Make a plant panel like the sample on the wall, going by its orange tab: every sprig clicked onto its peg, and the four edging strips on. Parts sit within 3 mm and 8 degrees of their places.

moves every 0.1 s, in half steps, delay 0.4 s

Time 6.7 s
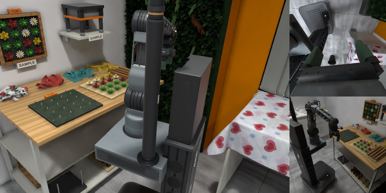C527 R531611559500600500542500591094e500539482

hold
B500500498
B501500494
B501500487
B502500480
B502500474
B503500468
B504500462
R502500500 B505500457
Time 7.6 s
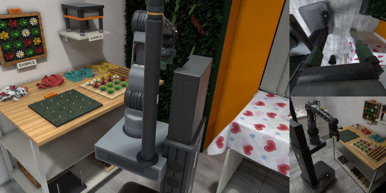C527 R532611559500600500543500590094e500539483

B505500452
B505500447
B506500441
B506500437
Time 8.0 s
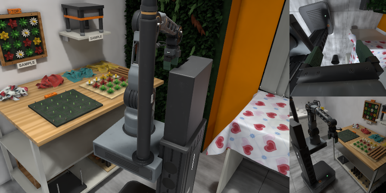C527 R540611557500600500552500586094e501539484

B507500433
B507499429
R500500500 B508499425
B508499422
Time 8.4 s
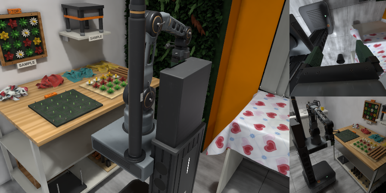C527 R552611552500600500564500577094e502539486

B508499420
B508499417
B508499416
B509499414
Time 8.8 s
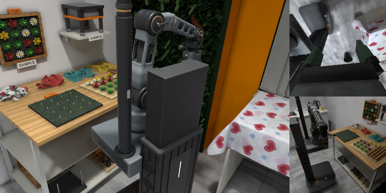C527 R566611543500600500579500561094e504539489

B509499414
R500500500 B509499413
B508499414
B508499415
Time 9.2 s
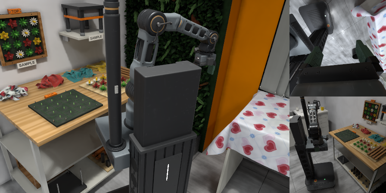C527 R580611529500600500591500540094e506539492

B508499416
B508499417
B508499419
B508499422
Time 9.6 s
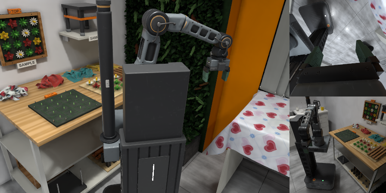C527 R591611510500600500599500516094e510539494

B508499425
B507499429
B507499433
B506499437
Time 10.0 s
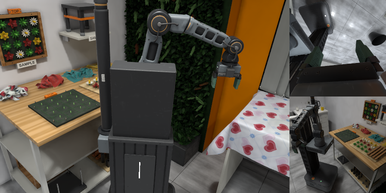C527 R596611491500600500600500491094e514539495

B506499440
B505499445
B505499450
B504499456
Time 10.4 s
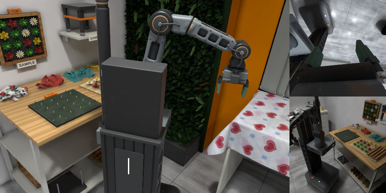C527 R597611473500600500595500469094e517539495

R500500502 B504499462
B503499467
B502499473
B502499479
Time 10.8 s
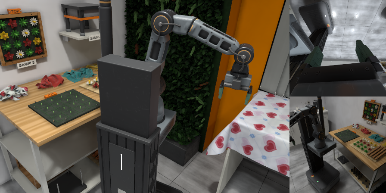C527 R595611460500600500589500454094e520539494

B501499485
B501499492
hold
B501499505
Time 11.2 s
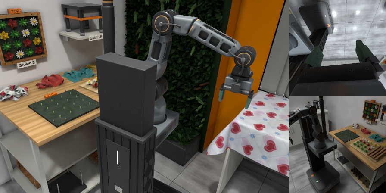C527 R592611452500600500583500445094e521539494

B503499513
B506499522
R503500503 B508500530
B510500538
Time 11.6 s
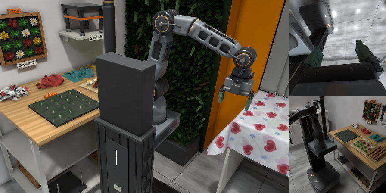C527 R592611450500600500582500442094e522539494

B511500544
B513500551
B515500558
B517501564
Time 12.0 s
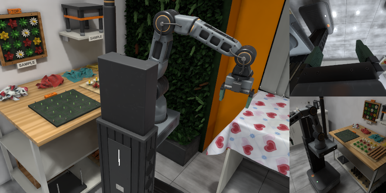C527 R595611456500600500585500447094e523539497

B519501571
B520501576
B521501580
R498500502 B522502585
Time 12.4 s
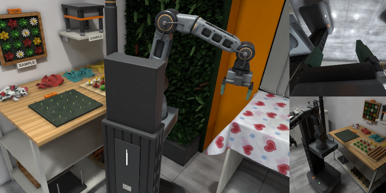C527 R601611473500600500591500458094e524539504

B523502588
B524502590
B524502590
B524503593
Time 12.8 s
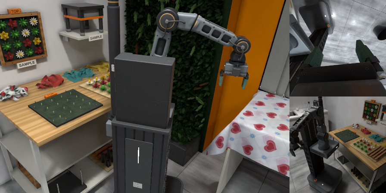C527 R606611504500600500598500480094e524539518

B524503593
B525503590
B524503587
B524503586
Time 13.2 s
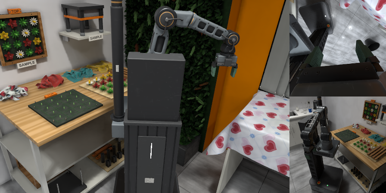C527 R604611533500600500600500502094e522539527

B523503583
B522503578
B521502574
B520502568
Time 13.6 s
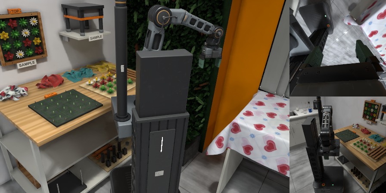C527 R594611567500600500596500528094e516539540

B518502564
B516502559
R502498498 B515502552
B513502545
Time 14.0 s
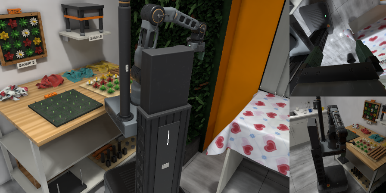C527 R577611594500600500587500550094e508539550

B511502539
R502500500 B510501533
B508501526
B505501519
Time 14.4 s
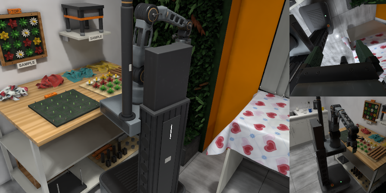C527 R560611612500600500576500565094e500539555

B503501512
R502500498
hold
hold
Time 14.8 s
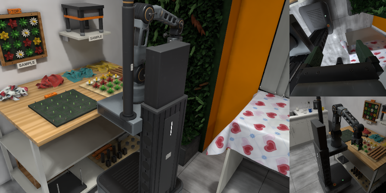C527 R549611621500600500569500572094e496539559

hold
hold
R484506502500500500460 B500500500
R464514502500500500460
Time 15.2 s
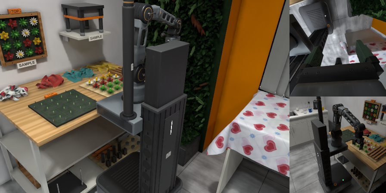C527 R547611622500600500568500574094e495539559

R443524503500500500460
R429530504500500500460
R415534505500498500460
R405538505500498500460
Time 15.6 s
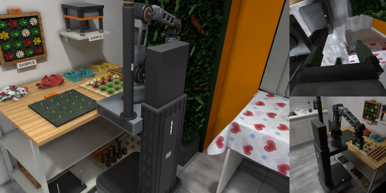C527 R546611622500600500568500573094e494539559

R401540506500500502465
R401540506500500502500
R401540506
R399540506
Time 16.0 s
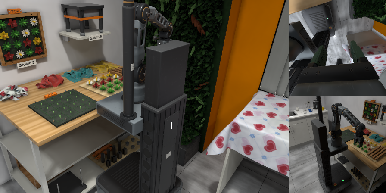C527 R531618623501600500567500574063e490538555

R401540506
R401540506500498502500
R399540506
R399540506
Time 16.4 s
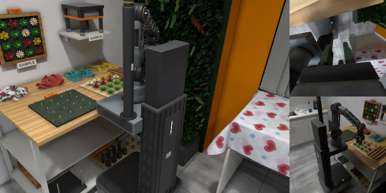C527 R510626625501600500567500574028e488538552

R399540508
R399540506500498500500
R399540506
R399540508
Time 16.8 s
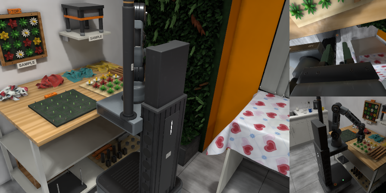C527 R488635626500600500566500575028e488538555

R399540508
R399540508
R399540506
R399540506500498502500
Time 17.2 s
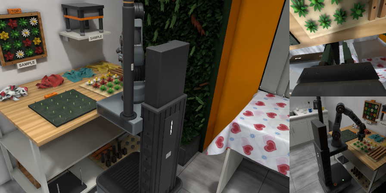C527 R467643627501600500566499575028e484539564

R399540508
R399540508
R408538509
R417536506
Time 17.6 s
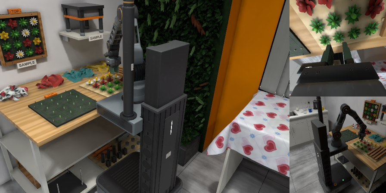C527 R445652629501600500566499575028e474543575

R438534506500498502500
R456532504
R478524503
R492516502
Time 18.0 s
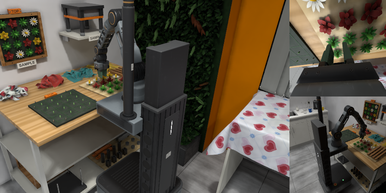C527 R424661630501600500565499576028e462550583

R498508502
R500504502
R500502500
hold
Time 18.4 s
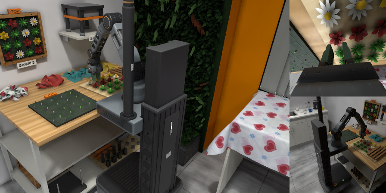C527 R414667631500600500565500576028e454556587

hold
R498524498
R495546497500500500482
R496542499
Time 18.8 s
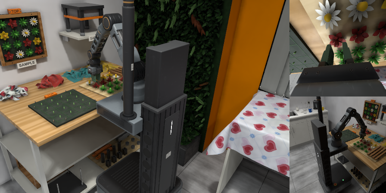C527 R414669631500600500565500576028e454556588

R500522500
R502508500
hold
hold
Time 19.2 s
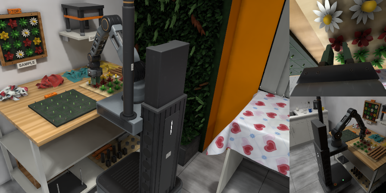C527 R414675630500600500565500576028e451559590

hold
hold
R500500500500500500497
hold
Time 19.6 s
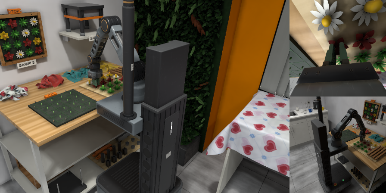C527 R414677630500600500565500576013e450560591

hold
R500482498
R499460496500500500497
R501442479
R501438459
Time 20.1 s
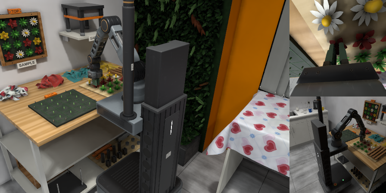C527 R414677630500600500565500576012e450560591

R502452428
R505474403
R506490390
R505498386
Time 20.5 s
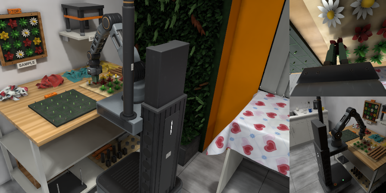C527 R414667627500600501565500576011e453556587

R503500387
R503502387
R505502386
R505504388
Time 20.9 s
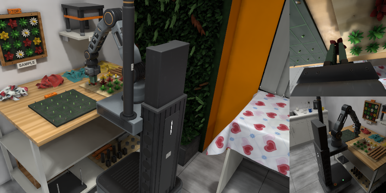C527 R414662607500600501565499576010e458548574

R505512403
R502522420
R501530449
R499532476
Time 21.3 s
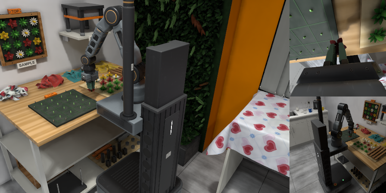C527 R415662582500600501565499576010e461544563

R500524492
R500514498498500500500
R500508500
hold
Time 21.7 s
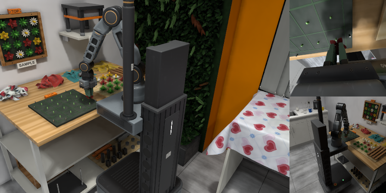C527 R416667568500600501565499576010e459544557

R500502500
hold
hold
hold
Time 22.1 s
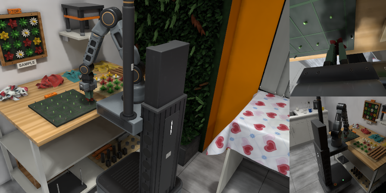C527 R416670567500600500565500576010e456545558

R500502498
R497506497
R497506497
R498504498
R500502500
R500502500
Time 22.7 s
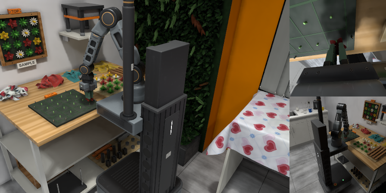C527 R416670567500600500565500576010e455545558

hold
hold
hold
R500502500
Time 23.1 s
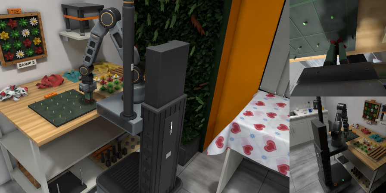C527 R415671567500600500565500576011e454546558

R500506502
R500508502
R500508500
R500514500
R500518500
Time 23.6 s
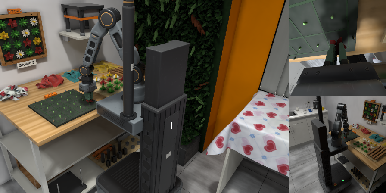C527 R415672567500600500565500576011e454546558

R500524500
R500524500
R500514500500500500507
hold
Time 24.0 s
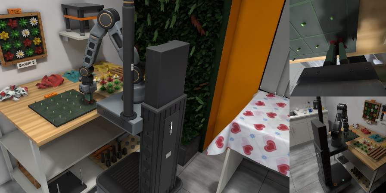C527 R415673567500600500565500576011e452547558

hold
hold
hold
R502504500
R502498500
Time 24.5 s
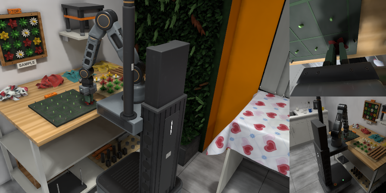C527 R415676567500600500565500576013e449548559

R502496500
hold
R502494500500500500507
hold
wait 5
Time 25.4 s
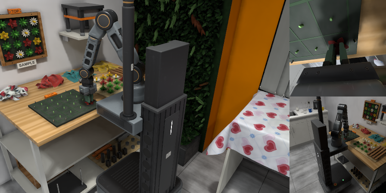C527 R415676567500600500565500576013e450548559

R500496502500498500510
R500496502500498500507
hold
hold
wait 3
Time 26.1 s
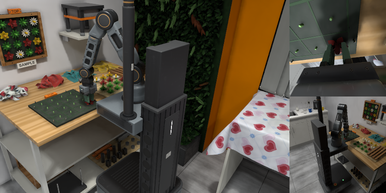C527 R415675567500600500564500577023e450548559

hold
R500482500500500500508
R503466503
R515458519
R528462541
R541476563
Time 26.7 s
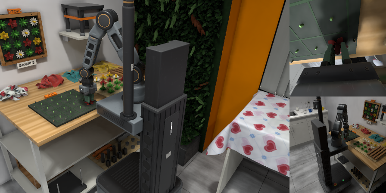C527 R415675567500600500564500577020e450548559

R548490577
R554498584
R554500586
R556500584
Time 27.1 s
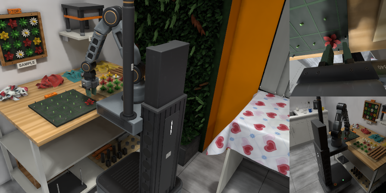C527 R419667573500600500564500577028e459544559

R553502582
R550504577
R545506570
R533512554
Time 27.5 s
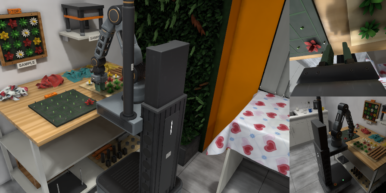C527 R431666590500600499564501577028e465543565

R522518536
R510518518
R504512507
R500506500
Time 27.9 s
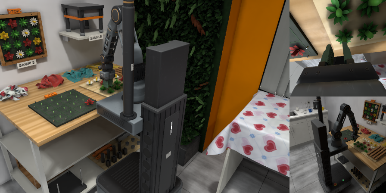C527 R441667606500600499564501576028e469543572

hold
hold
hold
R500516500
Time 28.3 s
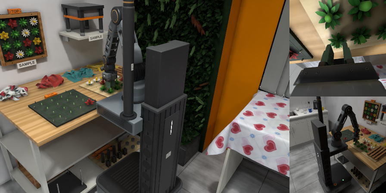C527 R443670609500600500564500577028e468545577

R498532500500500500482
R498532502
R500520500
R502508500
hold
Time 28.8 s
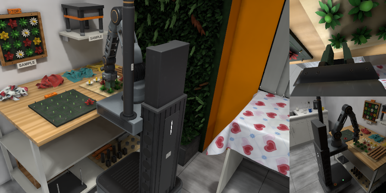C527 R443671609500600500564500577028e467546578

hold
hold
hold
R500500500500500500497
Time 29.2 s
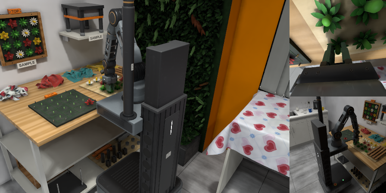C527 R443676609500600500564500577017e464548582

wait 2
R500482500
R497462497500500500497
R490446484
R481440469
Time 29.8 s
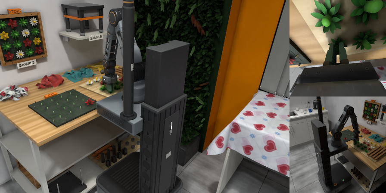C527 R443676609500600500564500577012e464548582

R463452445
R448470424
R442488415
R441498413
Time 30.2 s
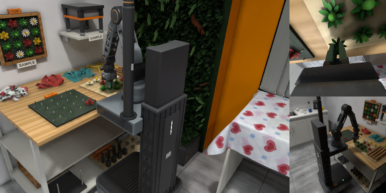C527 R441667607500600500564500577011e468545575

R439500411
R438500409
R438502409
R439502411
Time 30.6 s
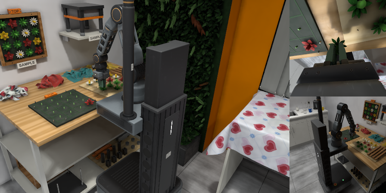C527 R430662591500600500564499577011e470541564

R439504411
R441510413
R451524427
R463536447
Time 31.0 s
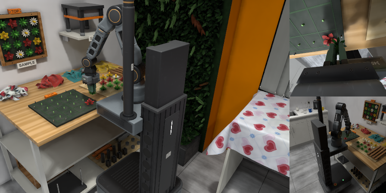C527 R417662572501600500564499577011e465542558

R479538472
R491532490
R498522498
R498512500
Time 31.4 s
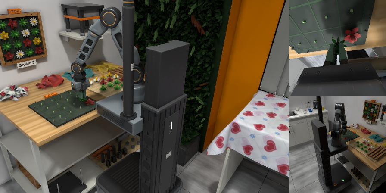C527 R406665555501600500564499577011e456545553

R500504500
hold
hold
hold
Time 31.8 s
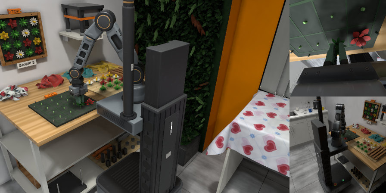C527 R404671553500600500564500577011e449548552

R498502500
R498506500
R498508500
R500508500
R500514500
R502520500
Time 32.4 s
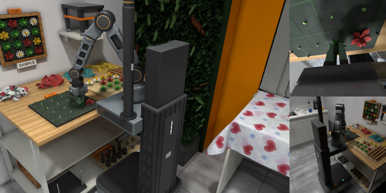C527 R404672553500600500564500577011e448549552

R502522500
R500526500
R500516500
R500512500500500500507
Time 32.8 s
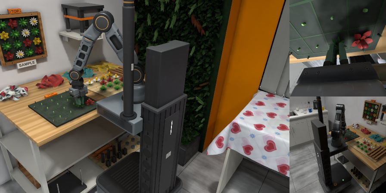C527 R404673553500600500564500577011e447549552

hold
hold
hold
hold
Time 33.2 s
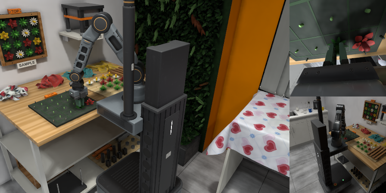C527 R404676553500600500564500577012e444551552

hold
hold
R500504500
R500498500
R500496500
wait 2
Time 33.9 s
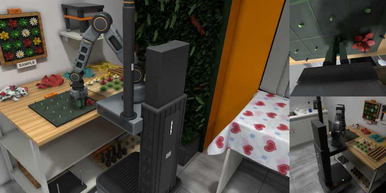C527 R404676553500600500564500577013e444551552

R500494500500500500510
R500494500500500500507
hold
R500496500
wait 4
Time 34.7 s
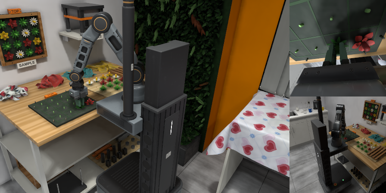C527 R404676553500600500564500577017e445551552

R500484500500500500508
R501466504
R500458527
R498462556
R494476581
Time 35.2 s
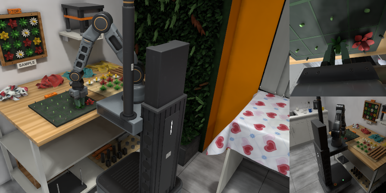C527 R404675553500600500564500577020e445550552

R493490598
R495500604
R493500606
R493500606
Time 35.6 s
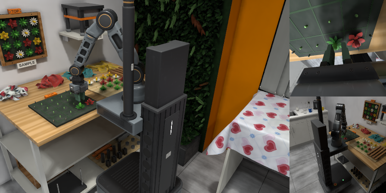C527 R404667559500600500564500577027e452547554

R493502606
R495502606
R495500606
R493500606
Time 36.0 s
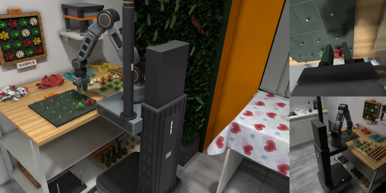C527 R402666580500600500564501577028e451548563

R493500606
R493500606
R493502604
R493504596
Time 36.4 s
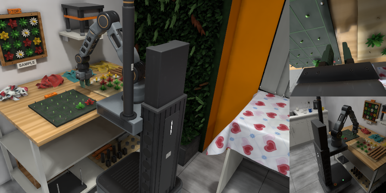C527 R401666603500600500564500577028e450552574

R495506585
R496512564
R498518544
R499516521
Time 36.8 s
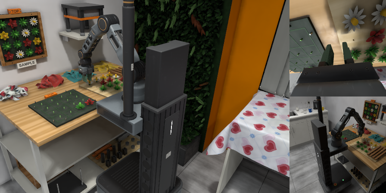C527 R400666626500600500564500577028e448558585

R499512506
hold
hold
hold
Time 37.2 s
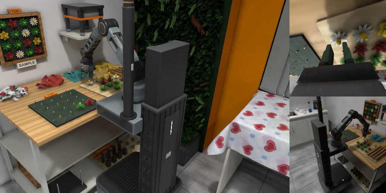C527 R399669640500600500564500577028e446565593

R500520500
R498538500500502500482
R498538500
R498522500500500500500
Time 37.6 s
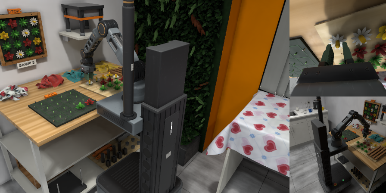C527 R399670641500600500564500577028e445566594

R502510500
hold
hold
R500500500
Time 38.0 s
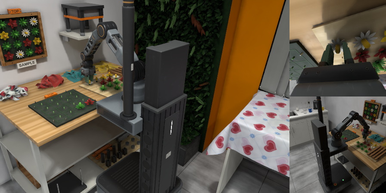C527 R399676641500600500565500576028e444569595

R500500500500500500497
hold
hold
R500482500500500500497
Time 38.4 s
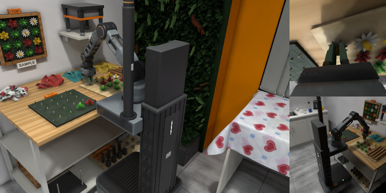C527 R399677641500600500565500576013e443570596

R500462498
R499444486
R499438467
R496446437
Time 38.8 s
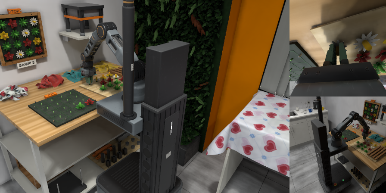C527 R399677641500600500565500576011e443570596

R494464411
R495484397
R494496393
R494500393
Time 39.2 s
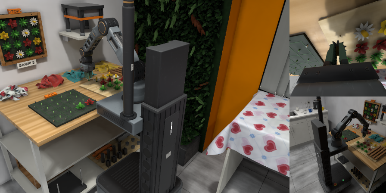C527 R399665636500600500565500576011e446563591

R494500393
R495500395
R492500393
R494500393
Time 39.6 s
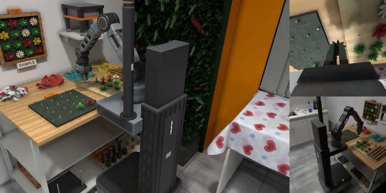C527 R397662614500600501565500576011e449555579

R494500393
R494500393
R494502393
R493500395
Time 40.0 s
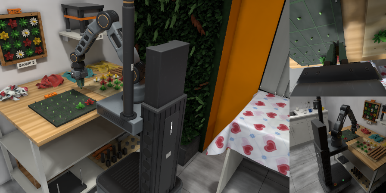C527 R396662591500600501565500576011e450550568

R492500393
R492504393
R493512397
R496526417
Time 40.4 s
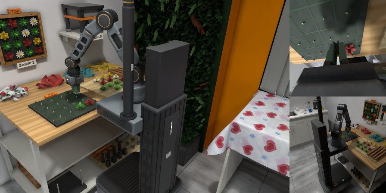C527 R395662568500600501565500576011e450548559

R495540440
R494540466
R497532488
R500520500
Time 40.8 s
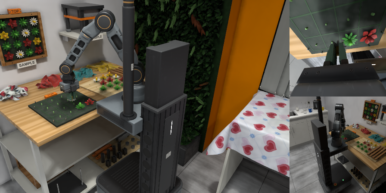C527 R393663546500600501565500576011e449548549

R500510502
R500504500
hold
hold
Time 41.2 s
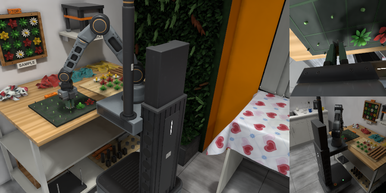C527 R393671540500600500565500576011e443552545

hold
R500502500
R500504500
R498506500
R498510500
R500514500
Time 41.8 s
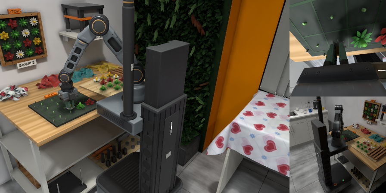C527 R393672540500600500565500576011e442553545

R502518500
R502524500
R500526500
R500514500
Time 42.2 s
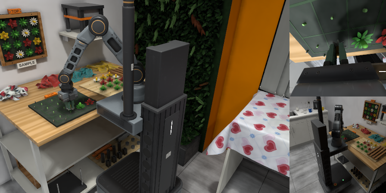C527 R392673540500600500565500576011e441553545

R500512500500500498507
hold
hold
hold
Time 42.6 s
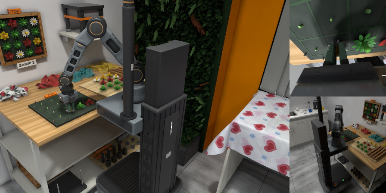C527 R392677540500600500565500576012e439555545

hold
R502504500
R502498500
R502496500
hold
R500494500
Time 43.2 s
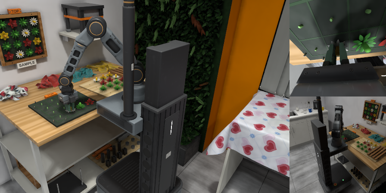C527 R392677540500600500565500576013e439555545

hold
hold
R500496500500500500510
R500496500500500500507
hold
hold
R502498500
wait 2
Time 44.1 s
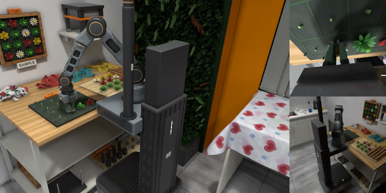C527 R393677540500600500565500576013e439555545

hold
R500482500500500500508
R503464505
R514454526
R526458550
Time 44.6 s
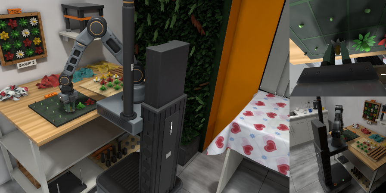C527 R393676540500600500565500576020e439555545

R539472573
R549490589
R553498597
R553500599
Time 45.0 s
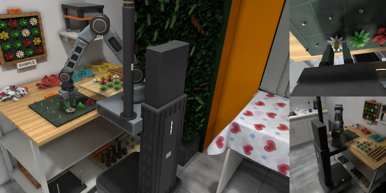C527 R394670542500600500565500576028e444551547

R553502599
R551502599
R551500599
R553500599
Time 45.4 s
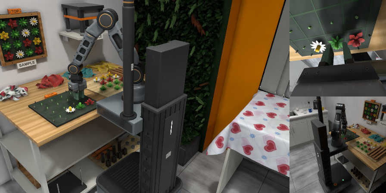C527 R403666560500600500565500576028e453546554

R553502599
R553502599
R551500599
R554500601
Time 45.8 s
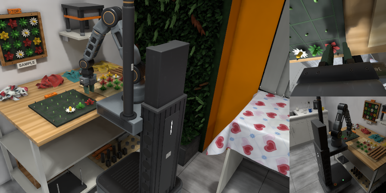C527 R415666581500600499565500576028e458545563

R554500601
R553500599
R551500599
R552500601
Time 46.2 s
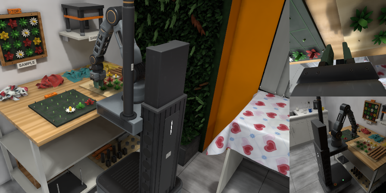C527 R426666602500600499565501576028e463545571

R552502601
R554502601
R552500601
R551500599
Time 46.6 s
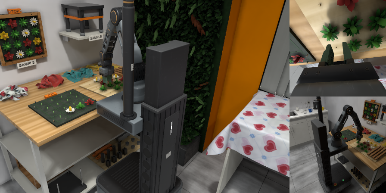C527 R438666623500600500565500576028e467547581

R547502592
R543506582
R533512564
R522518544
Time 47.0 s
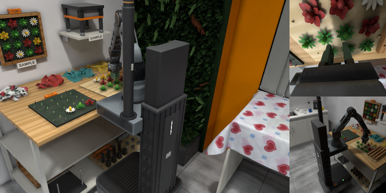C527 R449666644500600500565500576028e471552592

R511518522
R504512507
R500506500
hold
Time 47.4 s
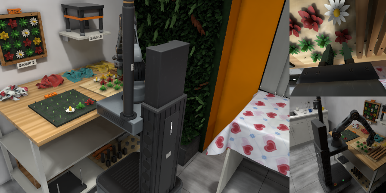C527 R459667661500600500565500576028e474558601

hold
hold
R498516500
R498532500500500500482
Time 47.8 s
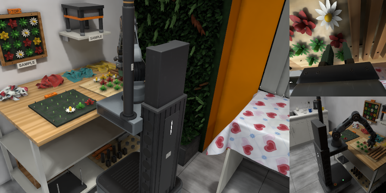C527 R460670663500600500565500576028e475561604

R498532500
R500520500
R500510500
hold
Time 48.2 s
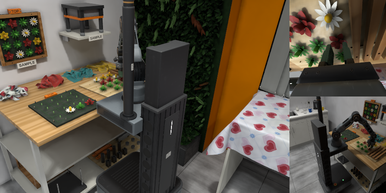C527 R460672663500600500565500576028e474561605

hold
hold
hold
R500500500500500500497
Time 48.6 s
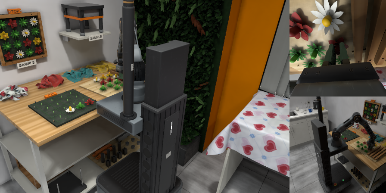C527 R460676664500600500565500576014e474564607

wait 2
R500480500
R497460497500500500497
R490444482
R479440464
R465452436
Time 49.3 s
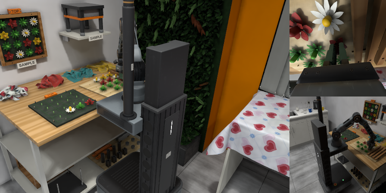C527 R460676664500600500565500576012e474564607

R452474415
R445490404
R445498402
R445500402
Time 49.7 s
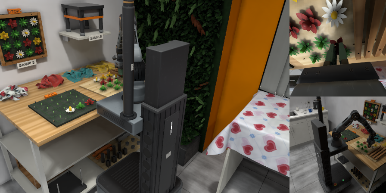C527 R458666660500600500565500576011e474557600

R445502402
R443502402
R443500402
R444500400
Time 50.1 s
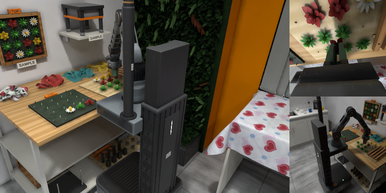C527 R446662640501600501565499576010e471549587

R444502400
R443502402
R443500402
R443500402
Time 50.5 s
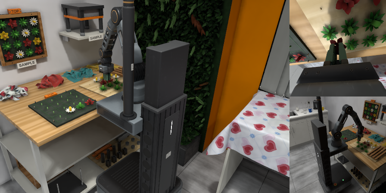C527 R434662619501600501565499576010e467545577

R443500400
R443500400
R443500402
R443502402
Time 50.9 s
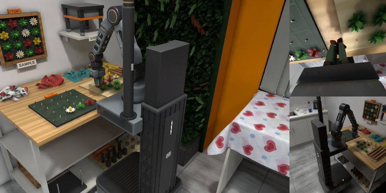C527 R422662598501600501565499576010e464544568

R443502400
R443500400
R443500400
R443500400
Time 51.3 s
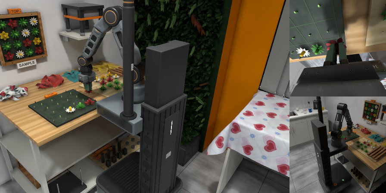C527 R410662577501600501565499576011e459544560

R443500400
R441502401
R443508404
R453522418
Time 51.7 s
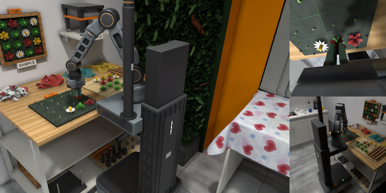C527 R398662556501600501565499576010e452546552

R464536440
R478538466
R491534486
R497522497
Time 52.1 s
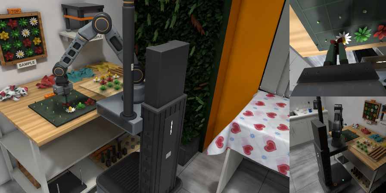C527 R386663535501600501565499576011e445551544

R500512500
hold
hold
hold
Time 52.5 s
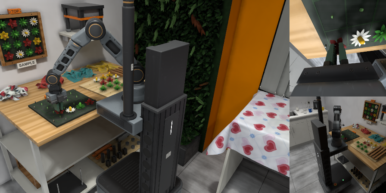C527 R381670526500600500565499576011e438557539

R498502502
R498506502
R498508500
R500508500
R500512500
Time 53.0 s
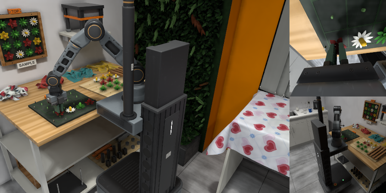C527 R381671526500600500565500576011e437558539

R502518500
R502528500
R502534500
hold
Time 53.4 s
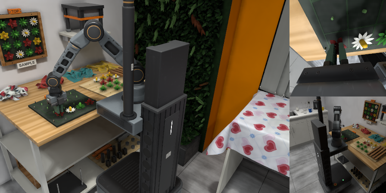C527 R381673527500600500565500576011e436559539

hold
R500514502
R500498502
R502492502
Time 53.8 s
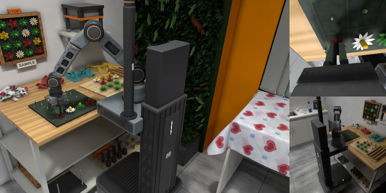C527 R381673527500600500565500576011e435559539

hold
hold
R500502500
R500504500
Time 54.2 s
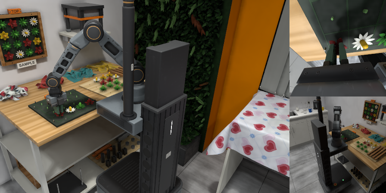C527 R381673527501600500565500576011e436559539

R500506500
R500512500
R500518500
R500524500
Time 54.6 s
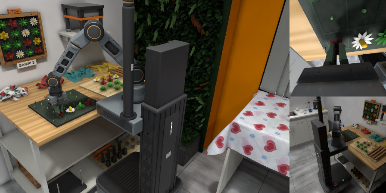C527 R381673527500600500565500576011e436558539

R500526500
hold
R500514502500500500507
hold
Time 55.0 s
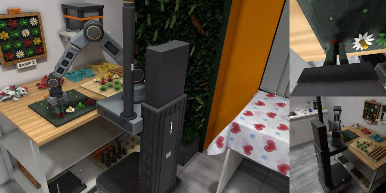C527 R381674527500600500565500576011e435559539

hold
hold
hold
hold
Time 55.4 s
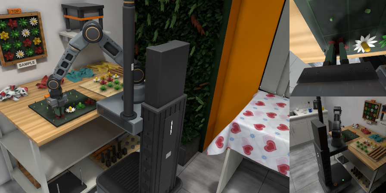C527 R381676527500600500565500576012e434560539

hold
R500504502
R500498502
R500496502
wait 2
R500494502500500500510
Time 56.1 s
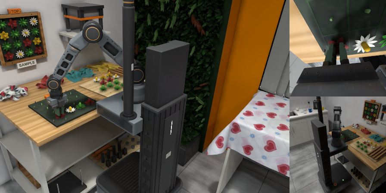C527 R381676527500600500565500576013e434560539

R500494502500500500507
hold
hold
hold
R500500500
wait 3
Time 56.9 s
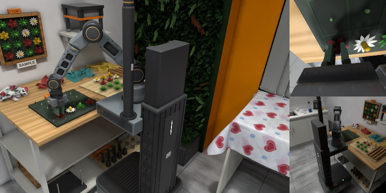C527 R381676527500600500565500576020e434560539

R500480500500500500508
R505462505
R520454524
R536460549
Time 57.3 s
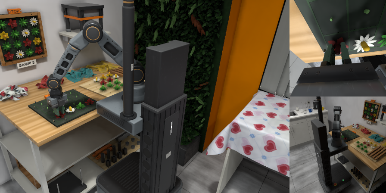C527 R381676527500600500565500576020e434560539

R551476572
R563490586
R566498592
R568500591
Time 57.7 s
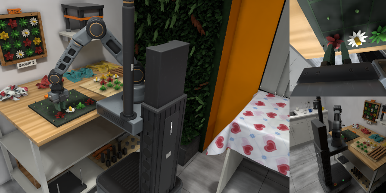C527 R385667532500600500565500576028e441553542

R568502593
R568502593
R568502593
R568502593
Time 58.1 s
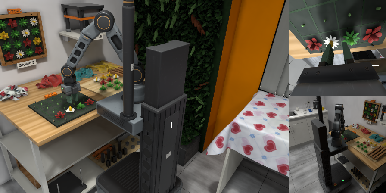C527 R397666548500600499565501576028e448548549

R566500594
R566500594
R568500593
R568500593
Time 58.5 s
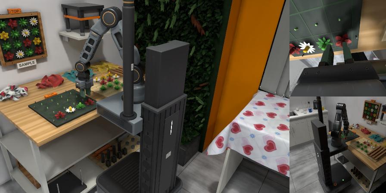C527 R412666568500600499565501576028e457545557

R569500595
R567502596
R567502596
R566500594
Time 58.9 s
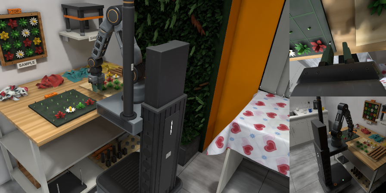C527 R427666588500600499565501576028e464543564

R561500587
R555504578
R542512560
R530518542
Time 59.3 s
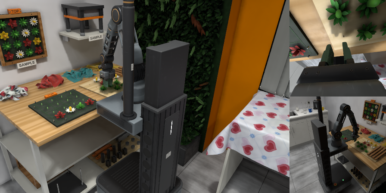C527 R442666608500600499565501576028e469543572

R515518523
R504514509
hold
hold
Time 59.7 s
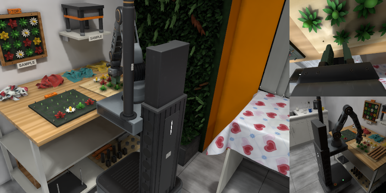C527 R452667622500600499565501576028e473545580

hold
R500518500
R500534502500500500482
R500532502
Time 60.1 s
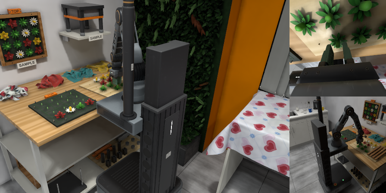C527 R453670624500600500565500576028e472547584

R500520500
R500510500
hold
hold
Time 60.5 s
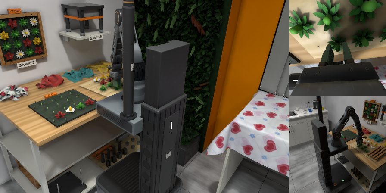C527 R453674624500600500565500576028e471549587

hold
hold
R500500500500500500497
hold
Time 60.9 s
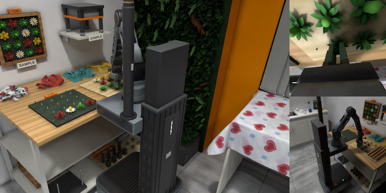C527 R453676624500600500565500576013e470550589

hold
R500480498
R497460497500500500497
R484444485
R471440470
R449454446
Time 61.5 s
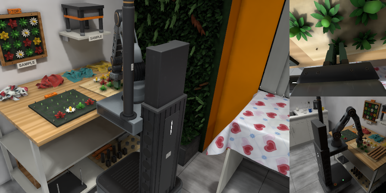C527 R453676624500600500565500576012e470550589

R431476430
R423492421
R420498420
R420500420
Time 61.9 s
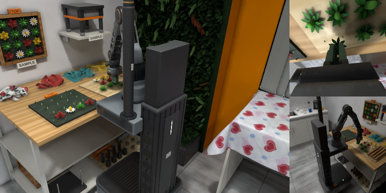C527 R449664619500600500565500576011e473545579

R420502420
R420502420
R420500418
R420500418
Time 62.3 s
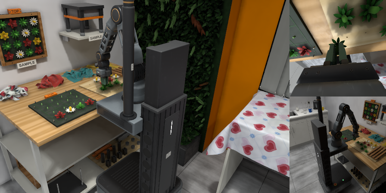C527 R432662603500600500565499576011e469543569

R420500420
R420502420
R420502420
R420500418
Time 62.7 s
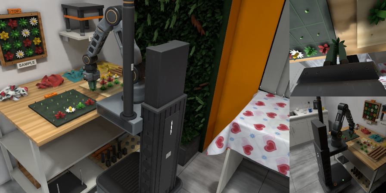C527 R415662585501600500565499576011e462543564

R420500420
R418500420
R418502418
R420504418
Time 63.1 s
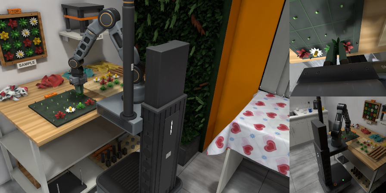C527 R398662568500600500565499576011e453546558

R423510421
R434524435
R450536452
R471538474
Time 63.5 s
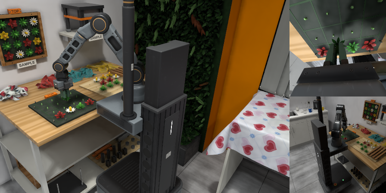C527 R381662551500600500565500576011e443552552

R488534491
R498522500
R500512502
hold
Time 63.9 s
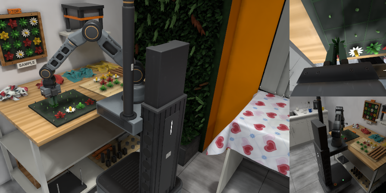C527 R368667538500600500565500576011e433560545

hold
hold
R500502500
R502506500
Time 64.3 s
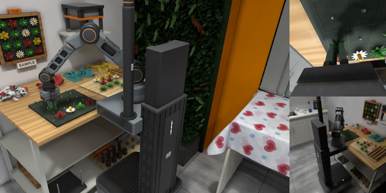C527 R368672538500600500565500576011e430563544

R502508500
R500508502
R500512502
R500518500
R500524500
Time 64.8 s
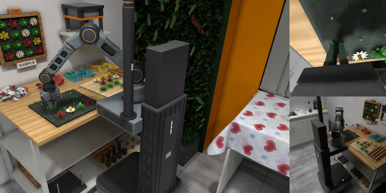C527 R368673538500600500565500576011e430564544

R500524500
R500514500500500500507
hold
hold
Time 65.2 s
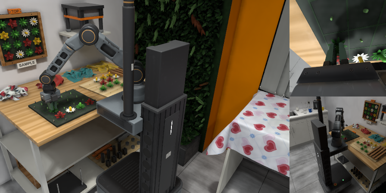C527 R368676538500600500565500576012e428566544

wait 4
R500504500
R500498500
R500496500
hold
hold
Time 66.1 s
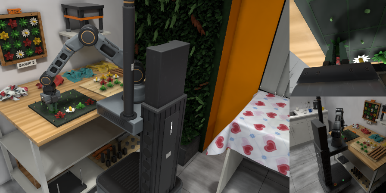C527 R368676538500600500565500576013e428566544

R500494500500500500510
R500494500500500500507
hold
hold
hold
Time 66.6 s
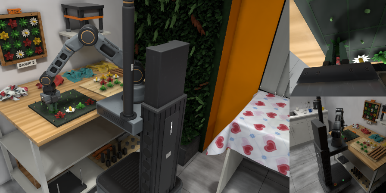C527 R368676538500600500565500576013e428566544

hold
hold
hold
R500482502500500500508
R505464505
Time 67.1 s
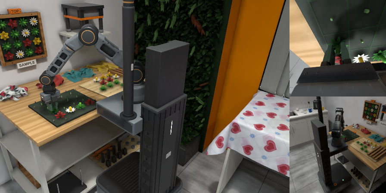C527 R368675538500600500565500576020e428565544

R521456520
R538460541
R557474561
R568490575
R573498580
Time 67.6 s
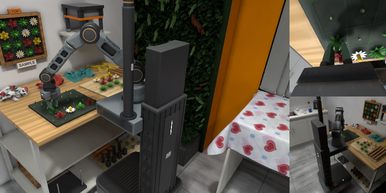C527 R369671539500600500565500576027e430563545

R575500579
R575502579
R575502579
R575500579
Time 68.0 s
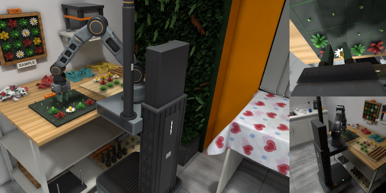C527 R381666552500600500565500576028e439555550

R575500579
R574500582
R574500582
R576502581
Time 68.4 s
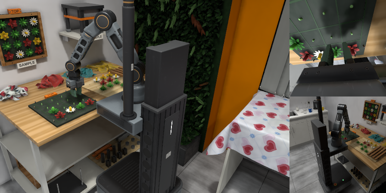C527 R398666569500600500565501576028e448549558

R575502579
R574500582
R574500582
R576500581
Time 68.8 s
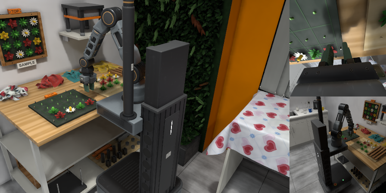C527 R414666586499600500565501576028e457546564

R576500581
R574500582
R574500584
R574500584
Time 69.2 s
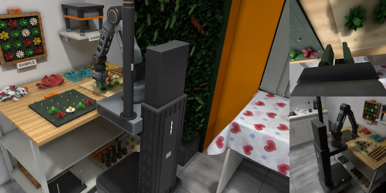C527 R431666603499600499565501576028e464544571

R574500582
R570502574
R563506568
R547512553
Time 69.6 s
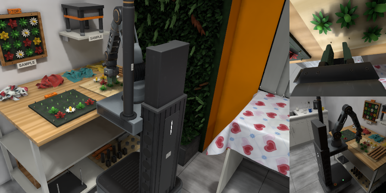C527 R447666620499600500565501576028e470545578

R531518538
R515516519
R504512507
R500506502
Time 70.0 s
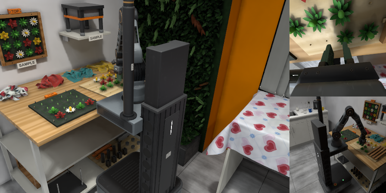C527 R461667635499600500565501576028e476547586

hold
hold
hold
R498518500
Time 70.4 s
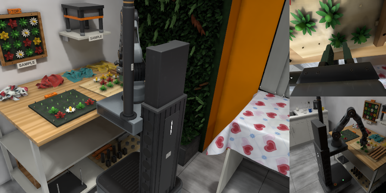C527 R464670638500600500565500576028e477550591

R498532500500500500482
R498532500
R500520500
hold
hold
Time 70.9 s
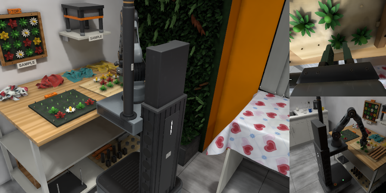C527 R464672638500600500565500576028e476551592

R500502500
R500502500500500500497
R500502500500500500497
hold
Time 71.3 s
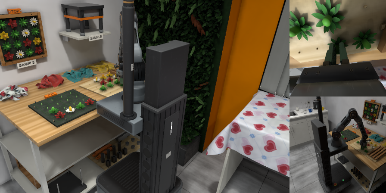C527 R464676638500600500565500576013e476553595

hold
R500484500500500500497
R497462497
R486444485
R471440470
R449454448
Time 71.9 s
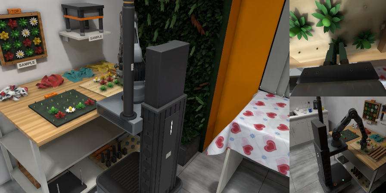C527 R464676638500600500565500576011e476553595

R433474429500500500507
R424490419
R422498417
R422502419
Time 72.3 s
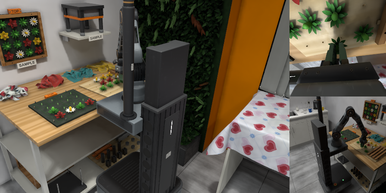C527 R461666635500600500565500576012e476547586

R422502419
R422500419498500500507
R420500418
R420500418
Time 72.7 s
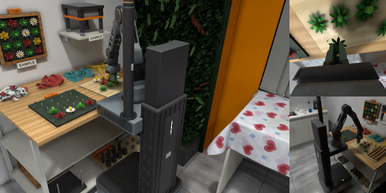C527 R445662619500600501565499576011e472544575

R422502417
R422502417
R420500418
R420500420
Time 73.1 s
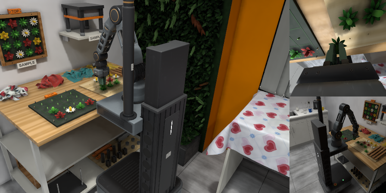C527 R428662602501600501565499576011e466543569

R420500420
R420500418498500502507
R420502418
R420504418
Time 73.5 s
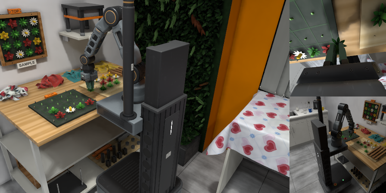C527 R411662584501600501565499576011e459544563

R423508421
R434520433
R450532450
R471536474
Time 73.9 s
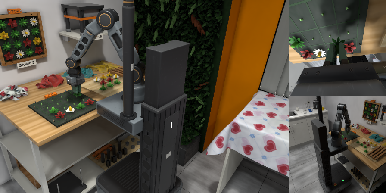C527 R394662567500600500565500576011e450548557

R488534491
R498522498
R500512500
R500504500
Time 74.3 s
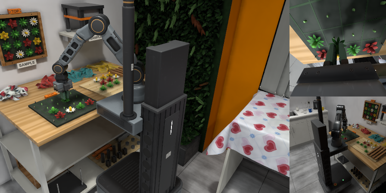C527 R380667552500600500565500576011e438555551

hold
hold
R500502500
R500506500
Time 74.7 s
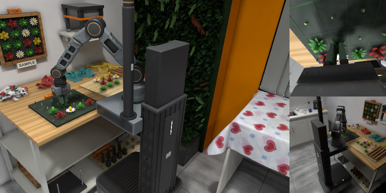C527 R379671551500600500565500576011e436557551

R500508500
R500508502
R500514502
R500520500
R500526500
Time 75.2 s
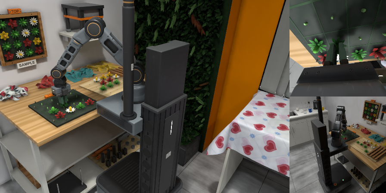C527 R379672551500600500565500576011e436557551

R500524500
R500516500
R500514500500500498507
hold
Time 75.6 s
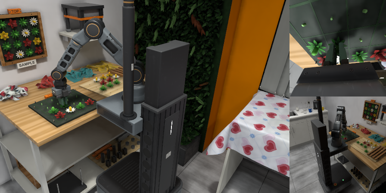C527 R379675551500600500565500576012e434559551

hold
hold
hold
R500504500
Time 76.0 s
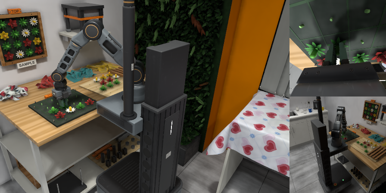C527 R379676551500600500565500576013e433560551

R500498500
R500496500
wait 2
R500496500500500500510
R500496500500500500507
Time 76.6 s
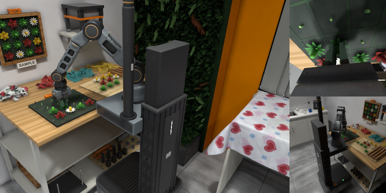C527 R379676551500600500565500576013e433560551

hold
hold
hold
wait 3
R500482502500500500508
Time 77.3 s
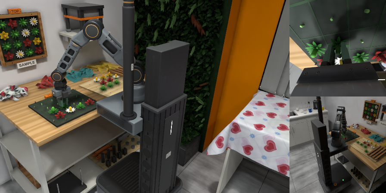C527 R379676551500600500565500576020e433560551

R503464505
R514456526
R524462552
R536476578
R544490593
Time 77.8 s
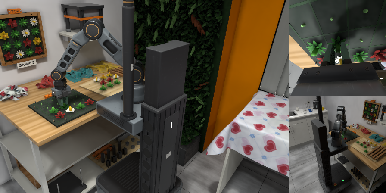C527 R379672552500600500565500576020e436557551

R547498598
R547500598
R547500600
R547500600
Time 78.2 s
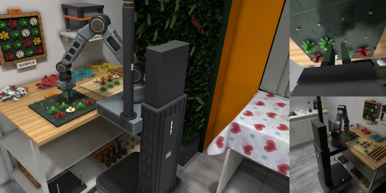C527 R385666564500600500565500576020e441553555

R545500600
R547500600
R547502600
R547502600
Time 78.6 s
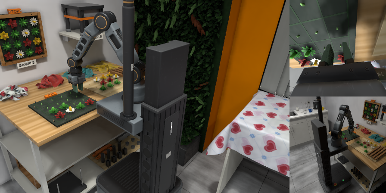C527 R396666585500600500565500576028e447551565

R545500600
R545500600
R547500600
R547500598
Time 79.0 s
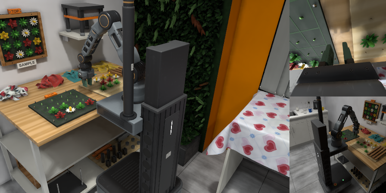C527 R406666606500600499565501576028e451551574

R542502593
R537506582
R529512563
R520518543
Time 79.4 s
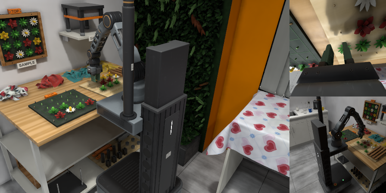C527 R416666628500600500565500576028e455553584

R509518523
R501512506
R500506500
hold
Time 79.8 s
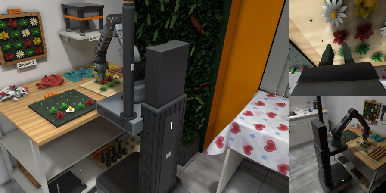C527 R424668643500600500565500576028e458557593

hold
hold
R500516500
R500532500500500500482
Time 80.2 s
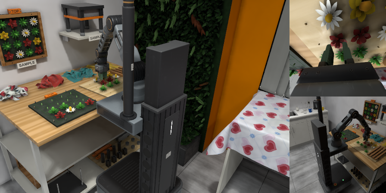C527 R424670645500600500565500576028e458559595

R498532500
R498520500
R500510500
hold
hold
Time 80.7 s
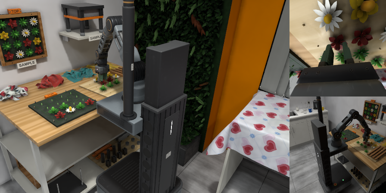C527 R424674645500600500565500576028e457561597

hold
R500502500500500500497
hold
hold
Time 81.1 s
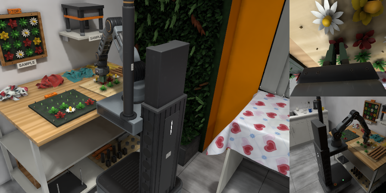C527 R424676645500600500565500576013e456562598

R500484500
R500466498500500500497
R495446485
R489440468
R477450444
R468468421
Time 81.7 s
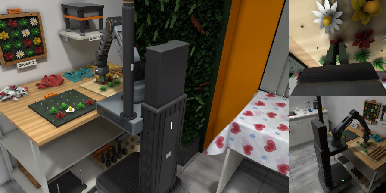C527 R424674645500600500565500576011e456562597

R461486408
R460496405
R462500404
R462500404
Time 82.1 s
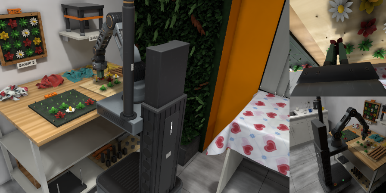C527 R420663636500600500565500576011e458555589

R462502404
R460502406
R460500405
R460500405
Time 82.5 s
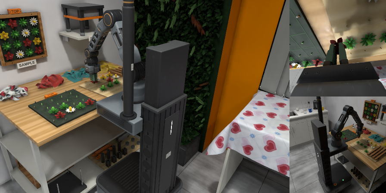C527 R412662616500600501565499576011e457550578

R460500405
R460502405
R460504405
R461510408
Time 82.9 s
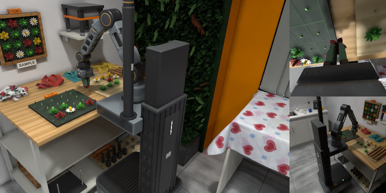C527 R403662595500600501565499576011e454548570

R469522425
R477534446
R485536471
R493530489
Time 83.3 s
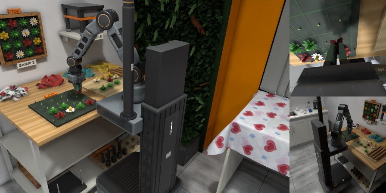C527 R395662575500600501565499576011e450548561

R500520498
R500510500
R500504500
hold
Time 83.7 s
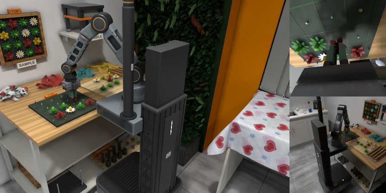C527 R390669565500600500565500576011e444552557

hold
R500502500
R500506500
R500508500
R500508500
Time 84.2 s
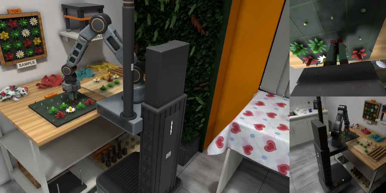C527 R390671565500600500565500576011e442553557

R500512500
R500518500
R500526500
R500524500
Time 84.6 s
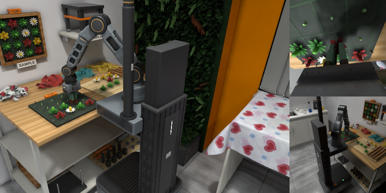C527 R390673565500600500565500576011e441554557

R500514500500500500507
R500514500
hold
hold
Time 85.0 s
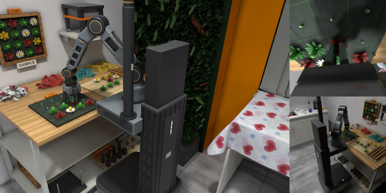C527 R390676565500600500565500576012e439556558

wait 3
R500504500
R500498500
R500496500
hold
hold
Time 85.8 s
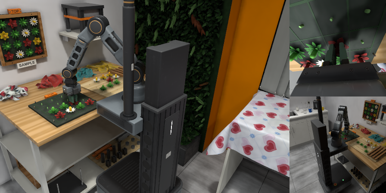C527 R390676565500600500565500576013e438556558

R500494500500500500510
R500494500500500500507
hold
hold
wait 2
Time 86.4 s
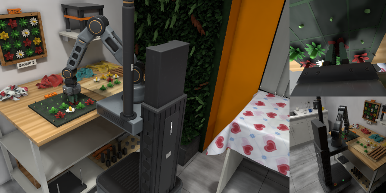C527 R390676565500600500565500576013e438556558

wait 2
R500482502500500500508
R502464508
R509458531
R518464560
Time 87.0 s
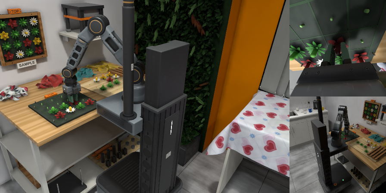C527 R390675565500600500565500576020e439555558

R524478587
R530492604
R529498610
R530500612
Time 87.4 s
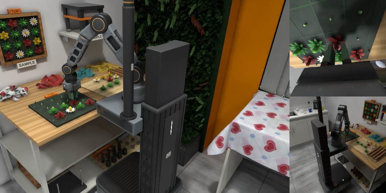C527 R391669567500600500565500576023e443552558

R531500612
R531500612
R531500612
R530502612
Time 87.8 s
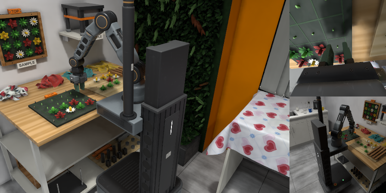C527 R398666591500600500565500576028e448551570

R530502612
R530500612
R530500612
R529500610
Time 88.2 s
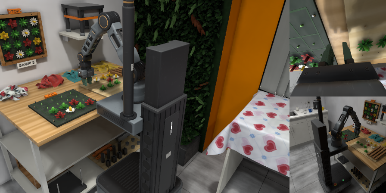C527 R404666612500600500565500576028e450553578

R529500610
R529500610
R527502602
R525506591
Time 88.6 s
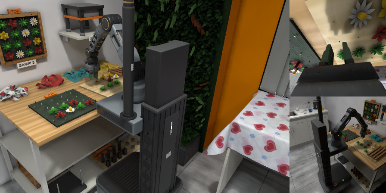C527 R411666636500600500565500576028e452558590

R520512569
R513518548
R505516523
R502512508
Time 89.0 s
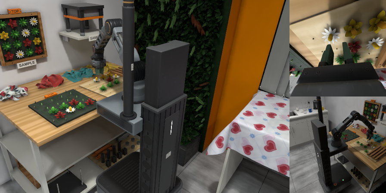C527 R417666659500600500565500576028e455566601

R500506500
hold
hold
hold
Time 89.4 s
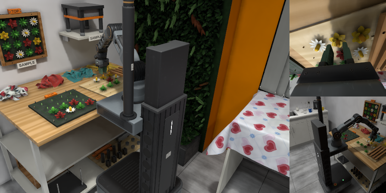C527 R420670670500600500565500576028e455573608

R498518500
R498534500500500500482
R500532500
R500520500
hold
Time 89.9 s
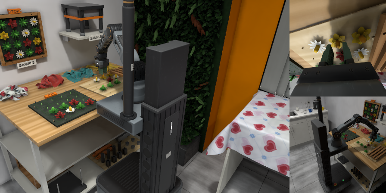C527 R420670670500600500565500576028e455574608

R500504500
hold
hold
hold
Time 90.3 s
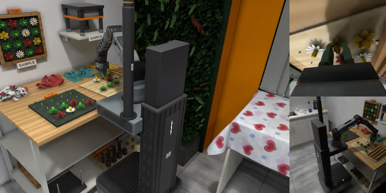C527 R420676670500600500565500576027e454577609

R500500500500500500497
hold
hold
R500482500
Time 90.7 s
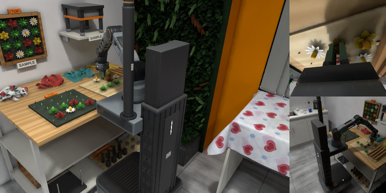C527 R420677670500600500565500576012e454577610

R499462496500500500497
R498444482
R494438462
R487450433
R481470408
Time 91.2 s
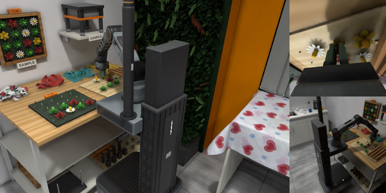C527 R420674670500600500565500576011e454576609

R478486394
R480496392
R480500392
R480500394
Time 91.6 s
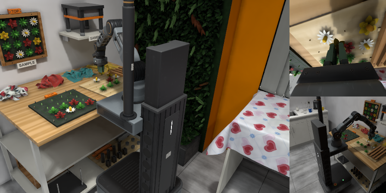C527 R418663659500600501565500576011e456566602

R480500392
R480502392
R480502392
R478500392
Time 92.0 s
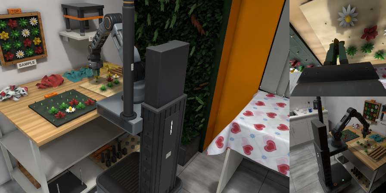C527 R413662636500600501565499576011e455556589

R478500392
R480500392
R480504394
R479508398
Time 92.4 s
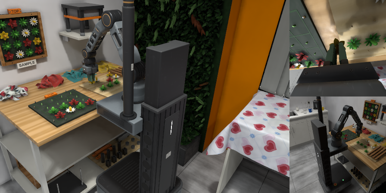C527 R409662613500600501565499576011e455550578

R481522414
R485534436
R492538465
R497532486
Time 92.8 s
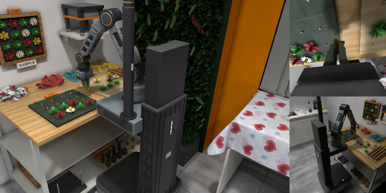C527 R404662590500600501565499576011e454547567

R500520498
R498512500
hold
hold
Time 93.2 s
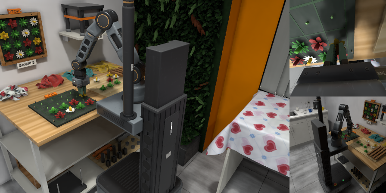C527 R402669578500600501565499576011e449549563

hold
R500502500
R500504500
R500506500
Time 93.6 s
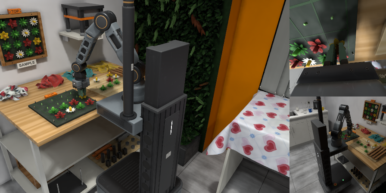C527 R402671578500600500565500576011e447550563

R500510500
R498514500
R498518500
R500524500
R500522500
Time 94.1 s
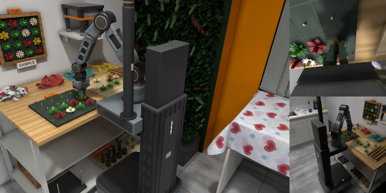C527 R402672578500600500565500576011e446551564

R500514500500500500507
hold
hold
hold
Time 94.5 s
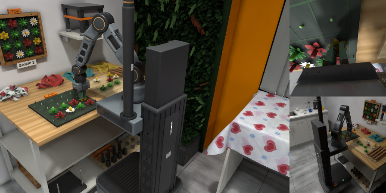C527 R402676578500600500565500576012e444553564

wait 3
R500504500
R500498500
R500496500
hold
hold
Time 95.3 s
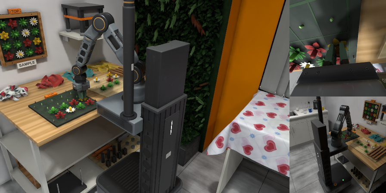C527 R402676578500600500565500576013e443553565

R500496500500500500510
R500496500500500500507
hold
R500496500
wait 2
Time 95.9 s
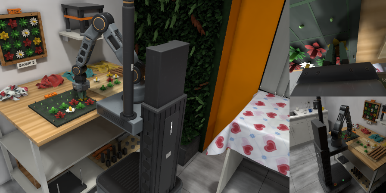C527 R402676578500600500565500576014e444553564

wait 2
R500484500500500500508
R503466503
R515458519
R525462539
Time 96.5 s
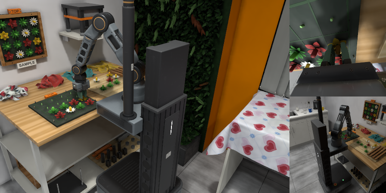C527 R402675578500600500565500576020e444553564

R538474561
R548488575
R552496583
R552500585
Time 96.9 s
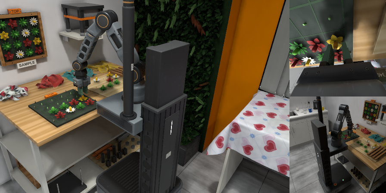C527 R403668581500600500565500576028e449549564

R553502582
R551502581
R548502577
R542506568
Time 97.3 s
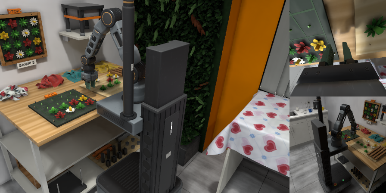C527 R414666597500600500565500576028e456547569

R532512552
R522518534
R510518518
R503514505
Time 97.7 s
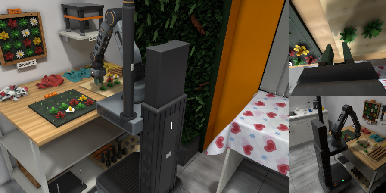C527 R424666614500600500565500576028e460548577

hold
hold
hold
R498518502
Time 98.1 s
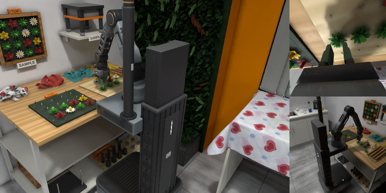C527 R428670620500600500565500576028e461550582

R498534502500500500482
R498532500
R500520500
hold
hold
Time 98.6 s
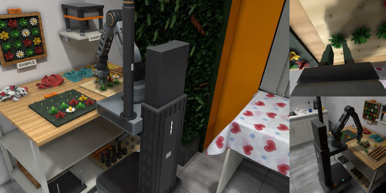C527 R428671620500600500565500576028e460551583

R500500500
hold
R500500500500500500497
R500500500500500500497
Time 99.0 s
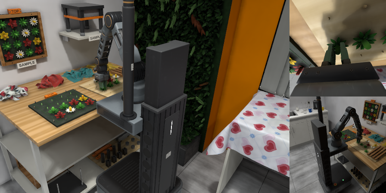C527 R428676620500600500565500576014e457553586

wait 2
R500484500500500500497
R498466498
R490448490
R477442481
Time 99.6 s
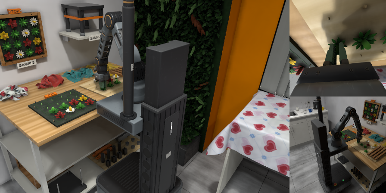C527 R428676620500600500565500576012e457553586

R455452465
R438468451
R426484443
R423494442
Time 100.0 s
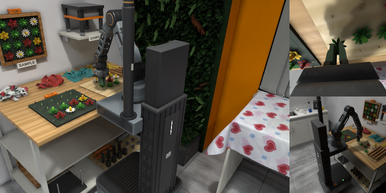C527 R427668619500600500565500576011e460550582

R423500440
R423502440
R423506440
R428512443
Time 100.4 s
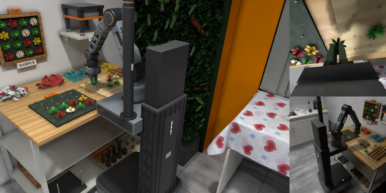C527 R413662608500600501565499576010e458548574

R440524454
R456534467
R476536483
R492530494
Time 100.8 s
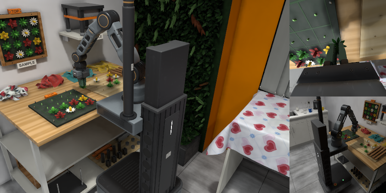C527 R396663595501600501565499576010e450550570

R500518500
R500508500
R500504500
hold
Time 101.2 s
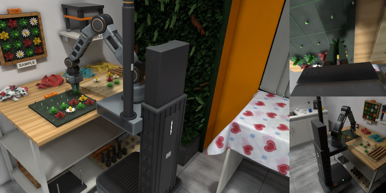C527 R388669589501600500565499576010e442555568

hold
hold
R500502500
R500504500
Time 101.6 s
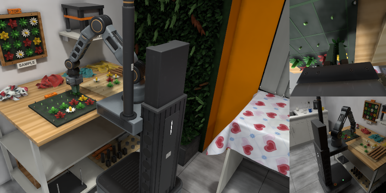C527 R388671589500600500565500576011e440557569

R500506500
R500508500
R500514500
R500518500
R500524500
R500526500
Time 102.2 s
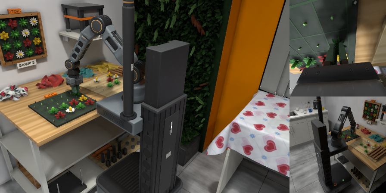C527 R388672589500600500565500576011e440557569

R500514500
R500512500500500500507
hold
hold
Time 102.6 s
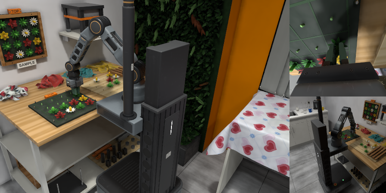C527 R388676589500600500565500576012e438559570

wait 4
R500504500
R500498500
R500496500
R500494500
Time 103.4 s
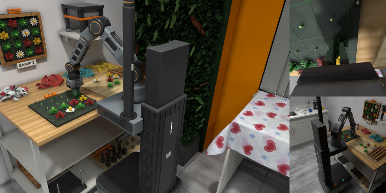C527 R388676589500600501565500576013e438559570

hold
hold
R500494500498500500510
R500494500498500500507
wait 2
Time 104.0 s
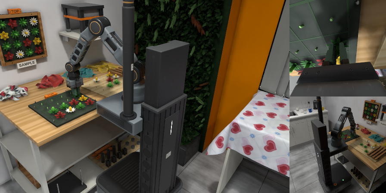C527 R388676589500600500565500576013e438559570

hold
hold
hold
hold
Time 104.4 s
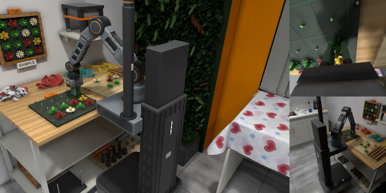C527 R388675589500600500565500576023e438559570

R500484500500498500508
R503466505
R517458523
R533462546
R546476569
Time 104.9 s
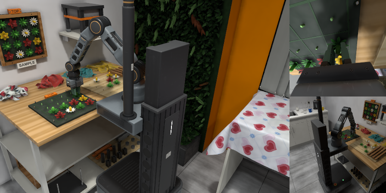C527 R388675589500600500565500576020e438559570

R554490584
R559498589
R562500591
R560502591
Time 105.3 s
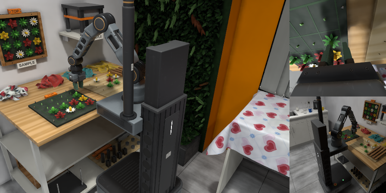C527 R393667596499600500564501577028e444554570

R560502591
R559500589
R560500591
R560500591
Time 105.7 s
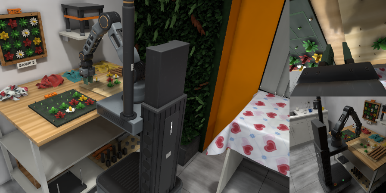C527 R406666615499600499564501577028e451553578

R560500591
R559500589
R559500589
R557500590
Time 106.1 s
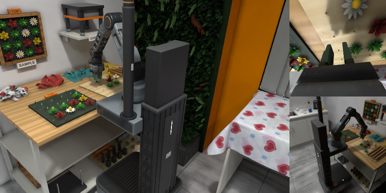C527 R419666635499600499564501577028e456555587

R557500590
R553502582
R549506573
R537512555
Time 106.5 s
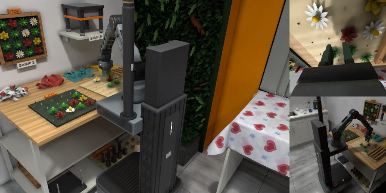C527 R432666654499600499564501577028e461559597

R525518537
R510516518
R503512505
R500506500
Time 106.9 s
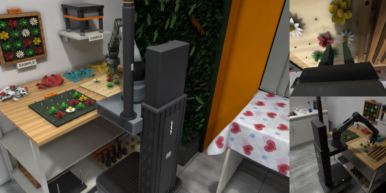C527 R443667671500600499564501577028e466565606

hold
hold
R500520500
R500538500500502500482
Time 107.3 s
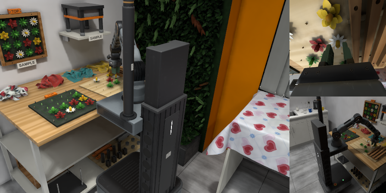C527 R445670674500600499564501577028e468569610

R498536502
R500522500
R500508500
hold
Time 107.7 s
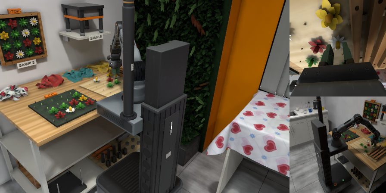C527 R445673674500600500564500577028e467570610

R500502500
hold
R500502500500498500497
hold
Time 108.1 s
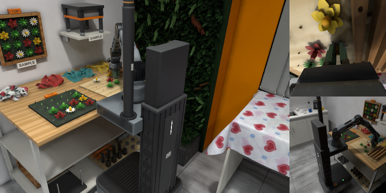C527 R445677674500600500565500576013e467573612

hold
R500484500
R497462497
R491442486502500500497
R478436468
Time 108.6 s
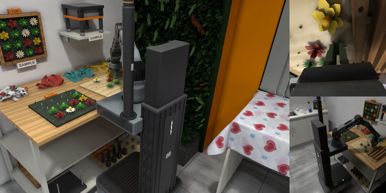C527 R445677674500600500564500577012e467573612

R460448443
R445468420
R438486409
R438496407
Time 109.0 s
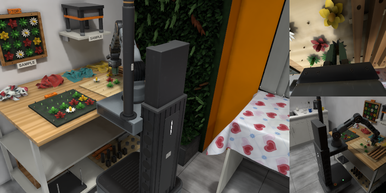C527 R444668672500600500564500577011e467568609

R438502407
R436502408
R436500408
R436500408
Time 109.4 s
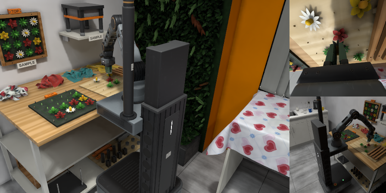C527 R432662655500600501564499577011e464559598

R436500408
R436500408
R438502407
R436500408
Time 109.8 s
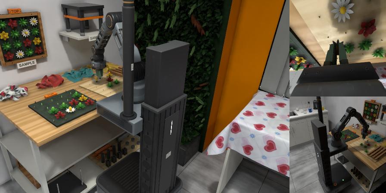C527 R418662635500600501564499577011e458554588

R436500408498500500500
R436500408
R436500408
R436500406
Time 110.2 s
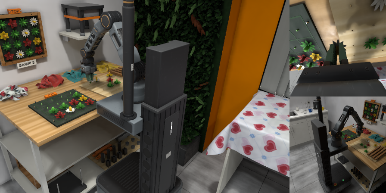C527 R405662615500600501564499577011e453552579

R436504408
R437510412
R449524428
R463536447
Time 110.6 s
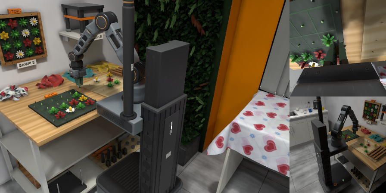C527 R391662596500600500564499577011e447552571

R479540472
R490534490
R498520500
R500510500
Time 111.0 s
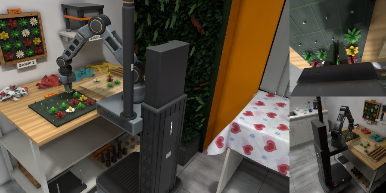C527 R379666578500600500564499577011e439556563

hold
hold
R500500502
hold
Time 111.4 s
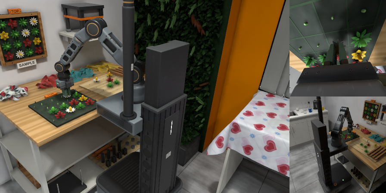C527 R377672576500600500564500577011e435560563

hold
hold
R500502500
R500504500
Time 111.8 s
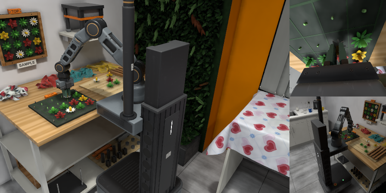C527 R377672576500600500564500577011e434560563

R500506500
R500508500
R500514500
R500520500
R500526500
R500526502
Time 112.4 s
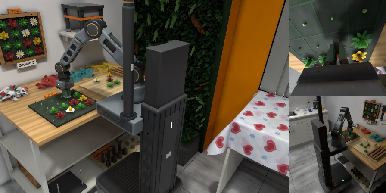C527 R377673576500600500564500577011e434561563

R500516502500500500507
hold
hold
hold
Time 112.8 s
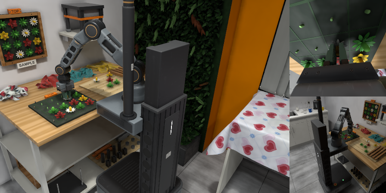C527 R377677576500600500564500577012e432562563

hold
hold
R500504500
R500498500
R500496500
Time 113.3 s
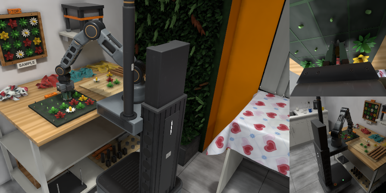C527 R377677576500600500564500577013e432563563

hold
R500494502
hold
hold
R500494502500502500510
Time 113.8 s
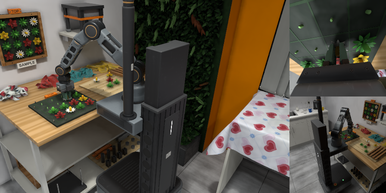C527 R377677576500600500564500577013e432563563

R500494502500502500507
hold
hold
hold
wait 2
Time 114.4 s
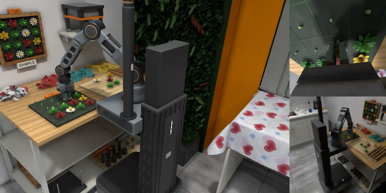C527 R377677576500600500565500576014e432562563

hold
R500484500500500500508
R504464501
R522454514
R540456532
R561470550
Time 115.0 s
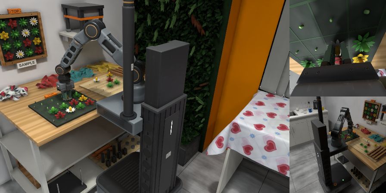C527 R377676576500600500565500576020e432562563

R576488563
R583498567
R583500567
R585500567
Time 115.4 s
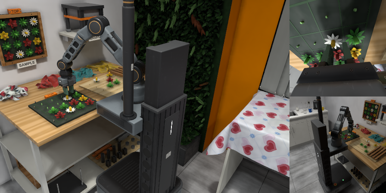C527 R381668579500600500565500576028e439556564

R585500567
R585500567
R583500567
R583502569
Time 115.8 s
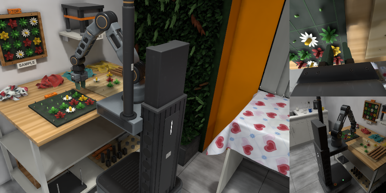C527 R398666593500600500565501576028e449551569

R583502569
R583500567
R583500567
R583500569
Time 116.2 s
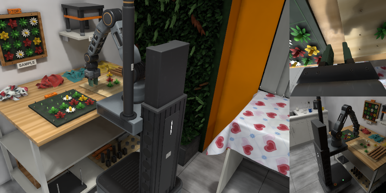C527 R417666607499600500565501576028e458548575

R583500569
R583500569
R585500569
R585500569
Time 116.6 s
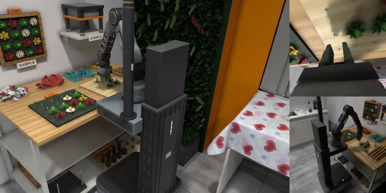C527 R437666623499600500565501576028e467548582

R583500567
R576502565
R569506558
R551512544
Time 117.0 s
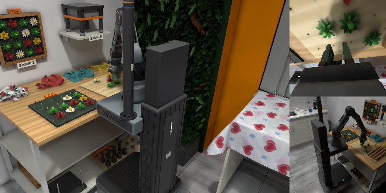C527 R453666636499600500565501576028e473549587

R535518529
R518518516
R506512507
R498506502
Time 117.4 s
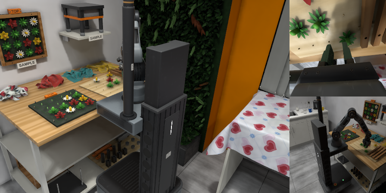C527 R470666649499600500565501576028e480552594

hold
hold
hold
R500516500
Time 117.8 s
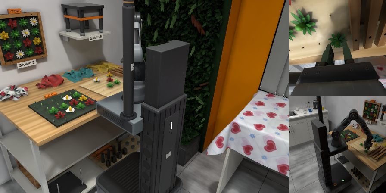C527 R475670653500600500565500576028e482554598

R500532500500500500482
R500532500
R500520500
hold
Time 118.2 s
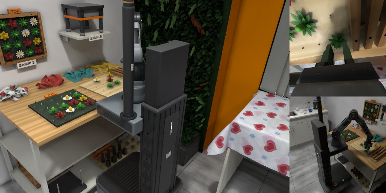C527 R474670653500600500565500576028e481555599

R500502500
hold
hold
hold
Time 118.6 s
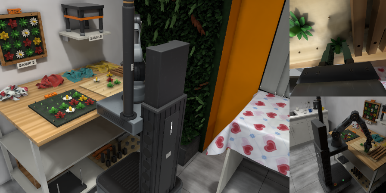C527 R474676653500600500565500576023e481558602

R500500500500500500497
R500500500500500500497
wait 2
R500482498
R497462497
R485446487500500500497
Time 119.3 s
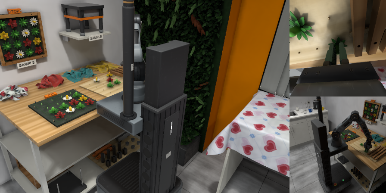C527 R474676653500600500565500576012e481558602

R468442475
R447454455
R429472438
R419490430
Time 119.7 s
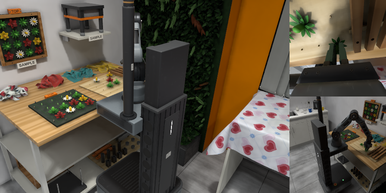C527 R474671652500600500565500576011e481556600

R416498429
R416500429
R414500429
R416502429
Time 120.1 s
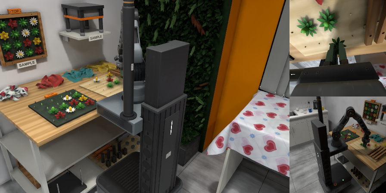C527 R461662642500600500565500576010e478549589

R417502431
R415500431
R414502429
R416502429
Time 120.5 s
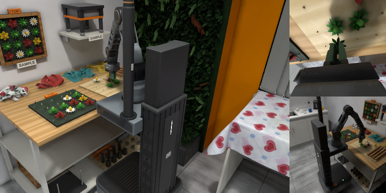C527 R443662627500600500565499576010e471546581

R416502429
R414500429
R414500429
R414500429
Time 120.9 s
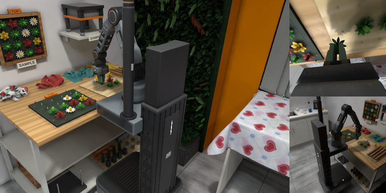C527 R425662612500600500565499576010e464546575

R414500429
R414500429
R414502429
R414502429
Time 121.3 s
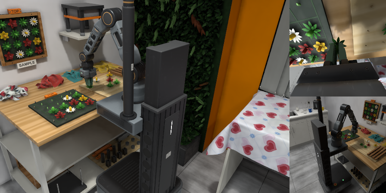C527 R407662597500600500565499576010e456547570

R414500429
R414502429
R417508431
R432522444
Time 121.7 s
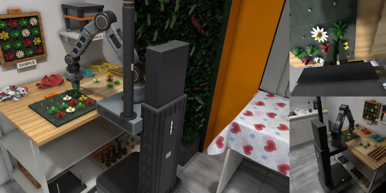C527 R389662582500600500565499576010e447551564

R449534458
R470538478
R488532491
R498520498
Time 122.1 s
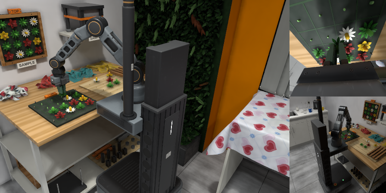C527 R371663567500600500565500576010e437557558

R500510500
R500504502
hold
hold
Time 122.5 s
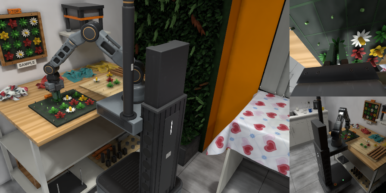C527 R366670562500600500565500576010e430564556

hold
R500502500
R500506500
R500508500
R500510500
R500514500
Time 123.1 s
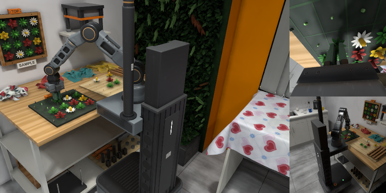C527 R366671563500600500565500576010e429564556

R500518500
R500526500
R500522500
R500516500500500500507
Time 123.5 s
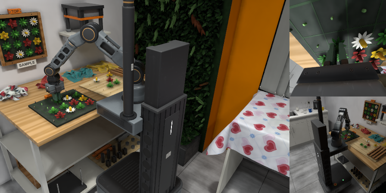C527 R366673563500600500565500576010e428565556

hold
hold
hold
hold
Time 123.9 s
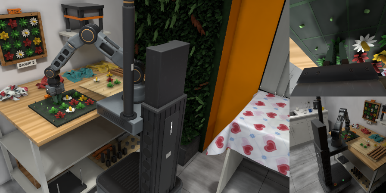C527 R366676563499600500565500576012e427567556

hold
R500504502
R500498502
R500496502
hold
R500494500
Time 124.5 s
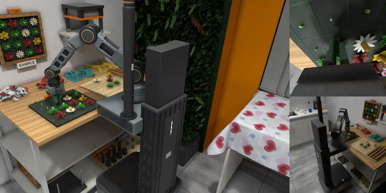C527 R366676562500600500565500576013e427567556

hold
R500494500500500500507
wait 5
R500494502500500500510
R500494502500500500507
hold
hold
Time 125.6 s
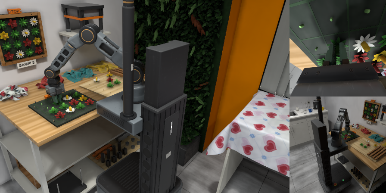C527 R366676562500600500565500576013e427567556

hold
hold
hold
hold
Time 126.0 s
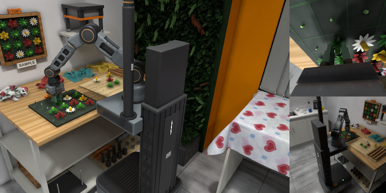C527 R366675563500600500565500576020e427566557

R500482500500500500508
R503464503
R514458526
R528464551
R540476575
R547488590
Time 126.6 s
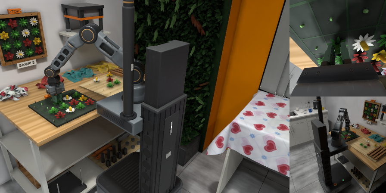C527 R366674563500600500565500576020e428566556

R548498596
R550500595
R550500595
R551500597
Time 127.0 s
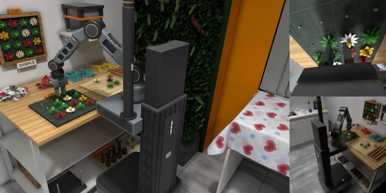C527 R371667572500600500565500576028e434560561

R551500597
R551500597
R550500595
R548500596
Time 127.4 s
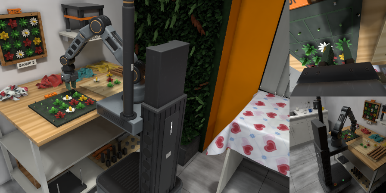C527 R382666593500600500565500576028e440557570

R550500595
R550500595
R550500595
R549500598
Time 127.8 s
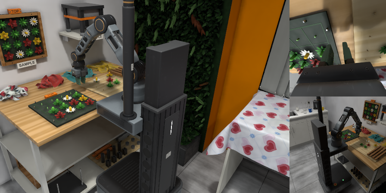C527 R393666614500600500565500576028e445557579

R550500595
R548500596
R550500595
R550500595
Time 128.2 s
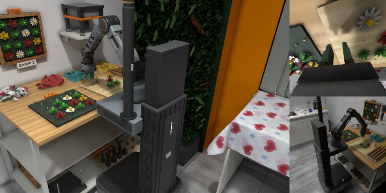C527 R404666634500600500565500576028e449560589

R550498595
R548500596
R545502588
R540504577
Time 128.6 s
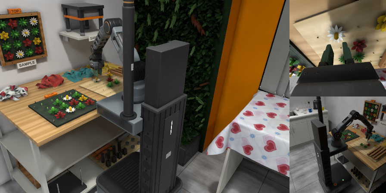C527 R415666655500600500565500576028e454565599

R530510559
R521518540
R511518520
R501512506
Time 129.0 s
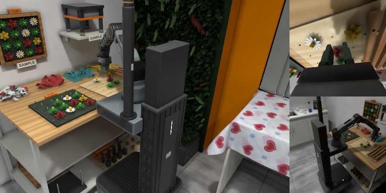C527 R426667675500600500565500576028e458573609

hold
R500502500
hold
hold
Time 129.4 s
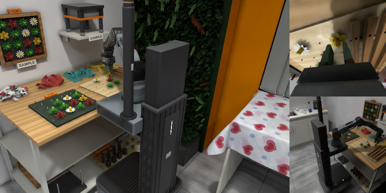C527 R431670685500600500565500576028e460580615

R500518498
R500532500500500500482
R498532500
R498520500
R500510500
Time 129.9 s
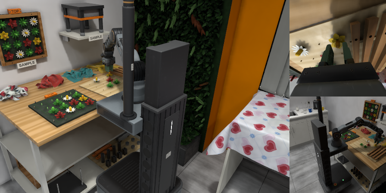C527 R431670685500600500565500576028e460581615

hold
hold
hold
hold
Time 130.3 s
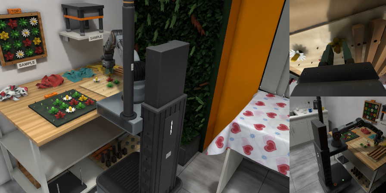C527 R431677684500600500565500576027e460584616

R500500500500500500497
R500500500500500500497
hold
hold
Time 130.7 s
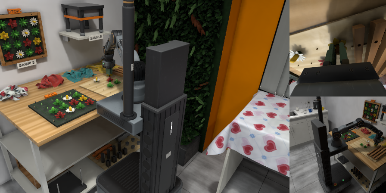C527 R431677685500600500565500576013e460584616

R500480498500500500497
R499460496
R490444482
R479440464
R465452438
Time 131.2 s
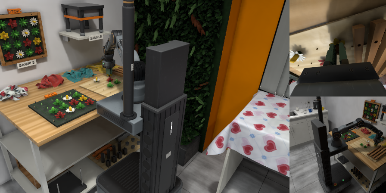C527 R431677685500600500565500576011e460584616

R454472416
R448490405
R445498404
R447500401
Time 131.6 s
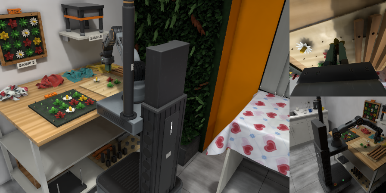C527 R428666681500600500565500576010e460576612

R447500401
R447500403
R445500404
R445500404
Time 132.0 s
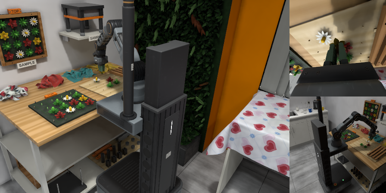C527 R418662662500600501565500576010e456566601

R447500403
R447500403
R447500403
R447500403
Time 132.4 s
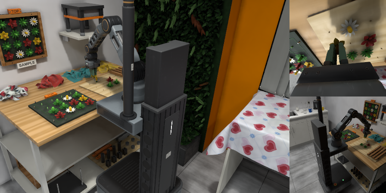C527 R406662641500600501565499576010e451560591

R445500404
R445500404
R445500404
R447500403
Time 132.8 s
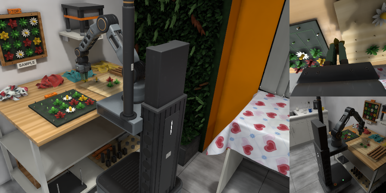C527 R394662620500600501565499576010e446557581

R447500403
R445500404
R445500404
R447500403
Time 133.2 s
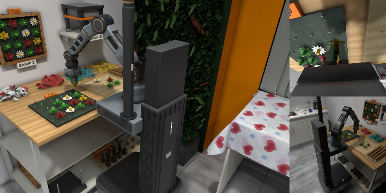C527 R382662599500600501565499576010e441557572

R447500403
R447502403
R446506408
R456522424
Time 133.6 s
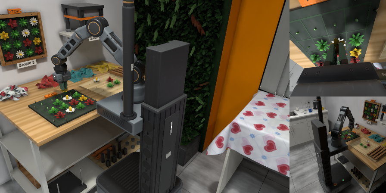C527 R369662575500600501565499576010e434560560

R469536444
R483538469
R493530489
R500520498
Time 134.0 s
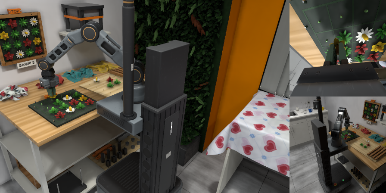C527 R358664555500600501565500576010e427566552

R500510500
R500504502500498500507
hold
hold
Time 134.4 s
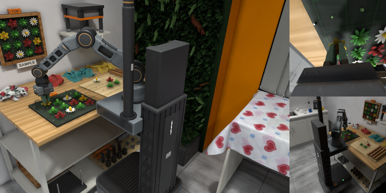C527 R354670549500600500565500576011e424571550

hold
hold
hold
hold
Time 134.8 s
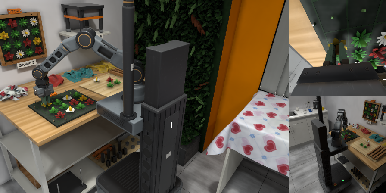C527 R354672549500600500564500577012e423571550

R500502500500500500507
R500506500
R500508500
R500508500
R500512500
R500518500
R500522500
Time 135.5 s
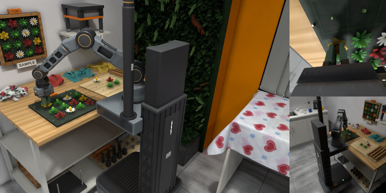C527 R355673549500600500564500577013e423572550

R500520500
R500514500
R500514500
hold
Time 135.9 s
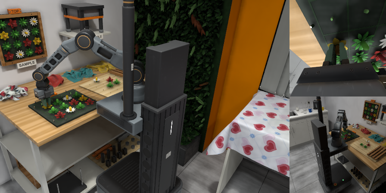C527 R355676549500600500564500577013e422573550

hold
R500504500
R500498500
R500496500
R500494500
hold
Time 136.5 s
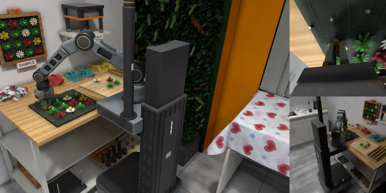C527 R355676549500600500564500577013e422574550

hold
R500494500500500500510
R500494500500500500507
hold
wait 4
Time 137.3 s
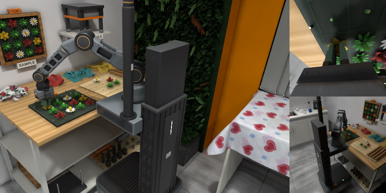C527 R355676549500600500564500577013e422574550

hold
R500482500500500500508
R505462503
R523454521
R543460544
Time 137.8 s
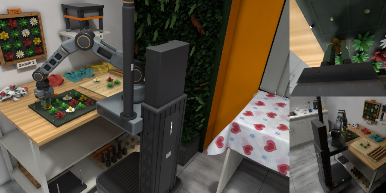C527 R354676549500600500564500577020e422573550

R560476564
R573492576
R580500580
R580500580
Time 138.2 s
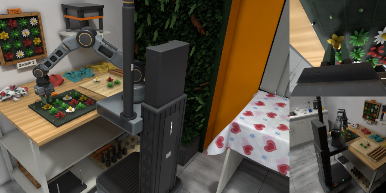C527 R356669551500600500564500577025e425569551

R580500580
R578500583
R578500583
R580500582
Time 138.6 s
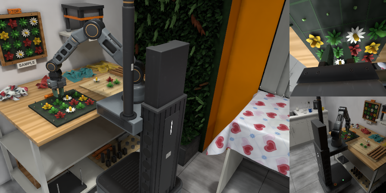C527 R371666566500600500564500577028e434559558

R580500580
R578500581
R578500581
R578500583
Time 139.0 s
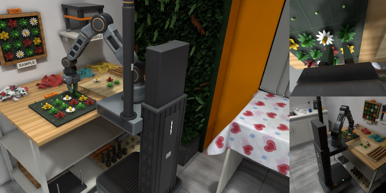C527 R388666583500600500564500577028e444553565

R578500583
R578500583
R580500582
R578502583
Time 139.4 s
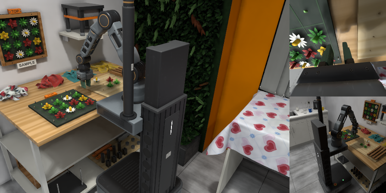C527 R406666601500600500564500577028e452550572

R571502576
R563504568
R549512553
R533518538
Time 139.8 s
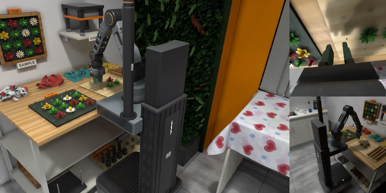C527 R423666618500600500564500577028e460549580

R517518519
R506512507
R500506502
hold
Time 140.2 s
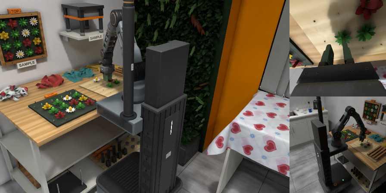C527 R437667632500600500564500577028e465550587

hold
hold
R498518500
R498532500500502500482
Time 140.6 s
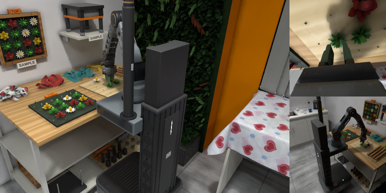C527 R439670634500600500564500577028e465552589

R498532502
R500520500500500500500
R500510500
hold
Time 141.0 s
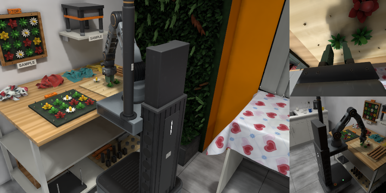C527 R439673634500600500564500577028e464553590

R500500500
hold
R500500500500500500497
R500500500500500500497
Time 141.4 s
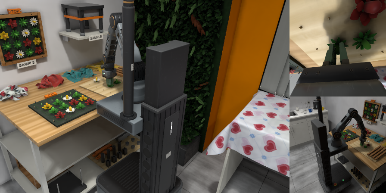C527 R439676635500600500565500576013e463555593

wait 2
R500482500
R497460497
R484444485500500500497
R465442473
R440456454
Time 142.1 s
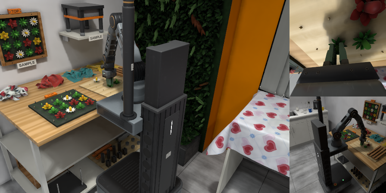C527 R439676635500600500565500576012e463555593

R421474440
R411490432
R410498430
R410500430
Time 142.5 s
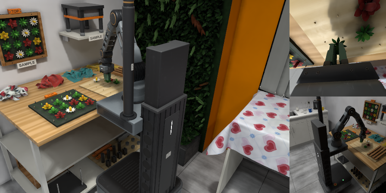C527 R433664631500600500565500576011e465550586

R408502431
R408502431
R411500432
R410500430
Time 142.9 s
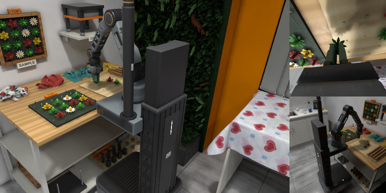C527 R415662616501600501565499576010e458549578

R408502431
R408502431
R408500431
R408500431
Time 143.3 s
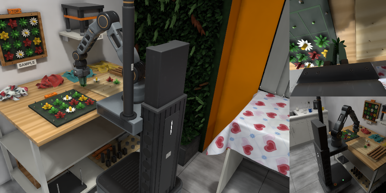C527 R395662601501600501565499576010e449552573

R408500431
R411500432
R411500432
R411504432
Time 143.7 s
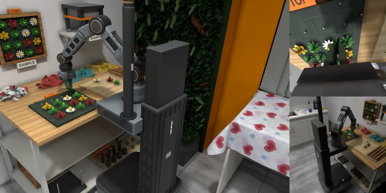C527 R375662586501600500565499576010e439557567

R413508434
R426522445
R446534459
R470538478
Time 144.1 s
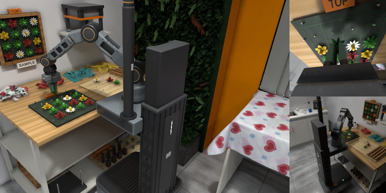C527 R354663570501600500565499576010e426569559

R488532492
R498520500
R498510500
R500504500
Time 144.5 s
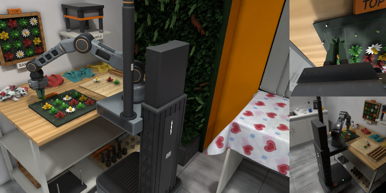C527 R341669560501600500565499576010e418581555

hold
hold
hold
R500502502
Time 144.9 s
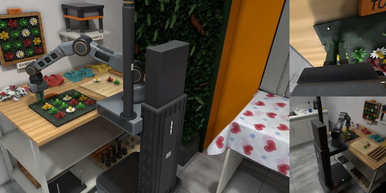C527 R341672560500600500565500576010e417583555

R500504502
R500508502
R500510500
R500514500
R500518500
R500524500
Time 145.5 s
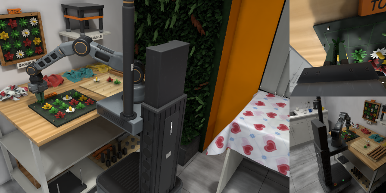C527 R341672560500600500565500576010e417583555

R500524500
R500514500500500500507
hold
hold
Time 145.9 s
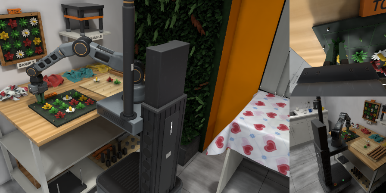C527 R341675560500600500565500576011e416584555

hold
hold
hold
R500504500
R500498500
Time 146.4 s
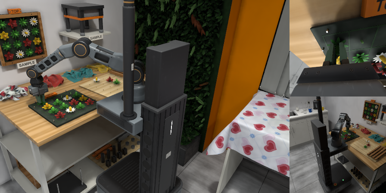C527 R341676560500600500565500576013e415586555

R500496500500500500507
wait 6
R500496500500500500510
R500496500500500500507
hold
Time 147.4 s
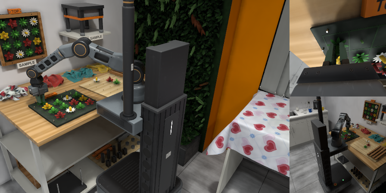C527 R341676560500600500565500576013e416585555

hold
hold
hold
hold
hold
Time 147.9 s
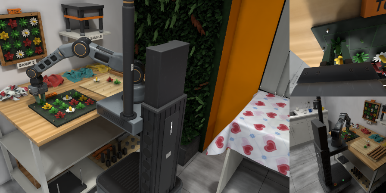C527 R341676560500600500565500576023e416585555

hold
R500482502500500500508
R503462505
R519454520
R539460538
R556474559
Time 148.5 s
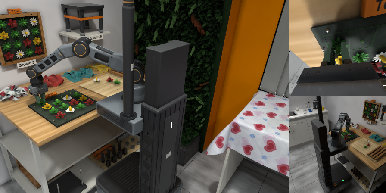C527 R341676560500600500565500576020e416585555

R568490573
R573498578
R573500578
R573500578
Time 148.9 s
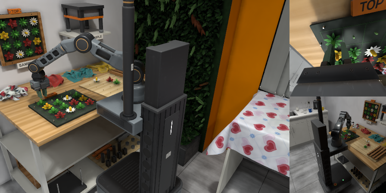C527 R345668565500600500565500576020e420577557

R573500580
R573500580
R573500578
R573500578
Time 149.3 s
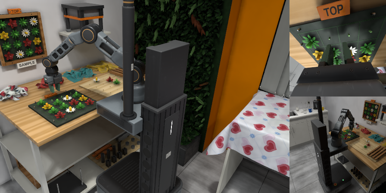C527 R360666581500600500565500576028e428567565

R573500578
R571500578
R571500578
R573500578
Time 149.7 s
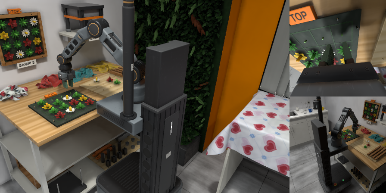C527 R376666598500600500565500576028e436561572

R575500577
R573500578
R571500578
R571500578
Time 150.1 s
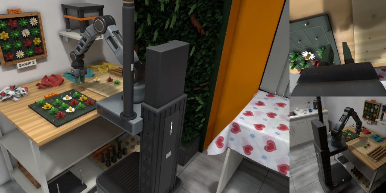C527 R392666614500600500565500576028e444558580

R573500580
R573500580
R571500576
R567502571
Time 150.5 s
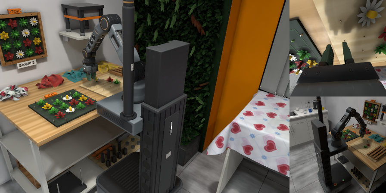C527 R408666631500600500565500576028e451557587

R560504564
R544512548
R530518532
R514516517
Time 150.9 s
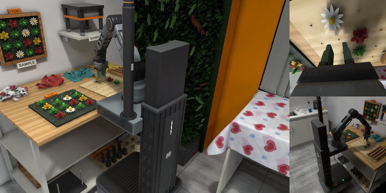C527 R424666648500600500565500576028e459559595

R505512505
hold
hold
hold
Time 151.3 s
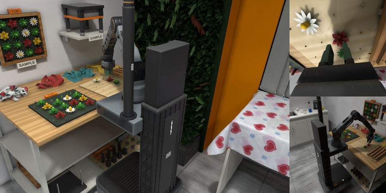C527 R434669659500600500565500576028e463562601

R498518500
R498534500500500500482
R498534502
R500520502
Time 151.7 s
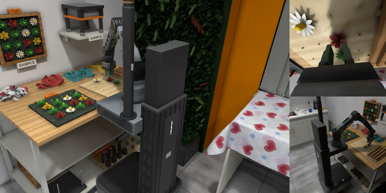C527 R435670659500600500565500576028e463563602

R500508500
hold
hold
hold
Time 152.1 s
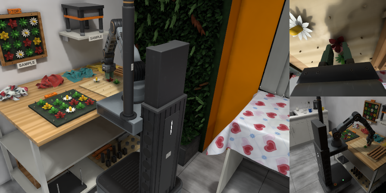C527 R435675659500600500565500576028e461566604

hold
R500500500500500500497
hold
hold
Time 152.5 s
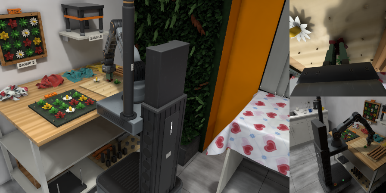C527 R435677659500600500565500576013e461566605

R500482500
R497462497500500500497
R489444486
R473440469
R451452447
R433472431
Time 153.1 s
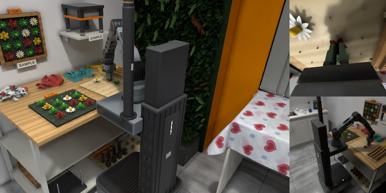C527 R435674660500600500565500576011e461566604

R425490423
R425498421
R424500419
R424500419
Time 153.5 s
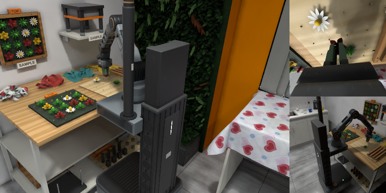C527 R427663651500600500565500576011e461559597

R425500421
R425500421
R424500419
R424500419
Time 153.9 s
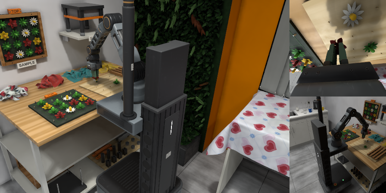C527 R410662634501600500565499576011e454556588

R425500421
R425500421
R423500421
R423500421
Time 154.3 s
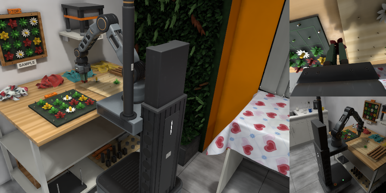C527 R394662617501600500565499576011e447556580

R425500421
R424500419
R425502421
R425508425
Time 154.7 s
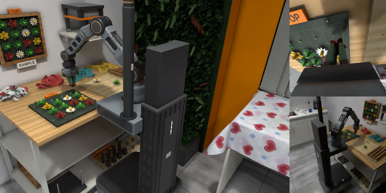C527 R377662600501600500565499576011e439559573

R438522436
R456536452
R476538475
R490532492
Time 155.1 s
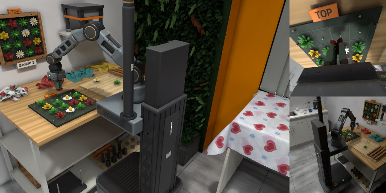C527 R361663582501600500565499576011e431565566

R498520500
R500510502
hold
R502500502500500500507
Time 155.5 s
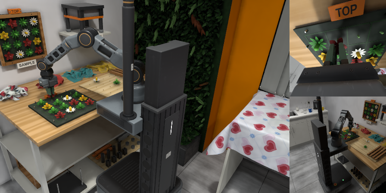C527 R352670574501600500565499576011e423573562

hold
R500500500
hold
hold
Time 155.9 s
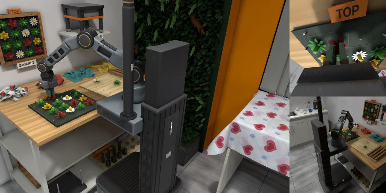C527 R352672574500600500565500576012e422575562

hold
R500502500
R500506500
R500508500
R500508500
R500512500
R500518500
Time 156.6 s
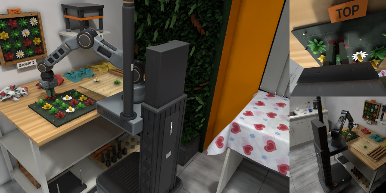C527 R352672574500600500565500576013e422575562

R500522500
R500520500
hold
R498514500
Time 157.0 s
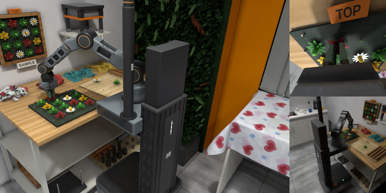C527 R352675574500600500565500576013e421576562

R498514500500500500507
hold
hold
hold
hold
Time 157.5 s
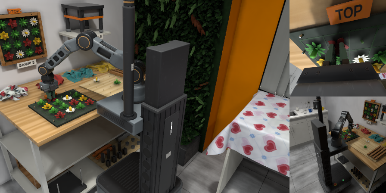C527 R352676574500600500565500576013e421577562

hold
R500504500
R500498500
R500496500
hold
R498494500
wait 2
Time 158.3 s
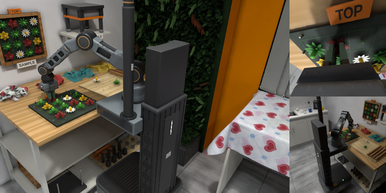C527 R352677574500600500565500576013e421577562

R498494500500500500510
R498494500500500500507
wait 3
R502502500
hold
hold
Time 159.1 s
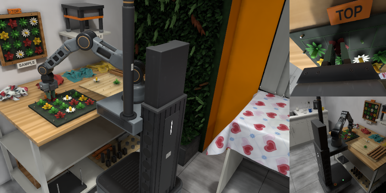C527 R352676574500600500565500576023e421577562

hold
R500482500500500500508
R505464503
R522456516
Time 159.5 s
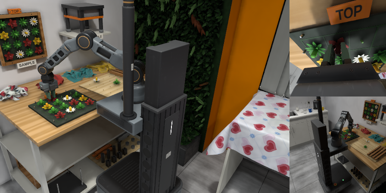C527 R352676574500600500565500576020e421577562

R542460533
R561472550
R575488561
R582498563
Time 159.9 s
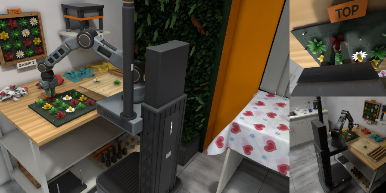C527 R353671574500600500565500576020e422574562

R584500565
R584500565
R582500565500500500500
R582500565
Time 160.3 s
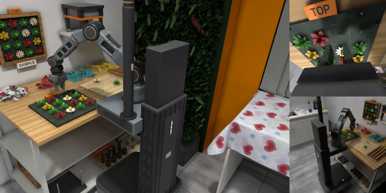C527 R367666585500600500565500576028e431565566

R582500565
R582500565
R582500565
R582500565
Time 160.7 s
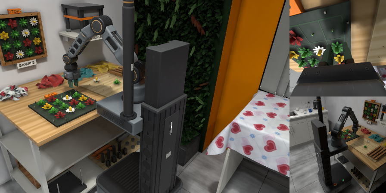C527 R385666599500600500565500576028e440558572

R582500565
R582500565
R582500565
R582500565
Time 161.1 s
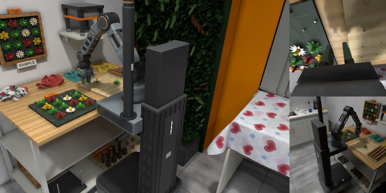C527 R403666613500600500565500576028e449554578

R584500565
R582500565
R582500565
R575502561
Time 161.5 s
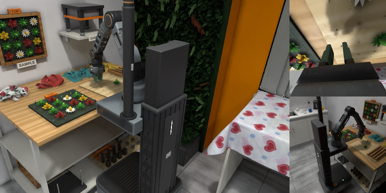C527 R421666627500600500565500576028e457552584

R568506554
R551512542
R533518527
R516516515
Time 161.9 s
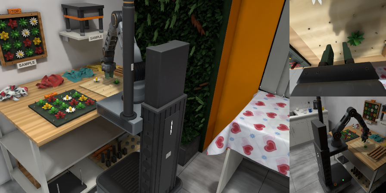C527 R439666641500600500565500576028e465552590

R505512505
hold
hold
hold
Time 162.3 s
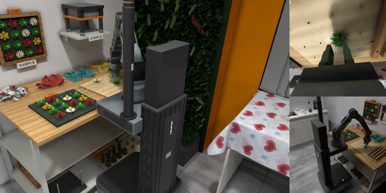C527 R449669649500600500565500576028e470555596

R498518500
R498534502500500500482
R498532502
R500518500
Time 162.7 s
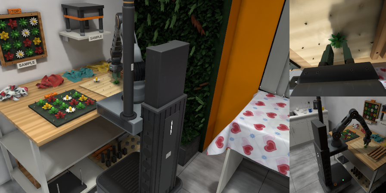C527 R449670649500600500565500576028e470556597

R500508498
R500504500
hold
hold
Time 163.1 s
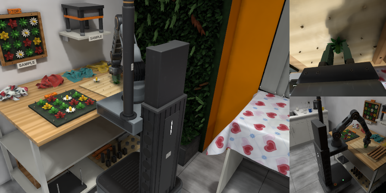C527 R449676649500600500565500576028e468558600

hold
R500500500500500500497
R500500500500500500497
hold
hold
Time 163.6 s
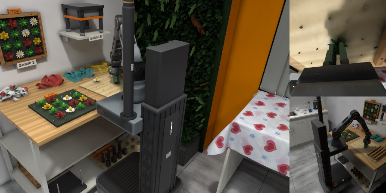C527 R449676649500600500565500576013e468559600

R500482500
R497462497500500500497
R485444487
R468440476
R444454459
R424474445
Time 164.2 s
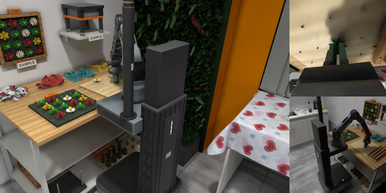C527 R449674649500600500565500576011e469558599

R414490437
R412496436
R411500434
R411500434
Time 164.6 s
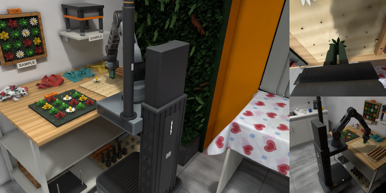C527 R440663642500600500565500576010e468552591

R412500436
R410500436
R410502436
R412502436
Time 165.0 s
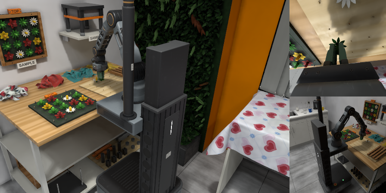C527 R421662628500600500565500576010e461551584

R412500436
R412500436
R412500436
R412502436
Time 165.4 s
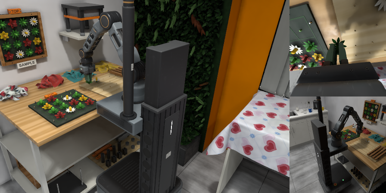C527 R402662615500600500565499576010e452552579

R412504436
R414508437
R429520448
R446534463
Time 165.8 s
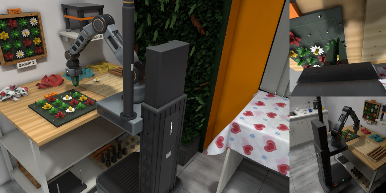C527 R383662601500600500565500576010e443556573

R471536480
R490532492
R500520500
R500510502
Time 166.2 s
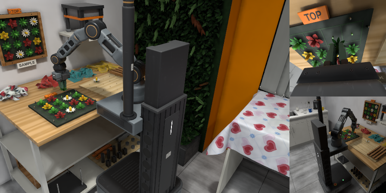C527 R366666589500600500565500576010e432563568

R500504500500500500507
hold
hold
hold
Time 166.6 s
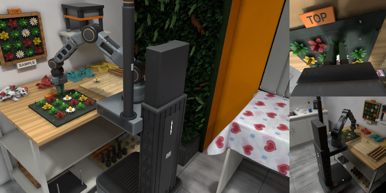C527 R364671587500600500565500576012e428568568

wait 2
R500502502500500500507
R500504502
R500508500
R500510500
R500514500
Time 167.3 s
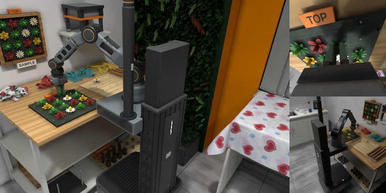C527 R364672587500600500565500576013e428569568

R500516500
R500520500
R500520500
R500516500
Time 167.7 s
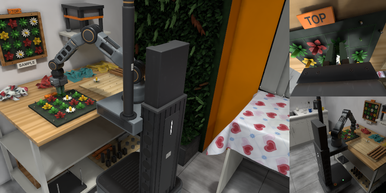C527 R364674587500600500565500576013e427569568

hold
hold
R500504500
R500498500
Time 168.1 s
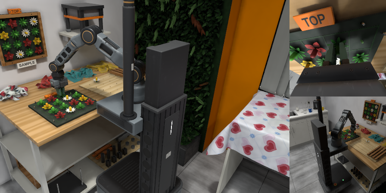C527 R364676587500600500565500576014e426571569

R500496500
hold
R500494500
hold
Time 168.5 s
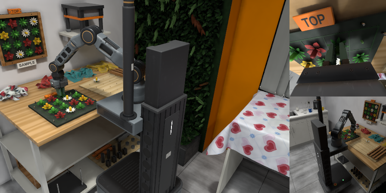C527 R364676587500600500565500576013e426571569

hold
R500494500498500500510
R500494500498500500507
hold
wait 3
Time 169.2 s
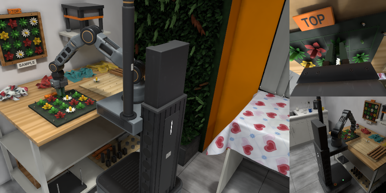C527 R364676587500600500565500576013e426571569

hold
hold
R502482500500500500508
R503464505
R518456525
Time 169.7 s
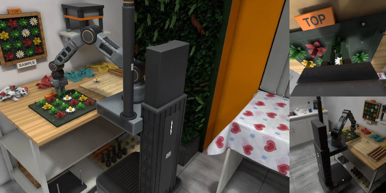C527 R363675587500600500565500576020e426571569

R534462550
R549476573
R557490588
R560500593
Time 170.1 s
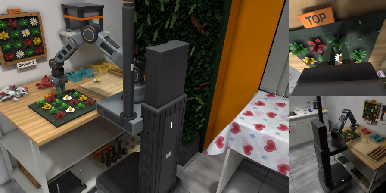C527 R365669589500600500565500576020e429567569

R562500593
R562500593
R562500593
R562500595
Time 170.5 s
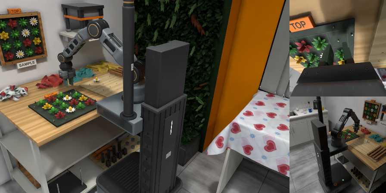C527 R377666607500600499565501576028e436563577

R562500593
R562500593
R562500591
R556502586
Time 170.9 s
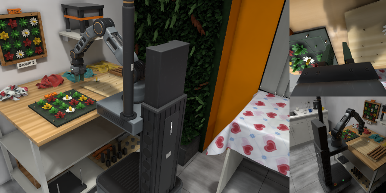C527 R390666627500600499565501576028e443563586

R550504577
R538512557
R525518539
R513518520
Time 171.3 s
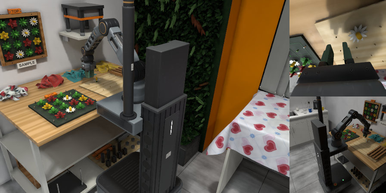C527 R402666644500600499565501576028e447564593

R504512507
R500506500
hold
hold
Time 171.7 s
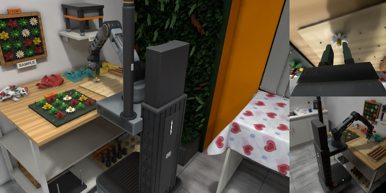C527 R410669655500600499565501576028e450568600

hold
R498520500
R498538500500500500482
R498536502
R500520500
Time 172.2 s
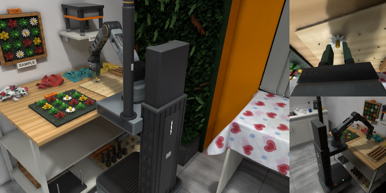C527 R410670655500600500565500576028e450569601

R500508500
R500504500
hold
hold
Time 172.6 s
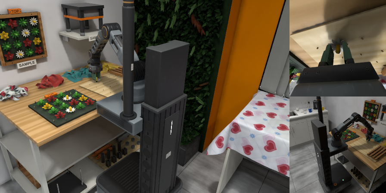C527 R409676656500600499565500576028e449572603

hold
R500500500500500500497
hold
hold
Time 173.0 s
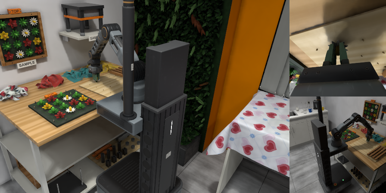C527 R409677656500600500565500576012e449573603

R500484500
R499464496500500500497
R493444487
R484436473
R468448450
R455466426
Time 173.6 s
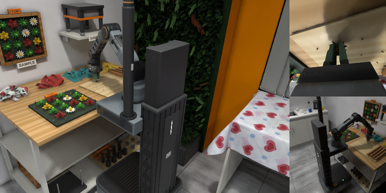C527 R409675656500600500565500576011e449572603

R448484413
R445494412
R445500412
R445500412
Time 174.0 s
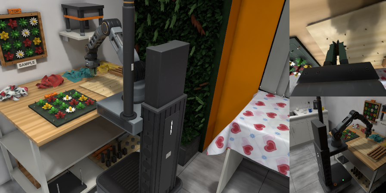C527 R404664648500600500565500576011e450565596

R445500412
R445500412
R447504411
R448512415
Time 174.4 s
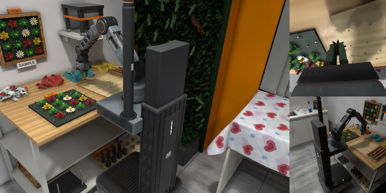C527 R392662628500600500565500576011e446561587

R458526432
R469538452
R484538475
R494530491
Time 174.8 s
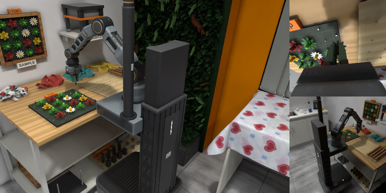C527 R381663609500600500565500576011e440560578

R500520500
R500510502
R500504500
R500500500500500500507
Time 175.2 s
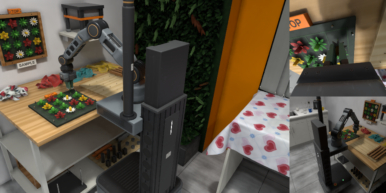C527 R375670600500600500565500576011e434564574

hold
hold
hold
hold
hold
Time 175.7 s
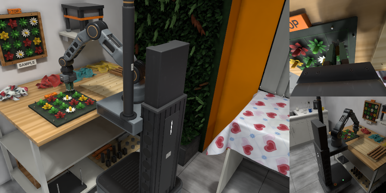C527 R375672600500600500565500576013e433565575

hold
R500502500
R500506500
R500508500
R500510500
R500514500
R500518500
R500522500
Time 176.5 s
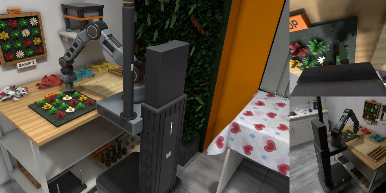C527 R375673600500600500565500576013e433566575

R500522500
R500516500
hold
R500514500500500500507
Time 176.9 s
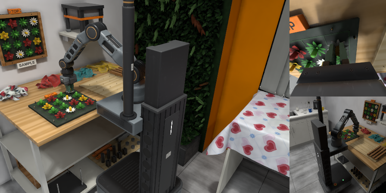C527 R375676600500600500565500576013e432567575

hold
hold
hold
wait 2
R500504500
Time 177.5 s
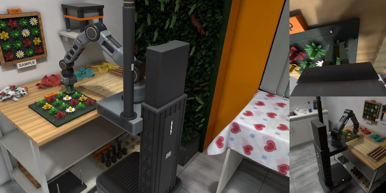C527 R375677601499600500565500576013e431568576

R500498500
R500496500
hold
hold
R500496500500500498510
R500496500500500498507
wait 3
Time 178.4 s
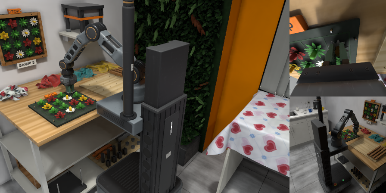C527 R375677601500600500565500576013e431568575

hold
hold
hold
R500482500500500500507
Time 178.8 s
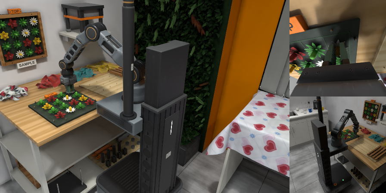C527 R375677601500600500565500576019e431568575

R502462502
R512448509
R526446523
R545462545500498500500
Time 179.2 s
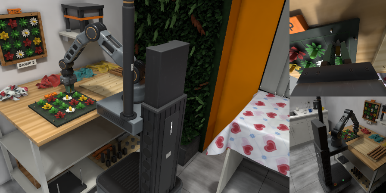C527 R375676601501600500565500576020e431568575

R566482563
R574494573500498500500
R576498575500498500500
R576500575500498500500
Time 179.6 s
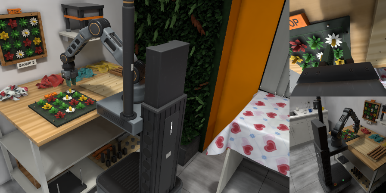C527 R378665604500600500565500576027e437562575

R576502575500498500500
R576500573500496500500
R576500573
R575500575
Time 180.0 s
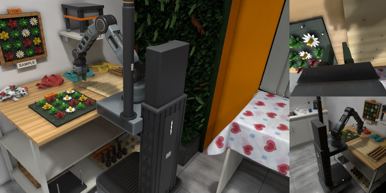C527 R395664620500600500563500577027e445558581

R575500575502498498500
R574500573
R576500573500498500500
R576500575500496500500
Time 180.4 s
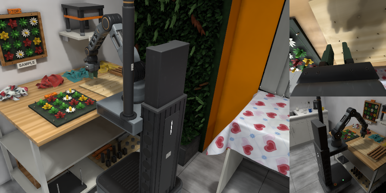C527 R411664635499600499562501579027e453557588

R576500575
R574500573502498500500
R574500573
R576500575502498500500
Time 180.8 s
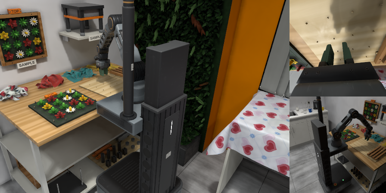C527 R428664651500600499560501580027e460558595

R574502571
R566510565500498500500
R555520553
R535528535
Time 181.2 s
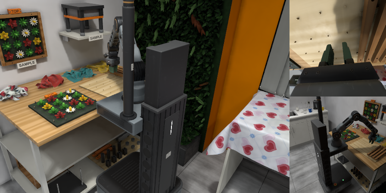C527 R446664669500600500559500581027e469563605

R516530517
R505524505
R502514502
R500504500
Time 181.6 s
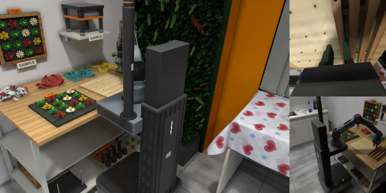C527 R458668681499600499558501582027e474570612

hold
hold
hold
R489500507
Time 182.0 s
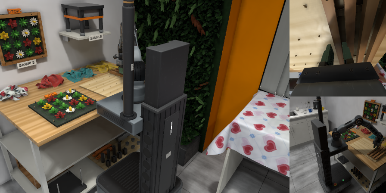C527 R459672681500600500558500582027e474572614

R480500513
R482502512
R491502506
R497500503
hold
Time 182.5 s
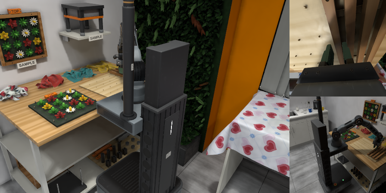C527 R458672682500600500558500582027e473572614

hold
hold
R497500513
R494500526
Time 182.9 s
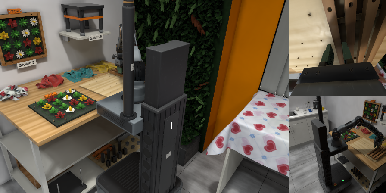C527 R456672684500600500558500582027e472574615

R493500530
R492498528
R494500520
R498502511
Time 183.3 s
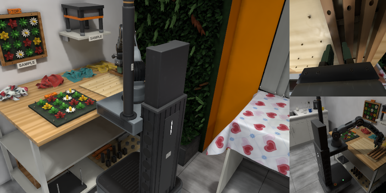C527 R455672686500600500558500582027e472575615

R499500504
hold
hold
hold
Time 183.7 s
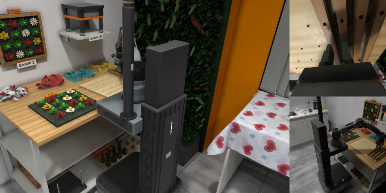C527 R454672691500600500558500582027e471580618

R504500518
R506500538
R506502544
R504500538
R504500526
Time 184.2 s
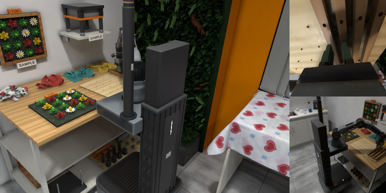C527 R454672691500600500558500582027e471581618

R504500516
hold
hold
hold
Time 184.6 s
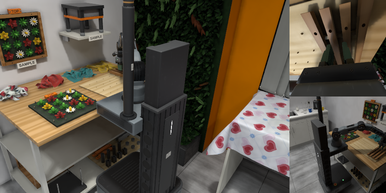C527 R455672700500600500558500581027e472589622

R502498489
R503498477
R506498462
R507500449
R511500438
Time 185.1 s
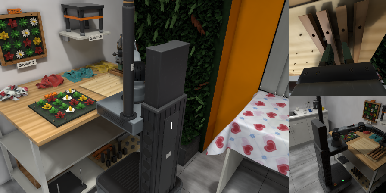C527 R455672701500600500558500581027e472592623

R512500434
R508500447
R505500466
R502500481
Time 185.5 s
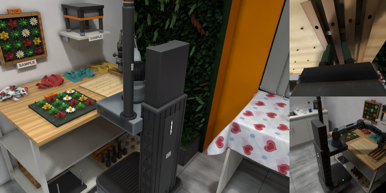C527 R456672693500600500558500582027e473582620

R502500491
hold
R500500500
hold
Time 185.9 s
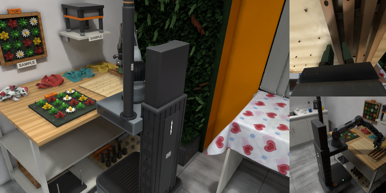C527 R458672682500600500558500582027e474572614

hold
R500516502
R500530502
R500536502
R500530502500500500473
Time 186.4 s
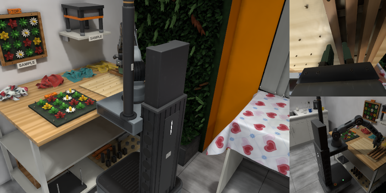C527 R458672681500600500558500582027e474572614

R500520500
R500510500
R500504500
hold
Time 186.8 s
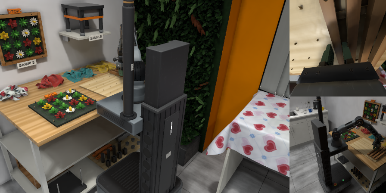C527 R458678681500600500558500582027e473575615

hold
hold
hold
hold
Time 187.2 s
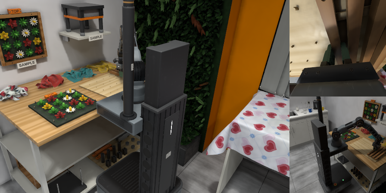C527 R458680682500600500558500582020e473576616

R500480500
R500460498
R496436493
R488426482
R470430458500502498500
R452448431
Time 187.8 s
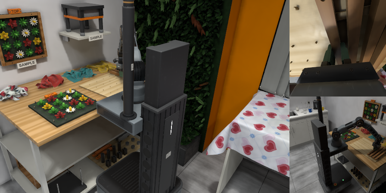C527 R458677682500600500558500582019e473574615

R439472413
R436490408
R436500408500502500500
R434500406
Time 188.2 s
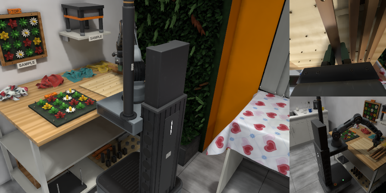C527 R455664677500600500558500581019e473566609

R434500406
R434500406
R434502406498502500500
R434500406
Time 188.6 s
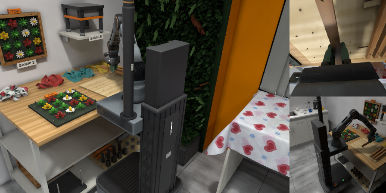C527 R442660658501600500559499581019e468556597

R434500408
R434500408
R434502406498502502500
R434500406
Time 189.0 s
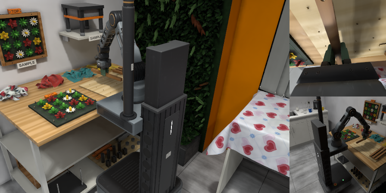C527 R427660638501600501560499580019e462552587

R434500406
R434500406500502500500
R432500407
R432500407
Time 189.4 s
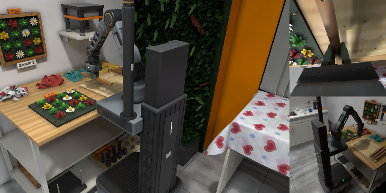C527 R413661618500600500561500579019e457549578

R432500407
R432500407498502500500
R434500406
R434500406
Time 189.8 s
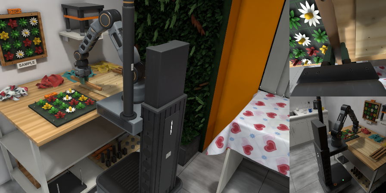C527 R399660598500600501562499579019e452549570

R432500407
R432500407498502500500
R432500407
R432500407
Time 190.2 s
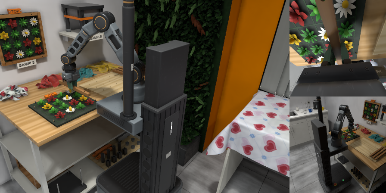C527 R385660578500600500563499578019e445552562

R432504407500502502500
R434510408
R445526422
R458542442
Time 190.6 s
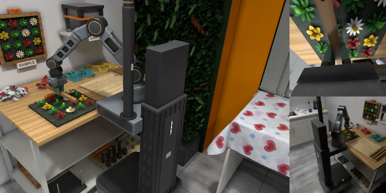C527 R370660558501600500563500577019e436557554

R474550467
R486548485
R495536497
R498524500
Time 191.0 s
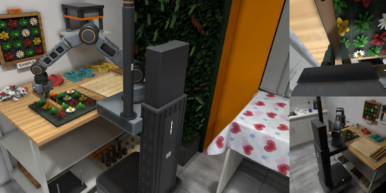C527 R357663539500600501564499577019e428566545

R500514500
R500510500
hold
R500502502
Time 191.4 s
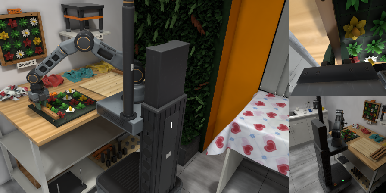C527 R353673534500600500564500577019e422573542

hold
hold
R500500500
hold
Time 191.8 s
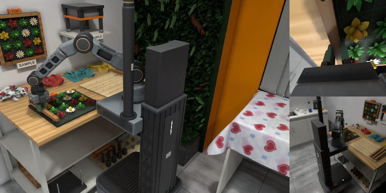C527 R353675534500600500564500577019e422575542

hold
R500502500
R502504500
R502508500
R500510500
R500510500
R500510500
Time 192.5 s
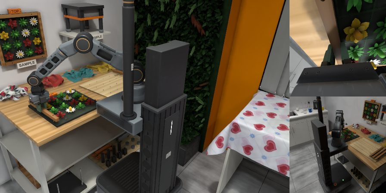C527 R353676534500600500564500577019e421575542

R500514500
R500518500
R500514500
R500510500
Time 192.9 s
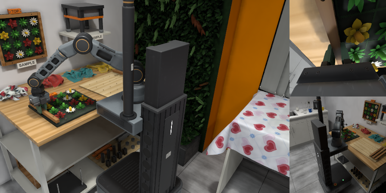C527 R353678534500600500564500577019e421576542

hold
hold
R500502500500500498510
R500502500500500498506
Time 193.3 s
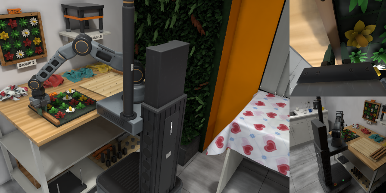C527 R353681534500600500564500577019e420578542

hold
R500500502
hold
hold
hold
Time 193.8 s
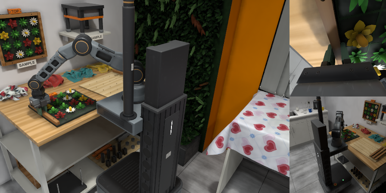C527 R353681534500600500564500577019e420578542

hold
R500482500
R502460500500500500503
R505438505
R512430518
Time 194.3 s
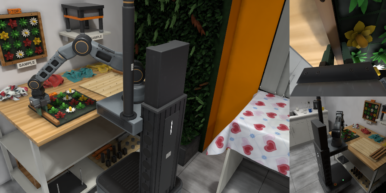C527 R353681534500600500564500577025e419578542

R531442544
R551462571
R560482585500498500500
R564494590
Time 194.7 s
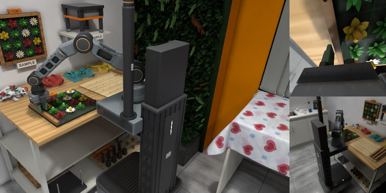C527 R354674534500600500564500577025e422574543

R564500590
R564500590
R564500590500498500500
R564502590
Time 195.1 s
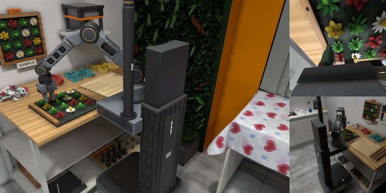C527 R363664548500600500564500577028e431562549

R564502590
R564500590502498500500
R564500590
R564500590
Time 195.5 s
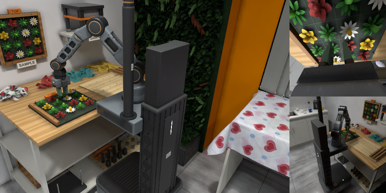C527 R377664567500600499563501578028e438556558

R564500590
R564500592502498498500
R562500593
R562500593500498500500
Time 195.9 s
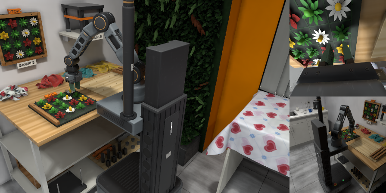C527 R391664586499600500562501578028e446552566

R562500591
R564500590
R564500590
R562500593502498500500
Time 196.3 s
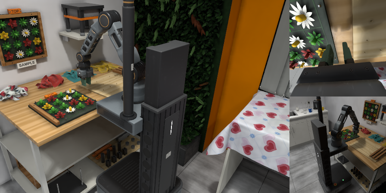C527 R405664606500600500561500579028e452551574

R562500593
R564500592502498498500
R564500592
R562500593
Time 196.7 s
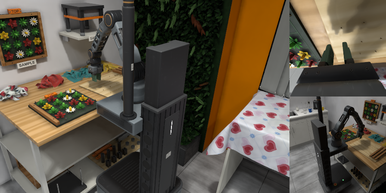C527 R419664625500600499561501579028e458551583

R562500591500498500500
R562500591
R562500593
R564500592
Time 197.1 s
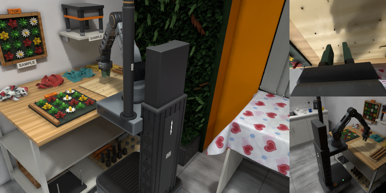C527 R433664644500600500560500580028e463554592

R564500590502498500500
R561502589
R555510580
R546520567
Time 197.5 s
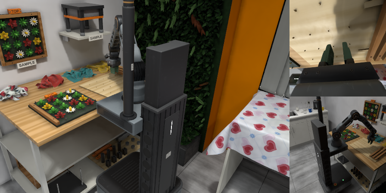C527 R446664664500600499559501581028e469560602

R528528543
R513532522
R504524507
R500514502
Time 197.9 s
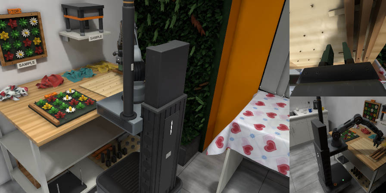C527 R460665683500600500558500581028e475570612

hold
hold
hold
R500516500
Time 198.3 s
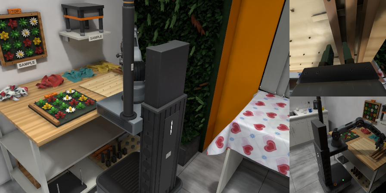C527 R464671689500600500558500581028e476576617

R500532502
R500536502
R500528502500500500472
R500520500
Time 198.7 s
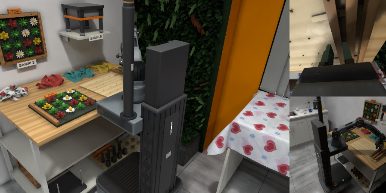C527 R464672689500600500558500581028e476577617

R500510500
R500504500
hold
hold
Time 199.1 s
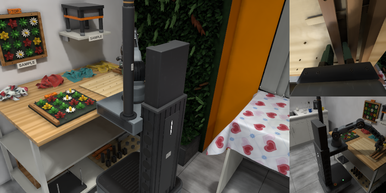C527 R464678689500600500558500581028e476581619

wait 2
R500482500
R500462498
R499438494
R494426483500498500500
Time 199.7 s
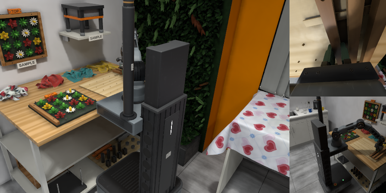C527 R464680689500600500558500581019e476581620

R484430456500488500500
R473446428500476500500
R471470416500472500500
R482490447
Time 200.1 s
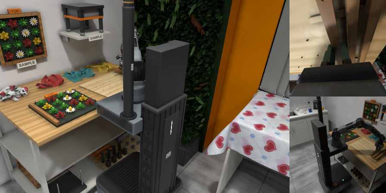C527 R464672689500600500558500581020e476577617

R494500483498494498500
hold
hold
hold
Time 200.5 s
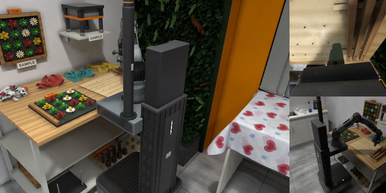C527 R459661676500600501546499589000e475563606

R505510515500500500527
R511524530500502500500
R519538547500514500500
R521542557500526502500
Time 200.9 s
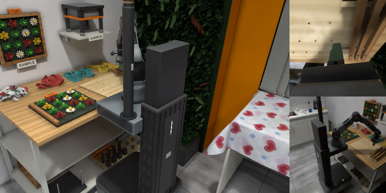C527 R458661673501600500544500590000e474562605

R520538551500520502500
R515528538
R509516523
R505508511
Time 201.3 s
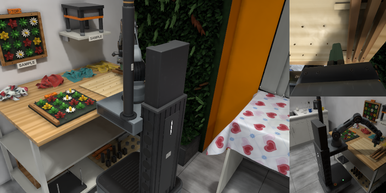C527 R460665679501600500547500588000e475567610

hold
R500500502
hold
hold
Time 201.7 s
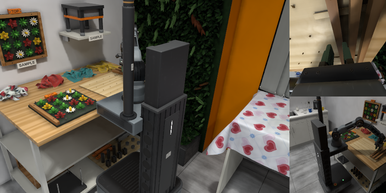C527 R464672688500600500555500584027e476576617

R498514502
R499530504
R499536504
R500530502500500500473
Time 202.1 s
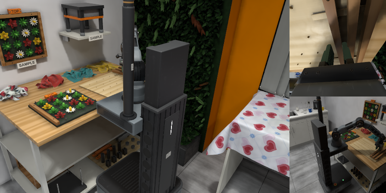C527 R464672688500600500555500584027e476576617

R500520500
R500510500
hold
hold
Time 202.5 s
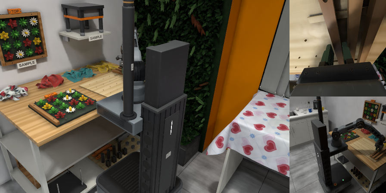C527 R464677689500600500555500584027e476580619

hold
hold
hold
R500482500
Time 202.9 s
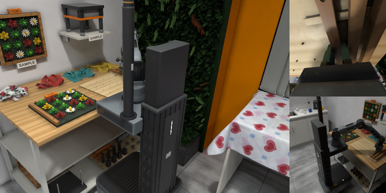C527 R464680689500600500555500584020e476581620

R500460498
R499438494
R494426483
R484430456500488500500
R473444428500476500500
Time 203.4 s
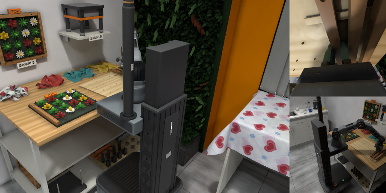C527 R464679689500600500555500584019e476581619

R465468408500470500500
R463490400498470498500
R462500398498470498500
R462500398498470500500
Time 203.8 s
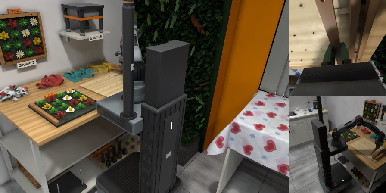C527 R462665685500600500552500585019e476570613

R462500396500470500500
R462500396500470500500
R461502398498470500500
R461502398498470500500
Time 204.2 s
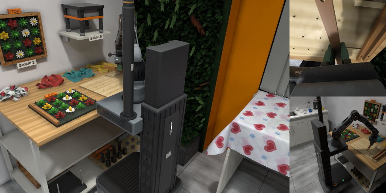C527 R455660664500600500532500595019e473557600

R462500398498470500500
R462500398500470500500
R461500398500470500500
R461500398498470500500
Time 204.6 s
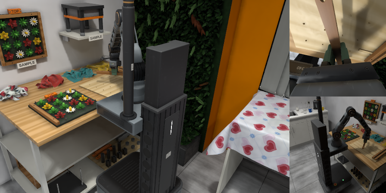C527 R446660642500600500510500600019e471549587

R462500398498470500500
R462500398498470500500
R461500398498470500500
R461500398498470500500
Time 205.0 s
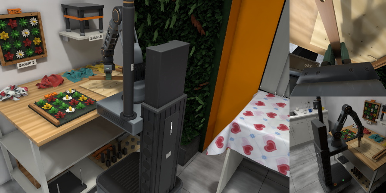C527 R438660620500600501487499599019e469544576

R460500396500470500500
R460500396500472500500
R461500398498470500500
R461500398498470500500
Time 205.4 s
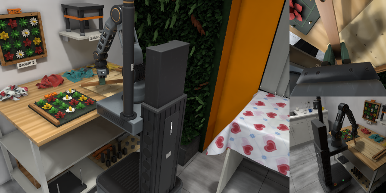C527 R430660598500600500466500594019e469542566

R458498397498470500500
R458500397498470500500
R461504398498470500500
R461508400498472500500
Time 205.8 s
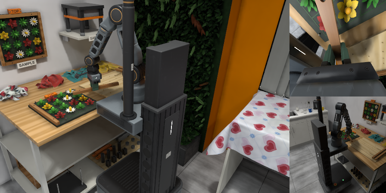C527 R421660576501600501446500584019e467541558

R466524413498484500500
R473540434498494500500
R481548461
R490546482
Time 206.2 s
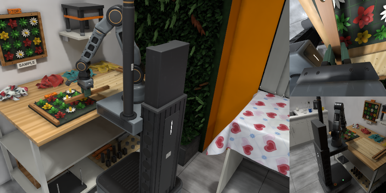C527 R413661554500600501428500570019e463542551

R496536493
R498524498
R498514500
R498508500
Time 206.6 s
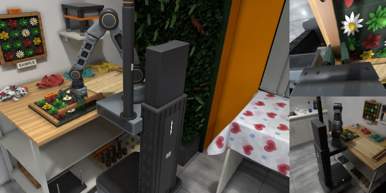C527 R408668539500600500423500564019e453546546

R500504500
hold
hold
R502502500
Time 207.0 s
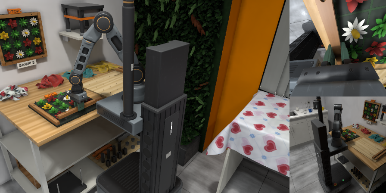C527 R407674539500600500423500564019e448549545

R503504497
R503504497
R502504500
R502506500
R500508500
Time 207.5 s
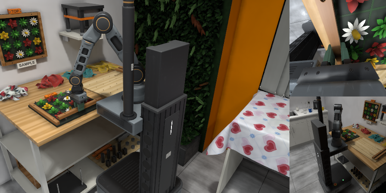C527 R407675538500600500423500564019e447550544

R500510500
R500512500
R500514500
R500516502
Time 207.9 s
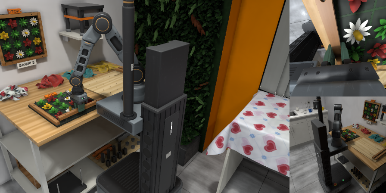C527 R408676538500600500423500564019e446550544

R500516500
R500510500
R500504500
hold
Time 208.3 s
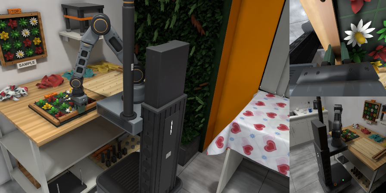C527 R408679538500600500423500564019e443552544

hold
R500502500500500500510
R500500500500500500506
hold
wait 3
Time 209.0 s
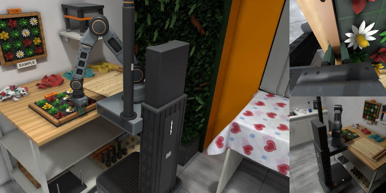C527 R408681538500600500423500564019e442553543

hold
hold
R500482502
R500460502
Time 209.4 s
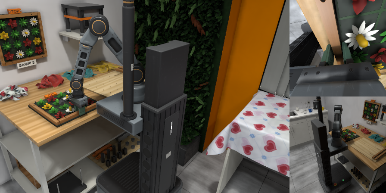C527 R408681538500600500423500564025e442553543

R504440509500500500503
R509430523500502500503
R522444552500514500503
R535466580500524500500
R542484597500530498500
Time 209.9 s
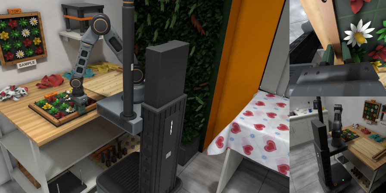C527 R408675538500600500423500564025e449548545

R544496603502532498500
R544502605502532500500
R544502605502530500500
R544500605502530500500
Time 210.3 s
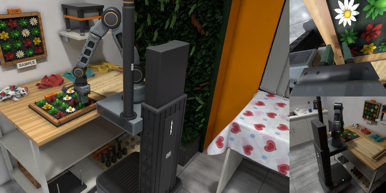C527 R412665549500600500429500571028e459543550

R542502603502532500500
R542502603502532500500
R542500605502530500500
R544500605502530500500
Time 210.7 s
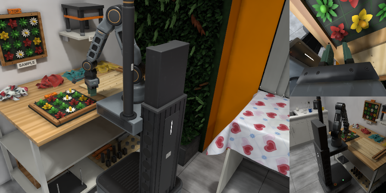C527 R423664573500600499450500586028e465542560

R544502605502532500500
R544502605502532498500
R542500605500532498500
R542500605500530500500
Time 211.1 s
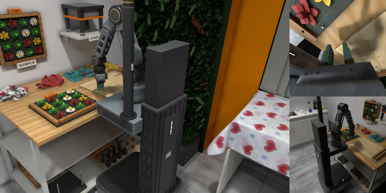C527 R431664592500600500468500595028e467542566

R544500605502530500500
R544502605502532500500
R542502605502532500500
R543502607502530498500
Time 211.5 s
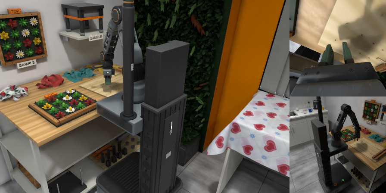C527 R440664614500600499491501600028e469544576

R543500607502530498500
R542500605500532500500
R544500605500532500500
R544502605502532500500
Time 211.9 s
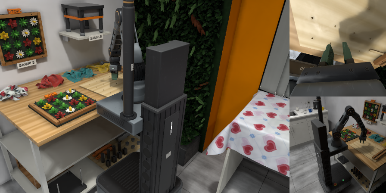C527 R451664639500600500517500599028e472550590

R542502603502530500500
R542500603502530500500
R542502603502530500500
R539510592500518500500
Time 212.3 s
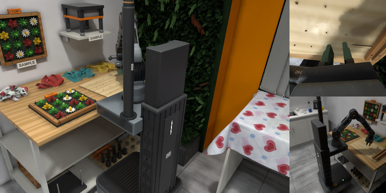C527 R459664659500600499536501593028e475556599

R532518577500506500500
R520526553
R511530528
R502524510
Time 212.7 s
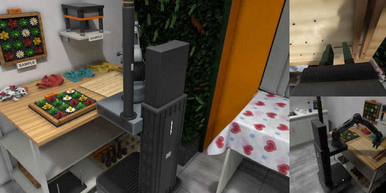C527 R468664681500600500556500583028e479567611

R500514502
R500506500
hold
hold
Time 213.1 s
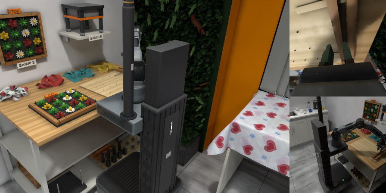C527 R474669693500600499559501581028e481578619

hold
R500512502
R501524504
R501528504
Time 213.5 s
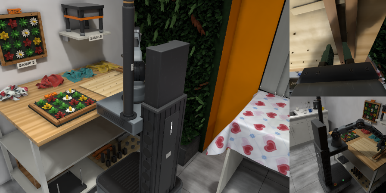C527 R474671693500600500558500581028e481579619

R500522502500500500472
R500516500
R500510500
hold
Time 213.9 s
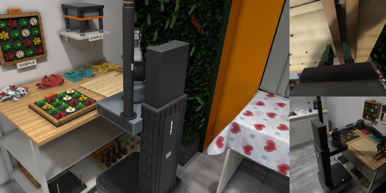C527 R474675694500600500558500581028e481582621

hold
hold
hold
hold
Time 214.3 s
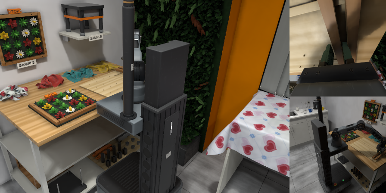C527 R474678694500600500558500581028e481583621

hold
hold
R500482500
R500460498
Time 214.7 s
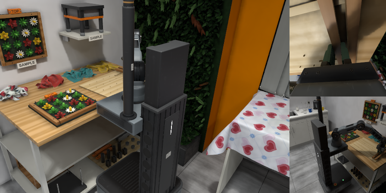C527 R474678694500600500558500581020e481583621

R495436495
R485426487500498500500
R462430468500488500500
R439446448500476500500
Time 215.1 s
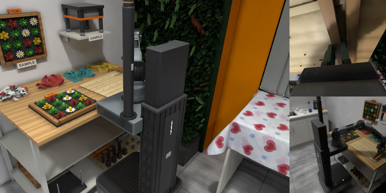C527 R474675694500600500558500581019e481582621

R424468435500470500500
R419488430500468500500
R416498427500470500500
R416500427498470500500
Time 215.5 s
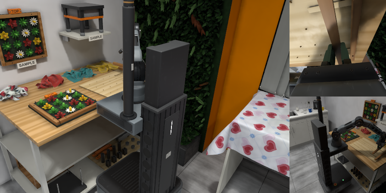C527 R468661689500600500553500585019e479573615

R416500429498468500500
R416500429500468500500
R414500427500470500500
R416500427500470500500
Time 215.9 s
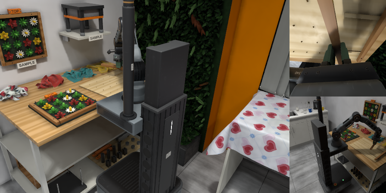C527 R450658674500600501533499594019e472563606

R416500429498470500500
R416500429498470500500
R416500429500470502500
R416500429500470502500
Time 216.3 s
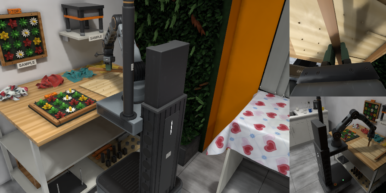C527 R432658658500600501510499600019e464558598

R416500429498470500500
R416500429498468500500
R416500429500468500500
R416498429500470500500
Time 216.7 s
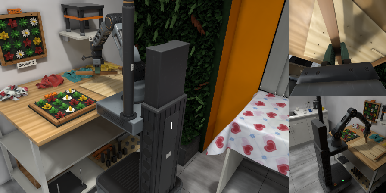C527 R414658643500600501487499599019e457556591

R414498429500470500500
R416500429498470500500
R416500427498470502500
R416500429498470502500
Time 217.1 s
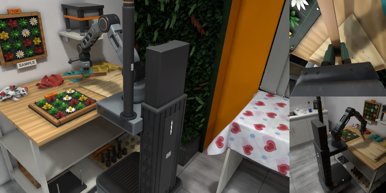C527 R395658627501600500464500593019e449557584

R416500429500470500500
R416500429500470500500
R416502429500468502500
R419508430498470502500
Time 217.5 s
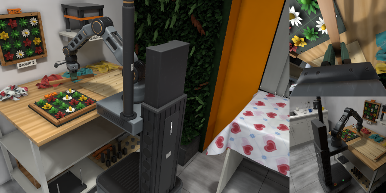C527 R377658612500600500444500583019e440560578

R431526442498482500500
R447544457
R470550474
R485546489
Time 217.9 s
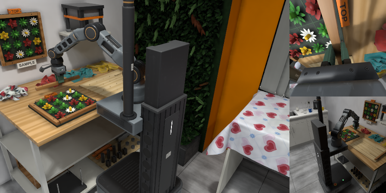C527 R359659597500600500426500568019e430567572

R496534499
R500524502
R502514502
R502508500
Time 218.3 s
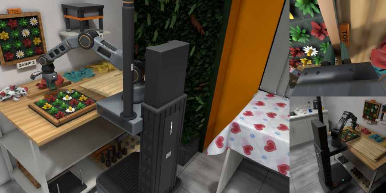C527 R349668588500600500423501564019e422577569

R500504500
hold
R500500502
hold
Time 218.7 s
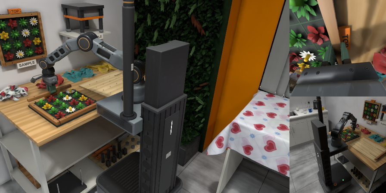C527 R349673588500600500423500564019e420580569

hold
hold
R502502498
R502506498
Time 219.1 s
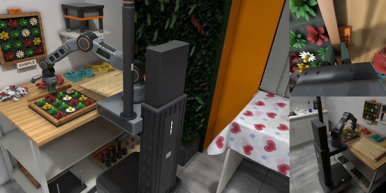C527 R349673588500600500423500564019e420581569

R500508498
R500510500
R500510500
R500510500
R500514500
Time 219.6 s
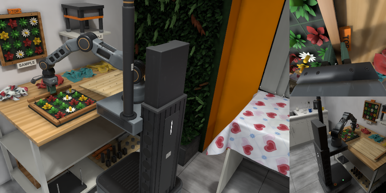C527 R349674588500600500423500564019e420581569

R500518500
R500516500
R500510500
hold
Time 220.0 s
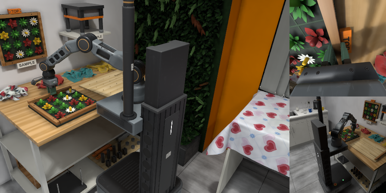C527 R349676588500600500423500564019e419582569

hold
R500502500500500500510
R500500500500500500506
hold
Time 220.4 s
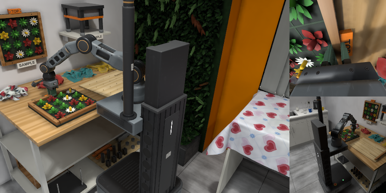C527 R349679588500600500423500564019e419584569

hold
hold
hold
R500500500
hold
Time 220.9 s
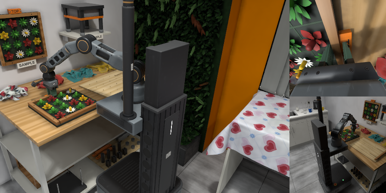C527 R348679588500600500423500564028e419584569

hold
R502480500
R502460502500500500503
R512440508
R523436519500502500500
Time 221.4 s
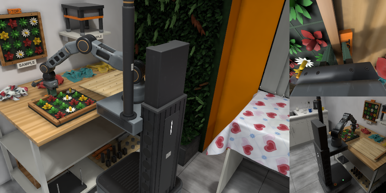C527 R349679588500600500423500564025e419584569

R547450543500514500500
R572472564500524500500
R584490573500530500500
R585498575500530498500
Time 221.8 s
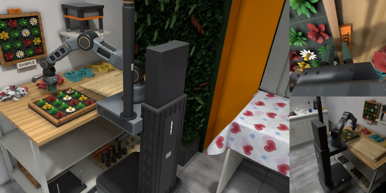C527 R350670589500600500423500564025e421579569

R585500575500530498500
R585500575500530500500
R584500573502532500500
R584500573502532498500
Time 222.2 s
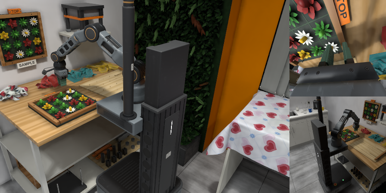C527 R366665602500600500436500577028e430568574

R585500575500530498500
R585500575500530500500
R584500573500530500500
R584500573502530500500
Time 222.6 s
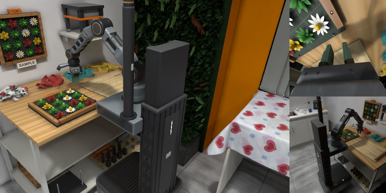C527 R384665618500600500455500589028e439562581

R585500575502530500500
R585500575500530500500
R584500573500532498500
R584500573500532498500
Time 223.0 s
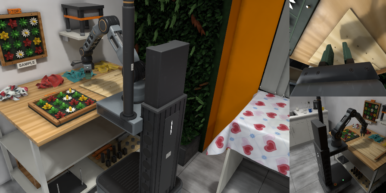C527 R402665634500600500477500597028e448560588

R584500573500530500500
R585500575502530500500
R585500575502530500500
R582500574500530498500
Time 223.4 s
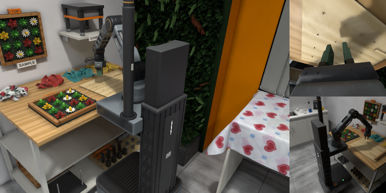C527 R421665650500600500500500600028e456560595

R584498573500530498500
R585500575502530500500
R585500575502530500500
R584500573500532500500
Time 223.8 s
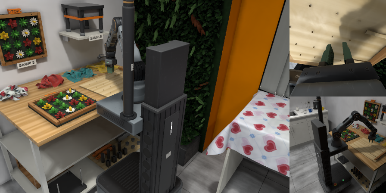C527 R439665666500600500523500597028e465562602

R582500574500532500500
R582500574500528500500
R575508567502516500500
R564516555502506500500
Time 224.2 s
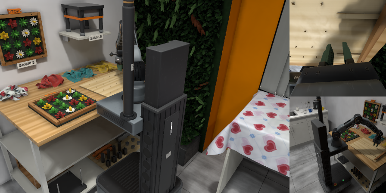C527 R458665682500600500544500590028e473568611

R541526536
R521530520
R506524507
R500512502
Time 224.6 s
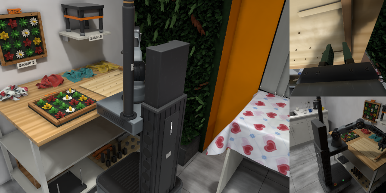C527 R475666697500600500558500581028e481579619

R500504500
hold
R500500500
hold
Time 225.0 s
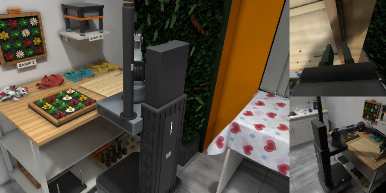C527 R479671701500600500559500581028e484586623

R500502500
R500516502
R503532505
R503538503
R500534502500500500472
R500520500
R500512500
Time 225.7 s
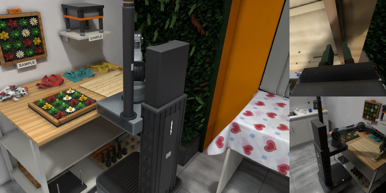C527 R479673701500600500558500581028e484587623

hold
hold
hold
hold
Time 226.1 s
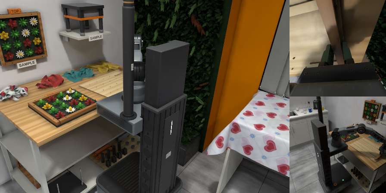C527 R480680701500600500558500581028e484592625

hold
R500480500
R500458498
R496434493
R488424482
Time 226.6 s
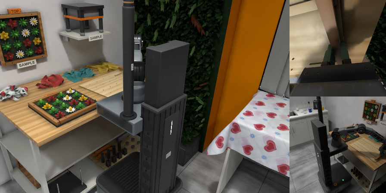C527 R480680701500600500558500581019e484592625

R470430458
R452446431
R439470413500502500500
R436490406
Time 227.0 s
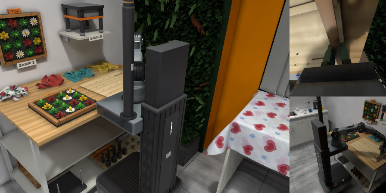C527 R479672701500600500558500581019e484587623

R436500406498502500500
R434502406
R434502406498502500500
R433500404
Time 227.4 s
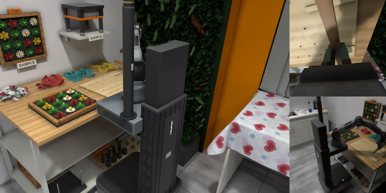C527 R470661688500600501559499581019e480570613

R434500406500502500500
R434500406500502500500
R434500406498502500500
R434500406498502500500
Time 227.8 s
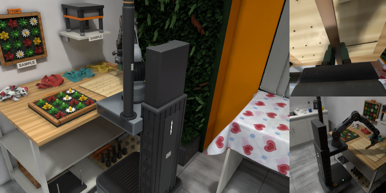C527 R456661668500600500560500580019e474559602

R436500406
R434500406500502500500
R434500406
R434502406498502500500
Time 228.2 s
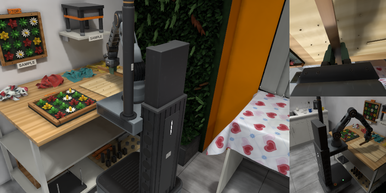C527 R441660647500600501561499579019e468552591

R434500406
R434500406
R432502407500502502500
R434508408
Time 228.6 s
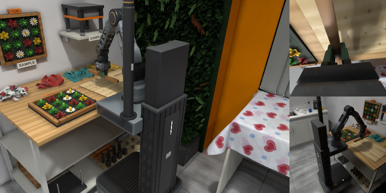C527 R427661627501600501562499578019e463548581

R443524421
R456540440498500500500
R472548465
R486548485
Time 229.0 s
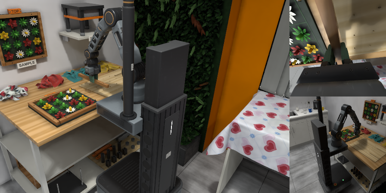C527 R413661607500600501564499577019e458547572

R495538495
R498524498
R498514500
R498508502
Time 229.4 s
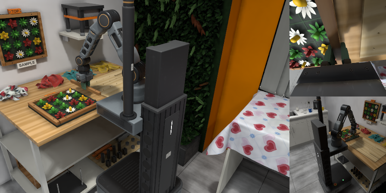C527 R404668593500600500564500577019e450550570

R500504502
R500502500
hold
hold
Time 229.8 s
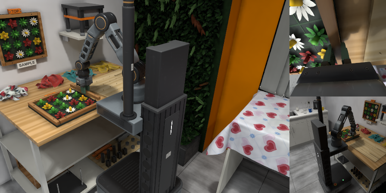C527 R403674593500600500564500577019e446553571

hold
hold
R500500500502500502500
R500506500
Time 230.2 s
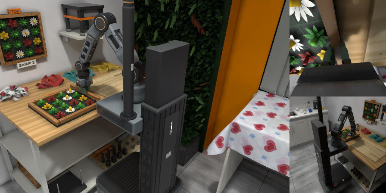C527 R403675593500600500564500577019e445554572

R500510500
R500510500
R500512500
R502518500
R502524500
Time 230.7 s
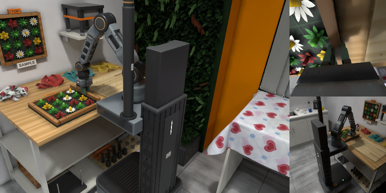C527 R403676593499600501564500577019e445554572

R500526502
R498518502
hold
hold
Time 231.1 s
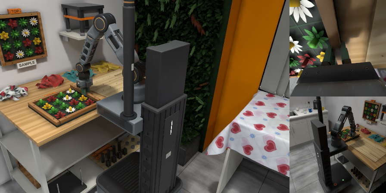C527 R403678593498600502564500577019e444555572

R500496502
R500478500
R500472500
R500482500
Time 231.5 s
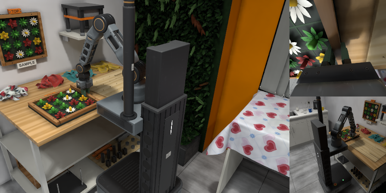C527 R403678593498600502564500577019e443555572

hold
hold
hold
hold
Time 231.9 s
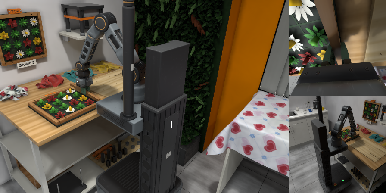C527 R403675593499600501564500577019e445554571

hold
R500498500
hold
R500498500497500497500
R500500500494500493500
R500502500495500495500
hold
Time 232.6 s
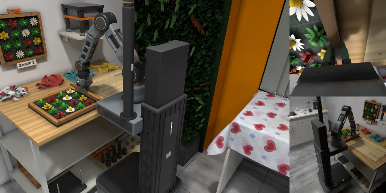C527 R403674593499600501564500577019e446553571

hold
hold
hold
hold
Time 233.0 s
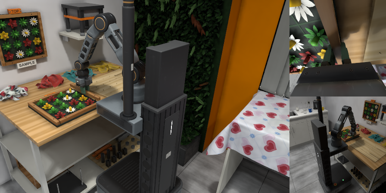C527 R403675593503600498564500577019e445554572

hold
R498502502
R497504505
R497508505
R498510502
R500510500
R500508500
R502504498
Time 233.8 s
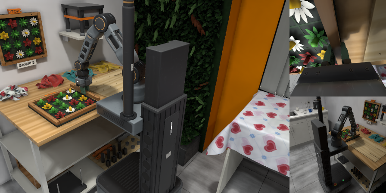C527 R403675593502600498564500577019e445555572

R503502497
R505502495
R505502495
R503500497
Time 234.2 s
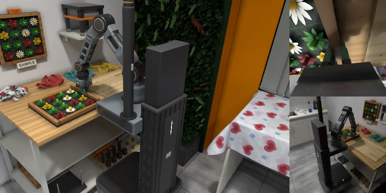C527 R403677593503600498564500577019e443556573

R504502499
R502502500
R500504502
R498508502
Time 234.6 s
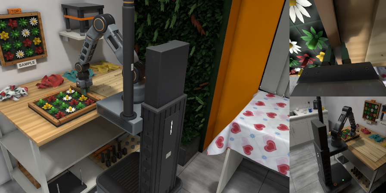C527 R403677593502600498564500577019e443556573

R498512502
R498512500
R498510500
hold
hold
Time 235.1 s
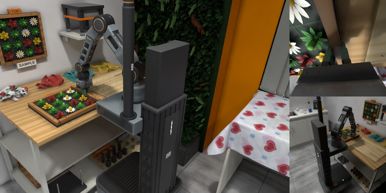C527 R403679593503600498564500577019e442557574

hold
R500500500500500500510
R500500500500500500506
hold
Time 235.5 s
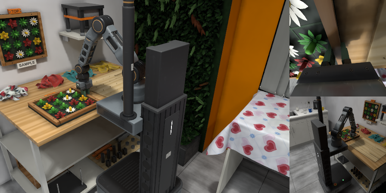C527 R403681593503600498564500577019e441558574

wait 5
R500482500
R500462500
R502440500
R502426500500500500540
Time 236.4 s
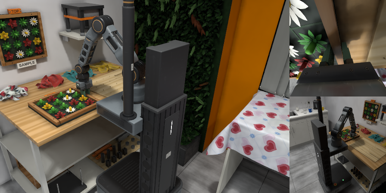C527 R403681593503600498564500577025e441558574

R507412494500500500540
R516404488500500500540
R531406474500500500540
R542418466500500500536
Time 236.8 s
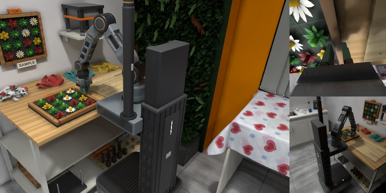C527 R403673593503600498564500577025e446553572

R545440461
R543462466
R533480474
R522490481
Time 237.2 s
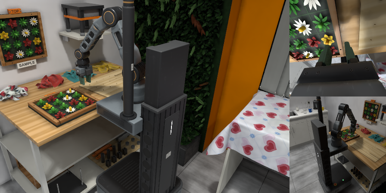C527 R406653590502600498564500577043e460544564

R510496490
hold
hold
hold
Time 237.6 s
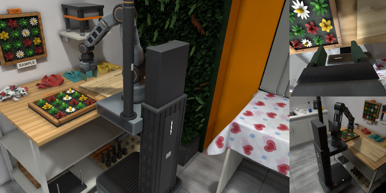C527 R415644583502600498564500577070e474539557

hold
hold
hold
hold
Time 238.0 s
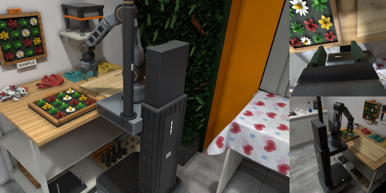C527 R416643582502600498564500577070e476539556

hold
hold
hold
hold
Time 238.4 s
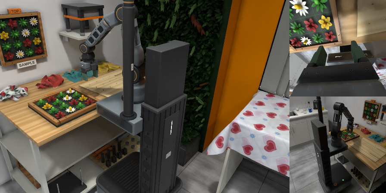C527 R416643582502600498564500577070e476539556

hold
hold
hold
hold
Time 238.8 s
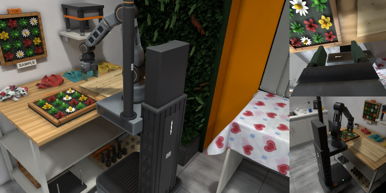C527 R416643582502600498564500577070e475539556

done
